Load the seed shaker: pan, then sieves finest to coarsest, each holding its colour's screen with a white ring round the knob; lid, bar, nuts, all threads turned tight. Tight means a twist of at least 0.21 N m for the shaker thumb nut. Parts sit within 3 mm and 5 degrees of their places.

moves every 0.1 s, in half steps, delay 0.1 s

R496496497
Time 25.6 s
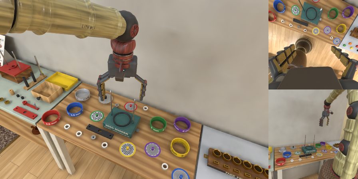C541 R498611363500600500600500498132e435514284

B503497500
B510489500
B519478500
R507502503 B528468500
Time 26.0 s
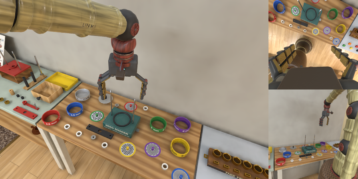C541 R499611365500600500600500498132e437514285

B534461500
B538458500
B537458500
B534462500
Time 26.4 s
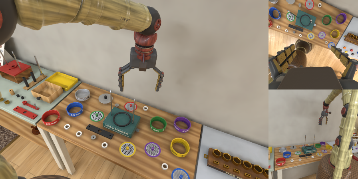C541 R517612380500600500600500498132e452515299

B527469500
B519479500
B509490500
hold
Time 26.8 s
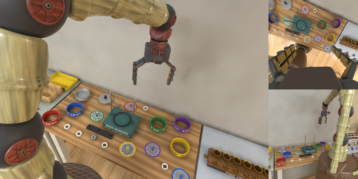C541 R529612389499600500600500498132e465514309

hold
hold
hold
hold
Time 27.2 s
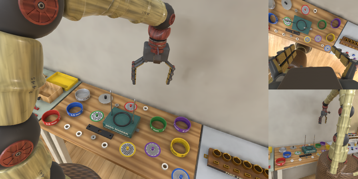C541 R528611389500600500600500498132e465514309

hold
hold
hold
R491500502500500500490
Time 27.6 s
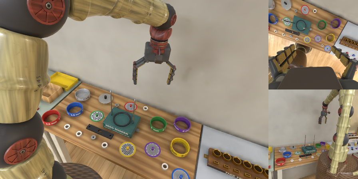C541 R529611389500600500600500498132e466514310

R486506511
R473516525
R460524537
R443534550500502500500
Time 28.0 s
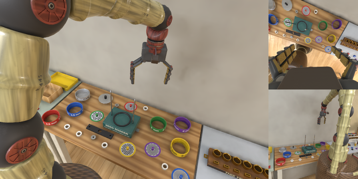C541 R525614393500600499600500498131e466515312

R433540560502504500500
R428544566502510500500
R428546567502516500500
R426548567502520500500
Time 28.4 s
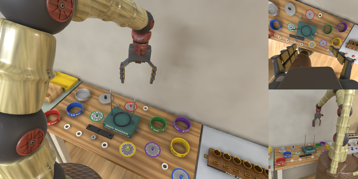C541 R512623406500600499600500493122e465517319

R425548569502520500500
R425546569502522500500
R425546569502524500500
R424548567502526500500
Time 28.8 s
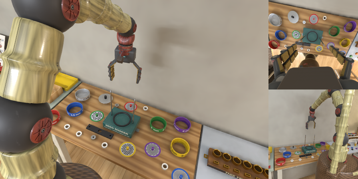C541 R497634421500600499597499478122e464521330

R424548567502526500500
R424548565502526502500
R423548562504526503500
R423550560504528501500
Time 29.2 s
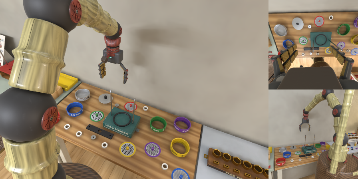C541 R481644435500600498592499460122e461527342

R421554558502528500500
R422556556502528500500
R423558552502526500500
R423560550504526501500
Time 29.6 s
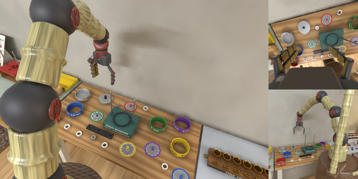C541 R465657447501600499582499442122e456535354

R422562546504528501500
R422562546502528502500
R424564544502526502500
R426568545502524500500
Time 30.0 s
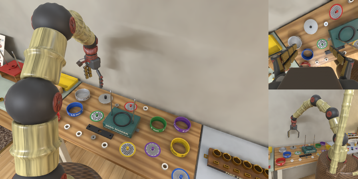C541 R448670457500600499569499428122e449545366

R426568543502524500500
R426570543504524501500
R431572542504522503500
R435574538504520503500
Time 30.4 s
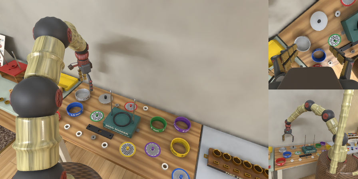C541 R434683465501600499557498418122e441558376

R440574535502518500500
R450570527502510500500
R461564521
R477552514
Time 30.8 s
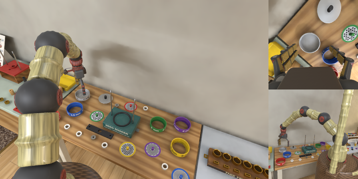C541 R420701473501600499547498412122e434573385

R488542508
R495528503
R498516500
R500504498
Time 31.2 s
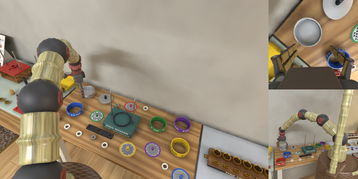C541 R417710475500600499547499412122e431581388

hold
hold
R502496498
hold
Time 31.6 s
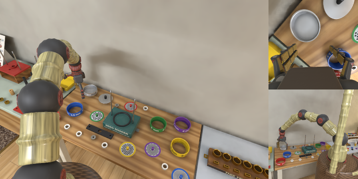C541 R417710475500600500547500412122e431582388

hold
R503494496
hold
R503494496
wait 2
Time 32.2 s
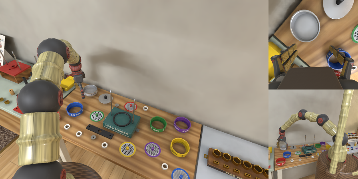C541 R417710475500600500547500412122e431581388

R507496503
R516496511
R530498526
R540500536
R547502544
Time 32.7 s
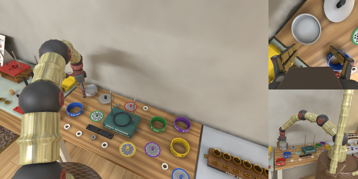C541 R420710478500600500547499412122e433584389

R545504541
R540504536
R532508527
R518516514
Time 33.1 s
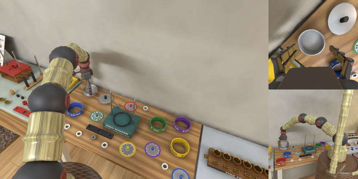C541 R429712487500600499547499412122e438592394

R508522502502500500472
R500518498
R501510496
R500502498
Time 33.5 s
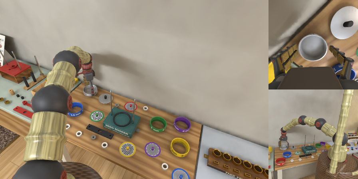C541 R431716489500600499547500412122e439597395

hold
R502496498500500500477
R503496496
hold
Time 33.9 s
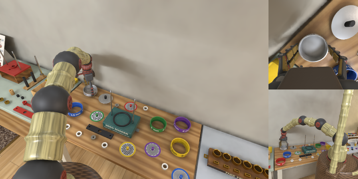C541 R431717489500600500547500412105e439598395

hold
hold
hold
R503488496
R503476496
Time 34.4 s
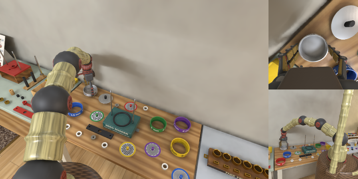C541 R431717489500600500547500412105e439598395

R505456495
R508438489
R518418479
R526404470
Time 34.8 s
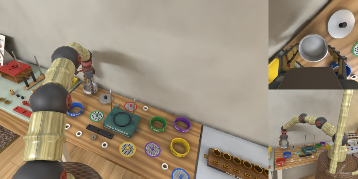C541 R432710488500600500547500412105e439592394

R536400460
R541402455
R544406450
R547408448
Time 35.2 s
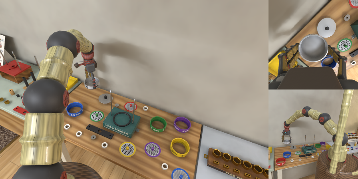C541 R439689480500600501547501412105e443573386

R549410446
R551410445
R552412443
R552412443
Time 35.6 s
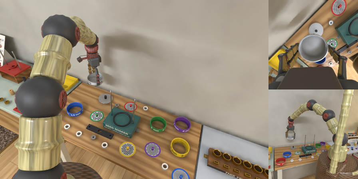C541 R449671469500600501547501412105e448556375

R552416441
R555418437
R557422436
R558424434
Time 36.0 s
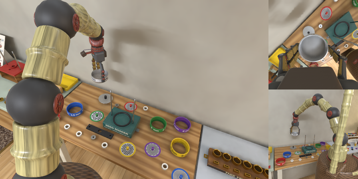C541 R460655457500600501547501412105e453542363

R560428432
R562430431
R565438427
R567448426
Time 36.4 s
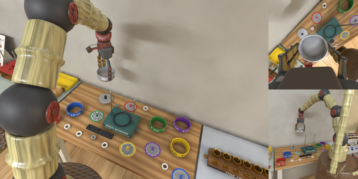C541 R472641443500600501547501412105e457531349

R568464424
R566480423
R563500427
R558516432
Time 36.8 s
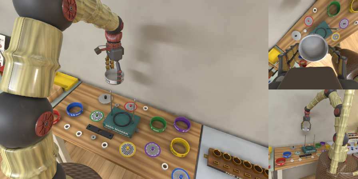C541 R485635428499600500547501412105e460524336

R550532440
R540540451
R525540466
R514534480
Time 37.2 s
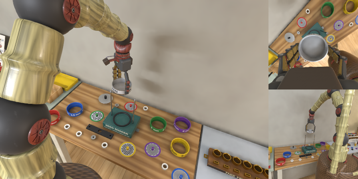C541 R495643417499600500547500412105e464523331

R506526489
R501514494
R499504496
hold
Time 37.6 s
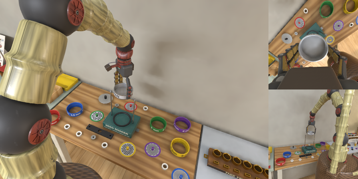C541 R497648416500600500547500412105e465524332

hold
hold
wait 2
R496496499
hold
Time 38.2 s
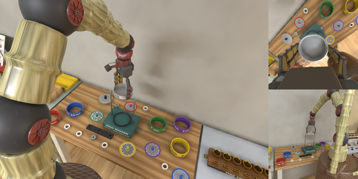C541 R497648415500600500547500412105e465524332

hold
hold
R498504498
R496514497
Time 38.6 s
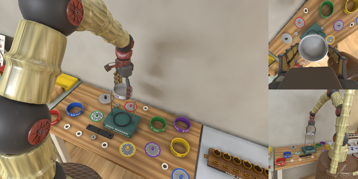C541 R497648416500600500547500412105e465524332

R494530497
R492546498
R494568499
R496582497
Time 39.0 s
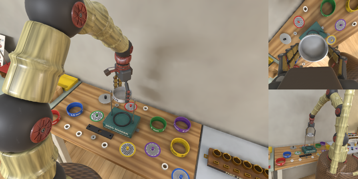C541 R495657416500600499547500412105e466526335

R499594496
R499598496
R499596496
R498588498
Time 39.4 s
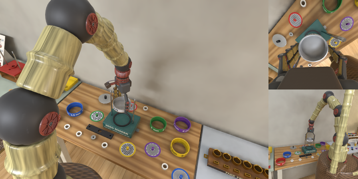C541 R495677416500600499547499412105e469534344

R498578498
R498566498
R499550496
R499538496
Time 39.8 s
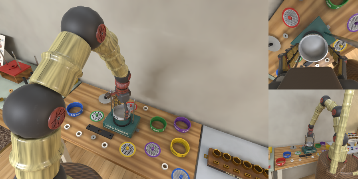C541 R495694416500600499547500412105e472542353

R498524498
R498514498
R500502500
hold
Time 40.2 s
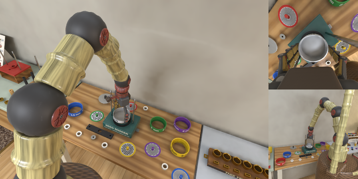C541 R495699416500600500547500412105e473546356

hold
hold
R500500500
R503504505
R503510505
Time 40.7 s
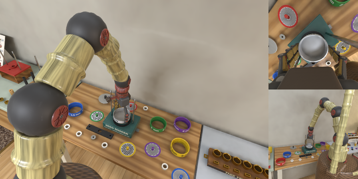C541 R496700416500600500547500412105e474546356

R502512502
R498510498
R498502498
R498498498
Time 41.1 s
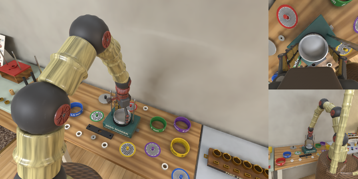C541 R496703417500600500547500412105e474549358

hold
hold
hold
R498496498500500500512
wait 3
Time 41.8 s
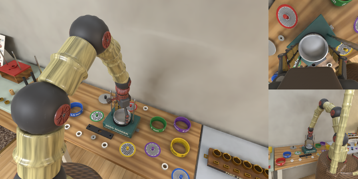C541 R496703417500600500547500412105e474549358

hold
hold
hold
hold
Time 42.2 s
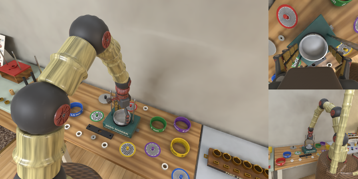C541 R496703417500600500547500412117e474549358

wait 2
R498488498
R498476498
R498454498
R498434500
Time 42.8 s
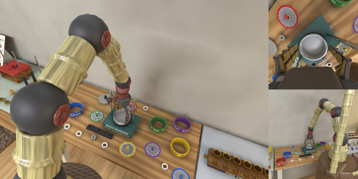C541 R496701417500600500547500412117e474548357

R493414507
R484404511
R470410517500500500500
R459424523
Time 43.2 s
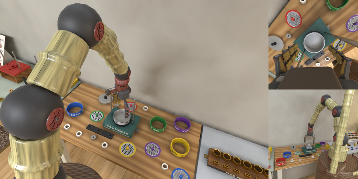C541 R495685418500600500547500412117e470539350

R442442527
R428452533
R410468531
R396480531
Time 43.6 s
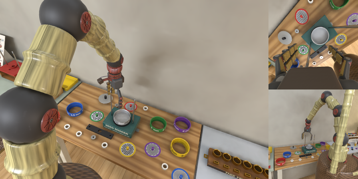C541 R483673424500600500547500412117e463534347

R389496527
R389506527
R391520524
R394530522
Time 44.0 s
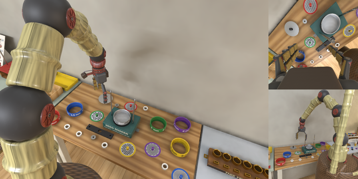C541 R461671430501600500547499412117e454534350

R397542519
R401550517
R405560516
R409566517502500502505
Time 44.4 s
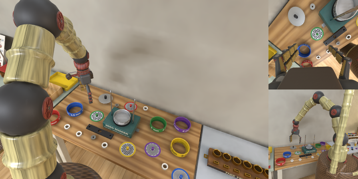C541 R439679434501600499547499412117e444540356

R418572515
R426574512
R441572509
R456568506
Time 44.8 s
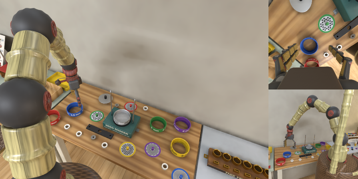C541 R421694438501600499547499412120e434550365

R473558503
R485548501
R496532499
R500520498
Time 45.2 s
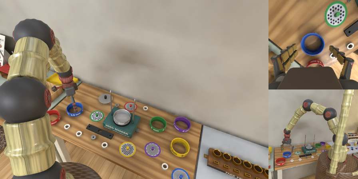C541 R414707439500600500547499412122e429559371

R500506498
hold
hold
hold
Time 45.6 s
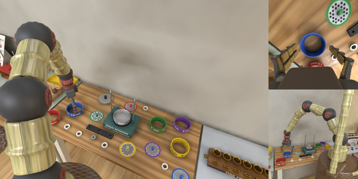C541 R414710439500600500547500412122e429561372

hold
hold
R506496499
hold
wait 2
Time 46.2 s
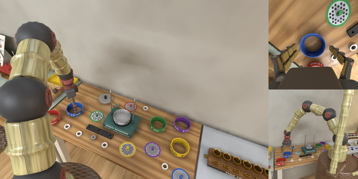C541 R414710439500600500547500412122e429561372

R502506498
R502514498
R502524498
R502524500500500500472
R502520498
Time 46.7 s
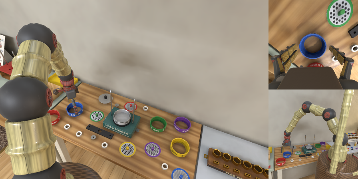C541 R414713440500600500547500412122e429563373

R502510500
hold
hold
R500496498500500500478
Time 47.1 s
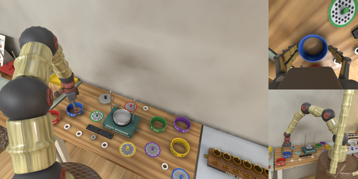C541 R414717440500600500547500412112e429566375

hold
hold
hold
R503488496
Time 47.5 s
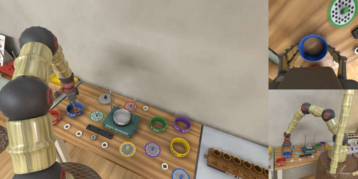C541 R414717440500600500547500412105e429566375

R503476496
R507456497
R511436496
R520414492
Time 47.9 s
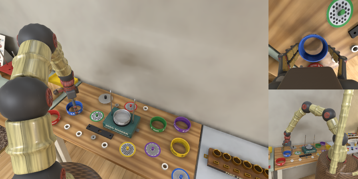C541 R415711440500600500547500412105e429563373

R529402487
R538394483
R545394480
R549396477
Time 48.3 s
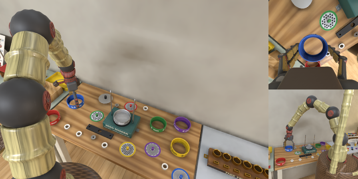C541 R421692437500600500547500412105e434550364

R554398476
R556400474
R560402473
R565406472
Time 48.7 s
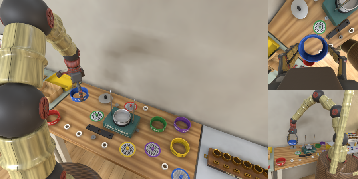C541 R432672432500600500547500412105e440537352

R567408470
R571412469
R575416470
R583422469
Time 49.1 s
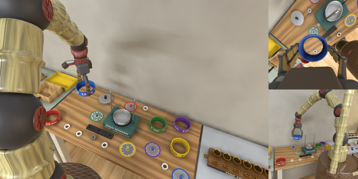C541 R445654426500600500547501412105e446527340

R590430469
R596440468
R600450468
R606466470
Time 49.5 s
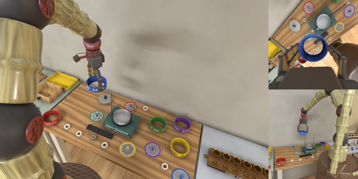C541 R463640420499600500547500412105e452522329

R607480472
R600500477
R589516483
R572532487
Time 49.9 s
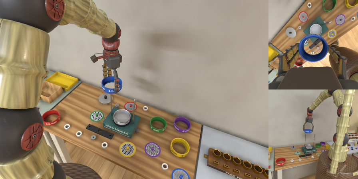C541 R484638415499600500547500412105e458520326

R556544495
R537564499
R524580501
R514596503
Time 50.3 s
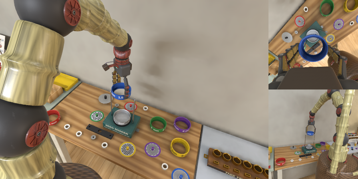C541 R495650415500600499547500412105e464524331

R507604503
R502606502
R498602502
R496592499
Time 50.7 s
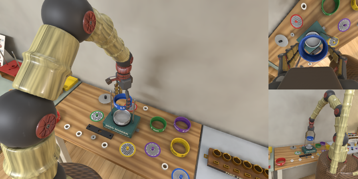C541 R497671416500600499547499412105e468532341

R496580497
R498562498
R498546498
R498528498
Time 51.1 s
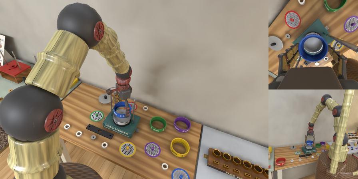C541 R497687416500600499547499412105e471540350

R498516498
R498506500
hold
hold
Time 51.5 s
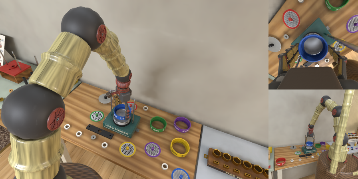C541 R497691416500600500547500412105e472542352

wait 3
R496496497
hold
Re502496511
R498494498
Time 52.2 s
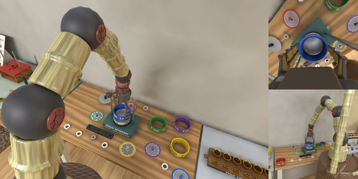C541 R496691416500600500547500412105e472542352

hold
R498496498
R498504498
R498510498
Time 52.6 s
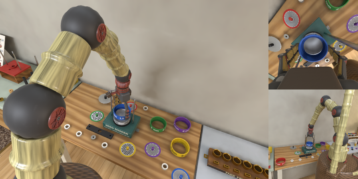C541 R496691416500600500547500412105e472542353

R498516498
R498518498
R498516498
R500508498502500500500
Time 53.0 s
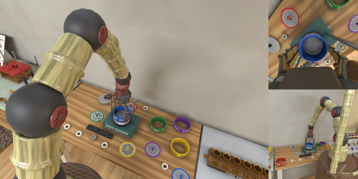C541 R496696416500600499547499412105e473544355

R500500498
hold
hold
R498498500500500500512
hold
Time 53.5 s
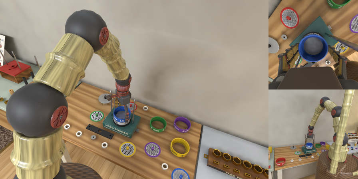C541 R496697416500600500547500412105e473545355

hold
R498496498
hold
hold
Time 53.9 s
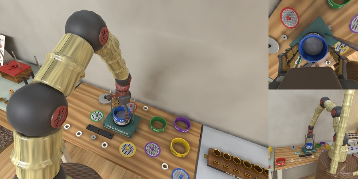C541 R496697417500600500547500412107e473545355

hold
hold
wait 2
R498488498
R498474498500500500460
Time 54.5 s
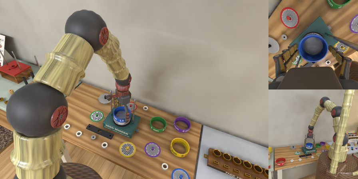C541 R496697416500600500547500412117e473545355

R500452498500500500460
R501434494500500500460
R507420485
R513414474
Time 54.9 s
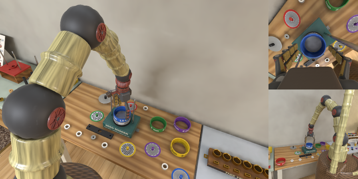C541 R496688416500600500547500412117e472540351

R520422459500500500460
R527432444498500500460
R535444423498500500460
R542454408498500500460
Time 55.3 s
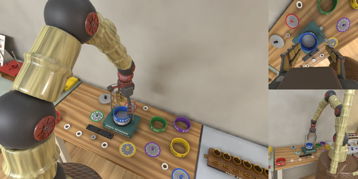C541 R500673408500600501547501412093e470531338

R548468397498502500460
R553478396498500500460
R560490400498500500500
R566498403
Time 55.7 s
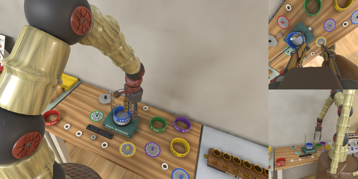C541 R510666389500600501547501412056e471524324

R573506408
R578512413
R585518419
R589522421
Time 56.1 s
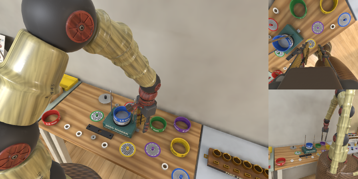C541 R525667370499600501547501412035e475523316

R590526426
R589530430
R590536434
R590540436
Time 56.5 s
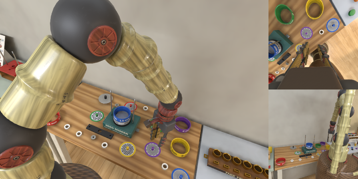C541 R544672355499600501547501412035e486526314

R589548440
R585554441
R578566446
R569572450
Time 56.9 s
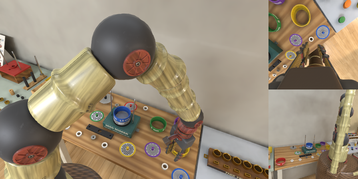C541 R562682343499600500547501412035e501534313

R555574460
R543568470
R529560479
R517548487
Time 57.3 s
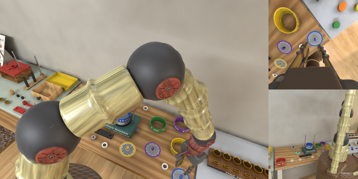C541 R575697335499600500547501412035e515545312

R507534493
R501522496
hold
R498500498
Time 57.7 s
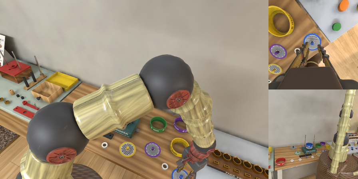C541 R577705333500600500547500412035e520550313

hold
hold
R496504501
R493514505
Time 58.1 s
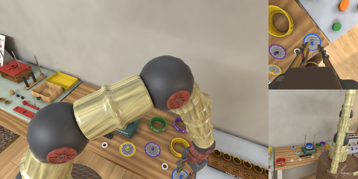C541 R577706333500600500547500412035e520551313

R493528503
R498536502
R498536500
R496528497502500500472
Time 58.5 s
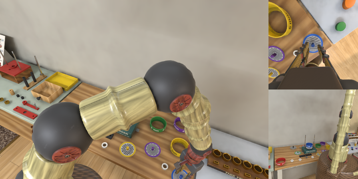C541 R577712334500600500547500412035e523554314

R496518497
R498510498
hold
hold
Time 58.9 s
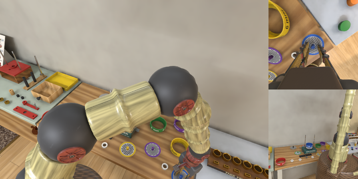C541 R576716334500600500547501412034e525558315

R498496498500500500468
hold
Re507498505
hold
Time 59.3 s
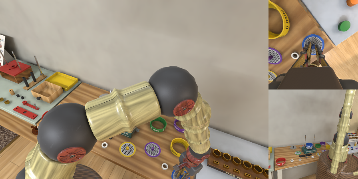C541 R576716334499600500547501412015e525558315

hold
hold
R496488499
R494476501
R484462507
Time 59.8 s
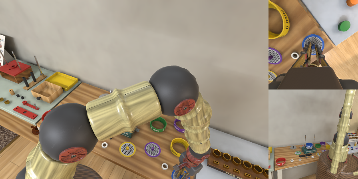C541 R576716334499600500547501412015e525557315

R473452515
R454442528
R440434537
R430428544500500500500
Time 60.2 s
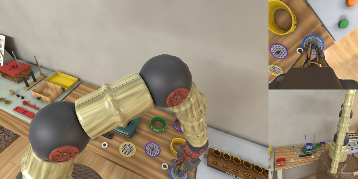C541 R571707337500600500547500412015e518550316

R426428545
R424428546
R423430548
R423430550
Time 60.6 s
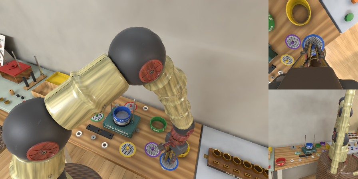C541 R556693347501600500547500412015e503538318

R419432551
R418434553
R418438555
R420442558
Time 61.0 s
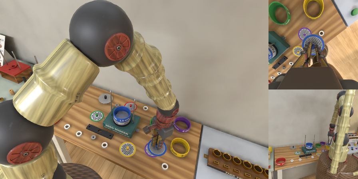C541 R540680358501600500547499412015e488529318

R419444560
R418450564
R416456565
R415466569
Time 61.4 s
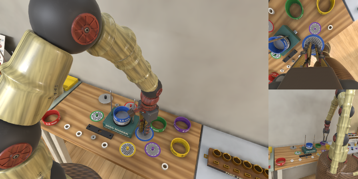C541 R524669370501600500547499412015e475523317

R416476575
R421488582
R426498586
R436510587
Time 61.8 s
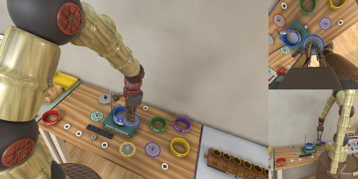C541 R507664385501600500547499412015e468522321

R448520588
R466532583
R479542575
R492552564
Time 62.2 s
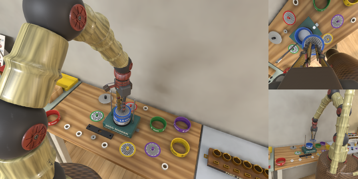C541 R496668403500600499547499412015e467527333

R500556551
R506552534
R504544519
R502532509
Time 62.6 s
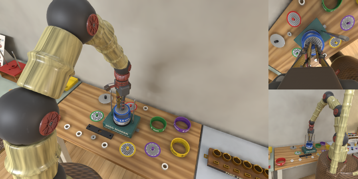C541 R495679415500600499547500412015e470535345

R500520502
hold
R500500500
hold
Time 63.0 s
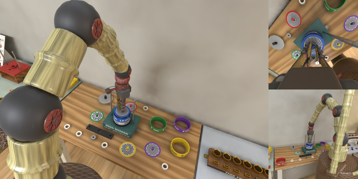C541 R496684416500600500547500412015e471538349

hold
R500504498
R498512498
R499524496
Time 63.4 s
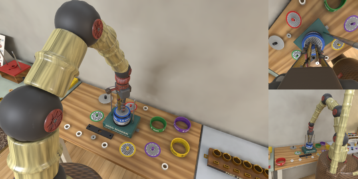C541 R496685416500600500547500412015e471538349

R498530498
R498532498
R498526498
R498516498
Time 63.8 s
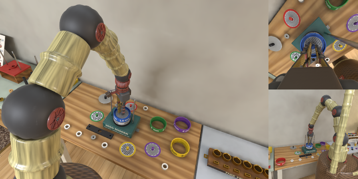C541 R496691416500600500547500412015e472542352

R500508498
hold
hold
hold
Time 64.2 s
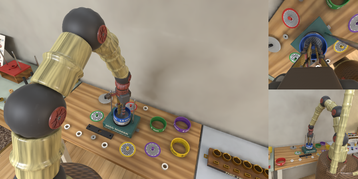C541 R496694416500600500547500412015e473543354

R499500496500500500511
hold
hold
hold
hold
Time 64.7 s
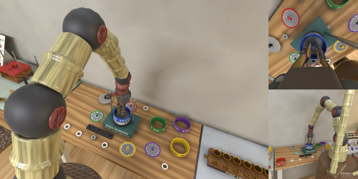C541 R496694416500600500547500412021e473543354

R498496498
hold
hold
R498488498
R498474498
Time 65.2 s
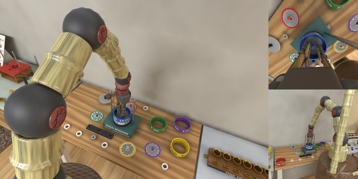C541 R496694416500600500547500412026e473543354

R498456498
R495442493
R488434479500498500500
R478438465500496500500
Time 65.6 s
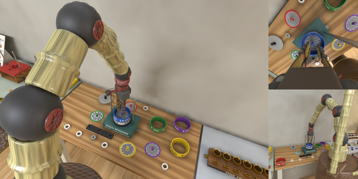C541 R495685415500600501547501412026e471539350

R470448447498492500500
R462462435498488500526
R455482426500486500500
R452502419500484500500
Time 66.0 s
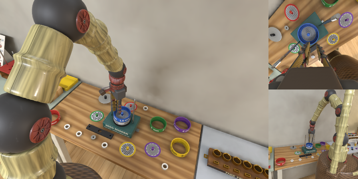C541 R489676404500600500553500415026e466530338

R451524415498482502500
R450544413498480502500e488498489
R454562422498480500500e494510509
R460574431500480500500e499522524
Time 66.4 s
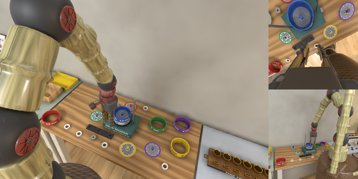C541 R479683387500600500563500423038e461527331

R471578448500484502500e506532540
R481572462500488502500
R488560475500492500500
R493550484
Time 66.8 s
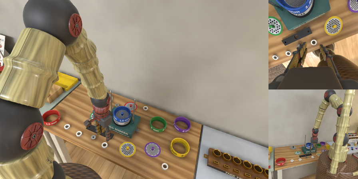C541 R473699378500600500571500430052e462532337

R496532491
R499518496
R500506498
hold
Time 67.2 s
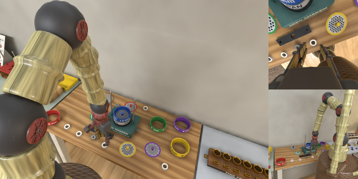C541 R472705376500600500572500431052e463537343

hold
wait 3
R502498500
hold
hold
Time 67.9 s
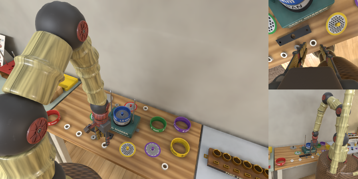C541 R473706376500600500572500431052e463538343

hold
R500506498
R500516498
R500530498
R500538498
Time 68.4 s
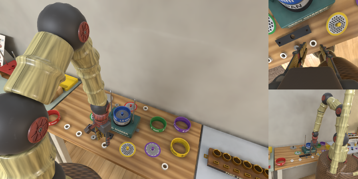C541 R473707376500600500572500431052e464539345

R499538496
R498530498500500500470
R500520498
R500512498
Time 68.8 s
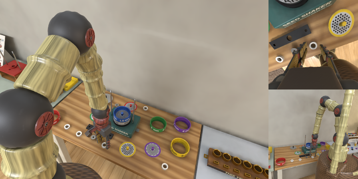C541 R473715377500600500572500430052e465545350

hold
hold
hold
R500498498502500500485
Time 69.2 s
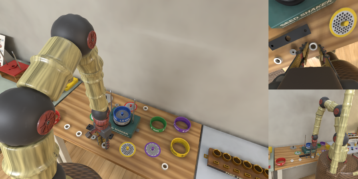C541 R473717376500600500572500430033e466547352

hold
hold
hold
R500488498
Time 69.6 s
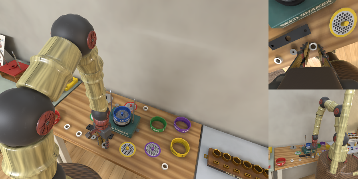C541 R473717376500600500572500430032e466547351

R500476498
R502454502
R505436505
R511414514498506500500
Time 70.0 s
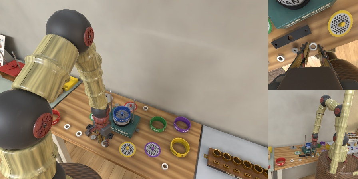C541 R473711377500600501572500431032e465543348

R517402526498510500500
R523396537498514500500
R530398547500518502500
R538406558500520500500
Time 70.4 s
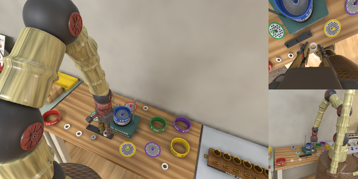C541 R476691383500600500567500425032e462532336

R542416567500520500500
R546434578500518500500
R548452581500516500500
R546478576500514500500
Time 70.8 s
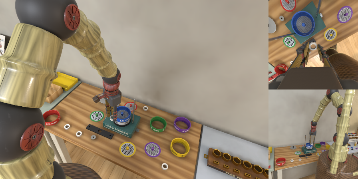C541 R485676397500600500556500417032e463527332

R542496569500512500500
R535518560500512498500
R531532551502510498500
R521540537
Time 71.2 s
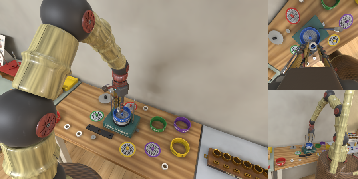C541 R493677412500600499548499412032e468532342

R514538523
R506528509
R500518500
R498506498
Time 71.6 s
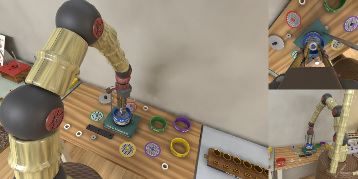C541 R496685417500600500547500412032e471538349

hold
hold
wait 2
R498504498
R498510498
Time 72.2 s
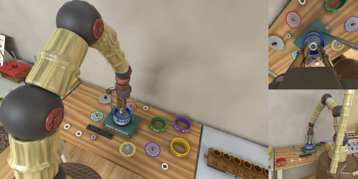C541 R496685416500600500547500412032e471538350

R498522498
R500526500
R498528498
R498520498
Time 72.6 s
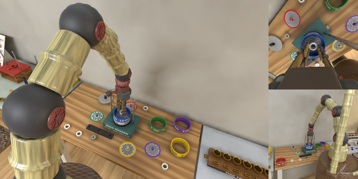C541 R496690416500600500547500412032e472541352

R498514498
R498506498
R498502498
hold
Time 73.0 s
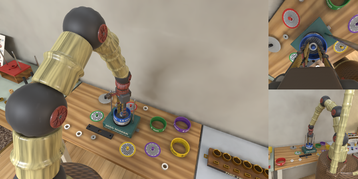C541 R496694417500600500547500412032e473543354

hold
R498496498
hold
hold
hold
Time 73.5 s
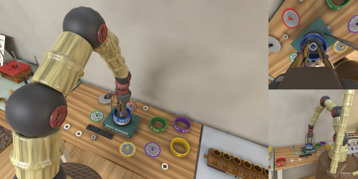C541 R496694417500600500547500412032e473543354

R500496498500500500511
hold
hold
hold
hold
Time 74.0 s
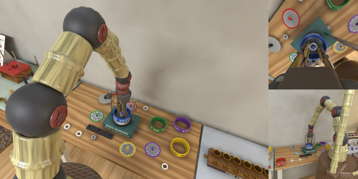C541 R496693417500600500547500412032e473543354

hold
R498498498
hold
hold
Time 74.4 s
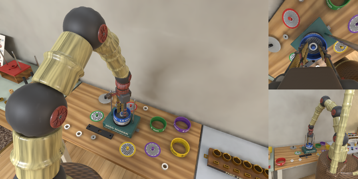C541 R496694417500600500547500412043e473543354

hold
hold
hold
R496496497
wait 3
R500488498
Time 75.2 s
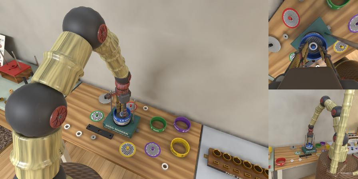C541 R496694416500600500547500412043e473543354

R499478496
R499460496
R496446491
R490432480
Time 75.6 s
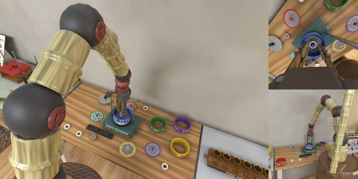C541 R496688416500600500547500412043e472541352

R478428465
R465428459
R453436460
R439450466
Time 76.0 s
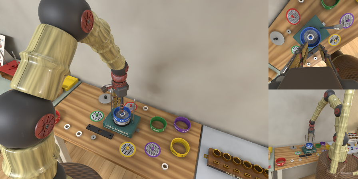C541 R492676410500600501547501412043e467531341

R426462473
R410474482
R396484488
R389494495
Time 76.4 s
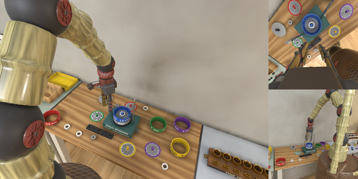C541 R475668405501600501547500412043e459525332

R388502501500500502540
R389508505500502502540
R390510509500500502540
R392514512500500502540
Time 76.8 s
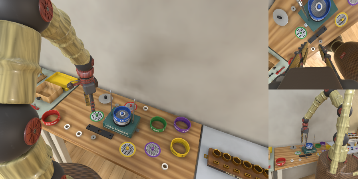C541 R451669405501600500547499412043e450524331

R391518514500500502540
R393524516500500502540
R396528521502500502540
R398536523501500504540
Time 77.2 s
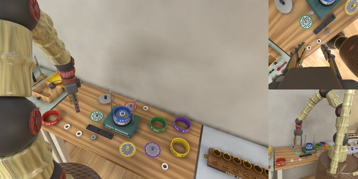C541 R429673408502600499547499412066e441527336

R400540523501500504540
R402544522502500502540
R404548522502500502534
R406552522
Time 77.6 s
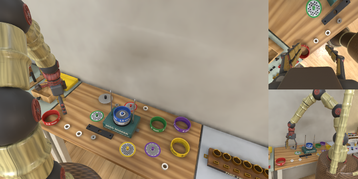C541 R408682413501600500547499412101e431533345

R408556521
R415560518
R422564515
R438564514
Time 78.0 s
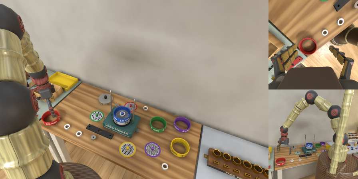C541 R390694417501600500547499412122e419543353

R453560511
R471552504
R485544501
R494530501
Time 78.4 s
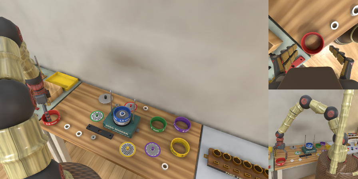C541 R380706419501600500547499412122e411554360

R498518500
hold
hold
hold
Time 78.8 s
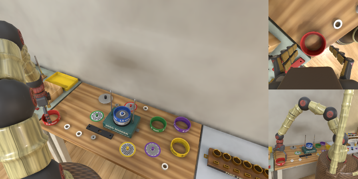C541 R380710420500600500547500412122e409557362

R502498498
hold
hold
R504496499
hold
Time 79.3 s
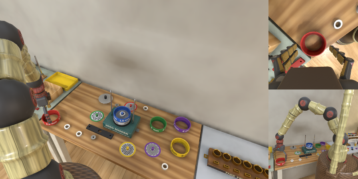C541 R380710420500600500547500412122e409557362

hold
hold
R504502499
R508508500
R510516500
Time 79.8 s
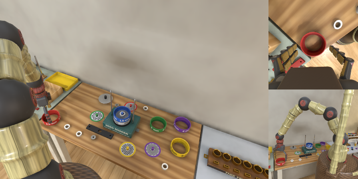C541 R380710420500600500547500412122e410557362

R508520502
R506520499
R502516498500500500472
R502510498
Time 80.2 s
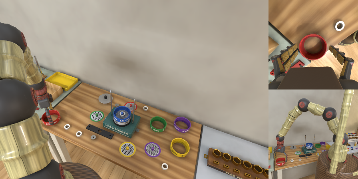C541 R381715420500600500547500412122e409560364

R500506498
hold
hold
R502496498500500500477
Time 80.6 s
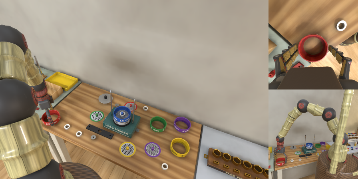C541 R381717420500600500547500412113e409562365

hold
R502496498
hold
hold
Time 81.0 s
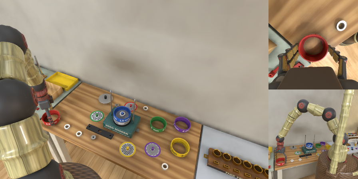C541 R381717420500600500547500412105e409562365

hold
R502488498
R502476498
R506454499
R515438497
R530420494
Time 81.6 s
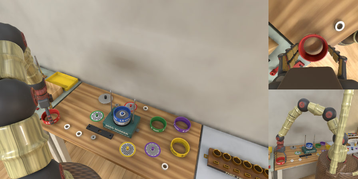C541 R382713420500600500547500412105e410559364

R544410492
R558404493
R569408491
R573412490
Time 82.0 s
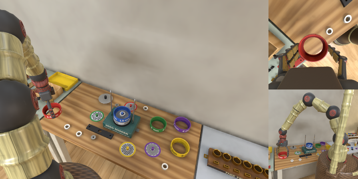C541 R390696419500600500547500412105e418547356

R578414489
R582416489
R582418487
R584420488
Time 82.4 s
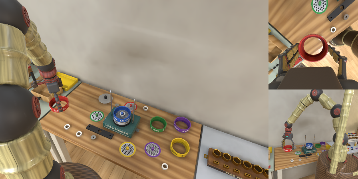C541 R405679417499600500547501412105e429535346

R584420488
R584422486
R586422486
R588424487
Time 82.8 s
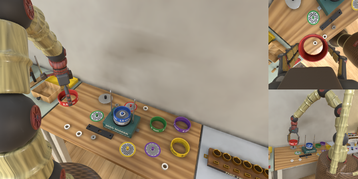C541 R422663415499600500547500412105e438526336

R590426487
R594434488
R598438490
R604448492
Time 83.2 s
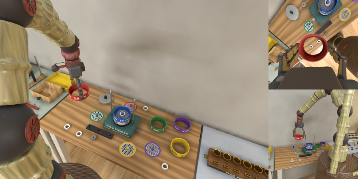C541 R438650413499600500547500412105e446520326

R607456492
R611466495
R613474497
R614486500
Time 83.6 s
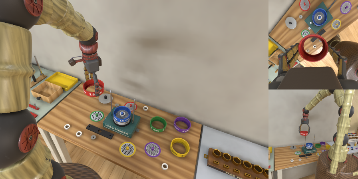C541 R462640411499600500547500412105e452518321

R612498501
R599512505
R585526504
R566540507
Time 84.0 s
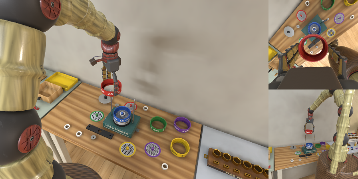C541 R484640412499600500547500412105e459519324

R549554508
R533574510
R522592510
R512602511
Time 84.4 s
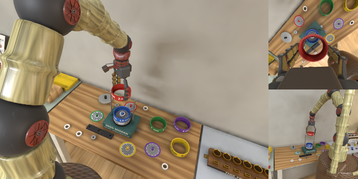C541 R495651414500600499547500412105e464524332

R505602507
R499590504
R496578501
R496560501
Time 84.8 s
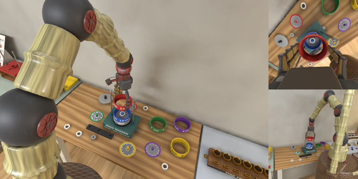C541 R497672416500600499547499412105e469532343

R496548499
R498530500
R498518498
hold
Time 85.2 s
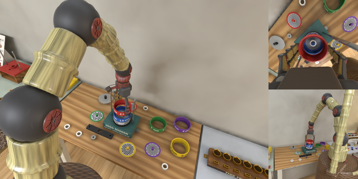C541 R496683417500600500547500412105e471538348

hold
R498496498
hold
hold
hold
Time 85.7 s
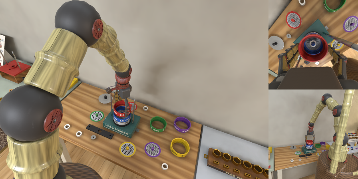C541 R496684416500600500547500412105e471538349

hold
R496494497
hold
hold
hold
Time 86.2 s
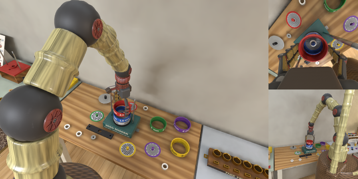C541 R496684416500600500547500412105e471538349

R498504498
R498512498
R498520498
R500520498
R498514498
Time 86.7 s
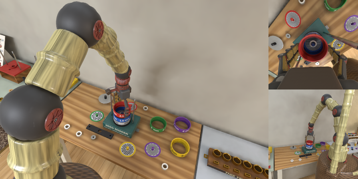C541 R496687416500600500547500412105e471540350

R498506498
R498500498
hold
hold
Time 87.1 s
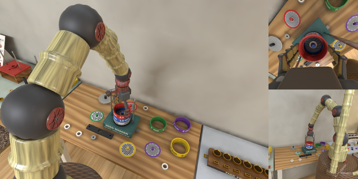C541 R496689416500600500547500412105e472541352

hold
R498498498500500500512
hold
hold
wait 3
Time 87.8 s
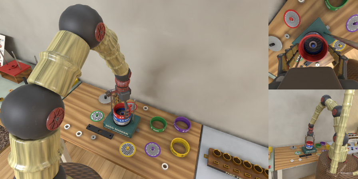C541 R496689416500600500547500412110e472541352

hold
R500496498
hold
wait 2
R498488498
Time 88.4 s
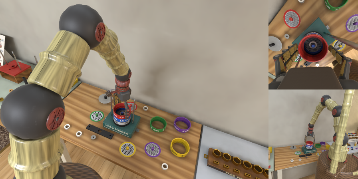C541 R496689416500600500547500412117e472541352

R498478498500500500460
R498460500502500500460
R497448504500500500460
R497440518
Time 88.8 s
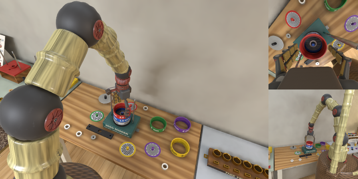C541 R496686416500600500547500412116e471539350

R494444531500500500460
R495452548500500500460
R497462558500500500460
R503478566500500500460
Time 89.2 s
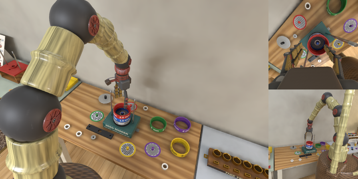C541 R495674424500600500547500412082e469536348

R513492570500500500460
R523512570500500500466
R531528571
R536548568
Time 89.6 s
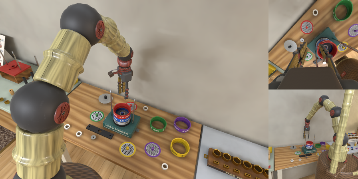C541 R498674439500600499547499412046e471542357

R541562561
R539576548
R536580537
R526576525
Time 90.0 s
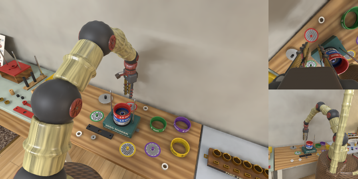C541 R506688452500600499547499412035e477556369

R520568514
R511556506
R506544501
R502528500
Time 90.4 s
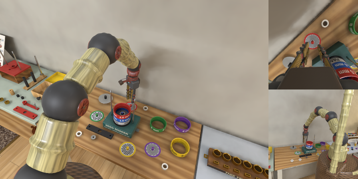C541 R510702455500600499547500412035e481568376

R500516498
R498504498
R498500498
hold
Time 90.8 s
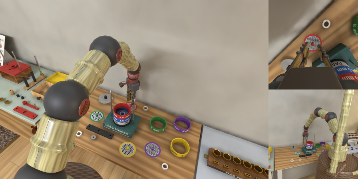C541 R511706455500600500547500412035e482571377

hold
R494504499
R492512500
R492526498
R496536499
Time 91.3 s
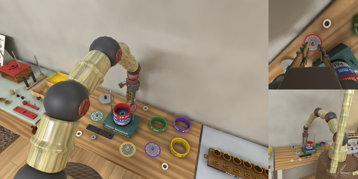C541 R510707455500600500547500412035e481572378

R498536498
R498528498500500500472
R498518498
R498510498
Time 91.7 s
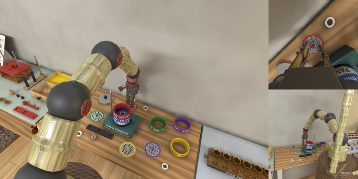C541 R510715456500600500547500412035e482577380

hold
hold
R498496498502500500473
hold
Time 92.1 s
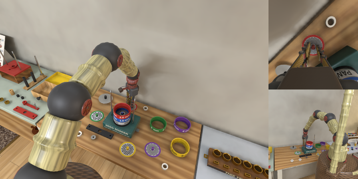C541 R510717456500600500547500412019e482579380

hold
hold
hold
hold
R498488498
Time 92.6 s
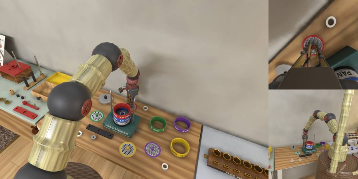C541 R510717456500600500547500412014e482578380

R498476498
R498456498
R497438495
R496416491
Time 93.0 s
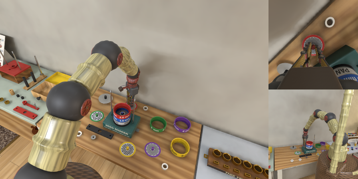C541 R510713455500600500547500412014e482576379

R495402485
R494394476
R492394470
R487396461
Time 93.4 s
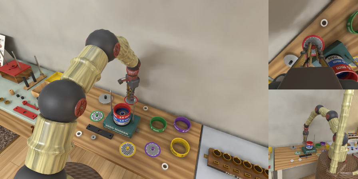C541 R509695453500600501547501412014e480562372

R483400452
R477410439
R475422430
R472442425
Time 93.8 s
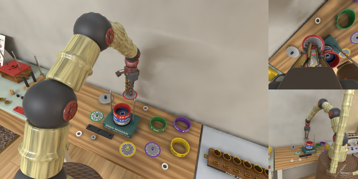C541 R506675443500600501547501412014e475546360

R470458425
R469482427
R473500432
R475518438
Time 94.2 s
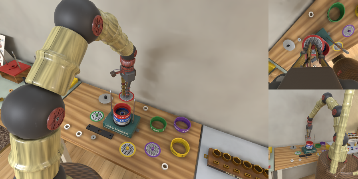C541 R501666428500600501547501412014e471535348

R478530447
R483536462
R488536475
R494526487
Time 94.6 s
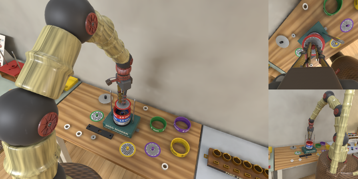C541 R496672418500600500547500412014e469533344

R498516491
hold
hold
R498496498
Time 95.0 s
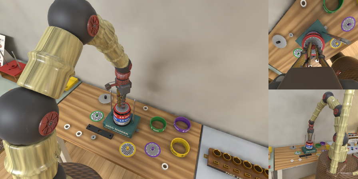C541 R496677416500600500547500412014e469535345

hold
hold
R500504498
R500512498
R498526498
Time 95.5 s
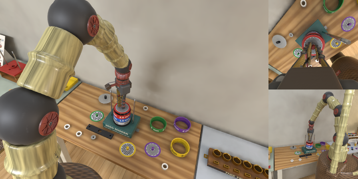C541 R496677416500600500547500412014e470535345

R498532498
R498532498
R500524498
R498516498
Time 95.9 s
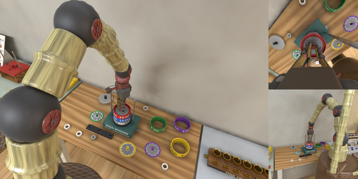C541 R496684416500600500547500412014e471538348

R498508498
R498502498
hold
hold
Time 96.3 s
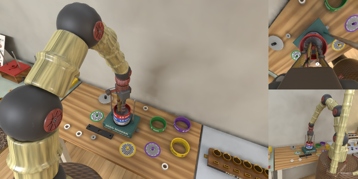C541 R496687416500600500547500412014e471540350

R498500498500500500512
hold
hold
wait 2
R500496498
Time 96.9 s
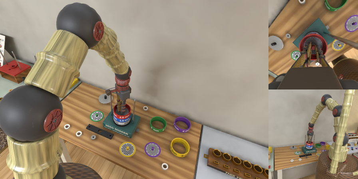C541 R496687416500600500547500412018e471540350

hold
hold
hold
hold
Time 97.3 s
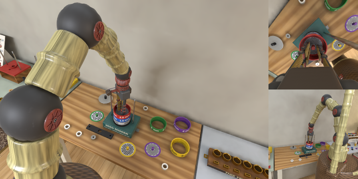C541 R496687416500600500547500412026e471540350

R498488498
R498474498
R500456500
R504442501
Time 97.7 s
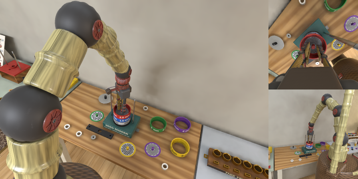C541 R496684416500600500547500412026e471539349

R514436511500498500500
R528438524500494500500
R542450537498488500500
R554460547498482500500
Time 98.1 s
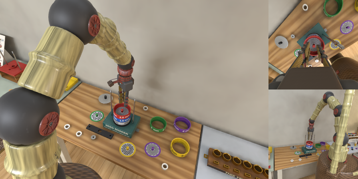C541 R500672420500600501549501413026e470535345

R565478553500476500500
R572496559500472500500
R576520562500468500500
R577538564502464498517
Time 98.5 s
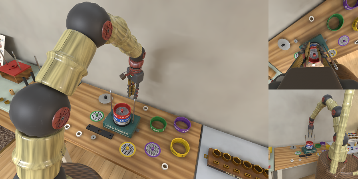C541 R514669432499600499564500423026e477539351

R572556559502462498500
R565568553502462498500
R554580545502464498500
R547584540502468498500
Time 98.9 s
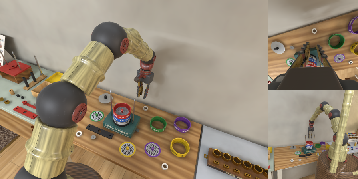C541 R528682444499600499582500443027e487554364

R535582529502474498500
R524576521503478496500
R514562513
R505548505502496498500
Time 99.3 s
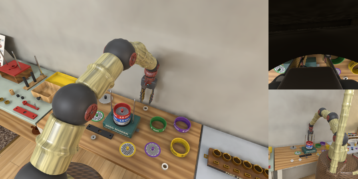C541 R536699450500600499591500459043e494571372

R502530502
R498518500
R498506500
R496500497
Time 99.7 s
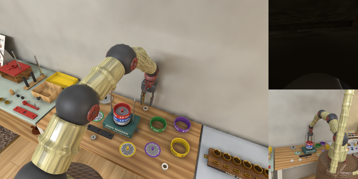C541 R537706451500600500591500459043e495576374

hold
hold
hold
hold
R498504500
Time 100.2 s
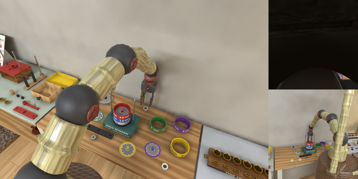C541 R537706451500600500591500459043e495577374

R500514500
R500530498
R500538498
R496540497
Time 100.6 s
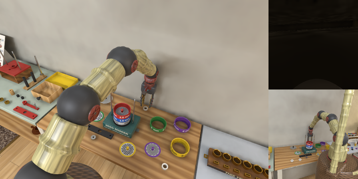C541 R537710451500600500591500459043e496579375

R496530497500498500479
R496518497
R498510498
hold
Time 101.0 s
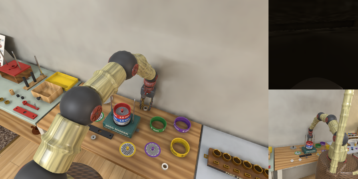C541 R537717451500600499592500460043e497584377

R498498498
R498496498500500498480
hold
hold
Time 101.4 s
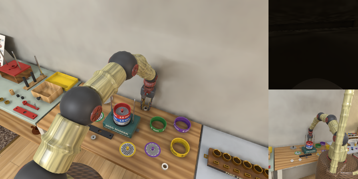C541 R537717451500600500592500460032e497585377

hold
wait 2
R496488497
R496476497
R496452497
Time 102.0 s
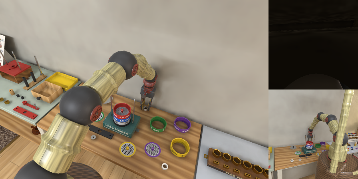C541 R537717451500600500592500460032e496584377

R493432493500502500500
R483412484500510500500
R474400479500516502500
R465394471500524502500
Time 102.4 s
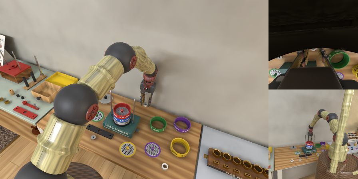C541 R535703450501600500590500456032e494575374

R458394465500528502500
R451398458500532500500
R446402453498534500500
R439414445498536502500
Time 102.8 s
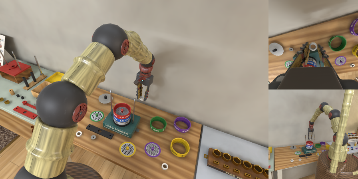C541 R526682442501600501579500439032e487556364

R434424442498534502500
R428440439498532502500
R427456437498530502500
R428480439498526502500
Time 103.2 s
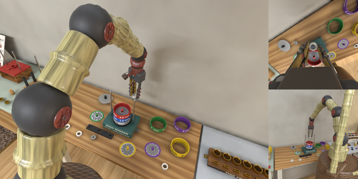C541 R513668430501600501562500422032e478540352

R433498444500522502500
R442520450500520502500
R451534458500516502500
R463542468498510502500
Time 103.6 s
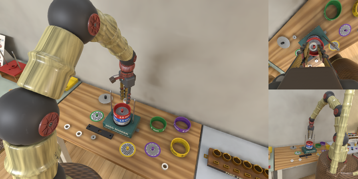C541 R500669420500600501549500413032e470534344

R478538479
R488528489500500500500
R495518493
R499506496
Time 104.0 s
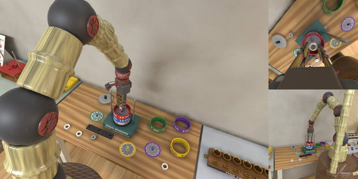C541 R496677416500600500547500412032e469535345

hold
hold
hold
R498504500
R500510500
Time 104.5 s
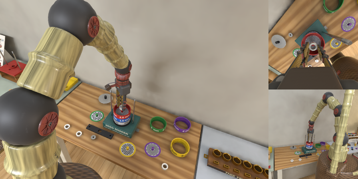C541 R496678416500600500547500412032e469535345

R500520498
R500526498
R498528498
R498522498
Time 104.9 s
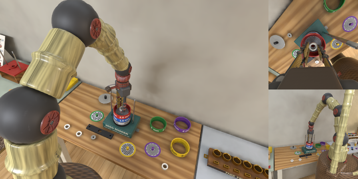C541 R496682416500600500547500412032e470538348

R498514498
R498506498
R498500498
hold
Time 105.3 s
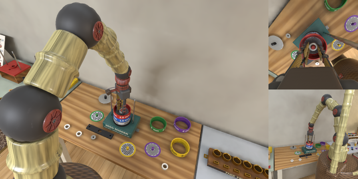C541 R496686416500600500547500412032e471540349

hold
hold
R500498498500500500511
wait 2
R498496498
hold
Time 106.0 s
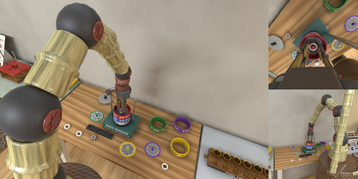C541 R496687416500600500547500412034e471540350

hold
hold
hold
R498488498
R500474500
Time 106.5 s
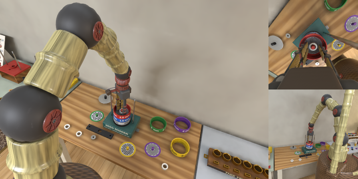C541 R496686416500600500547500412043e471540349

R502456502
R503442505
R513432517
R527428530
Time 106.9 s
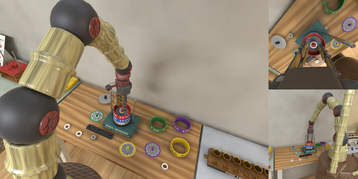C541 R496677417500600500547500412043e470536346

R545434541
R559446540
R573462533
R585474523500500500540
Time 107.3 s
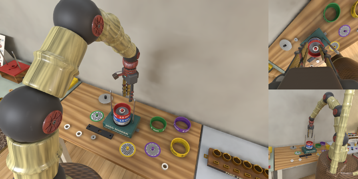C541 R506665425500600500547500412043e472535346

R598490511500500500540
R609500505500500498540
R613512495500500498540
R612518491502500498540
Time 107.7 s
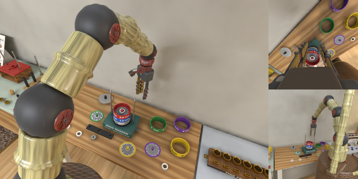C541 R528664428499600499547500412046e482540349

R609524486502500498540
R607528484500500498540
R606534480500500498540
R604540477500500498540
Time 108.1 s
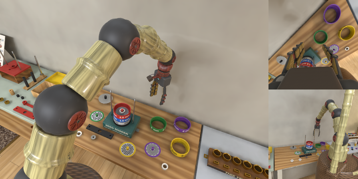C541 R551670426499600500547500412078e495548352

R599548474500500498539
R595554474
R591560473
R589564474
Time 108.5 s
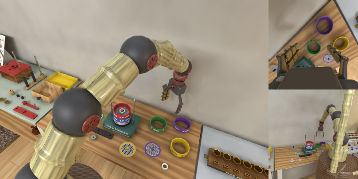C541 R569679422499600500547500412109e508559353

R582568475
R576572478
R561570481
R545566486
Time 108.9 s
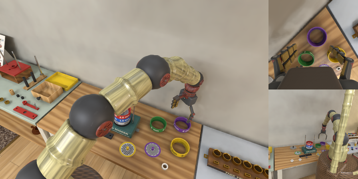C541 R589696417498600500547500412122e520574354

R526558491
R513546494
R505530497
R501518496
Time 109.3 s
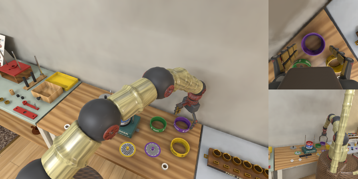C541 R595707415499600500547500412122e526585355

hold
hold
R498496500
hold
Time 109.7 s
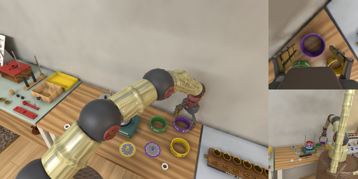C541 R595709415500600500547500412122e527587355

hold
R496500497
R494506497
R494516499
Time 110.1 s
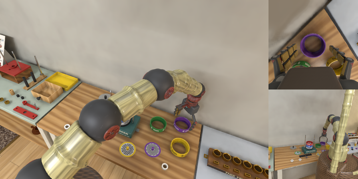C541 R595710415500600500547500412122e527587355

R496522499
R496522499
R496516497500500498472
R498508498
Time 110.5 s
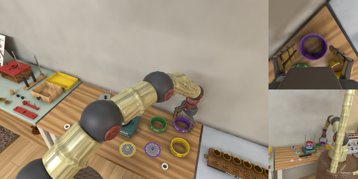C541 R595715416500600500547500412122e527590356

R498502498
R498498498
hold
R496498497500500500481
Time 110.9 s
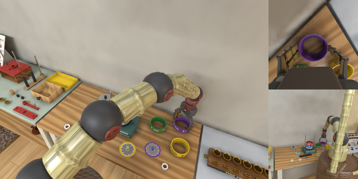C541 R595716416500600500547500412106e527591356

hold
hold
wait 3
R496488497
R496476497
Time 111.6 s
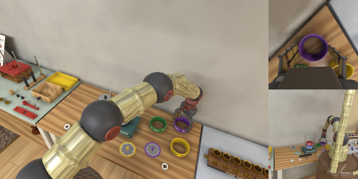C541 R595716416500600500547500412105e527591356

R494454501
R487434502
R475416505
R462404509
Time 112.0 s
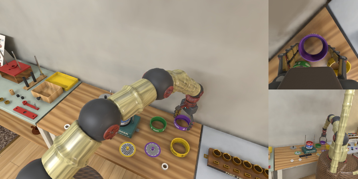C541 R594709416500600500547500412105e525585355

R449398512
R440400515
R436406516
R431408519
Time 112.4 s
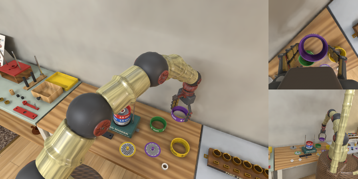C541 R584690418501600500547500412105e517569354

R427410518
R425412520
R421416519
R419418519
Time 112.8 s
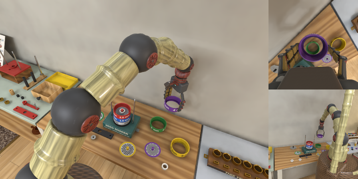C541 R570672422501600500547500412105e506555352

R415422518
R411426517
R407430517
R404436514
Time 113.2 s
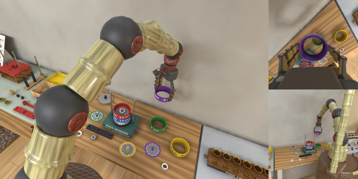C541 R553657426501600500547500412105e494544349

R398444511
R395452506
R392460501
R391468497
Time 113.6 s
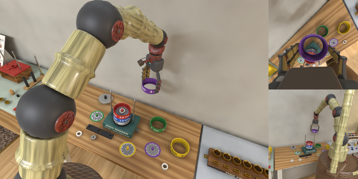C541 R533646429501600500547499412105e482535345

R394482492
R399496486
R413510477
R428522472
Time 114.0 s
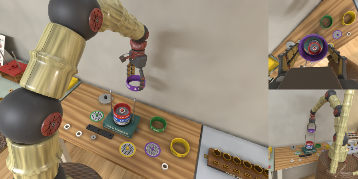C541 R511643428501600500547499412105e471529340

R446538465
R458554463
R470570466
R479584470
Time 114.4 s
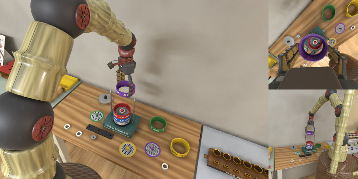C541 R499651421501600500547500412105e467528337

R488584475
R493574484
R496558489
R499544494
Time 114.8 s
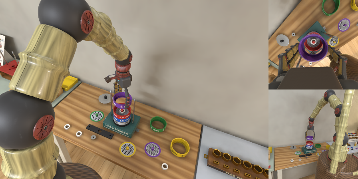C541 R496666417500600499547499412105e468532341

R499528496
R498516498
R498506498
hold
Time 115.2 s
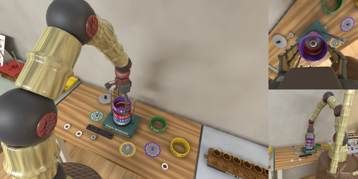C541 R496676416500600500547500412105e469535344

hold
hold
R498502498
R498510498
R498518498
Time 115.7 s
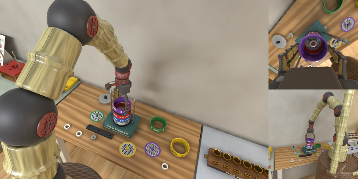C541 R496677416500600500547500412105e469535345

R500520498
R500514498
R498506498
R498500498
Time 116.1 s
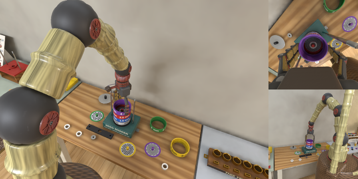C541 R496681416500600500547500412105e470537347

hold
hold
R498500498500500500512
Re504496513
hold
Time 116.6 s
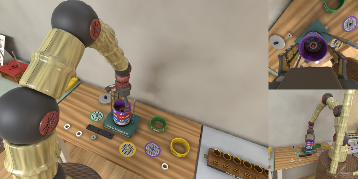C541 R496681416500600500547500412105e470538347

hold
hold
hold
hold
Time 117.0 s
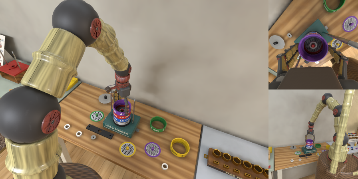C541 R496682416500600500547500412112e470537348

hold
hold
hold
R500486498
R500474498500500500460
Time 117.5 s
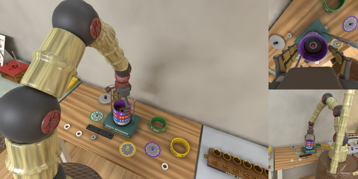C541 R496682416500600500547500412117e470537348

R501456496502500500460
R502442488500500500460
R511434474
R520436459500500500460
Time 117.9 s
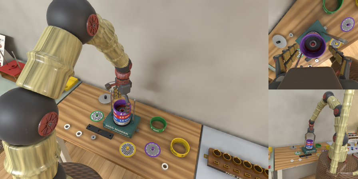C541 R496674415500600500547500412115e469533343

R530446441500500500460
R536458428500500500460
R539476414498500500460
R543494406498500500460
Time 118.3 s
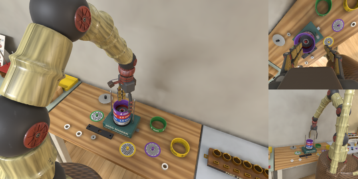C541 R502663405500600501547501412084e468526331

R549514406498500500460
R556530411
R566548423
R575558437
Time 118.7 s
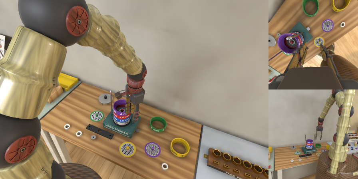C541 R512666386500600501547501412048e471524322

R579570450
R579576460
R575582472
R567586478
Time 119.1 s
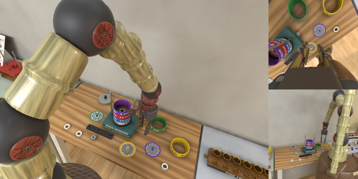C541 R528679376499600500547501412035e483530325

R554582484
R541576490e561552534
R525564495500500498500e547546532
R515552497e535540527
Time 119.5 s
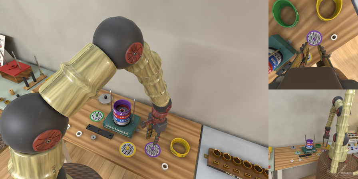C541 R540696372499600500547500412035e497541332

R507534497e521530518
R500520498e512520512
Re504512509
hold
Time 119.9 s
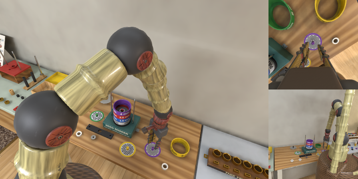C541 R543705372500600500547500412035e502547335

hold
hold
R500506500
R500516500
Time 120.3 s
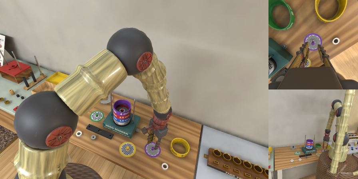C541 R543705372500600500547500412035e502547335

R498528500
R498536498
R498536498
R496530497500500500472
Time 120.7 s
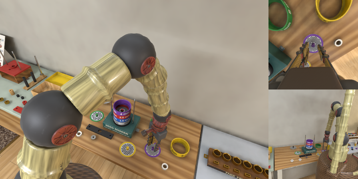C541 R543712372500600500547500412035e504551338

R498518500
R498510498
hold
hold
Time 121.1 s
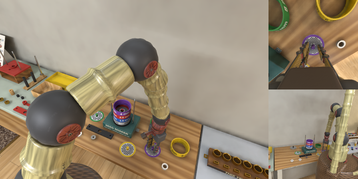C541 R543717372500600500547500412033e507555339

hold
R498496500500500500477
hold
hold
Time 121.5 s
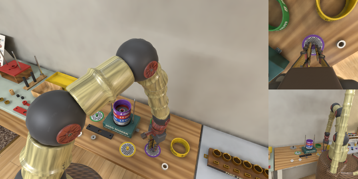C541 R543717372500600500547500412015e507555339

hold
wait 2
R498488498
R496476497
R494454499
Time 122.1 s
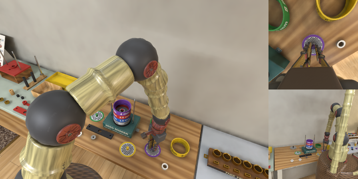C541 R543716372500600500547500412014e506555339

R488436500
R475416503
R460406506500500500500
R449400510
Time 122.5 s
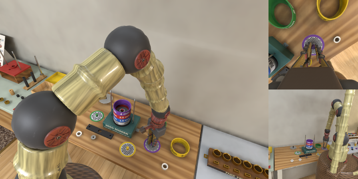C541 R540702373500600500547500412014e500546335

R442400513
R438402516
R433406520
R430410523
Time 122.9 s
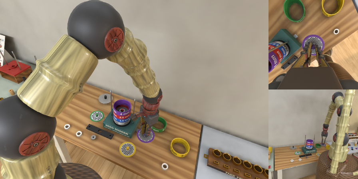C541 R528682376501600500547500412014e485532328

R425414528
R424418536
R424426546
R426438557
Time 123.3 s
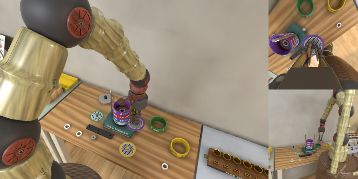C541 R513665383501600500547500412014e472524321

R428450567
R436464575
R448480578
R465500575
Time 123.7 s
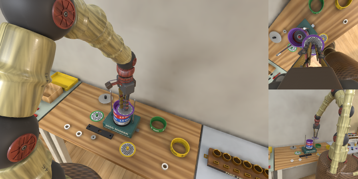C541 R499656397501600500547499412014e464521322

R480514571
R492532564
R500542555
R503546537
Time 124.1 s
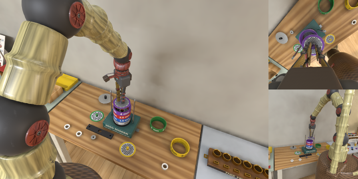C541 R495661411500600499547499412014e465526333

R504540523
R502528509
R502516502
R500506500
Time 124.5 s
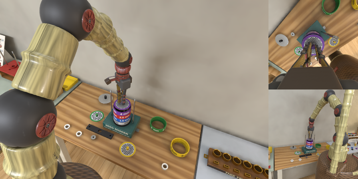C541 R496669416500600500547500412014e468531341

hold
hold
hold
R498502498
R499512496
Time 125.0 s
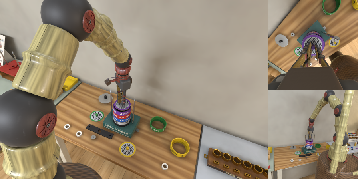C541 R496670416500600500547500412014e468531342

R499524496
R498532498
R498532498
R498524498
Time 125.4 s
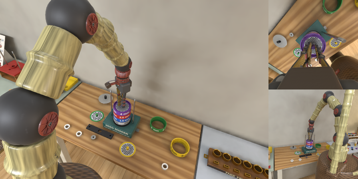C541 R496676416500600500547500412014e469534344

R498514498
R498508498
hold
hold
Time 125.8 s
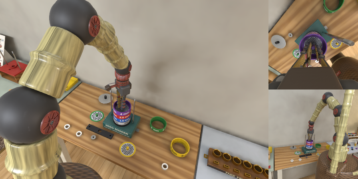C541 R496679416500600500547500412014e470535346

R500500498500500500512
hold
hold
R498500498
hold
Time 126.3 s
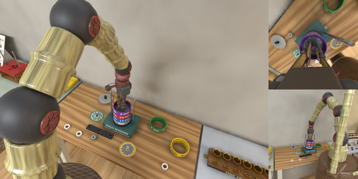C541 R496679416500600500547500412020e470536346

hold
hold
hold
hold
R500488498
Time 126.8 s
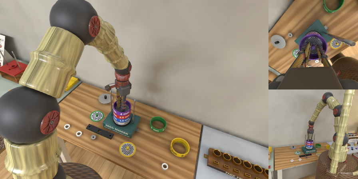C541 R496679416500600500547500412027e470536346

R500476498
R498458498
R493446495
R484438489
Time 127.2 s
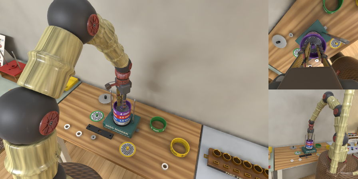C541 R496675416500600500547500412027e469534344

R472438478
R455446467
R442454462
R430468460
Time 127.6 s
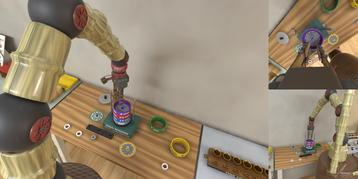C541 R491663412500600501547500412027e464527335

R422484460
R412504460
R405522463
R405536467
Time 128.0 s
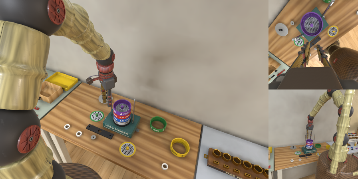C541 R475660404501600501547500412027e457522327

R408546472500500502526
R411556477
R412562479
R418570480
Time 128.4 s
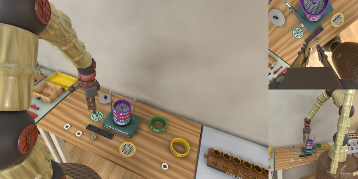C541 R455670399501600500547500412027e450524328

R424576481
R436582485
R445584489
R461580490
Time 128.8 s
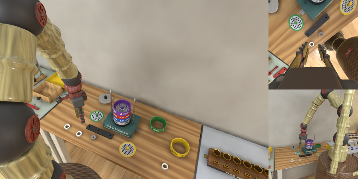C541 R439685395501600500547499412042e444530336

R473570493
R485556495
R491546494
R496530497
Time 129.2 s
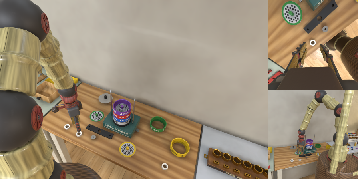C541 R432701394501600500547499412053e439538347

R500518498
R502506498
hold
hold
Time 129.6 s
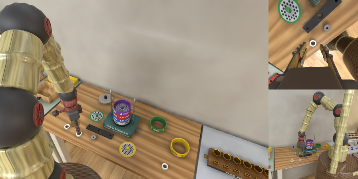C541 R432706394500600500547500412053e438542350

hold
hold
hold
R504498499
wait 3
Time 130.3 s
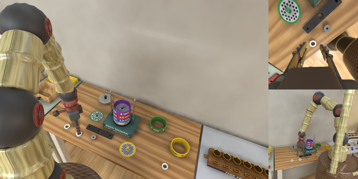C541 R432706394500600500547500412053e439542350

R498504498
R496514497
R498530498
R500538498
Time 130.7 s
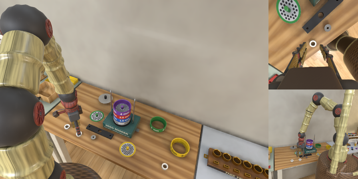C541 R431708394500600500547500412053e438543351

R502538498
R502530498500500500470
R501520496
R500510498
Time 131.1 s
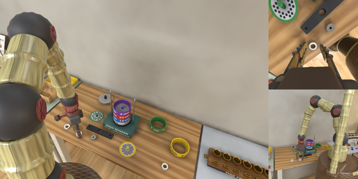C541 R431716394500600499547499412053e437549356

R502504498502500500500
R502500498
hold
R500496498500500500473
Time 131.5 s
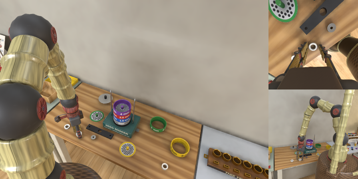C541 R431717394500600500547500412041e437550357

hold
hold
hold
hold
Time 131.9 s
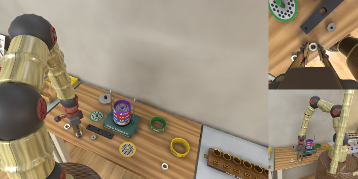C541 R431717394500600500547500412032e437550357

hold
R502488498
R502478498
R506458499
R510440500
R522420502
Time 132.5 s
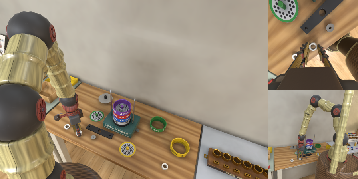C541 R432714394500600500547500412032e438547355

R534410503
R546404505
R553404508
R559406509
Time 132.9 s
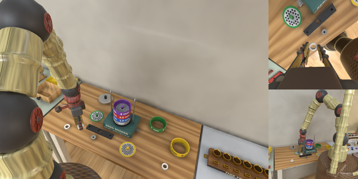C541 R438696395500600501547501412032e443536343

R565408511
R569410511
R573414514
R578420517
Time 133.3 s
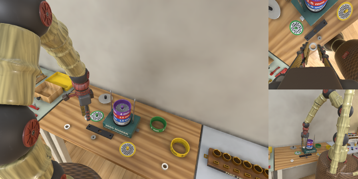C541 R450677397500600501547501412032e449526331

R584426518
R591436524
R594448529
R595464533
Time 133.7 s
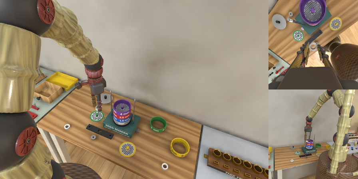C541 R467662401499600500547501412032e454522325

R593478536
R583498536
R571514534
R557530531
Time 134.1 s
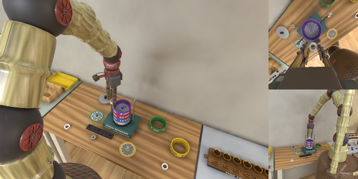C541 R485658409499600500547500412032e461524330

R545540529
R528544522
R518538514
R507526503
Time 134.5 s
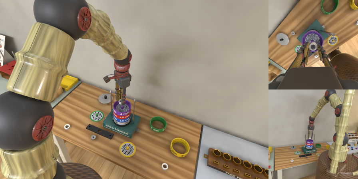C541 R495666415500600499547500412032e467530339

R502516500
R498506498
hold
hold
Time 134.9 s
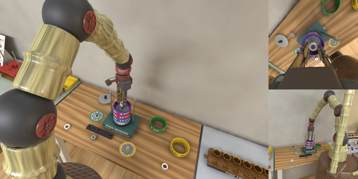C541 R497670416500600500547500412032e468532342

hold
hold
hold
R496496497
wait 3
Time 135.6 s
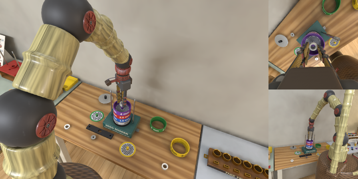C541 R496670416500600500547500412032e468532342

R498504500
R498512500
R498522498
R498528498
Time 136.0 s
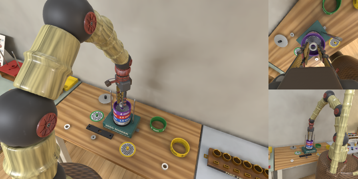C541 R496672416500600500547500412032e469533343

R498528498
R498522498
R498512498
R499506496
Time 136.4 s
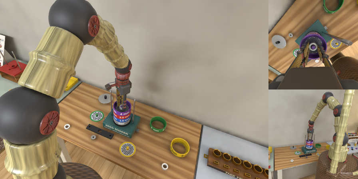C541 R496678416500600500547500412032e470535346

hold
hold
R498498498
hold
R498498498500500500511
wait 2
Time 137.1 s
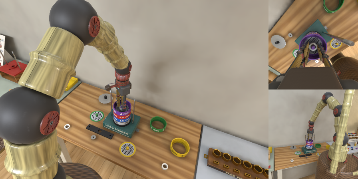C541 R496679416500600500547500412032e470536346

hold
hold
hold
hold
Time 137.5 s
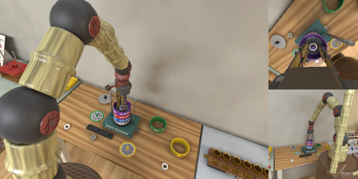C541 R496679416500600500547500412043e470536346

hold
R500488498
R500476498
R500458498
R499442494
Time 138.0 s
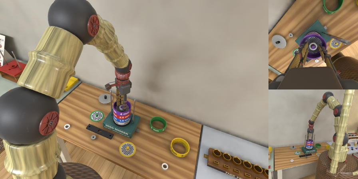C541 R496676416500600500547500412043e469535345

R505430483
R511428465
R521430443
R532434429
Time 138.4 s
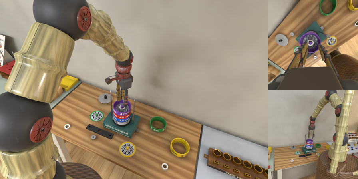C541 R498663411500600500547500412043e467529337

R544444419
R553458419
R562476424
R570492432498500500540
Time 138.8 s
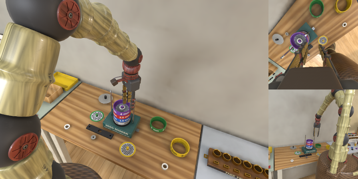C541 R506653397500600501547501412043e466522322

R583510441498500500540
R592524447498500500540
R597534454498500500540
R597540460498500498540
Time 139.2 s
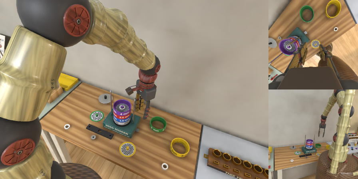C541 R525656384499600501547501412052e472522319

R598546468498500498540
R595550474498500498540
R594556479500500498540
R591560483501500496540
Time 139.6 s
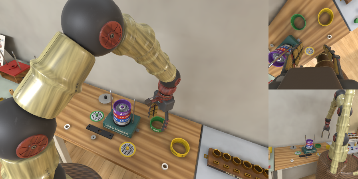C541 R545666378499600500547501412086e485528323

R589566485
R586568486
R584572488
R581576491
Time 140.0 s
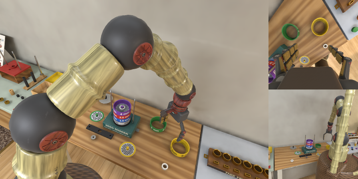C541 R563679375499600500547500412121e500538328

R575578490500500498500
R567578491
R552574494
R540568495
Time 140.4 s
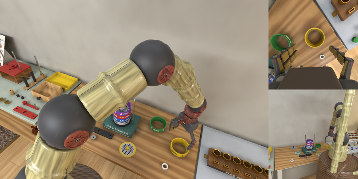C541 R579696374499600500547501412122e515552332

R525556497
R515546497
R504532499
R500518498
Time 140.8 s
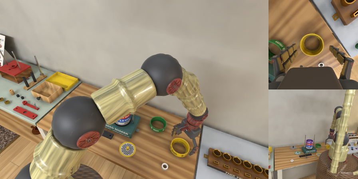C541 R584707373499600500547500412122e522561334

R498506500
hold
hold
hold
R494500499
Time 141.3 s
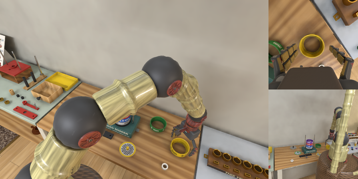C541 R584709374500600500547500412122e523563335

R491506502
R489514502
R491520502
R494522501
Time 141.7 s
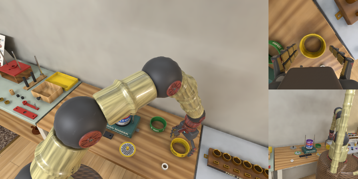C541 R583712374500600500547500412122e523564335

R496520499500500500472
R498512498
R498506498
hold
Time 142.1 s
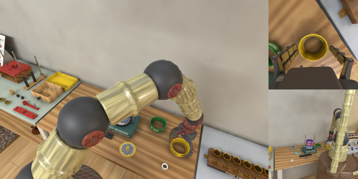C541 R582716374500600500547500412122e524567337

hold
R498496500500500500472
hold
hold
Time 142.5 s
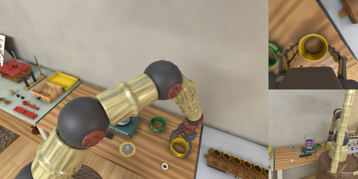C541 R582716374500600500547500412105e524568337

hold
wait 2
R498488498
R498476498
R494454501
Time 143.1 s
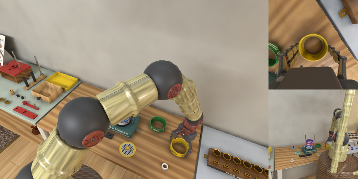C541 R582716374500600500547500412105e524568337

R485436503
R474414507
R461404511500500500500
R452398517
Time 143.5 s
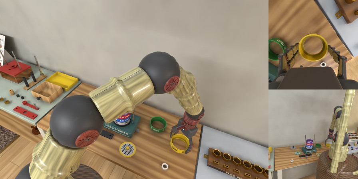C541 R580705375500600500547500412105e519559335

R445398520
R443400521
R441402523
R436404524
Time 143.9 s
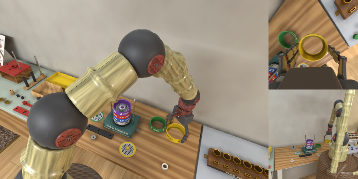C541 R569685379501600500547500412105e507545332

R434404526
R430408525
R429410529
R427412531
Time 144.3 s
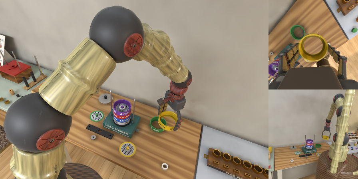C541 R556666385501600500547500412105e493533328

R424414532
R422418534
R420422535
R415428537
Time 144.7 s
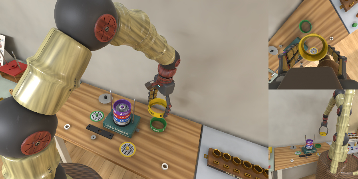C541 R541649392501600500547500412105e481525324

R413436540
R408444543
R403458546
R405476547
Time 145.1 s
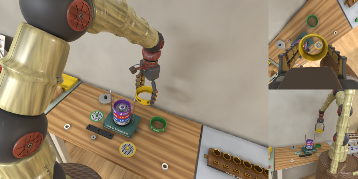C541 R523636400501600500547500412105e470521321

R410494546
R420514544
R431530540
R447544532
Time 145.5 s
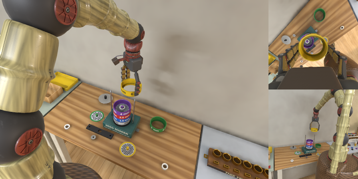C541 R505635409501600500547499412105e465520324

R463554523
R479570514
R488584508
R493586503
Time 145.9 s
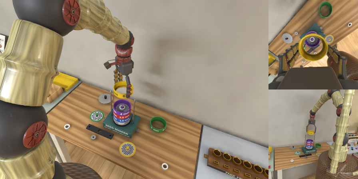C541 R496647415500600500547500412105e464524331

R496578501
R498562500
R498548498
R499530496
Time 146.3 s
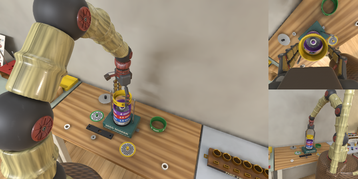C541 R496664416500600500547500412105e467530339

R499516496
R500504498
hold
hold
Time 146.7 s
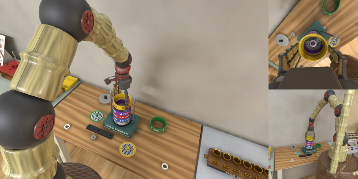C541 R496669416500600500547500412105e468531341

hold
R498504498
R498510498
R498518498
R500520498
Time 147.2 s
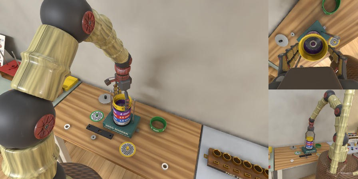C541 R496670416500600500547500412105e468532342

R501516496
R500508498
R498500498
hold
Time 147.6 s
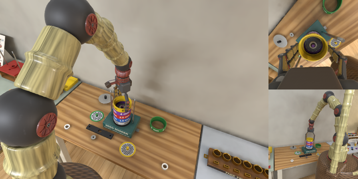C541 R496674416500600500547500412105e469534343

hold
R498500498500500500512
hold
hold
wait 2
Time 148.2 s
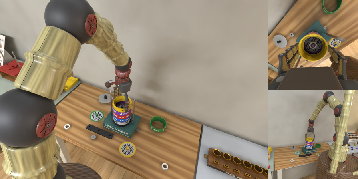C541 R496674416500600500547500412106e469534343

hold
hold
hold
hold
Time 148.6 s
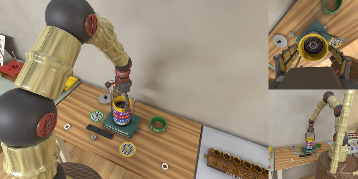C541 R496674416500600500547500412117e469534344

hold
R498488498
R498476498500500500460
R501458496500500500460
R502446490500500500460
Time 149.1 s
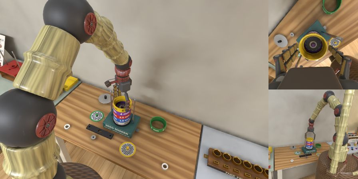C541 R496671416500600500547500412117e468533343

R510440480
R517444467500500500460
R524450452500500500460
R528462438500500500460
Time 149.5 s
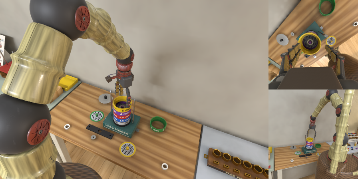C541 R498660411500600500547500412092e467528335

R528480428500500500460
R527498424498500500460
R524518419498500500465
R520536418
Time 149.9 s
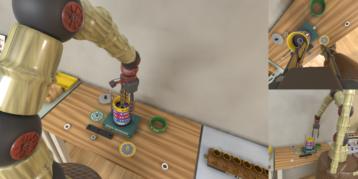C541 R504657399500600501547501412060e467523325

R514558417
R507572422
R503584433
R499592445
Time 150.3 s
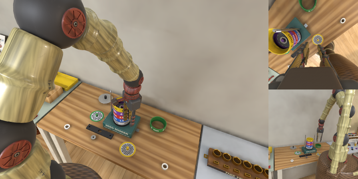C541 R507671381499600501547501412034e469524321

R496598458
R492596468
R492586476
R495574483
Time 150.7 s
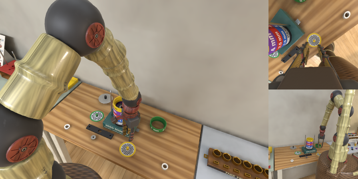C541 R507692373499600500547500412034e476531328

R496558489
R497546493
R496530497
R498516498
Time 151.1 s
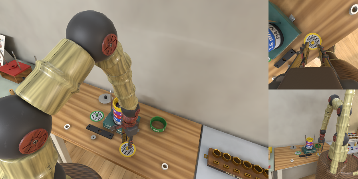C541 R506704371500600500547500412034e481539335

hold
hold
hold
R498506500
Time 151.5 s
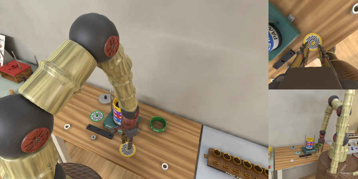C541 R506705371500600500547500412034e482541336

R498516502
R498530502
R498536500
R498536498
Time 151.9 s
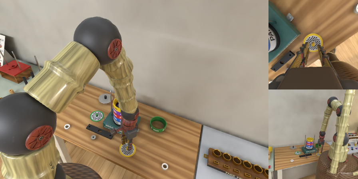C541 R506709372500600500547500412034e484543339

R498528498500500498473
R498518498
R498510498
hold
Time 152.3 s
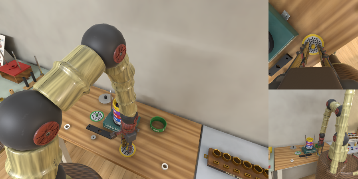C541 R506716372500600500547500412034e486548343

hold
hold
R498496500500500500474
hold
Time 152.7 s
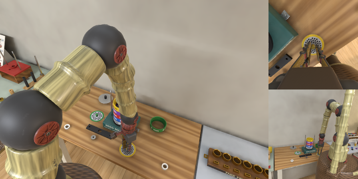C541 R506717372500600500547500412016e486549343

hold
hold
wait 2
R498488498
R498476498
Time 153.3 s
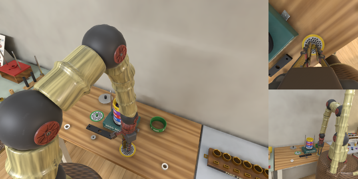C541 R506717372500600500547500412015e486549343

R498456500
R496438501
R491414504
R488400508
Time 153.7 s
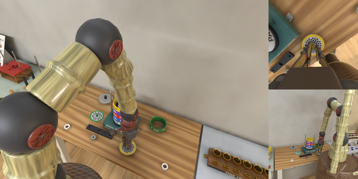C541 R506709372501600500547500412015e483543339

R485390513
R482388517500500502500
R479388524
R478390530
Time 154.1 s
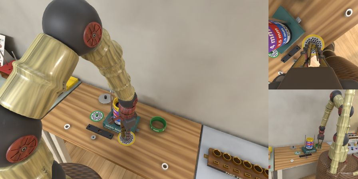C541 R503688374501600500547500412015e473530327

R476394540
R478398549
R478408563
R480418573
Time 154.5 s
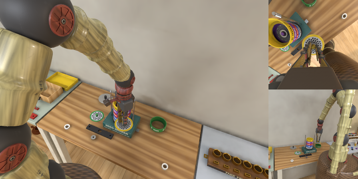C541 R499666382501600500547500412015e464522318

R483434578
R487452579
R493476576
R498496571
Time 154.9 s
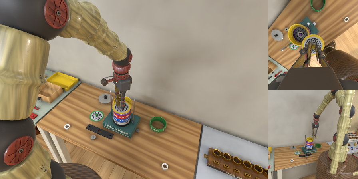C541 R495652398500600500547499412015e462521321

R502516565
R503528558
R504536542
R503536525
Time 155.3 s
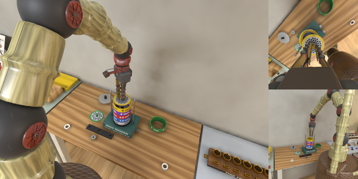C541 R495655412500600499547499412015e465525332

R500528510
R500516502
hold
R499500496
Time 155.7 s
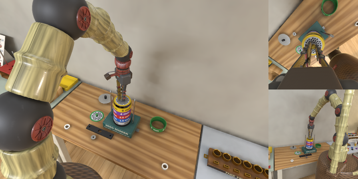C541 R496662416500600500547500412015e467529338

hold
hold
R498502498
R498510498
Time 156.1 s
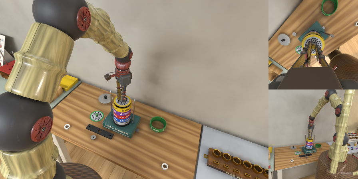C541 R496662416500600500547500412015e467529338

R499524496
R498530498
R499530496
R498524498
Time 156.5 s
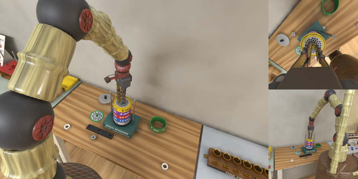C541 R496667416500600500547500412015e467531340

R498516498
R498508498
hold
hold
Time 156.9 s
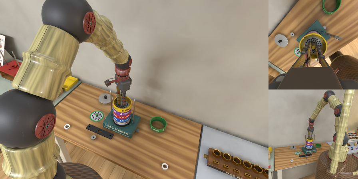C541 R496671416500600500547500412015e468532342

R498498498500500500511
hold
hold
hold
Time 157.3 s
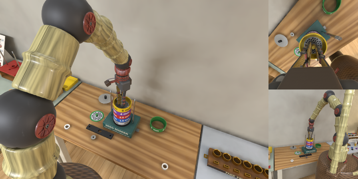C541 R496671416500600500547500412016e468532342

hold
hold
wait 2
R500486498
R500474498
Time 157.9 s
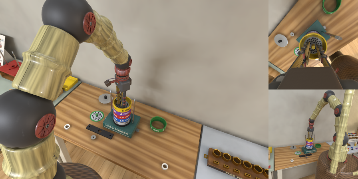C541 R495671416500600500547500412026e468533342

R497456495
R491444492
R478434488
R461434480
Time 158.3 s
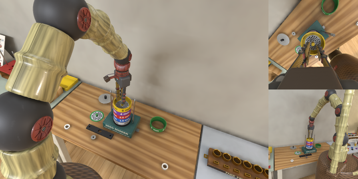C541 R495662415500600500547500412026e467529338

R442444472
R426454469
R416472471
R407488476
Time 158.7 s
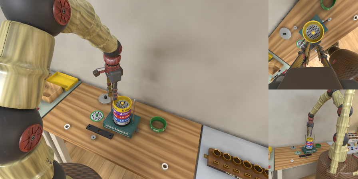C541 R482652410500600500547500412026e460523328

R398510480
R393524485
R392538489
R394544492
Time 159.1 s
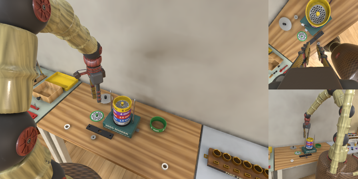C541 R461655406501600500547499412026e453521324

R397550494
R401556495502500502526
R407566496
R411572497
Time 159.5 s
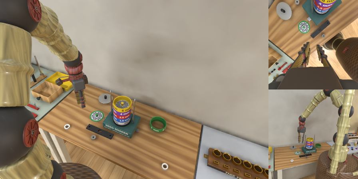C541 R439666406501600500547500412026e446524329

R417578498500500502500
R420580501
R427584500
R433584501
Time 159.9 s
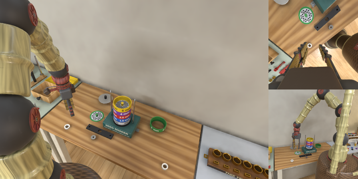C541 R422682406501600499547499412050e437531339

R447580500
R462574499
R476562497
R486550497
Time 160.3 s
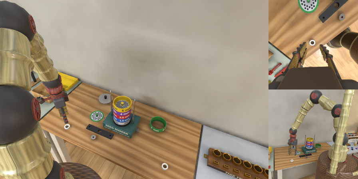C541 R411699406501600499547499412052e429541350

R496534501
R500520498
R502508498
hold
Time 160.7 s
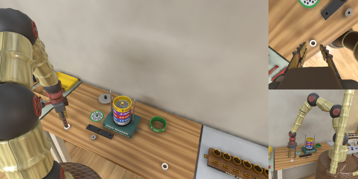C541 R410706406501600500547499412052e426547354

hold
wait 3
R504496499
hold
hold
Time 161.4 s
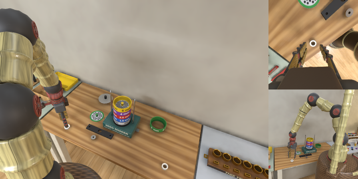C541 R410706406500600500547500412052e426547354

hold
R500506498
R500516498
R500530498
R500538498
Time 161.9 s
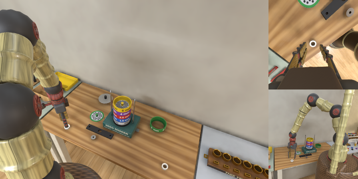C541 R410708406500600500547500412052e426548355

R503538496
R502530498502500500470
R502520498
R503510496
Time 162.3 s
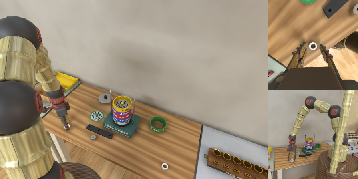C541 R410716406500600500547500412052e425553360

R503502496
hold
R500498498
R500498500500500500476
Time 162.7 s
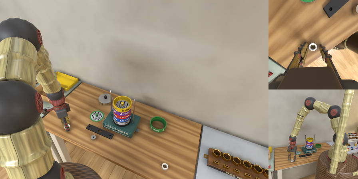C541 R410717406500600500547500412046e425555360

hold
R502496498
hold
hold
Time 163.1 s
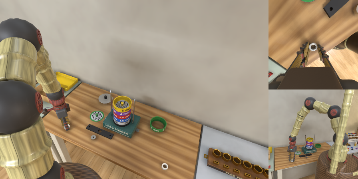C541 R410717406500600500547500412032e424555360

hold
R500488498
R502476498
R506458499
R513440498
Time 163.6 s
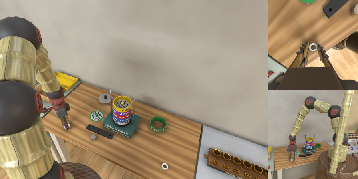C541 R410715406500600500547500412032e425553359

R525420499
R539408497
R551402498
R559404499498500500500
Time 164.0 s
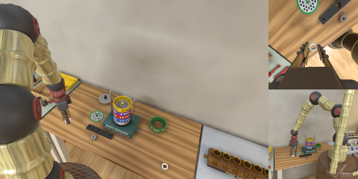C541 R416698406500600501547501412032e430543351

R563406500
R567408501
R571410500
R575412500
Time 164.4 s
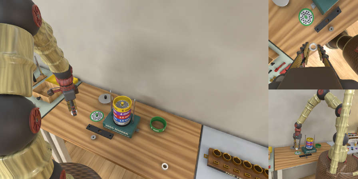C541 R429680406500600501547501412032e439532340

R579416501
R581418502
R585424502
R591428503
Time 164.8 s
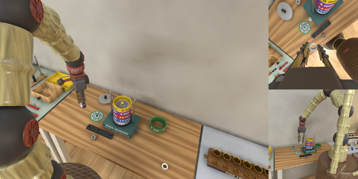C541 R445663407499600501547501412032e446524329

R595434504
R598440507
R602450510
R606462512
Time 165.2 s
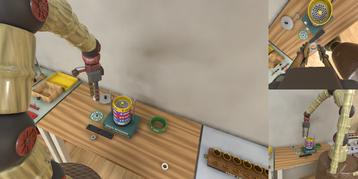C541 R464650408499600501547501412032e452521323

R602478518
R596496521
R586516521
R573530520
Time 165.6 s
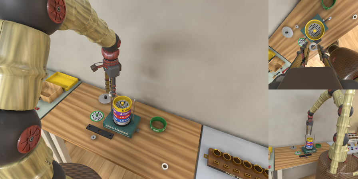C541 R484647412499600500547500412032e459521326

R558542517
R542550512
R525552507
R512544502
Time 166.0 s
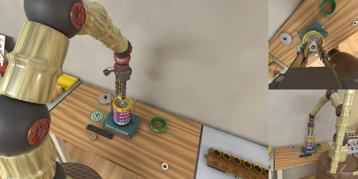C541 R495656416500600500547500412032e465526334

R504530501
R500518498
hold
hold
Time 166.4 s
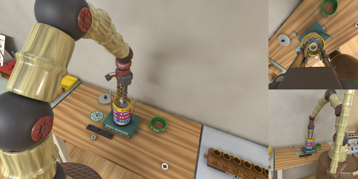C541 R497663416500600500547500412032e467529338

hold
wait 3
R496498497
R494498497
hold
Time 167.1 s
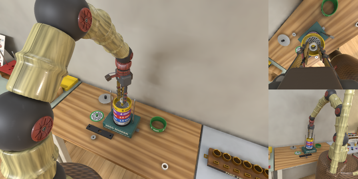C541 R496663416500600500547500412032e467529338

hold
hold
R500502498
R500510498
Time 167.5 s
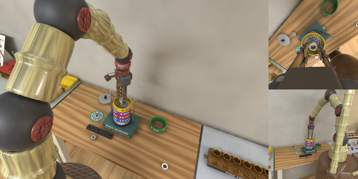C541 R496663416500600500547500412032e467529338

R500522498
R498528498
R498528498
R498522498
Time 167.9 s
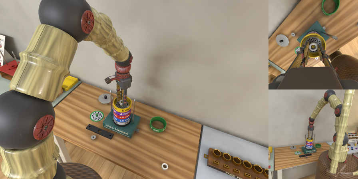C541 R496668416500600500547500412032e468531340

R498514498
R498508498
hold
hold
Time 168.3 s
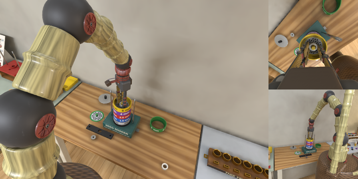C541 R496671416500600500547500412032e468533342

R500500498500500500511
hold
hold
hold
hold
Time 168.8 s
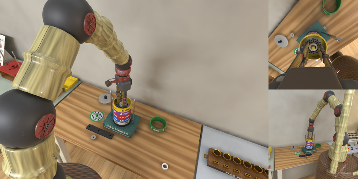C541 R496672416500600500547500412038e469533342

R498494498
hold
hold
hold
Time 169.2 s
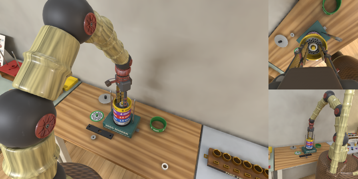C541 R496672416500600500547500412043e468533342

hold
R498488498
R498476498
R500458498
R502442498
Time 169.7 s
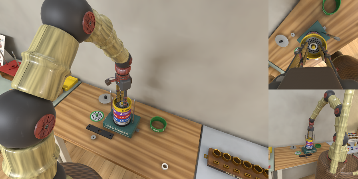C541 R496669417500600500547500412043e468532341

R511432506
R521428516500500500540
R534438525500500500540
R545448529500500500540
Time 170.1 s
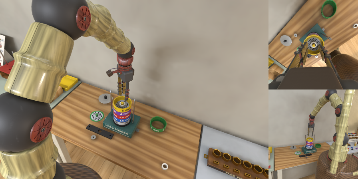C541 R499655419500600501547500412043e467528337

R558466526498500502540
R569478524498500500540
R579498515500500500540
R586514511502500498540
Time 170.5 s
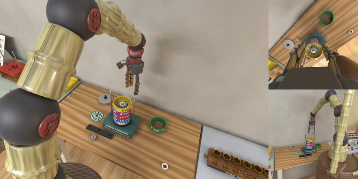C541 R512650425500600500547500412069e472530340

R590534499500500500540
R591550493500500498540
R584566488
R575576482
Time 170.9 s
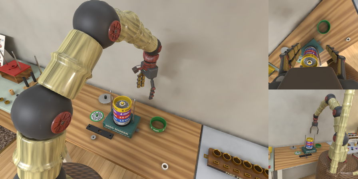C541 R531658425499600500547500412104e482537346

R564582476
R556586472
R548590471
R545594470
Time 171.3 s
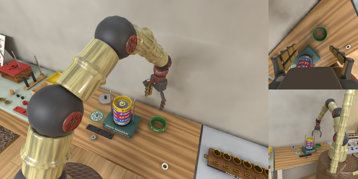C541 R545676421499600500547500412122e493546350

R538596471
R533592476
R524584480
R515574485
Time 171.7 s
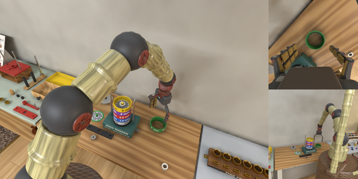C541 R553696416499600500547500412122e502557353

R508558489
R503544493
R501528494
R498516498
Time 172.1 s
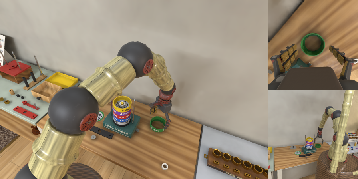C541 R555708414500600500547500412122e506565356

R498506498
hold
hold
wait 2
R496500499
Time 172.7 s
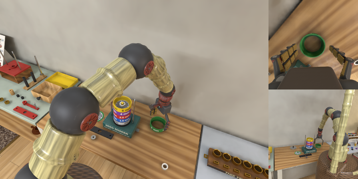C541 R555710414500600500547500412122e507566357

R496506501
R496516501
R496522499
R498520500
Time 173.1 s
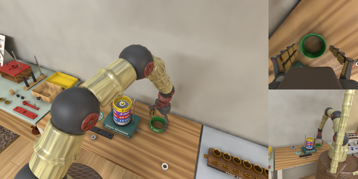C541 R555713414500600500547500412122e507568357

R498514500500500500472
R498508498
R496504497
R498500498
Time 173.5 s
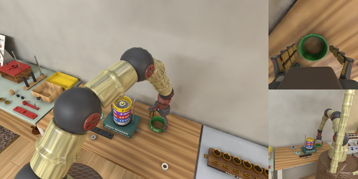C541 R555716415500600500547500412122e508571359

hold
R498496498500500500471
hold
hold
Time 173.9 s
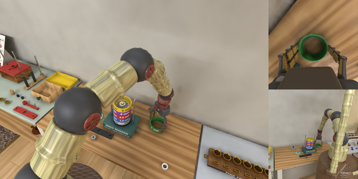C541 R555716414500600500547500412105e508571359

hold
hold
hold
R498488498
R498476498
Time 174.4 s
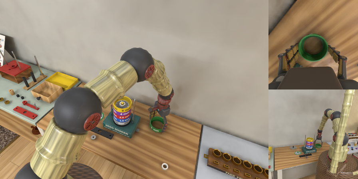C541 R555716414500600500547500412105e508571359

R496452501
R491434504
R485412513
R476400520
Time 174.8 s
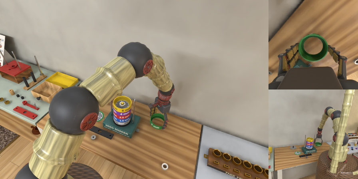C541 R554707415500600500547500412104e506566357

R470392529
R465394534
R462396539
R454400540
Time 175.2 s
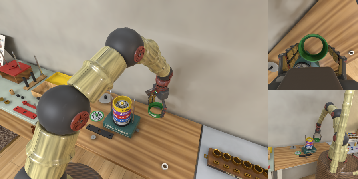C541 R548686421500600500547500412104e498554354

R446402538
R438406537
R429412531
R424414526
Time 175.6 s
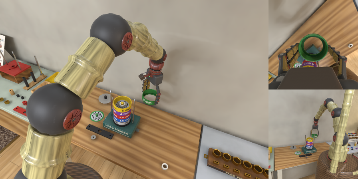C541 R536667430501600500547500412104e489545352

R417420517
R413426509
R413438499
R419450488
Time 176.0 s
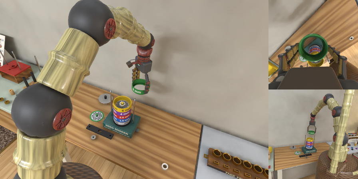C541 R519651433501600500547500412104e479537348

R426468473
R434486463
R442504452
R447518447
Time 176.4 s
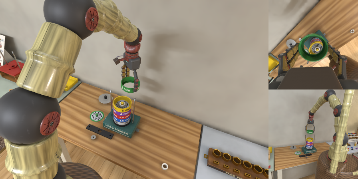C541 R505647427500600500547500412104e470530341

R457534447
R468544455
R480548468
R489542482
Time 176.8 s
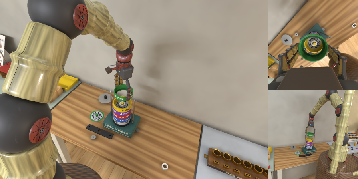C541 R497655418500600500547500412104e466527336

R496530489
R499518496
R499506496
Re504494511
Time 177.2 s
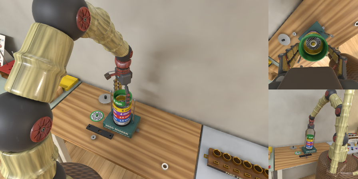C541 R496661416500600499547500412104e467529337

hold
hold
R500504500
R500512500
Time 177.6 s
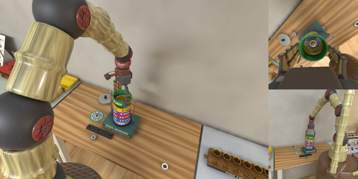C541 R496661416500600500547500412104e467528338

R500520498
R498520498
R498516498
R498508498
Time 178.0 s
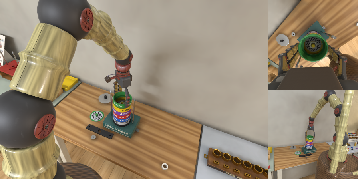C541 R496666416500600499547500412104e468530340

hold
R499500496502500500500
hold
hold
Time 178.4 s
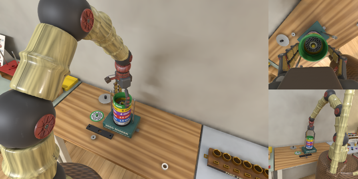C541 R496666416500600500547500412105e468530340

R498496498500500500500
hold
hold
R500496498
R500496498500500500512
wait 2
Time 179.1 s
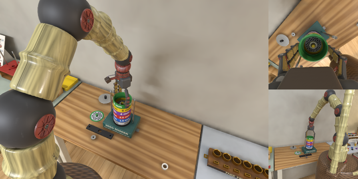C541 R496666416500600500547500412104e468530340

hold
hold
hold
hold
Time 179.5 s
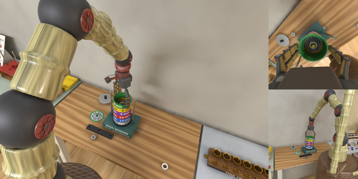C541 R496666416500600500547500412116e468530340

hold
R498490498
R498480498502500500460
R496462499502500500460
R492446500500500500460
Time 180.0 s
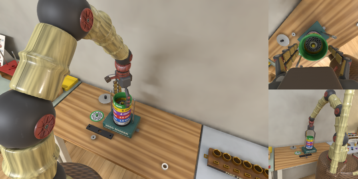C541 R496665417500600500547500412117e467530339

R481440513
R467444522
R453458530500500500460
R443472532500500500460
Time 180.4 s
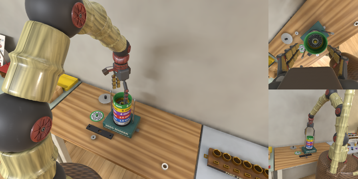C541 R492654419500600500547500412105e464526336

R431492529500500502460
R424510526500500502460
R418534523500500500460
R419554521500500500463
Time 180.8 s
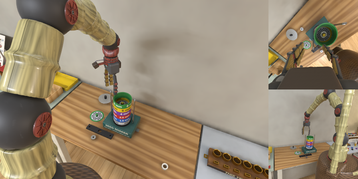C541 R479652426500600500547500412071e459527339

R424574516
R433584511
R444594505
R455600503
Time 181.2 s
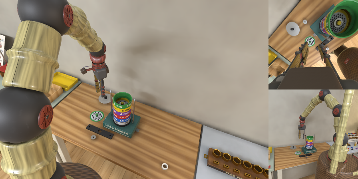C541 R463667430501600499547499412036e454533347

R465604499
R472604499
R480594498
R488582498
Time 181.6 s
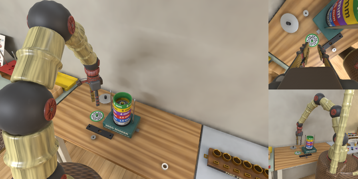C541 R454688430501600499547499412034e451543358

R494562497
R497550495
R500532498
R502518498
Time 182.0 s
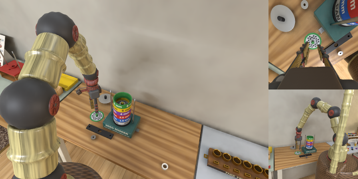C541 R452703430500600499547499412034e450551365

R502506498
hold
hold
hold
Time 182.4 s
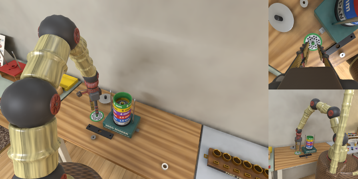C541 R452706430500600500547500412034e450553367

hold
hold
R504496499
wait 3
R502506498
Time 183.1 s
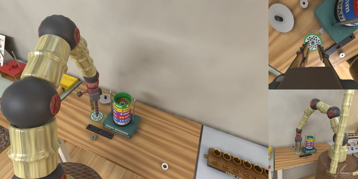C541 R452706431500600500547500412034e450553367

R502516498
R502528498
R500536498
R501536496
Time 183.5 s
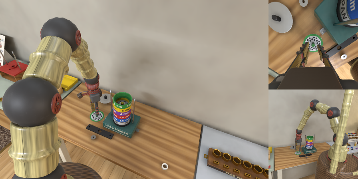C541 R453710431500600500547500412034e451555368

R500528498502500500473
R502518498
R502510498
hold
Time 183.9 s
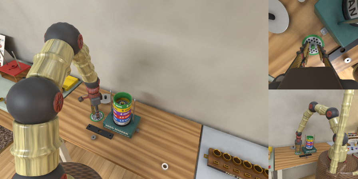C541 R453717431500600500547500412034e451560371

R500498498
R500498498500500500471
hold
hold
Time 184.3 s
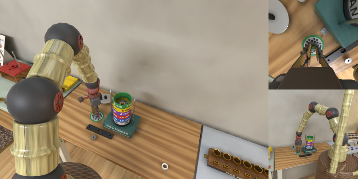C541 R452717431500600500547500412015e451560372

hold
hold
hold
R501488496
R501476496
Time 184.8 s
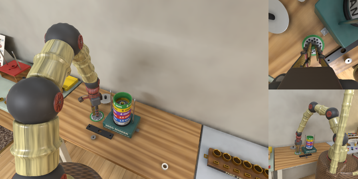C541 R452717431500600500547500412014e451560372

R502454498
R502434498
R503412496
R501398494
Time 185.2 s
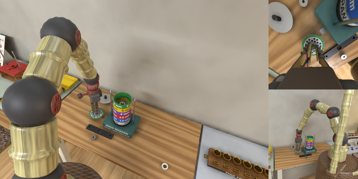C541 R453707430500600500547500412014e451555368

R502388492
R504386489
R507382487
R509384485
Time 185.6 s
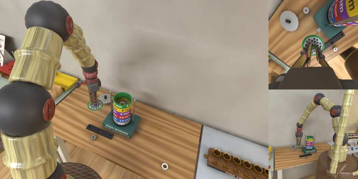C541 R453685429500600501547501412014e450541356

R513384486
R518386483
R526386483
R537392479
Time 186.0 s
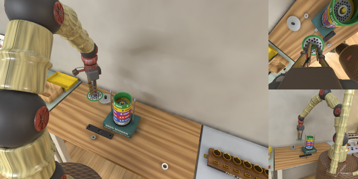C541 R455661426500600501547501412014e451530343

R551402479
R563416480
R575434480
R583452480
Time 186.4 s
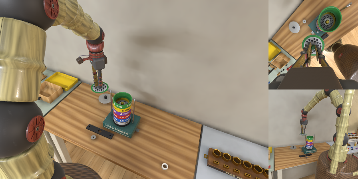C541 R466643422500600501547501412014e453523331

R587474480
R587492480
R583512483
R574526484
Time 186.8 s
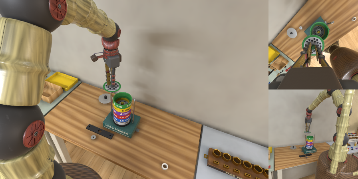C541 R484638418499600500547500412014e458521328

R560542487
R543552490
R525552495
R513544496
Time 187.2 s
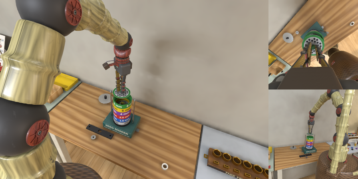C541 R495648416499600500547500412014e464524331

R503530496
R499516496
R499504496
hold
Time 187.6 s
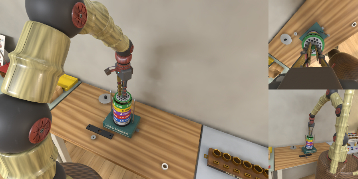C541 R496654416500600500547500412014e466526334

hold
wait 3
R496498499
hold
R496496497
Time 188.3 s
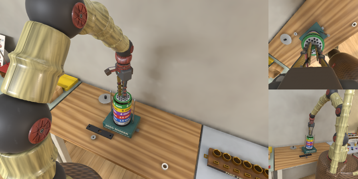C541 R496655416500600500547500412014e466526335

hold
hold
R498504498
R498512498
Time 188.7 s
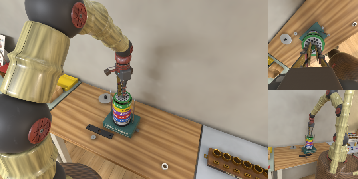C541 R496654416500600500547500412014e466526335

R498526498
R498532498
R499532496
R498524498
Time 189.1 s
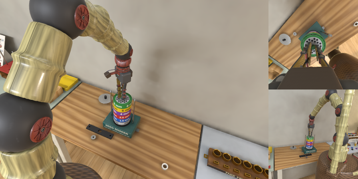C541 R496660416500600500547500412014e466528337

R499514496
R498508498
hold
hold
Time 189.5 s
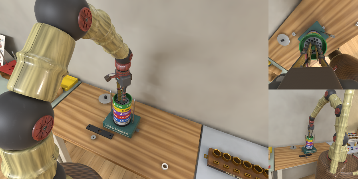C541 R496664416500600500547500412014e467529339

R498498498500500500512
hold
hold
hold
hold
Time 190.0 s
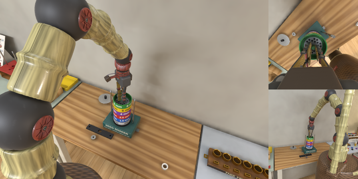C541 R496664416500600500547500412015e467530339

hold
hold
hold
R500488498
R500476498
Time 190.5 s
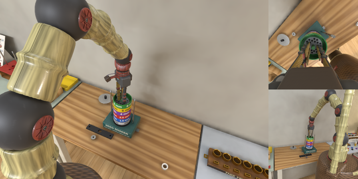C541 R496664416500600500547500412026e467530339

R501458496
R503444493
R512436482
R524438470
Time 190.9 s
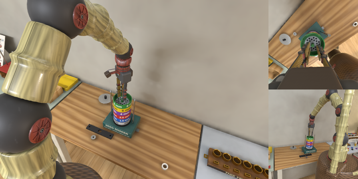C541 R497655415500600500547500412026e466527335

R537444456
R548454444
R556470433
R561486426
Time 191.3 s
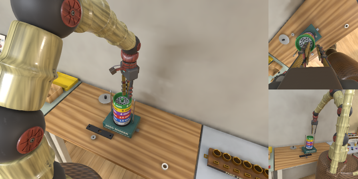C541 R505645406500600501547501412026e466522326

R566506421
R569522420
R569538418
R566546421
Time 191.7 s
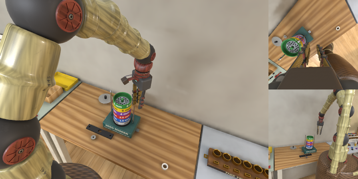C541 R519648390499600501547501412026e469520319

R564552423
R564554425
R561560426
R558566430498500498526
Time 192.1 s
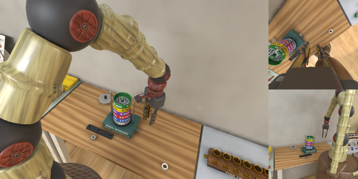C541 R533659375499600501547501412026e476523317

R556572433
R553576435
R551578439500500498500
R548580440
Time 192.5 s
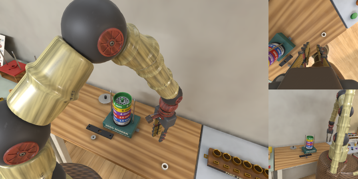C541 R545674361499600500547501412027e487528318

R545584446
R540584451
R530578461
R522570470
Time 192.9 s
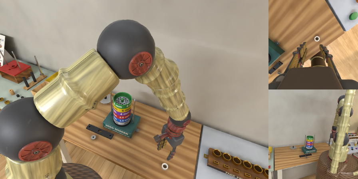C541 R554692351499600501547501412052e500537319

R514560480
R506548489
R501530494
R499518496
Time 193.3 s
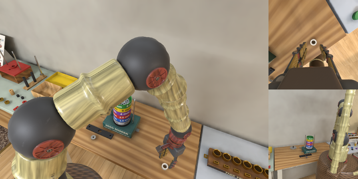C541 R557703348499600500547501412052e509545320

hold
R498500498
hold
hold
R498506500
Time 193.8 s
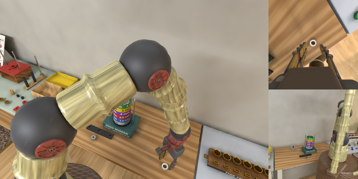C541 R557706347500600500547500412052e510547321

R498516500
R498530498
R498538498
R496538497
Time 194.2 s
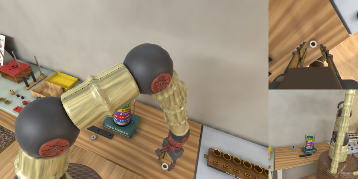C541 R558711347500600500547500412052e512549322

R496530497500500500470
R500518500
R498510498
hold
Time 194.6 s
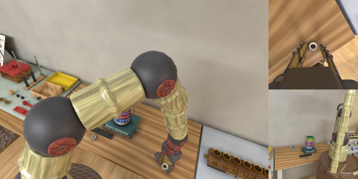C541 R558717348499600500547500412052e515554324

R496498497
hold
R498498500500500500475
hold
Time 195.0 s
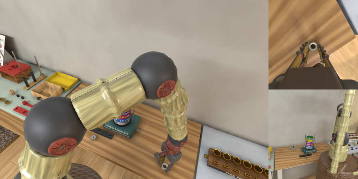C541 R557717347500600500547500412033e516555324

hold
hold
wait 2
R498488498
R498476498
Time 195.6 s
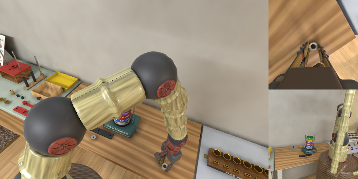C541 R557717347499600500547500412032e516555324

R496456501
R489440506
R482420519
R472410529500500500500
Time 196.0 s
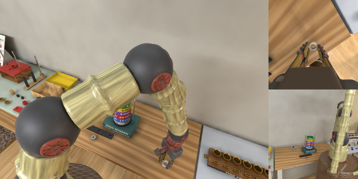C541 R556708348500600500547500412032e511550323

R464404538
R459404543
R456404547
R454408550
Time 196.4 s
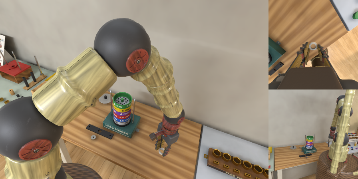C541 R549689357501600500547500412032e498537321

R451410552
R451412554
R448414557
R446418559
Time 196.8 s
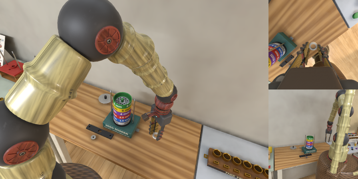C541 R539671367501600500547500412032e485528319

R443422562
R443426564
R440430566
R438432569
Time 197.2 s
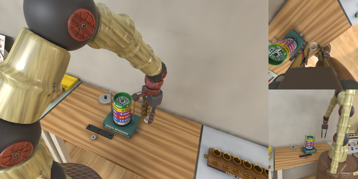C541 R528656380501600500547499412032e474523317

R433438573
R433446574
R431462574
R433478573
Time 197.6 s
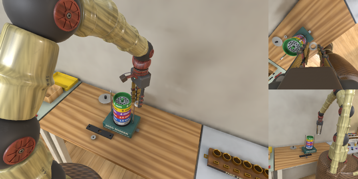C541 R514644395501600500547499412032e468520319

R436498569
R440516566
R448532557
R457540545
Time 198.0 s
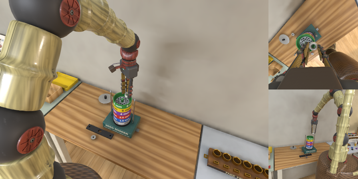C541 R501645410500600499547499412032e465522326

R470542529
R480538517
R491528506
R496518501
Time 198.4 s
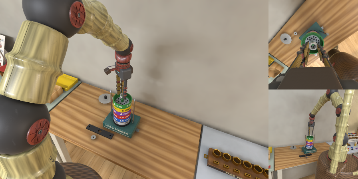C541 R496654416500600500547500412032e465526333

hold
hold
hold
hold
R500504498
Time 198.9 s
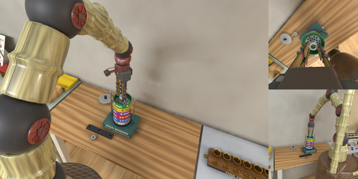C541 R496655416500600500547500412032e466527335

R500512498
R500522498
R498528498
R498528498
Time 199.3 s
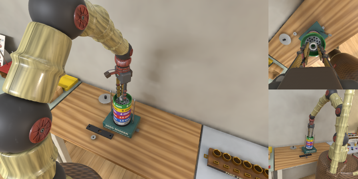C541 R496659416500600500547500412032e466528336

R498524498
R498514498
R498508498
hold
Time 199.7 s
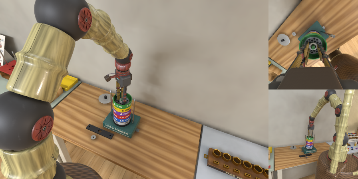C541 R496664416500600500547500412032e467529338

hold
R498498498
hold
hold
hold
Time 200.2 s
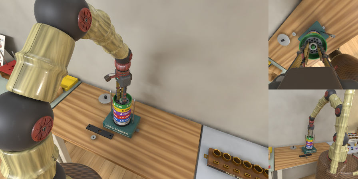C541 R496664416500600500547500412032e467530339

R498496498
hold
hold
hold
R500496498500500500511
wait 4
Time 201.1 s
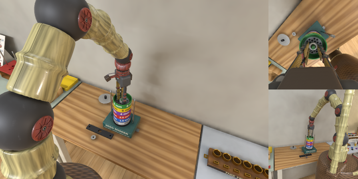C541 R496664416500600500547500412032e467530339

hold
hold
hold
R498490498
R498480498500500500493
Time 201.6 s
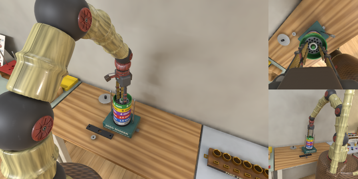C541 R496664416500600500547500412043e467530339

R498460500
R497444504
R491438517
R482442531
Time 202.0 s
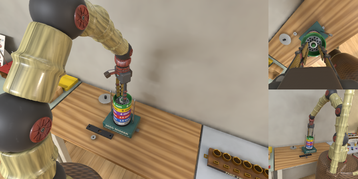C541 R495657417500600500547500412038e466527336

R472452552
R465462566
R459482574
R455500577
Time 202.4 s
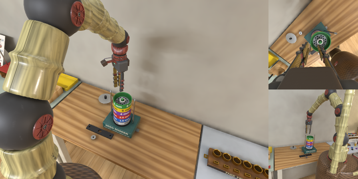C541 R490647426500600500547500412036e464527339

R450524578
R450542580
R450560578
R451570574
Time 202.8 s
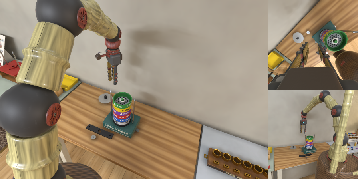C541 R482650441500600499547499412036e461535352

R454580567
R460586559
R463594552
R467598546
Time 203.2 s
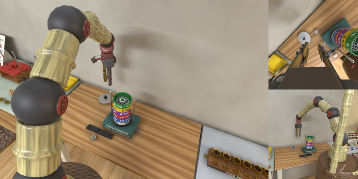C541 R471668458500600499547499412036e459548367

R472600541
R475598536
R480590529
R486580520
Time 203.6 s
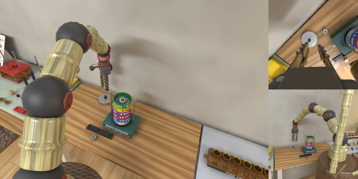C541 R464688468500600499547499412036e456563379

R492566511
R497552506
R500532502
R500518500
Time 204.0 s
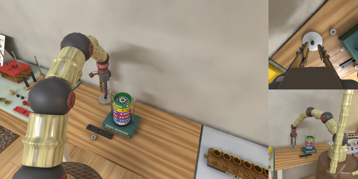C541 R462703471500600499547499412036e455574385

hold
R501500496
hold
hold
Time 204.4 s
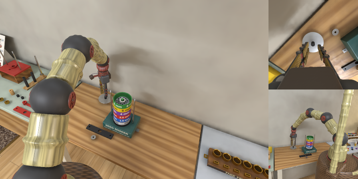C541 R462706472500600500547500412036e455575385

R502496498
hold
R504496499
hold
hold
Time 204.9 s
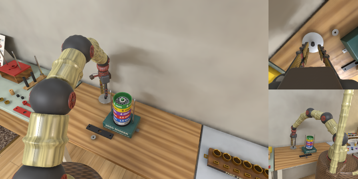C541 R462706472500600500547500412036e456576385

hold
R500502498
R500510498
R502520498
R502526500
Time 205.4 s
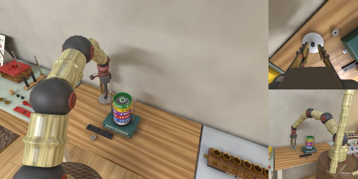C541 R462707472500600500547500412036e456576386

R500528498
R500522498502500500472
R500512498
R501506496
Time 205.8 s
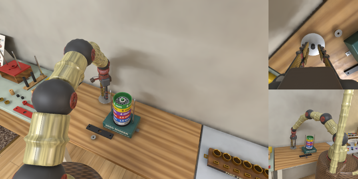C541 R462713472500600500547500412036e456580387

hold
hold
hold
hold
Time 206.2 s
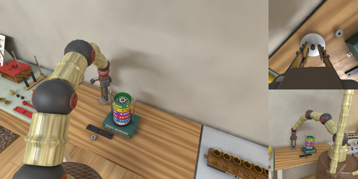C541 R462714472500600500547500412036e456581387

R500496498500500500469
hold
hold
hold
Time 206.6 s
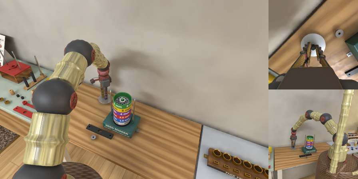C541 R462714472500600500547500412017e456581387

R502496498
hold
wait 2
R500488498
R500476498
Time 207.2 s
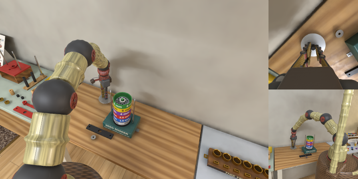C541 R462714472500600500547500412017e456581387

R503454496
R505434493
R511410488
R518398479
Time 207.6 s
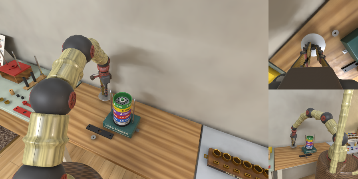C541 R463705471500600501547501412017e456575385

R525390474
R530390469498500500500
R533392466
R534394464
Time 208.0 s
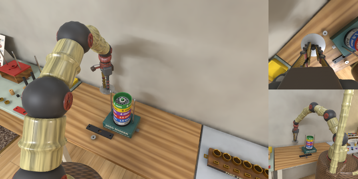C541 R468683466500600501547501412017e458560377

R536394460
R539396457
R542400451
R541402447
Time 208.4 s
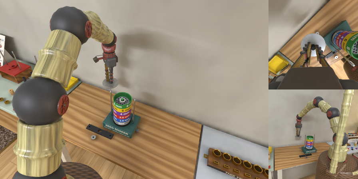C541 R475662458500600501547501412017e460547366

R544406441
R543412435
R545424427
R542438421
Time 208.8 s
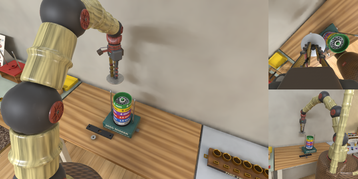C541 R484644446500600501547501412017e462535352

R539458416
R535478413
R530500418
R527516426
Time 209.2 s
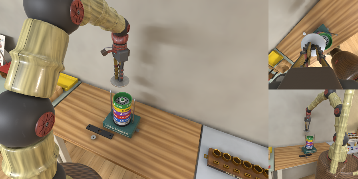C541 R492637429500600501547501412017e463526338

R518532440
R513544454
R508548469
R504542480
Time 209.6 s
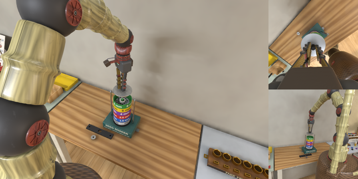C541 R496645418500600500547500412017e464524332

R500530490
R499516494
R499506496
hold
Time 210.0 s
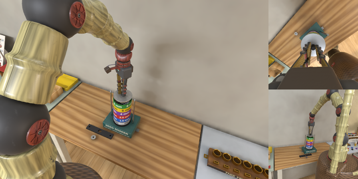C541 R496652416500600500547500412017e465526333

hold
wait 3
R496496497
hold
hold
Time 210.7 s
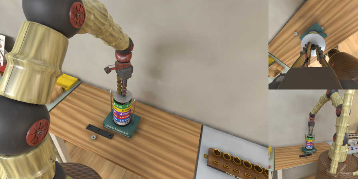C541 R496652416500600500547500412017e465526333

hold
R498502500
R498510500
R498518498
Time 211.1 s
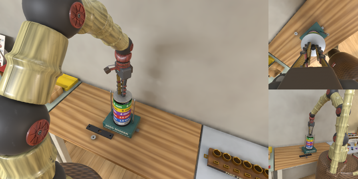C541 R496653416500600500547500412017e465526333

R500518498
R500514498
R498506498
R498500498
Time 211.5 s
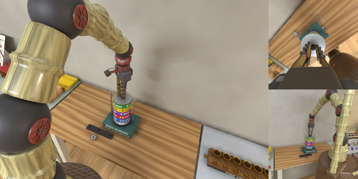C541 R496657416500600500547500412017e466527335

hold
hold
R498498498500500500511
hold
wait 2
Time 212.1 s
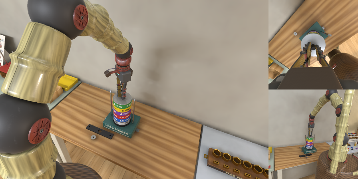C541 R496657416500600500547500412017e466527336

hold
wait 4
R500496498
hold
hold
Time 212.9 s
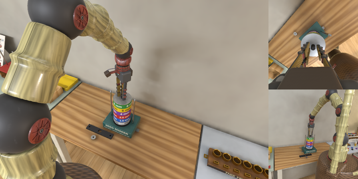C541 R496657416500600500547500412028e466527336

hold
R498488498
R498476498
R496458497
R493446495
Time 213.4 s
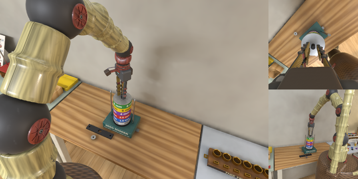C541 R496654416500600500547500412028e466527335

R483444491
R474450489500498500500
R468462488500492500500
R464472485500484500500
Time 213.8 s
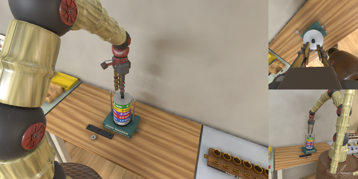C541 R492644415500600501548500412028e463523329

R458482484500474500500
R454488483500466500500
R453498481498462500500
R453504479500462500500
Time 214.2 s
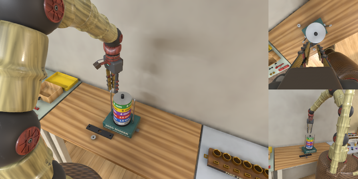C541 R485641412500600501562500421028e459520324

R457512481500462502500
R461518482500462502500
R464524485500460502500
R466524485500460500500
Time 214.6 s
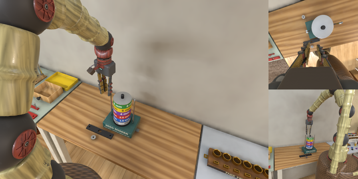C541 R475645408500600500583500444028e456520321

R470526486500462500500
R472528486500462500500
R476530489500462502500
R478530490500460502500
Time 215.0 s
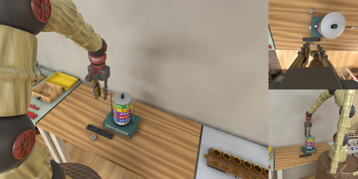C541 R468651406501600500595500469028e454520322

R482532490500460500500
R482532490500462500500
R483534491500462500500
R485534491502462500500
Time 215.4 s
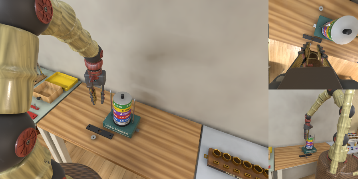C541 R464658405500600500600500497028e453522324

R487534491502460500500
R489534492500460500500
R489536492500462500500
R491538494500462500517
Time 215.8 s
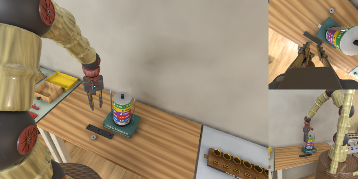C541 R461666403501600500597499525028e452524327

R491538494500462502500
R493540495500462502500
R495540495502462500500
R495540495502460500500
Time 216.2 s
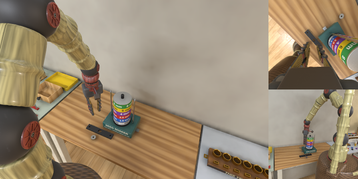C541 R459675403500600499586500551029e452527333

R493540493500460500500
R493542495500462500500
R494546497502462500500
R497548495502462500500
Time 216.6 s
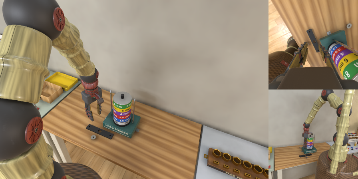C541 R458684402500600500569500573045e452531338

R497546495500462500500
R497546495500466500500
R497544495500472500500
R499544496502478500500
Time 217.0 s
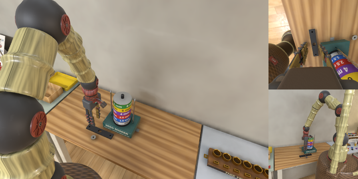C541 R457695402500600499548500588045e452536345

R500540498502486500500
R501540496
R500530498
R500520498
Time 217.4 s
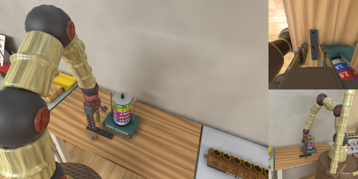C541 R457704402500600500540500592045e453542351

hold
hold
hold
hold
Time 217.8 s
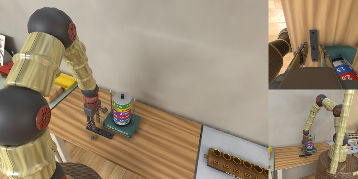C541 R457706402500600500540500592045e453544352

hold
R502498498
hold
R503498496
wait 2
R504504503
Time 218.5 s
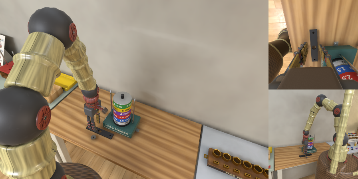C541 R457706401500600500540500592045e453544352

R503516505
R504530503
R502540500
R502538500
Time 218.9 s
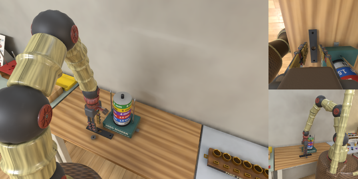C541 R457709402500600500540500592045e453547355

R500532498502500500479
R500520498
R500510498
R502502498500500500500
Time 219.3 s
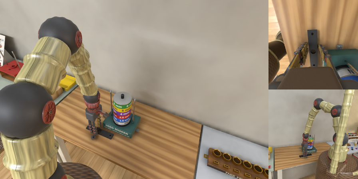C541 R457717403500600500540500592045e454552359

hold
hold
R500498498500500500490
R500498498500500500490
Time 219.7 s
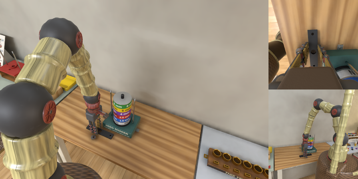C541 R457717403500600500540500592036e454553360

R500498498500500500490
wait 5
R500488498
R500476498
R502456500
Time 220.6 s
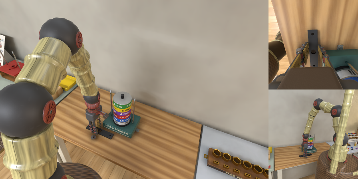C541 R457717402500600500540500592035e454552360

R502436498
R500414498
R498398498
R500388498
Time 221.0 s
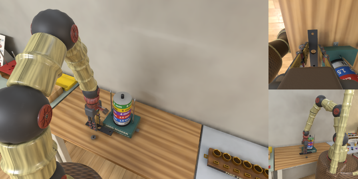C541 R457705403500600501540499592035e453544352

R502384500
R502384500
R506384501
R512384502
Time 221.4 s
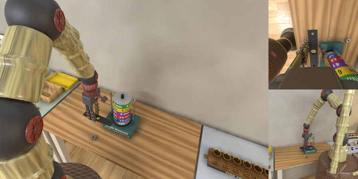C541 R457682402500600501540499592035e452531337

R517384505
R524386511
R536390515
R549398522
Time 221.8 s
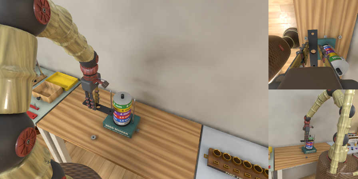C541 R460659403500600501540500592035e452522324

R558408526
R564428529
R568448529
R568474529
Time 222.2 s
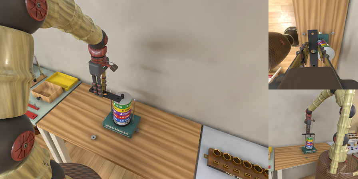C541 R471640409499600500540500592035e454519319

R568490529
R562512526
R556524525
R539536518
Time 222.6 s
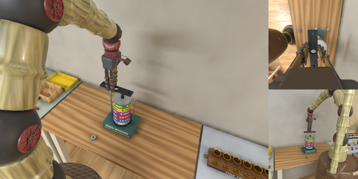C541 R484638415499600500540501592035e459521326

R525536509
R510528502
R502516498
hold
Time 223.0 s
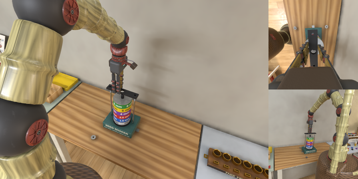C541 R491646418500600500540500592035e462524332

hold
R500496498
hold
hold
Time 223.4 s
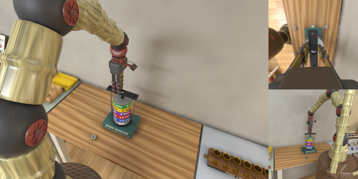C541 R491647418500600500540500592035e463524332

R500498500
R500500500
R500504500
R500508498
R500510498
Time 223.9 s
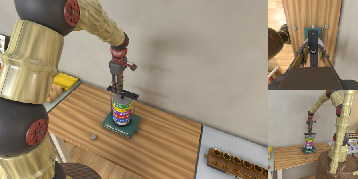C541 R491648419500600500540500592035e463525333

R501508496
R499508496
R498508498
R498510498
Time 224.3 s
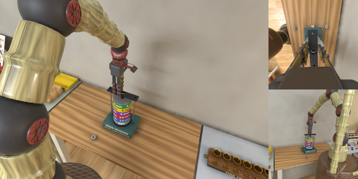C541 R491650419500600500540500592035e463525334

R500508498
R500508498
R498508498
R498508498
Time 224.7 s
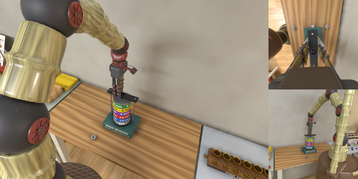C541 R491653419500600500540500592035e464526335

R498508498
R500508498
R500508498
R500506498
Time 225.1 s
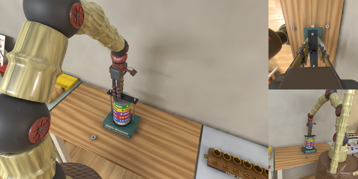C541 R491656419500600500540500592035e464527336

R498502498
hold
hold
hold
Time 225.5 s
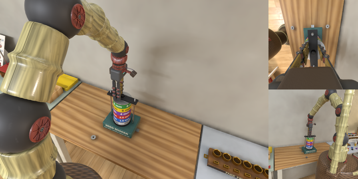C541 R491657419500600500540500592035e464528336

hold
R500498498500500500510
hold
hold
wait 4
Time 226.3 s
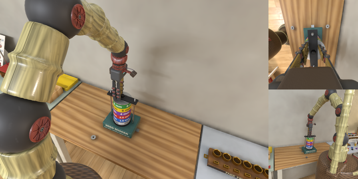C541 R491657419500600500540500592042e464528337

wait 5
R498496498
R496496497
hold
hold
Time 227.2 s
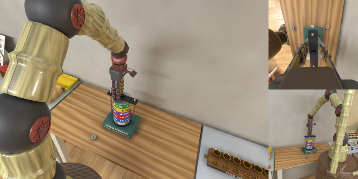C541 R491657419500600500540500592046e464528337

hold
R500488498
R500476498
R497458504
R494448511
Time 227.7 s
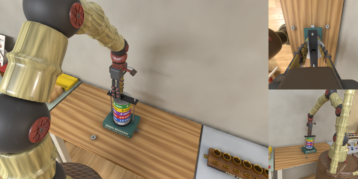C541 R491654419500600500540500592046e464527336

R489446526500494500500
R484456540500488500500
R479468555500478500500
R478484563500470500500
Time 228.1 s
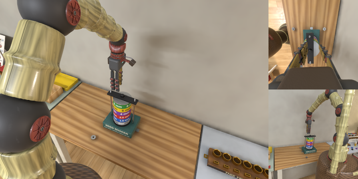C541 R488644425500600500535500594046e462526335

R479502565500464500500
R482518562500462500500
R487532557502462500500
R490540549502462500500
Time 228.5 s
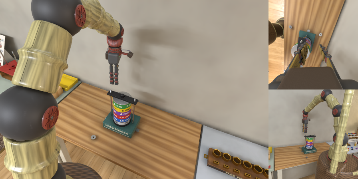C541 R484646439500600499510501600046e462531346

R494546542502462500500
R495550536502460500500
R496554530502460500500
R497556524502460500500
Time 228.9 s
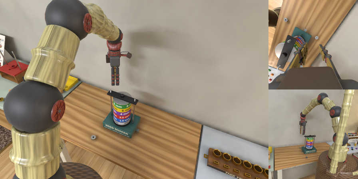C541 R483657448500600499482501598046e463538356

R500558518502462500500
R501558515502462500500
R502562511502460500500
R502564509502460500500
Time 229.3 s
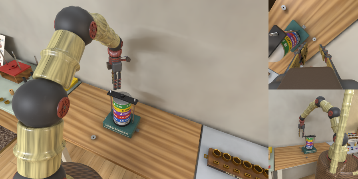C541 R483669453500600499455500589046e464545363

R505566507502462498500
R504568503502462498500
R504570503500462500500
R504572501500462500500
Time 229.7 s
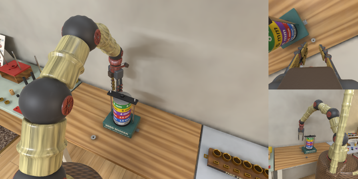C541 R484684454500600500432500573046e465553369

R504570501502468500500
R502566498502474500500
R502554498
R501546496
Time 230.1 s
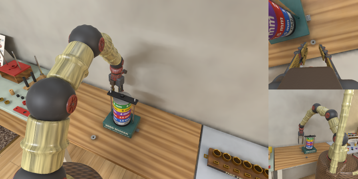C541 R485699455500600500417500557046e467562374

R500530498
R500518498
R500506498
R498500498500498500500
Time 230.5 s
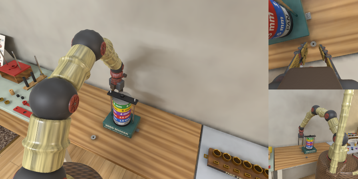C541 R485705455500600500417500556046e468567377

hold
hold
R500504500
R500514502
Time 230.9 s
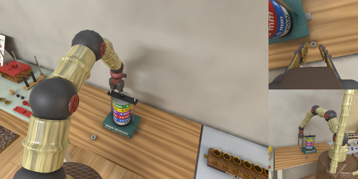C541 R485706455500600500417500556046e468567377

R500530502
R500538502
R498538500
R498530498502500498472
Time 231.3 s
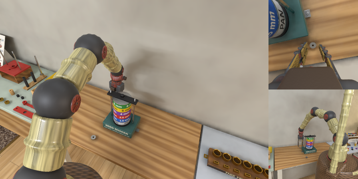C541 R485713456500600499417500556046e468571380

R499518496
R499510496
hold
R500500498
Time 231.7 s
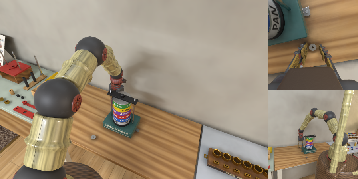C541 R485717456500600500417500556046e468574381

R500498498500500500469
hold
hold
hold
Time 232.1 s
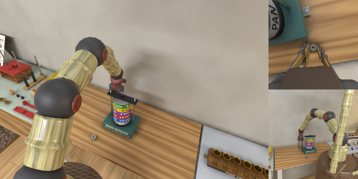C541 R485717456500600500417500556027e468575381

hold
hold
R500486498
R500474498
R500454500
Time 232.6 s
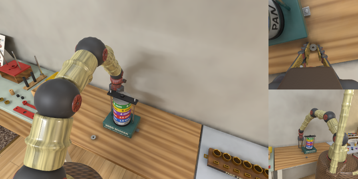C541 R485717456500600500417500556027e468574381

R498438498
R500414502
R500400502498498500500
R501388506498496500500
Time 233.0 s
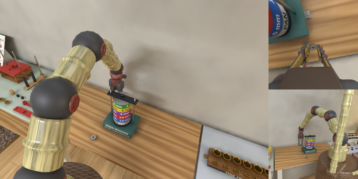C541 R485705456500600501417500556027e468567377

R501386506500494502500
R501384506500494502500
R502384502500494500500
R501384496498494500500
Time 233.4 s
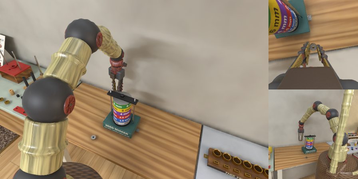C541 R485683457500600501415500553027e466555370

R498384489498494500500
R496388479500494500500
R494390468500492500500
R493398454
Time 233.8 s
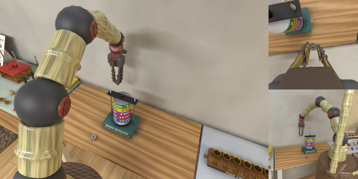C541 R485660455500600501413500549027e464544362

R491408443498494502500
R490428435498494502500
R489448433498494500500
R487474430
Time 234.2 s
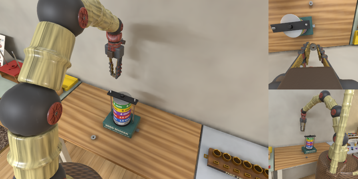C541 R483641445500600501411500545027e462532349

R487492430498498500500
R489512433
R489524441500498500500
R490534455
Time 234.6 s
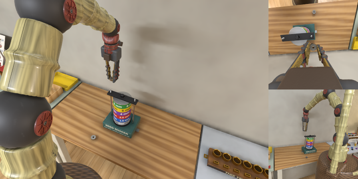C541 R480639431501600501410500543027e459526337

R494534470
R499528485
R499518494
R501506496
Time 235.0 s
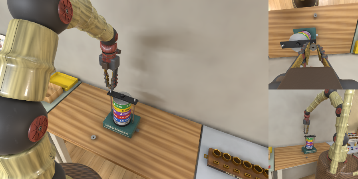C541 R479646424501600500410500543027e459525335

hold
hold
hold
hold
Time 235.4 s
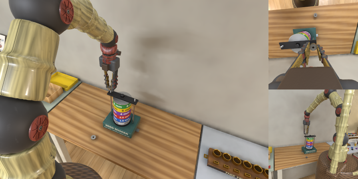C541 R479648424500600500410500543027e459525335

R498498500
R498500498
R498504498
R498504498
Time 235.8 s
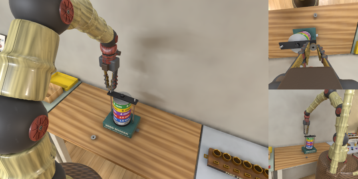C541 R479648424501600500410500543027e459526335

R498504498
R500504498
R501504496
R501504496
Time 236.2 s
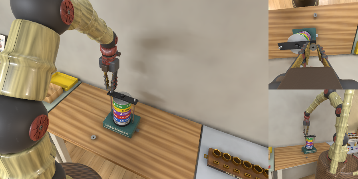C541 R479649424501600500410500543027e459526336

R500504498
R498508498
R498508498
R499506496
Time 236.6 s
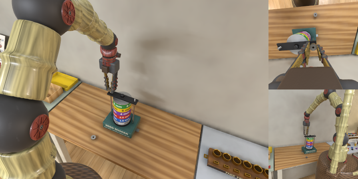C541 R479651424501600500410500543027e459527337

R501504496
R500504498
R498504498
R500496498500500500500
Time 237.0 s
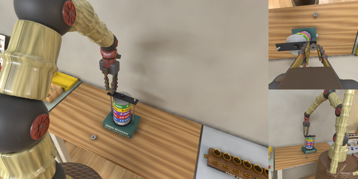C541 R479653424501600501410500543027e459527337

R498496498
hold
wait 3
R498496498500506502500
R498496498500542502500
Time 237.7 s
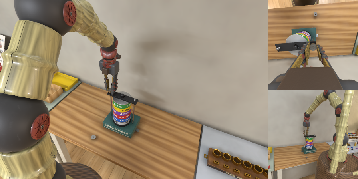C541 R479653424501600501410500543027e459527337

R498496498500584502500
R498496498500606500500
R496496497500610500500
R496496497500610502500
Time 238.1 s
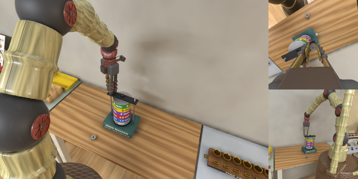C541 R479653424501600500440500580027e459527338

R496496497500610502500
R496496499500610500500
R496496499502612500500
R496496499502612500500
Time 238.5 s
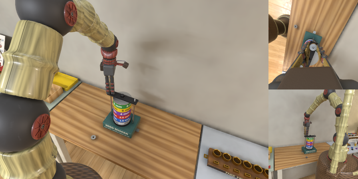C541 R479653424500600500513500599027e459527338

R496496501502610500500
R496496501502610500500
R498496502502612500500
R497496504502612500500
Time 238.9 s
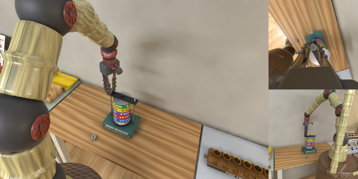C541 R479653424500600500580500561027e459527338

R497496504502610500500
R499496504502610500500
R499496504502610500500
R499496504502610498500
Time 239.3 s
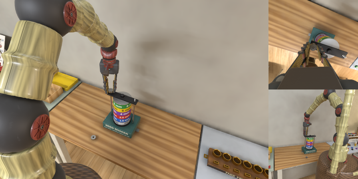C541 R479653423500600499599500487027e459527338

R499496504502612498500
R502496502502612498500
R502496502502610500500
R502496502502610498500
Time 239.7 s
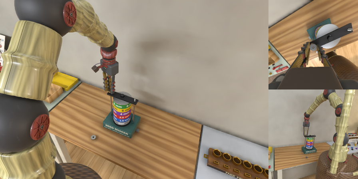C541 R479653424500600499560500420027e459527338

R502496502502610498500
R502496500502610500500
R504496501502612500500
R502496500500612500500
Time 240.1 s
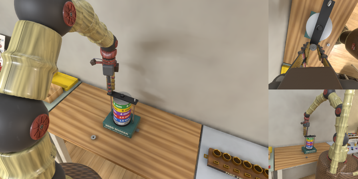C541 R478653424500600500487500401027e459527338

R502496498500610500500
R502496498500610498500
R502496498500610498511
R503496496500610500500
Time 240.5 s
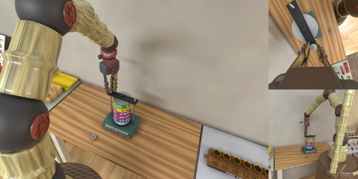C541 R479653424500600500420500440027e459527338

R501496496500602500500
R501496496500566500500
R501496496500526500500
hold
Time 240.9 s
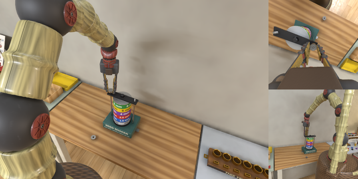C541 R479653424500600500400500502029e459527338

R498498498500500498500
hold
R500498498500500500500
R500496498
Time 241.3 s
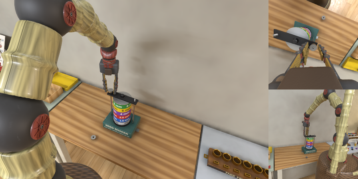C541 R479654424500600500400500504038e459527338

hold
hold
R500498498500456500500
R500498498500412500500
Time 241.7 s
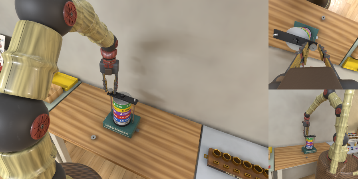C541 R479653424500600500400500502038e459527338

R500496498500392500500
R500496498500390500500
R500496498500390500500
R500498498500390500500
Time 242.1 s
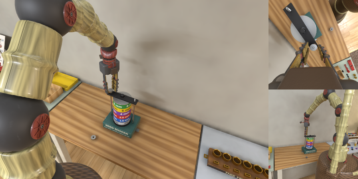C541 R479653424500600500427500432038e459527338

R500498498500390500500
R499498496500390500500
R499496496500390500500
R500496498500390500500
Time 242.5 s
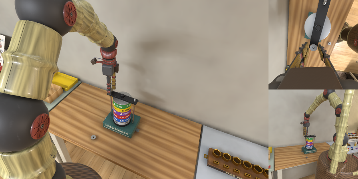C541 R479654424500600500496500400038e459527338

R500496498500390500500
R500496498500390500500
R500496498500390500500
R500496498500390500500
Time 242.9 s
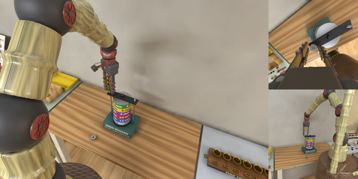C541 R479653424500600500561500420038e459527338

R500498498500390500500
R500498498500390500500
R500498498500390500500
R500496498500390500500
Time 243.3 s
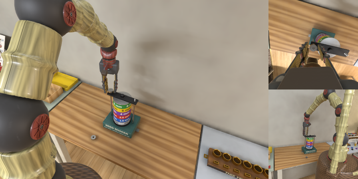C541 R479654424500600500600500496038e459527338

R501496496500390500500
R501496496500390500500
R500498498500390500500
R500498498500390500500
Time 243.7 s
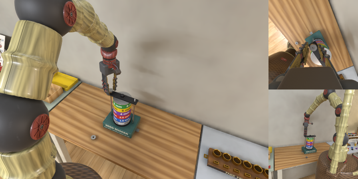C541 R479653424500600500573500568038e459527338

R500496498500390500500
R500496498500390500500
R500496498500390500500
R498498498500390500500
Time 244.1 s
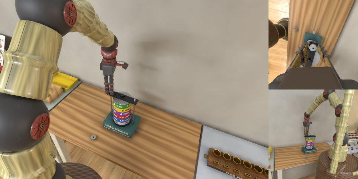C541 R479653424500600500503500600038e459527338

R498498498502390500500
R498498498502390500462
R501496496500390500500
R500496498500396500500
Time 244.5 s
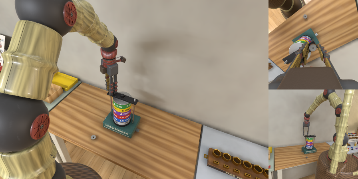C541 R479654424500600500431500573038e459527338

R500496498500434500500
R500498498500474500500
hold
hold
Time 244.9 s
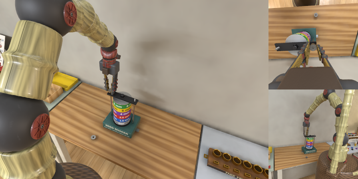C541 R479653424500600500409500540028e459527338

hold
hold
R500496498502544500500
R500496498502588500500
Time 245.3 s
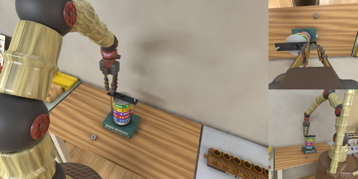C541 R479654424500600500409500542028e459528338

R498496498500608500500
R498496498500610500500
R498496498500610500500
R498496498500610500500
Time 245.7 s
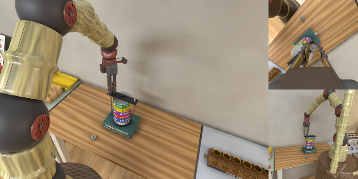C541 R479654424500600500464500593028e459527338

R498496498500610500500
R498496498500612500500
R498496498500612500500
R498496500502610500500
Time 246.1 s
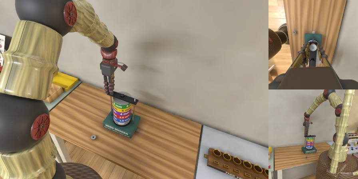C541 R479654424500600500541500591028e459527338

R496496499502610500500
R496496499502610500500
R498496500502610500500
R498496500502610500500
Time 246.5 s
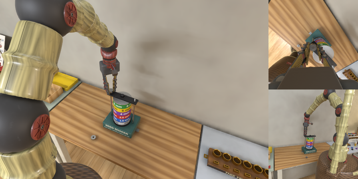C541 R479654424500600500594500535028e459527338

R498496500502612500500
R498496502502612500500
R498496502502610500500
R498496502502610500500
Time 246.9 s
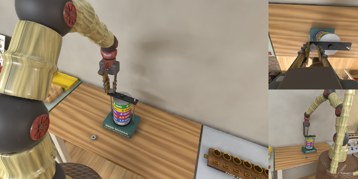C541 R479654424500600500591500458028e459527338

R498496502502610500500
R498496502502610500500
R500496502502610500500
R500496502502610500500
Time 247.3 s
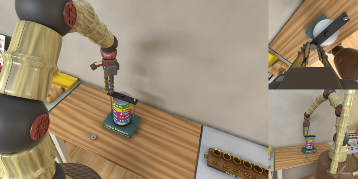C541 R479654424500600500535500406028e459528338

R500496502502612500500
R500496502500612500500
R500496500500610500500
R500496500502610500500
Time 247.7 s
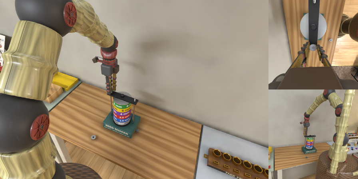C541 R479654424500600499457499410028e459528338

R500496500502610500500
R500496500500610498510
R500496500500610498500
R500496498502604500500
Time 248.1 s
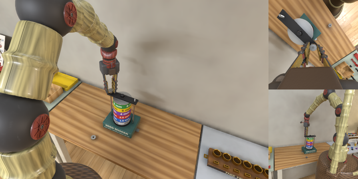C541 R479654424500600499406500466028e459528338

R500496498502568500500
R501498496
hold
R500498498500500500500
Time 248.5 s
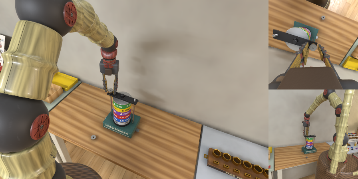C541 R479654424500600500400500505038e459528338

hold
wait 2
R500496498500456500500
R500496498500412500500
R500496498500390500500
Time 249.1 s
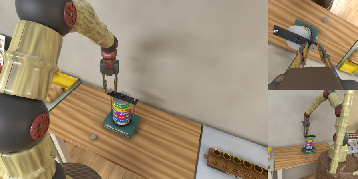C541 R479654424500600500401500486038e459528338

R498498498500390500500
R498498498500390500500
R501498496500390500500
R501496496502390500500
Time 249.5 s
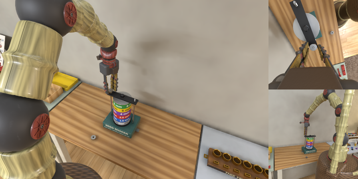C541 R479654424500600500440500420038e459528338

R500496498502390500500
R500496498500390500500
R500496498500390500500
R500496498500390500500
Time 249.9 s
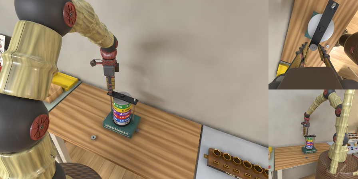C541 R479654424500600500515500401038e459528338

R500498498500390500500
R501498496500390500500
R500496498500390500500
R500496498500390500500
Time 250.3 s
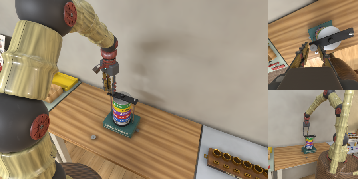C541 R479654424500600500581500441038e459528338

R500496498500388500500
R500498498500388500500
R500498498500390500500
R500498498500390500500
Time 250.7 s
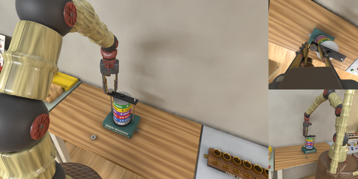C541 R479654424500600500599500516038e459528338

R500496498502390500500
R501496496502390500500
R501496496500390498500
R500498498500390498500
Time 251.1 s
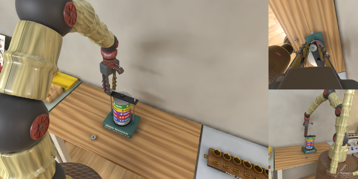C541 R479654424500600500558500581038e459528338

R498498500500390500500
R498498498500390500500
R500496498500390500500
R501496496500390500500
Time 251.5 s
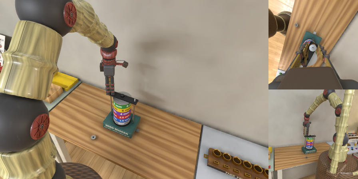C541 R479654424500600500484500599038e459528338

R501496496500390500462
R500496498500390500500
R500496498500396500500
R500498498500434500500
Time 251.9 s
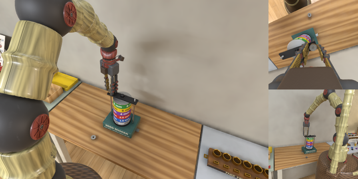C541 R479654424500600500419500558038e459528338

R500498498500474500500
hold
hold
hold
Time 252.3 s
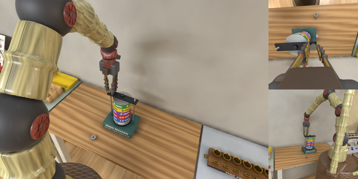C541 R479654424500600500409500541028e459528338

hold
R498496498502544500500
R500496498502588500500
R500496498500610500500
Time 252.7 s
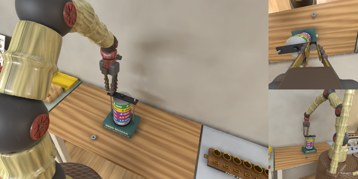C541 R479654424500600500418500558028e459528338

R500496498500610500500
R500496498500610500500
R498496498500610500500
R498496498500610500500
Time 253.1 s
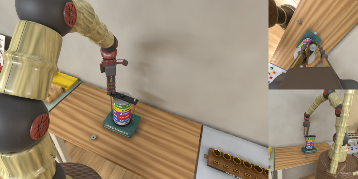C541 R479654424500600500483500599028e459528338

R498496498500610500500
R498496498502610500500
R498496498502610500500
R498496500502610500500
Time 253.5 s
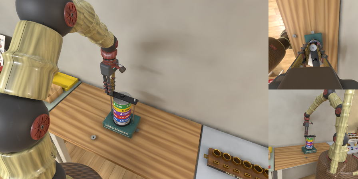C541 R479654424500600500558500582028e459528338

R498496500500612500500
R498496500500612500500
R498496500502610500500
R498496500502610500500
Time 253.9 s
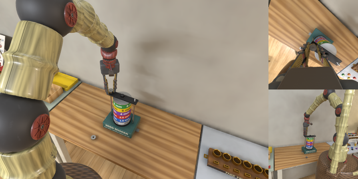C541 R479654424500600499599500516028e459528338

R498496500502610500500
R498496500502610500500
R498496500502610500500
R498496502502610500500
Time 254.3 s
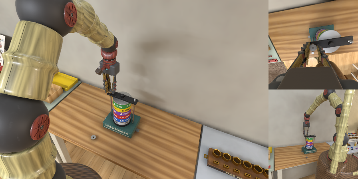C541 R479654424500600500581500442028e459528338

R498496502502610500500
R498496502502612500500
R500496502500612500500
R500496502500610500500
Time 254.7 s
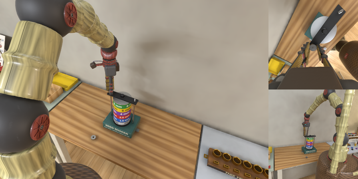C541 R479654424500600500515500401028e459528338

R500496502502610500500
R500496500502610498500
R500496500502610498500
R500496500502610500500
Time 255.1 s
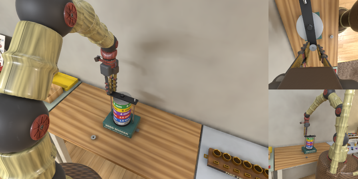C541 R479654424500600500441500419028e459528338

R500496500502610500510
R500496500500610500500
R500496500500604500500
R500496500500568498500
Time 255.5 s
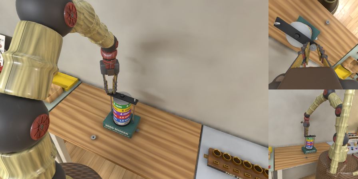C541 R479654424500600499401499484028e459528338

hold
R501498496502504500500
hold
R501496496500500500500
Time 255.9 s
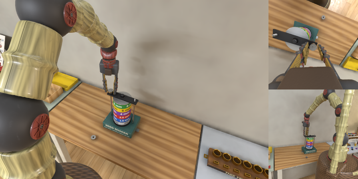C541 R479654424500600500400500505038e459528338

hold
hold
hold
hold
R500498498500456500500
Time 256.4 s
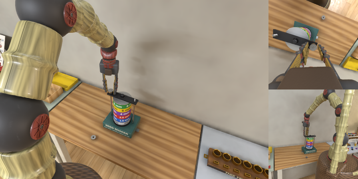C541 R479654424500600500400500505038e459528338

R500498498500414500500
R500498498500392500500
R501496496500392500500
R499496496500390500500
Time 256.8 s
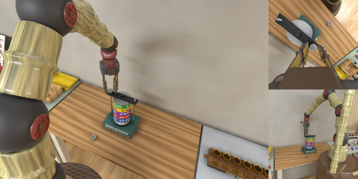C541 R479654424500600500409500458038e459528338

R498496498500390500500
R500496498500392500500
R500496498500392500500
R500498498500392500500
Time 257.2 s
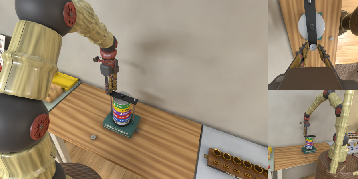C541 R479654424500600500465500406038e459528338

R500498498500390500500
R500498498500390500500
R501496496500392500500
R501496496500392500500
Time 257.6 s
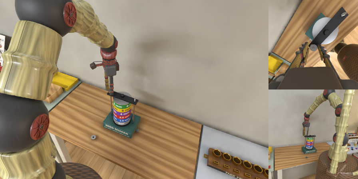C541 R479654424500600500542500409038e459528338

R500496498500392500500
R500496498500390500500
R500498498500390500500
R500498498500392500500
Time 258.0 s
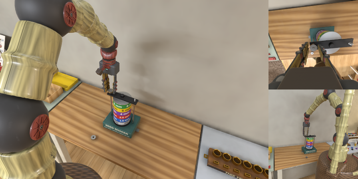C541 R479654424500600500593500464038e459528338

R500498498500392500500
R500496498500392500500
R500496498500390500500
R500496498500390500500
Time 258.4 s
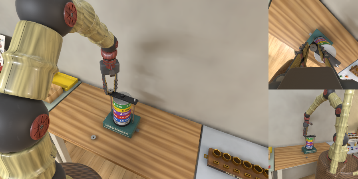C541 R479654424500600500592500540038e459528338

R499498496500392498500
R499498496500392498500
R498496498500392500500
R500496498500390500500
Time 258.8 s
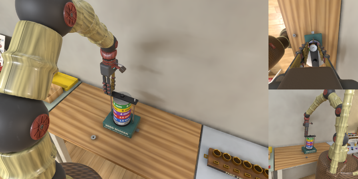C541 R479654424500600500537500593038e459528338

R500498498500390500500
R500498498500392500500
R500496498500392500462
R500496498500392500500
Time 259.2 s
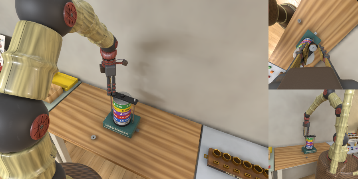C541 R479654424500600500461500592038e459528338

R501496496500398500500
R500496498500434500500
R500496498500474500500
hold
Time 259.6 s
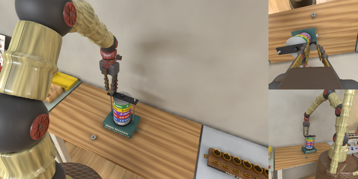C541 R479654424500600500413500549029e459528338

hold
hold
hold
R500498498502542500500
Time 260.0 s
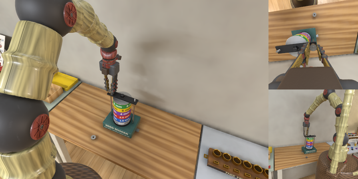C541 R479654424500600500412501547028e459528338

R500498498502586500500
R498498498502608500500
R498498498500608502500
R498498498500608502500
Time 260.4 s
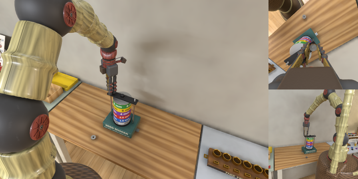C541 R479654424501600500452500588028e459528338

R498498498500610500500
R498498498500610500500
R498498498500610500500
R498498498502608500500
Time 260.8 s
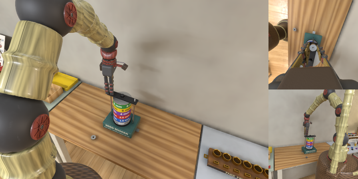C541 R479654424500600500528500596028e459528338

R498498498500608500500
R498498498500610500500
R498498498500610500500
R498498498502608500500
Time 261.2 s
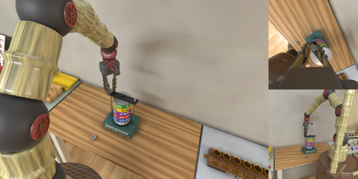C541 R479654424500600500587500549027e459528338

R498496498502608500500
R498496498502610500500
R498496500500610500500
R498498500500610500500
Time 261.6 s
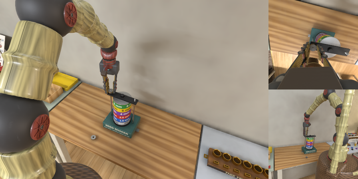C541 R479654424500600500596500474027e459528338

R498498500502608500500
R498498500502608500500
R498498500502610500500
R498498500502610500500
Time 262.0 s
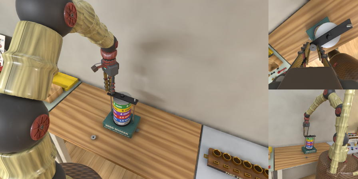C541 R479654424500600500551500414027e459528338

R498498500502608500500
R498498500502608500500
R498496500502610500500
R498496500502610500500
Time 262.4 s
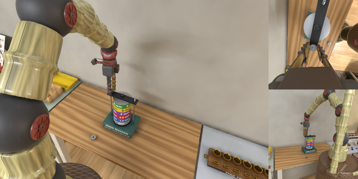C541 R479654424500600500475500403027e459528338

R498498500502610500500
R498498500502610500500
R498498500502608500511
R500498500500608500500
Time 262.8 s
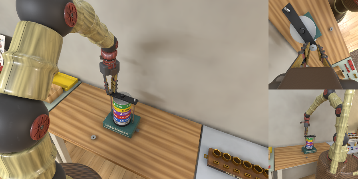C541 R479654424500600500414500449027e459528338

R500498500500602500500
R500496500500566498500
R499496496500526498500
R499496496
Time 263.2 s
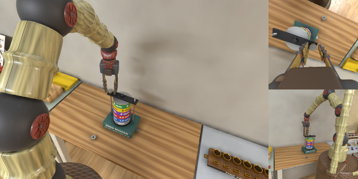C541 R479654424500600500400500504039e459528338

hold
hold
hold
R500488498
R501476496
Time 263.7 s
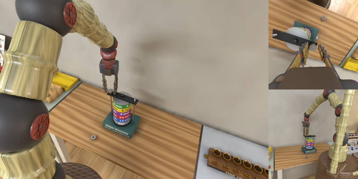C541 R479654424500600500400500504039e459528338

R497458493
R492448486
R486448479
R481456472500496502500
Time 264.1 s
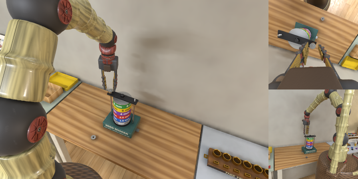C541 R478646423501600500400500504039e458525334

R478468467500486502500
R476476465500476500500
R473486460500468500500
R472494456500462500500
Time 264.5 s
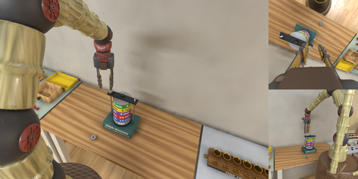C541 R473640416500600500400500492039e456521326

R472502456500460500500
R473508458500460500500
R475516462498460502500
R478520465498460502500
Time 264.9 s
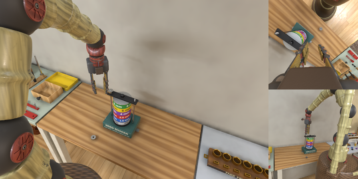C541 R467642407500600501407501465039e453519319

R480524468500462500500
R481524470500462500500
R483526470500460500500
R487528473500460500500
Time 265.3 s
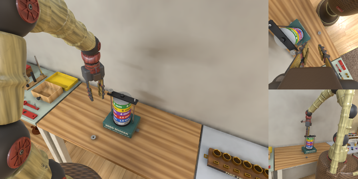C541 R463647401500600500420500440039e452519316

R488530475500460500500
R488530477500462502500
R490532480500462502500
R491534482500460500500
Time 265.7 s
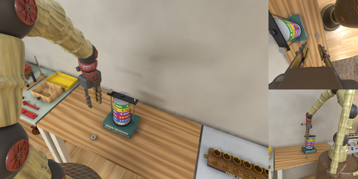C541 R460654397500600500440500420039e451519315

R491534482500460500500
R491534484500460500500
R493534484500462500500
R495536485500462500500
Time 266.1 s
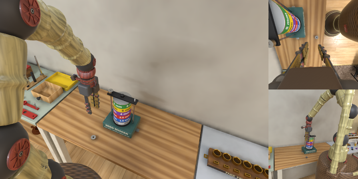C541 R458662394500600500466500406039e451521317

R496536487500460500500
R495538485500460500500
R496536487502460500500
R496536489502460500500
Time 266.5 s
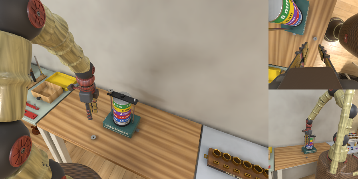C541 R457670391500600500494500400039e451523321

R496538489500460500500
R496542489500462500509
R497542493500462500500
R498544491500460502500
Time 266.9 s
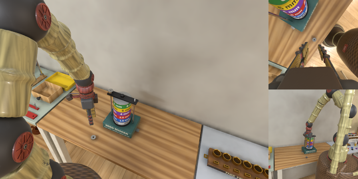C541 R456679390500600500522500402039e451526326

R498544491500460502500
R500546492502462500500
R499546494502462500500
R499546494502464500500
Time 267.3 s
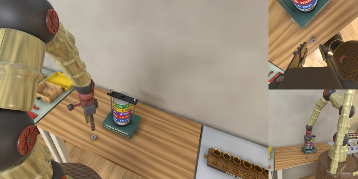C541 R455689389500600500549500413048e451531333

R499544494500470500500
R499544494500478500500
R499544496500488500500
R499542496
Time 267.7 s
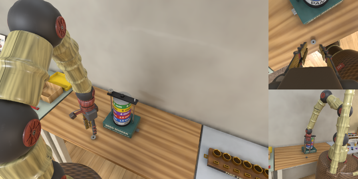C541 R455699388500600499565500424048e451536340

R501530496
R501518496502500500500
R502506498
hold
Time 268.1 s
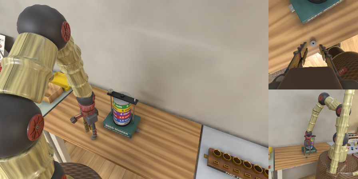C541 R454706388500600500566500425048e452541345

hold
R500498498
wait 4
R502498498
hold
hold
hold
R502504498
R503514496
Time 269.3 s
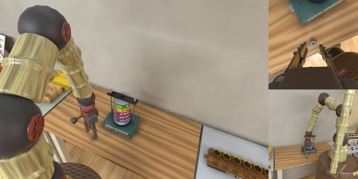C541 R454706388500600500566500424048e452541345

R501530496
R500538498
R501538496
R502530498500500500470
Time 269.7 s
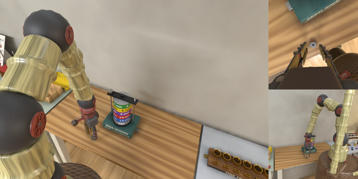C541 R454712388500600500566500424048e452545349

R502518498
R500510498
hold
R501500496
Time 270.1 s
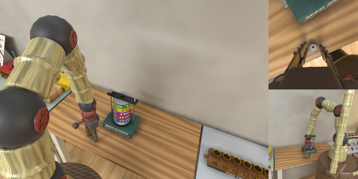C541 R455717388500600500566500424048e452549353

hold
R502498498500500500476
hold
hold
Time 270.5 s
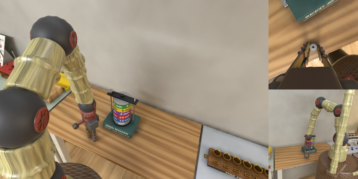C541 R455717388500600500566500424028e452549353

hold
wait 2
R500488498
R500476498
R502454498
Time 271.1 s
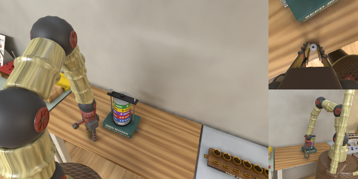C541 R455717388500600500566500424027e452549353

R506434499500498500500
R514414503500490500500
R520404504500480500500
R523404509500470500500
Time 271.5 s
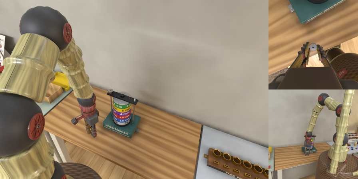C541 R456705388500600500568500426027e452540344

R525410509498462500500
R527418507498460500500
R527422509498460500500
R527426507500460500500
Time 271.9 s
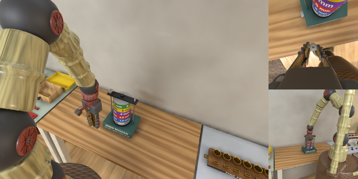C541 R460686390500600500583500445027e453530332

R527428507500458500500
R527432507500458500500
R527434509498460498500
R529436510498460498500
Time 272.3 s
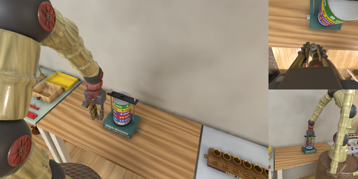C541 R466672391499600501596501472027e454524323

R531436510500460500500
R533440510500460500500
R535440511500460500500
R539442512500460500500
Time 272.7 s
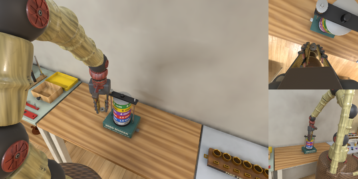C541 R472659394500600500600500500027e455521317

R540444514500460500500
R542446514500460498500
R546448515500460498500
R550450514500460500500
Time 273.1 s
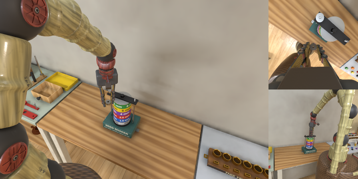C541 R480648397500600500596500529027e456519314

R554452517500460500500
R561460520500460498500
R567468523500462498500
R573484524500462500500
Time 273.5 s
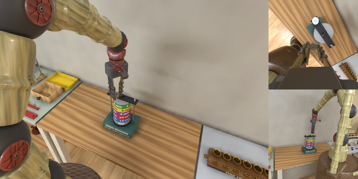C541 R491639401500600500583500555027e459518315

R575500523500464500500
R571518522500470498500
R559528520501478496500
R542536512500488498500
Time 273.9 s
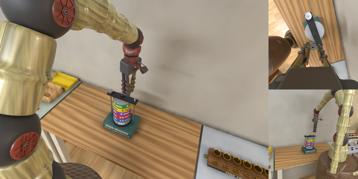C541 R506638406499600500567501574027e465521323

R527538507
R512530502502500498500
R502518498
R496504497
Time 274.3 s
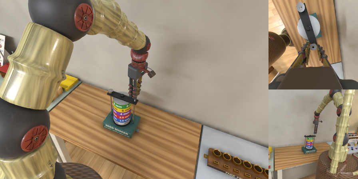C541 R513646409499600500563501578027e470525329

hold
hold
hold
hold
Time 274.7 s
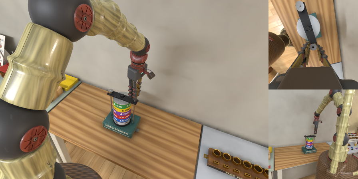C541 R513647409500600500563500578027e470525329

hold
R496496497
hold
hold
R496496497
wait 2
R500498498
R502500498
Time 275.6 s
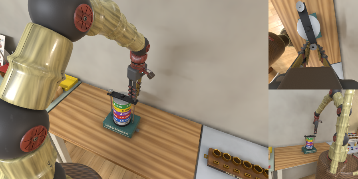C541 R513647409500600500563500578027e470525329

R500504498
R498504498
R498504498
R498502498
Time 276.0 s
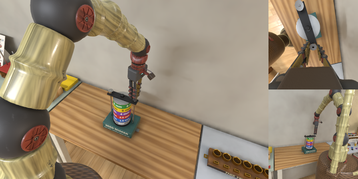C541 R513649409500600500563500578027e471525329

R499504496
R498504498
R496506497
R496506499
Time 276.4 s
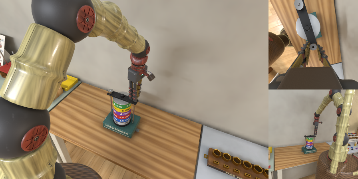C541 R514650408500600500563500578027e471526330

R496506497
R496506497
R496506497
R496504497
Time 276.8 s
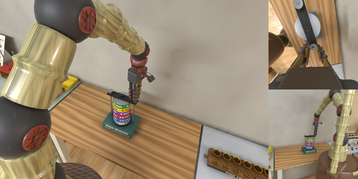C541 R514652408500600500563500578027e471526330

R496504499
R496496497
hold
hold
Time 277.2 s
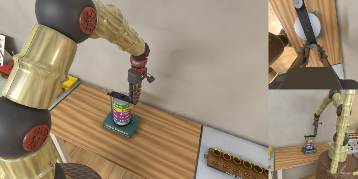C541 R514653408500600500563500578027e471526331

hold
hold
hold
R496496499500544500500
R496496499500588500500
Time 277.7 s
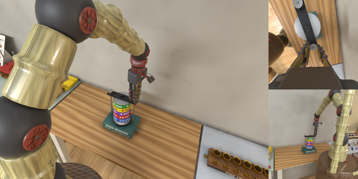C541 R514653408500600500565500576027e471526331

R496496499500610500500
R496496499500610500500
R498496500500612500500
R498496500502612500500
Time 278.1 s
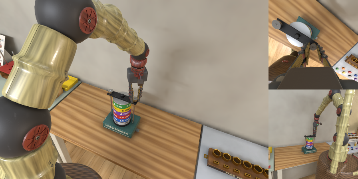C541 R513653408500600500599500511027e471526331

R500496500502612500500
R500496500502612500500
R500496500500612500500
R500496500500612500500
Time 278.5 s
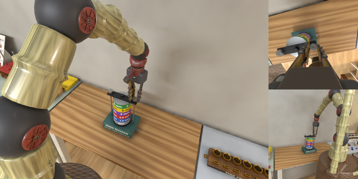C541 R513653408500600500577500437027e471526331

R502496498502612500500
R502496498502612498500
R502496498500612498500
R503496496500612498500
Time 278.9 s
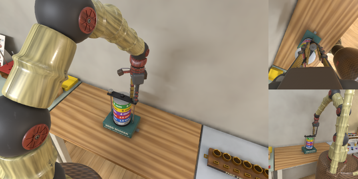C541 R513653409500600500509500400027e471527331

R503496496500612500500
R503496496500612500500
R503496494500612498500
R501496494500612498500
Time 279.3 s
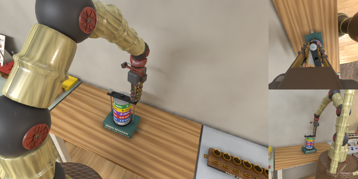C541 R513653409499600500435500424027e472527331

R501496494498612500500
R501496494498612500511
R501496494498610500500
R500496492498604500500
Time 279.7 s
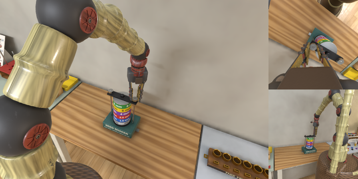C541 R513653409500600500400500493027e472526331

R499496494498568500500
hold
R498498500500504500500
hold
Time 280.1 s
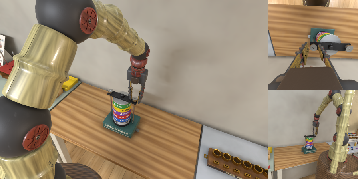C541 R513653408500600500405500532038e472526331

hold
hold
hold
R498496498500456498500
R498496498500412498500
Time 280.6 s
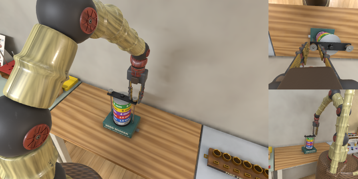C541 R513653409499600500405500532038e472527331

R496496497500392500500
R496496497500390500500
R498496498500390500500
R498496498500390500500
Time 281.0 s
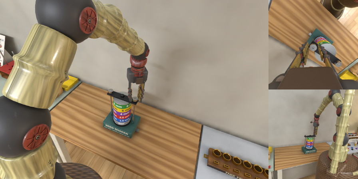C541 R513653409500600500407500464038e471526331

R498496498500390500500
R498498498500390500500
R498498498500390500500
R498498498500390500500
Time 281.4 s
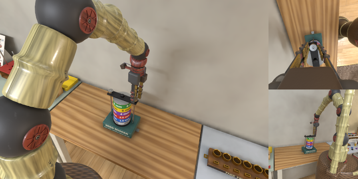C541 R513653409500600500459500409038e471526331

R498496498500390500500
R496496497500390500500
R496496497500390500500
R498496500500390500500
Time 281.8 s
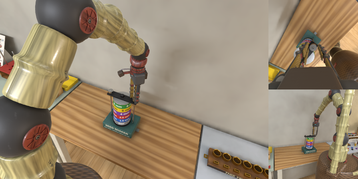C541 R513653409500600500536500407038e471526331

R498496498500390500500
R498496498500390500500
R498496498500390500500
R498496500500390500500
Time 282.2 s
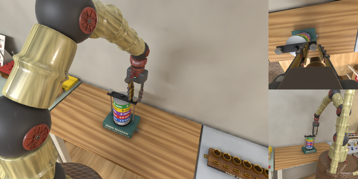C541 R513653409500600500592500460038e471526331

R498498498500390500500
R498498498500390500500
R498496498500390500500
R496496499500390500500
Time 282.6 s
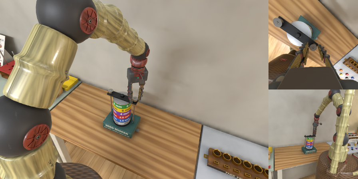C541 R513653409500600500593500536038e472527331

R496496497502390500500
R498498498502390500500
R498496498500390498500
R498496498500390498500
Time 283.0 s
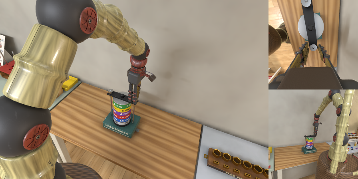C541 R513653409499600500540500592038e472527331

R496496499500390500500
R498498498500390500462
R498498498500390500500
R498496498500396500500
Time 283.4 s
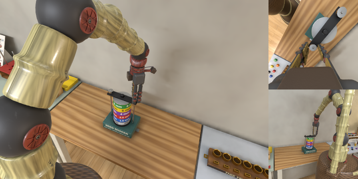C541 R513653409500600500463500593038e471527331

R496496497500432500500
hold
hold
hold
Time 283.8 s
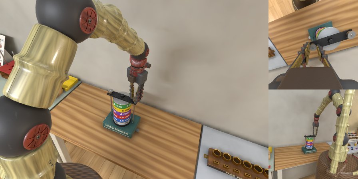C541 R513653409500600500423500564028e471527331

hold
hold
R498496498500544500500
R498496498500588500500
R498496498500608500500
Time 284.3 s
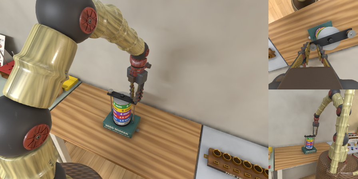C541 R513653409500600500430500572027e471527331

R496496497500610500500
R496496497500610500500
R496496497500610500500
R496496497500610500500
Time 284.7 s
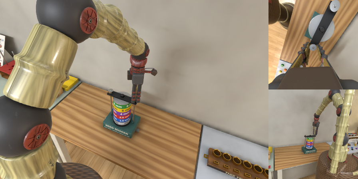C541 R513653409500600500501500600027e471527331

R496496497500610500500
R496496497500610500500
R496496497500610500500
R496496499500610500500
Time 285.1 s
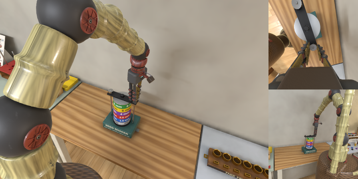C541 R513653409500600500572500570027e471527331

R496496499500610500500
R496496499500610500500
R496496499500610500500
R496496499500610500500
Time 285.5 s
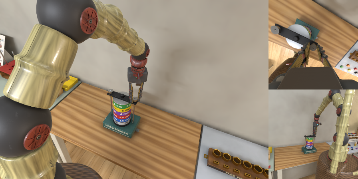C541 R513653409500600500600500499027e472527331

R496496499502610500500
R496496499502612500500
R496496499500612500500
R496496499500610500500
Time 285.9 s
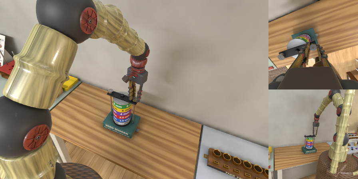C541 R513653409500600500570500428027e471527331

R498496500500610500500
R498496500500610500500
R498496500500610498500
R498496500500610498500
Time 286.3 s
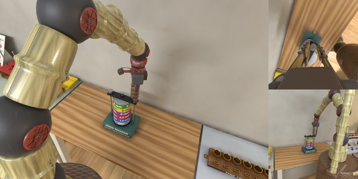C541 R513653409499600500498500400027e472527331

R498496500500610500500
R498496500500610500500
R498496500500610500500
R498496500500610500500
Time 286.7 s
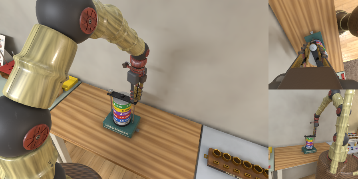C541 R513653409500600500428500431027e472527331

R498496498500610500511
R498496498500610500500
R498496498500604500500
R498496498500568500500
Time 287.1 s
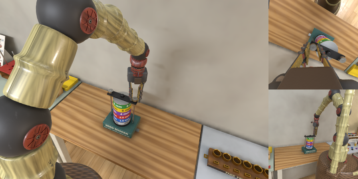C541 R513653409500600500400500502027e472527331

hold
hold
hold
hold
hold
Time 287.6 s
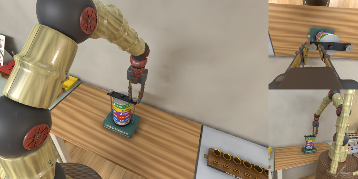C541 R513653409500600500405500531039e472527331

R498498498500456498500
R498498498500412498500
R496496497500392500500
R496496497500390500500
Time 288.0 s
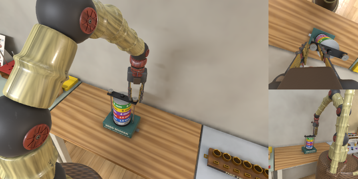C541 R513653409500600500400500492039e471527331

R498496498500390500500
R498496498500390500500
R498496498500390500500
R498498498500390500500
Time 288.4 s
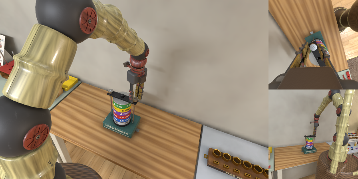C541 R513653409500600500435500424039e471527331

R498498498500390500500
R498496498500390500500
R498496498500390500500
R496496497500390500500
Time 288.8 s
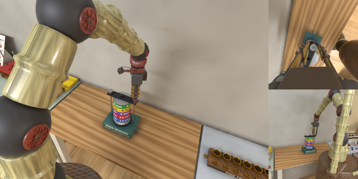C541 R513653409500600500508500400039e471527331

R496498497500390500500
R498496498500390500500
R498496498500390500500
R498496498500390500500
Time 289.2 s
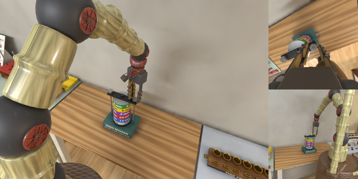C541 R513653409500600500576500435039e471527331

R498498498500390500500
R498498498500390500500
R498496498500390500500
R498496498500390500500
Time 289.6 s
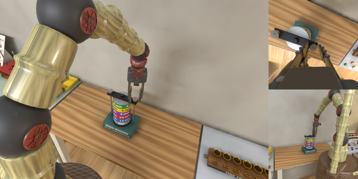C541 R513653409500600500600500508039e472527331

R498496498500390498500
R498496498502390498500
R496496497500390500500
R496496497500390500500
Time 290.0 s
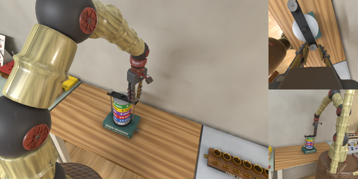C541 R513653409500600500564500576039e471527331

R498498500500390500500
R498498498500390500500
R498496498500390500500
R498496498500390500462
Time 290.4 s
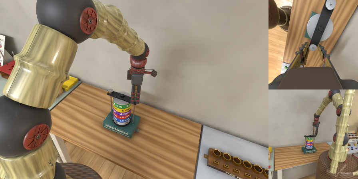C541 R513653409500600500491500600039e472527331

R498496498500390500500
R496496497500396500500
R496496497502434500500
R498496498502474500500
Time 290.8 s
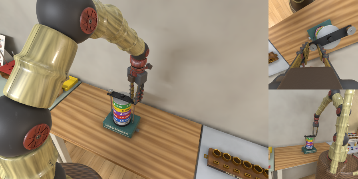C541 R513653409500600500426500567031e472527331

hold
hold
hold
hold
R498498498500544500500
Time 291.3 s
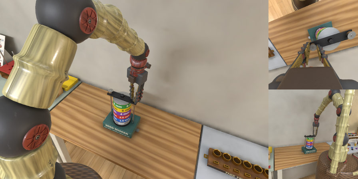C541 R513653409500600500423500564028e471527331

R498498498500588500500
R498498498500610500500
R498498498500610500500
R498498498500610500500
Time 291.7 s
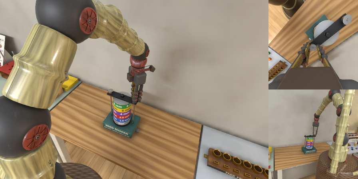C541 R513653409500600500463500593027e471527331

R498498498500610500500
R496498497500610500500
R496498497500610500500
R496498497500610500500
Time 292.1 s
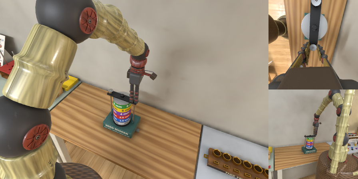C541 R513653409500600500539500592027e471527331

R496498497500610500500
R496498497500612500500
R496498497500612502500
R496498497500610500500
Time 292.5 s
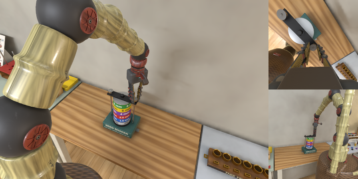C541 R513653409500600500593500537027e471527331

R496498497500610500500
R496498499500610500500
R496498499502610500500
R496498499502610500500
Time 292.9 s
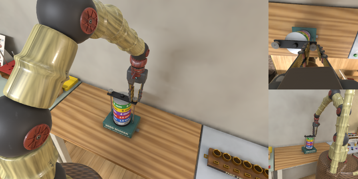C541 R513653409500600500592500460027e471527331

R496498499502612500500
R496498499500612500500
R496498499500610500500
R496498499502610500500
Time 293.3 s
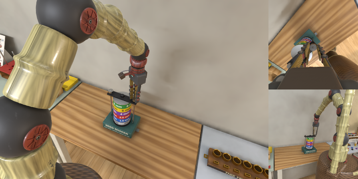C541 R513653409500600500536500407027e471527331

R496498499502610500500
R496498499502610500500
R498498500502612500500
R498498500500612500500
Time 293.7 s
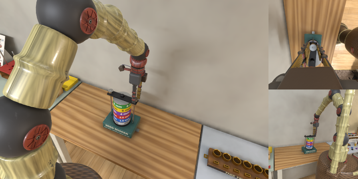C541 R513653409500600500460500408027e471527331

R498498500500610500500
R498498500500610500500
R498498500502610500511
R498498500500610500500
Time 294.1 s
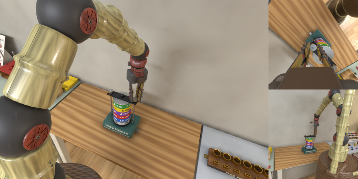C541 R513653409500600500407500464027e472527331

R498498500500604500500
R498498498500568500500
hold
hold
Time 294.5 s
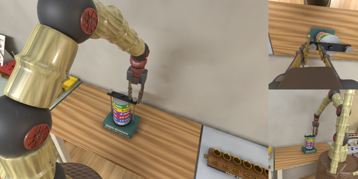C541 R513654409500600500405500531039e472527332

hold
hold
R498496500
hold
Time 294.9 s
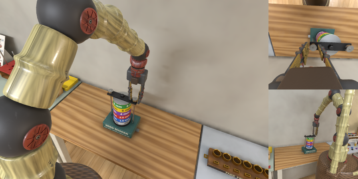C541 R513654409500600500405500532039e472527331

hold
hold
R498496498500458498500
R498496498500414498500
R496496497500392500500
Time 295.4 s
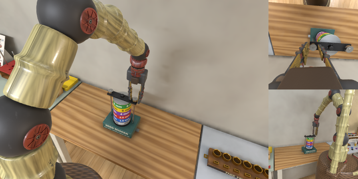C541 R513654409500600500403500522039e472527331

R496498497500390500500
R498498498500388500500
R498496498500388500500
R498496498500390500500
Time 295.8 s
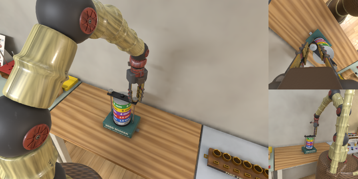C541 R513654409500600500410500456039e471527331

R498496498500390500500
R498496498500390500500
R498496498500390500500
R498498498500390500500
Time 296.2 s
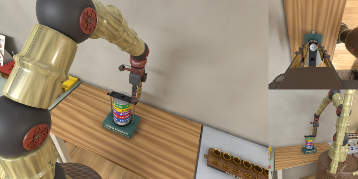C541 R513653409500600500478500402039e472527331

R498498498500390500500
R498496498500390500500
R496496497500390500500
R496496497500390500500
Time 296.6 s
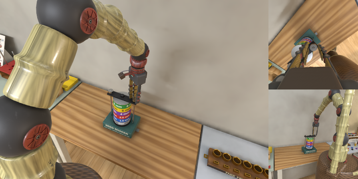C541 R513654409500600500545500411039e472527331

R498496498500390500500
R498496498500390500500
R498498498500390500500
R498498498500390500500
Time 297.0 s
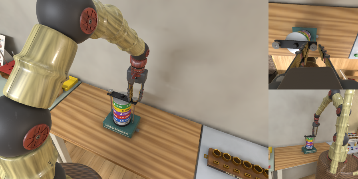C541 R513653409500600500598500478039e472527331

R498496498500390500500
R498496498502390500500
R498496498502390500500
R498496498500390498500
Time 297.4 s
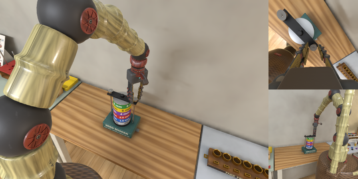C541 R513653409499600500584501554039e472527331

R498496498500390498500
R496498497500390500500
R496498497500390500500
R498496498500388500500
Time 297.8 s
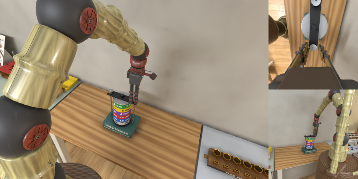C541 R513654409500600500521500598039e472527331

R498496498500388500461
R498496498500390500500
R498496498502398500500
R498496498502434500500
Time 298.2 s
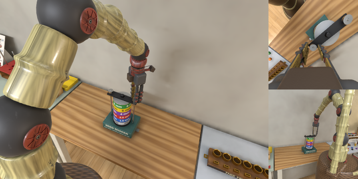C541 R513654409500600500445500584039e472527331

R498498498500474500500
hold
hold
R498496498
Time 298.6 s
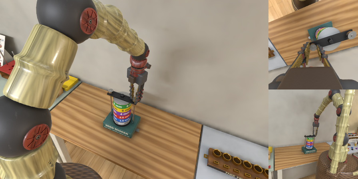C541 R513654409500600500423500564028e472527331

hold
hold
R498496498500544500500
R498496498500588500500
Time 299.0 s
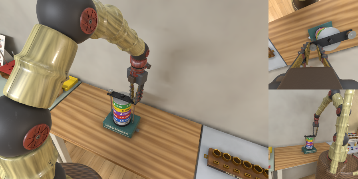C541 R513654409500600500423500564027e472527331

R498496498500608500500
R498496498500610500500
R498496498500610500500
R496496497500610500500
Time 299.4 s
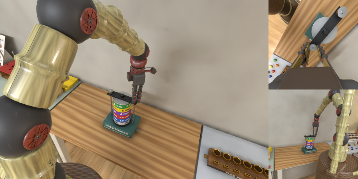C541 R513654409500600500482500598027e472527331

R496496497500610500500
R496496497500610500500
R496496497500610500500
R496496497500610500500
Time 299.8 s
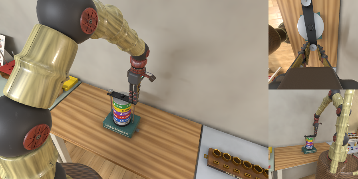C541 R513654409500600500557500582027e472527331

R496496497500610500500
R496496497500610500500
R496496497500612500500
R496496497500612500500
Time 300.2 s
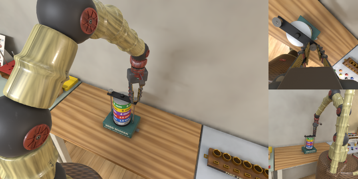C541 R513654409500600500598500518027e472527331

R496496497500610500500
R496496499500610500500
R496496499500610500500
R496496499500610500500
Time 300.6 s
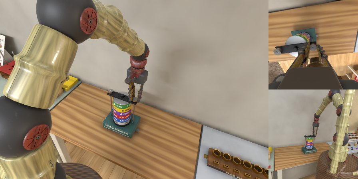C541 R513654409500600500582500443027e472527331

R496496499500610500500
R496496499500610500500
R496496499500610500500
R496496499500612500500
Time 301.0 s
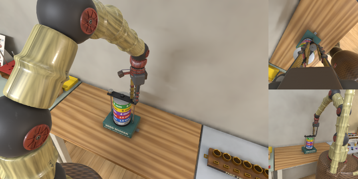C541 R513654409500600500518500402027e472527331

R496496499500612500500
R498496500500610500500
R498496500500610500500
R498496500500610500500
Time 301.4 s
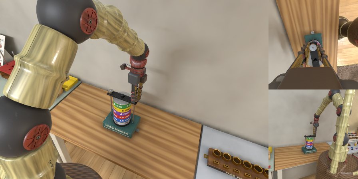C541 R513654409500600500442500418027e472527331

R498496500500610500500
R498496500500610500511
R498496500500610500500
R498496500500604500500
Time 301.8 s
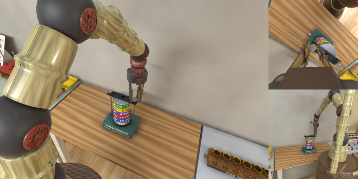C541 R513654409500600500401500483027e472527332

R498496498500568500500
hold
hold
hold
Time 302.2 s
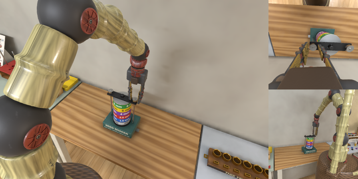C541 R513654409500600500405500532039e472527331

hold
hold
R498498498500456498500
R498498498500412498500
R496496497500392500500
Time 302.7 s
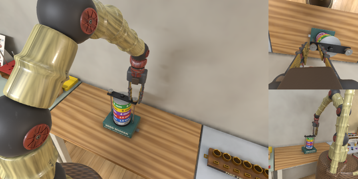C541 R513654409500600500401500512039e472527331

R496496497500390500500
R498496498500390500500
R498496498500390500500
R498496498500390500500
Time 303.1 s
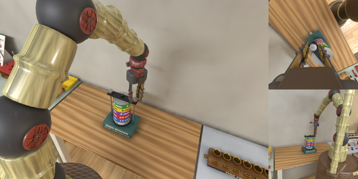C541 R513654409500600500421500439039e471527331

R498496498500390500500
R498498498500390500500
R498498498500390500500
R498498498500390500500
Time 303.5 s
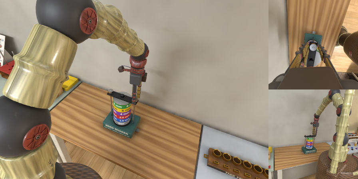C541 R513654409500600500478500402039e471527331

R498496498500390500500
R498496498500390500500
R498496498500390500500
R498496498500390500500
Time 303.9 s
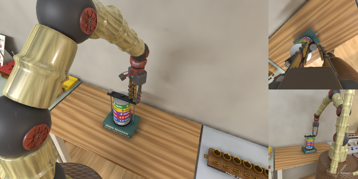C541 R513654409500600500562500421039e472527331

R498496498500390500500
R498496498500390500500
R496496497500390500500
R496496497500388498500
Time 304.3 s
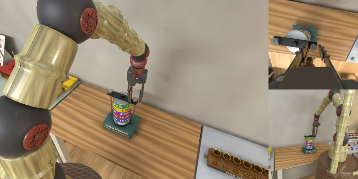C541 R513654409500600500599500488039e472527331

R498498498500388498500
R498498498500390500500
R498498500500390500500
R498496500500390500500
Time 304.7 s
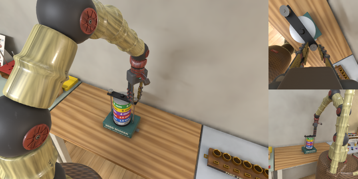C541 R513654409500600500584500554039e472527331

R498496498500390500500
R496496497500390500500
R496496497500390500500
R498496498500390500500
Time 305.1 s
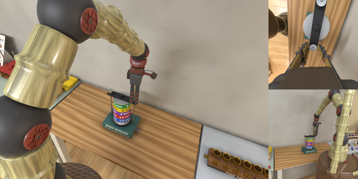C541 R513654409500600500511500599039e472527332

R498496498502390500462
R498498498502390500500
R498496498500398500500
R498496498500434500500
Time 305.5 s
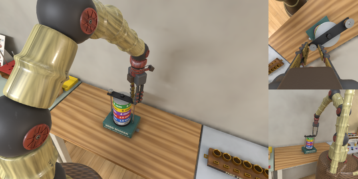C541 R513654409500600500438500578039e472527331

R498496500500472500500
hold
hold
hold
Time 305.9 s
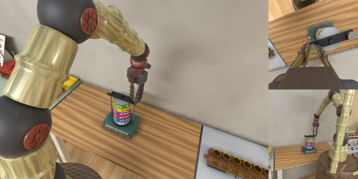C541 R513654409500600500423500563028e472527332

hold
R498496498500542500500
R498496498500582500500
R496496497500600498500
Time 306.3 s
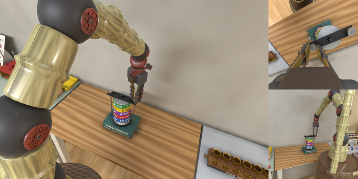C541 R513654409500600500436500577028e472527332

R496496497500600498500
R496496497500600500500
R496496497500600502500
R496496497500600500500
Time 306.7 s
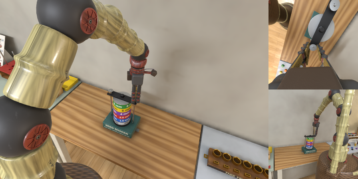C541 R513654409500600500502500600028e471527331

R496498497500600500500
R496498497500600500500
R496498497502602500500
R496498497502602500500
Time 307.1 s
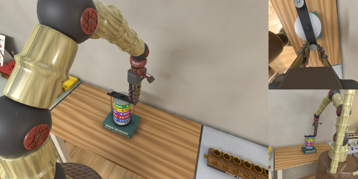C541 R513654409500600500567500574028e472527332

R496496497500600500500
R496496499500600500500
R496496499500598500500
R496496499502578500500
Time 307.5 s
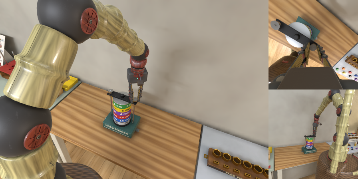C541 R513654409500600500599500511028e472527332

R496496499502556500500
R496496499502546500500
R496496499500544500500
R496496499500542500500
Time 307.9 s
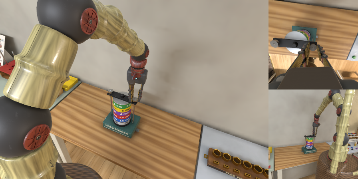C541 R513654409500600500595500470028e472527331

R496496499502542500500
R496496499502544500500
R496496499502544500500
R496496499500542502500
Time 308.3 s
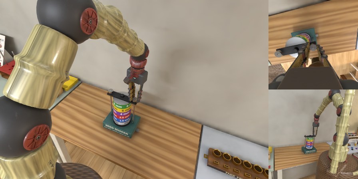C541 R513654409500600500582500442027e471527331

R496496499500542502500
R496496499502542500500
R496496499502542500500
R496496499502544500500
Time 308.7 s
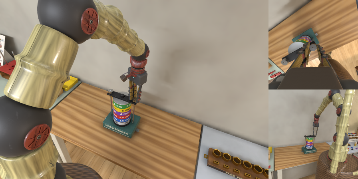C541 R513654409500600500561500420027e472527332

R496496499500544500500
R496496499500542500500
R496496499500542500500
R496496499502544500500
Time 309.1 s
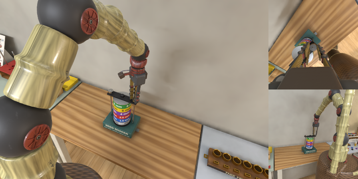C541 R513654409500600500534500406027e472527332

R496496499502544500500
R496496499500544500500
R496496499500544500500
R496496499500544500500
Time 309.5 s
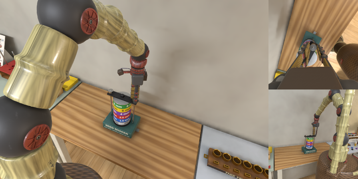C541 R513654409500600500503500400027e472527331

R496496499502540500500
R496496499502532500500
R498496500500522500500
R498496500500516500500
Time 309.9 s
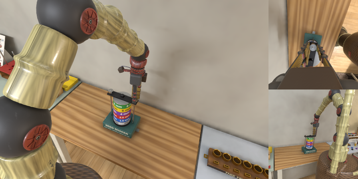C541 R513654409500600500478500403028e472527331

R498496500500514500500
R498496500502516500500
R498496500502516500500
R498496500502516500500
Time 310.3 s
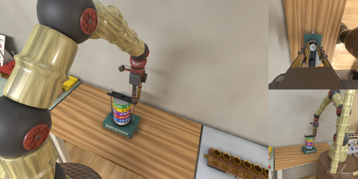C541 R513654409500600500468500405028e472527332

R498496500500514500500
R498496500500514500500
R498496500500514498500
R498496500500516498500
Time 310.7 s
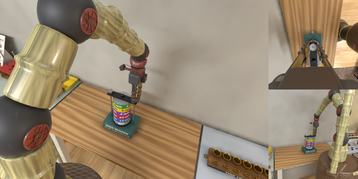C541 R513654409500600500459499409028e472527332

R498496500502518500500
R500496498502526500500
R500496498500536500500
R500498498500542500500
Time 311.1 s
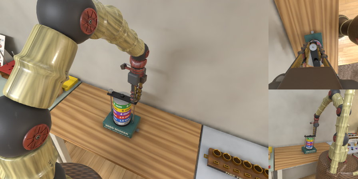C541 R513654409500600500445500417027e472527331

R500498498500544500500
R499498496500544498500
R499498496500542498500
R499498496500534500500
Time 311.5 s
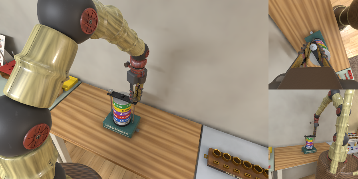C541 R513654409500600500422500437027e472527332

R498496498500500500500
hold
hold
hold
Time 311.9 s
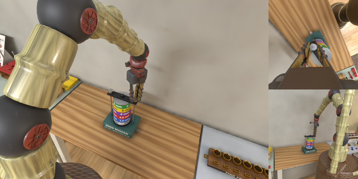C541 R513654409500600500420500440027e472527332

hold
R498496498500498500513
hold
hold
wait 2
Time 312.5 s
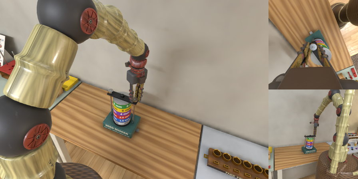C541 R513654409500600500420500440034e472527332

hold
hold
hold
R498488498
R498476498
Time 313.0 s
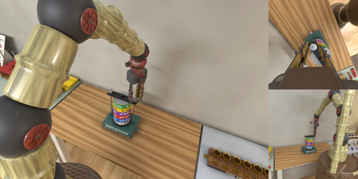C541 R513654409500600500420500439040e472527332

R494460499
R490452500
R487456502500492498500
R487464504500484498500
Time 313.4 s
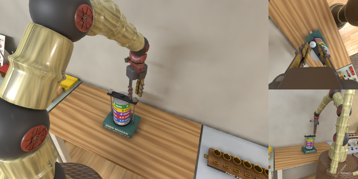C541 R512646409500600500421500439040e470525329

R485470503500474500500
R483470505500468502500
R480470506500464500500
R476472508500462500500
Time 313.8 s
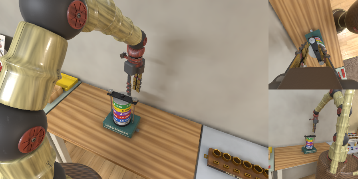C541 R509641411500600500434500425040e468523327

R474474507500460500500
R474478507500460500500
R474480509500462500500
R474484509500462500500
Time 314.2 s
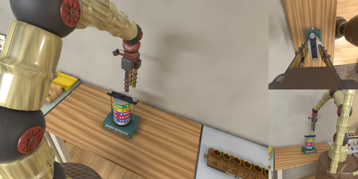C541 R504636413500600500458500409040e465522326

R474486509500462500500
R474490507500460502500
R474490507500460502500
R474494507500462500500
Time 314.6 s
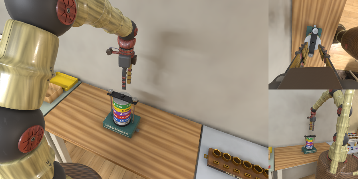C541 R499634415500600500485500401040e463521326

R472494509500462500500
R472496509500462500507
R474498509500462500500
R474500509500460500500
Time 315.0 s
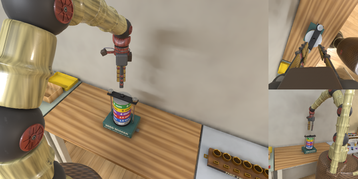C541 R493634417500600500512500401040e462521327

R472504509500460500500
R474506509502462500500
R474508507502462502500
R474510507500462502500
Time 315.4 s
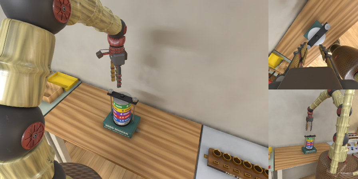C541 R488635420500600500540500408047e460522328

R476514508500462500500
R476518508500462500500
R476520508500462500500
R480522506500464500500
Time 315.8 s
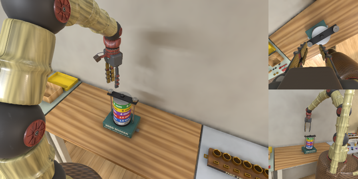C541 R483639422500600500563500423047e459523330

R485522505500468500500
R487520504502474500500
R489522502502482500500
R490524500500490500500
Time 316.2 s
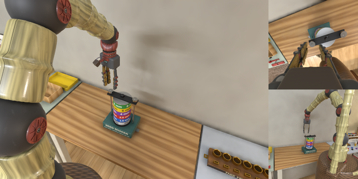C541 R480644423500600500579500438047e459524333

R494524499
R498516500
hold
R501500496
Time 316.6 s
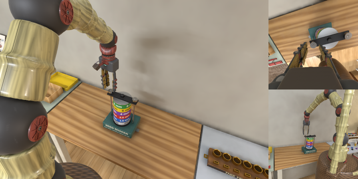C541 R478649424500600499580499440047e459526335

hold
hold
hold
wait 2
R502496498
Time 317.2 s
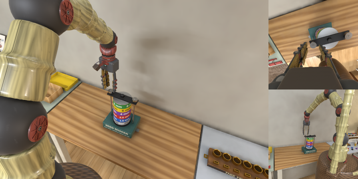C541 R478649423500600500580499440047e459526335

hold
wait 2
R500504498
R500512498
R500520498
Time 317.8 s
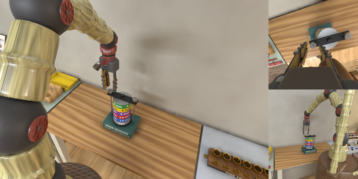C541 R479649424500600500580499440047e459526336

R500520498502500500460
R498516498
R498508498
R500502498
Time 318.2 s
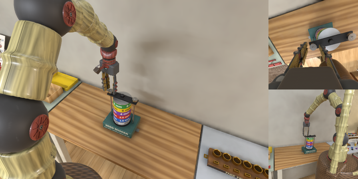C541 R479654424500600500580500440047e459527337

hold
R500498498500500500460
hold
R498496498
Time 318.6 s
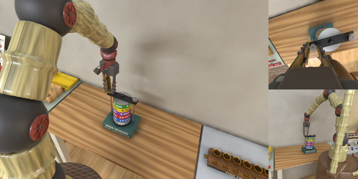C541 R479654424500600500580500440028e459528338

hold
hold
hold
R498496498500542500500
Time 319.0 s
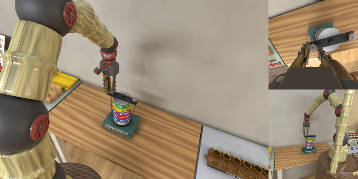C541 R479654424500600500580500440028e459528338

R498496498500586500500
R498496498500608500500
R498496498500608500500
R498496498500608500500
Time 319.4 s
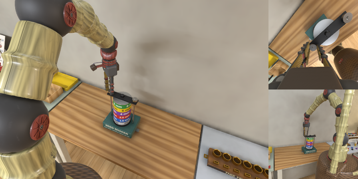C541 R479654424500600500535500406028e459528338

R500496498502608500500
R500496498502608500500
R500496498500604500500
R500496498500580500500
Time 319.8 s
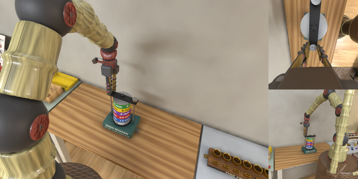C541 R479654424500600500461500408028e459528338

R500496498500550500500
R501496496500524500500
hold
hold
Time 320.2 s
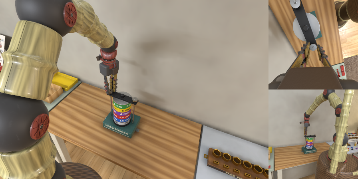C541 R478654424500600500434500425027e459528338

R501496494500542500500
R501496494500584500500
R501496494500606500500
R501496494500602500500
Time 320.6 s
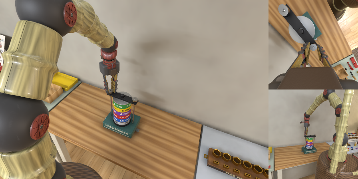C541 R479654424500600501411500454027e459528337

R500496492498578500500
R500496492498550500500
R500496492498526500500
hold
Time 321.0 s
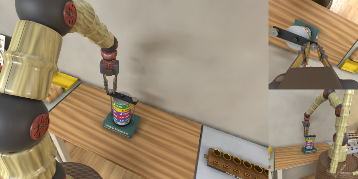C541 R479654424500600501400500500027e459527337

hold
R500496498500500500500
hold
hold
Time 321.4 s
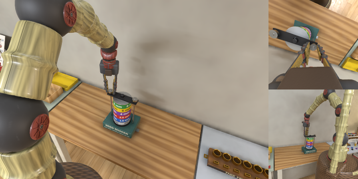C541 R479654424500600501400500502027e459527337

hold
R499496496500498500513
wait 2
R501496496500500500500
R500496498
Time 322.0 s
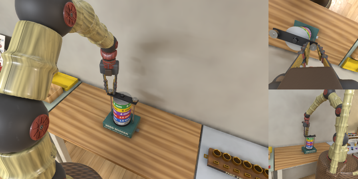C541 R479654424500600501400500502030e459528337

hold
hold
hold
hold
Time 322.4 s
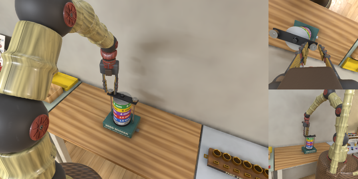C541 R479654424500600501400500502040e459528338

R499488494500500500520
R499478494498502502500
R499458496
R500444498
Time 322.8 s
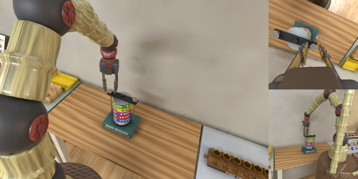C541 R479652424500600500400500503040e459527337

R500430498
R501428496
R500434498
R500448498
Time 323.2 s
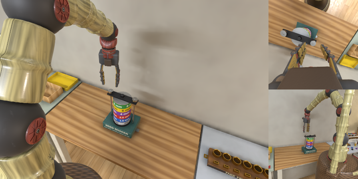C541 R479638424500600500400500503060e458523332

R500466500
R500478500
R500488498
hold
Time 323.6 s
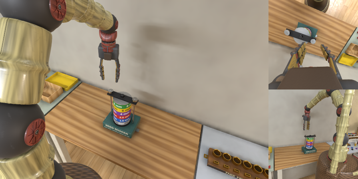C541 R479632424500600500400500503060e457522329

hold
hold
hold
hold
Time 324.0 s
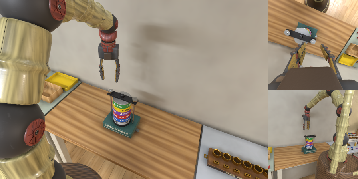C541 R479632424500600500400500503060e457522329

hold
hold
hold
hold
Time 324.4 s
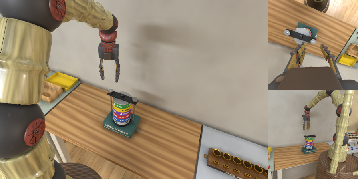C541 R479632424500600500400500503060e457522329

done
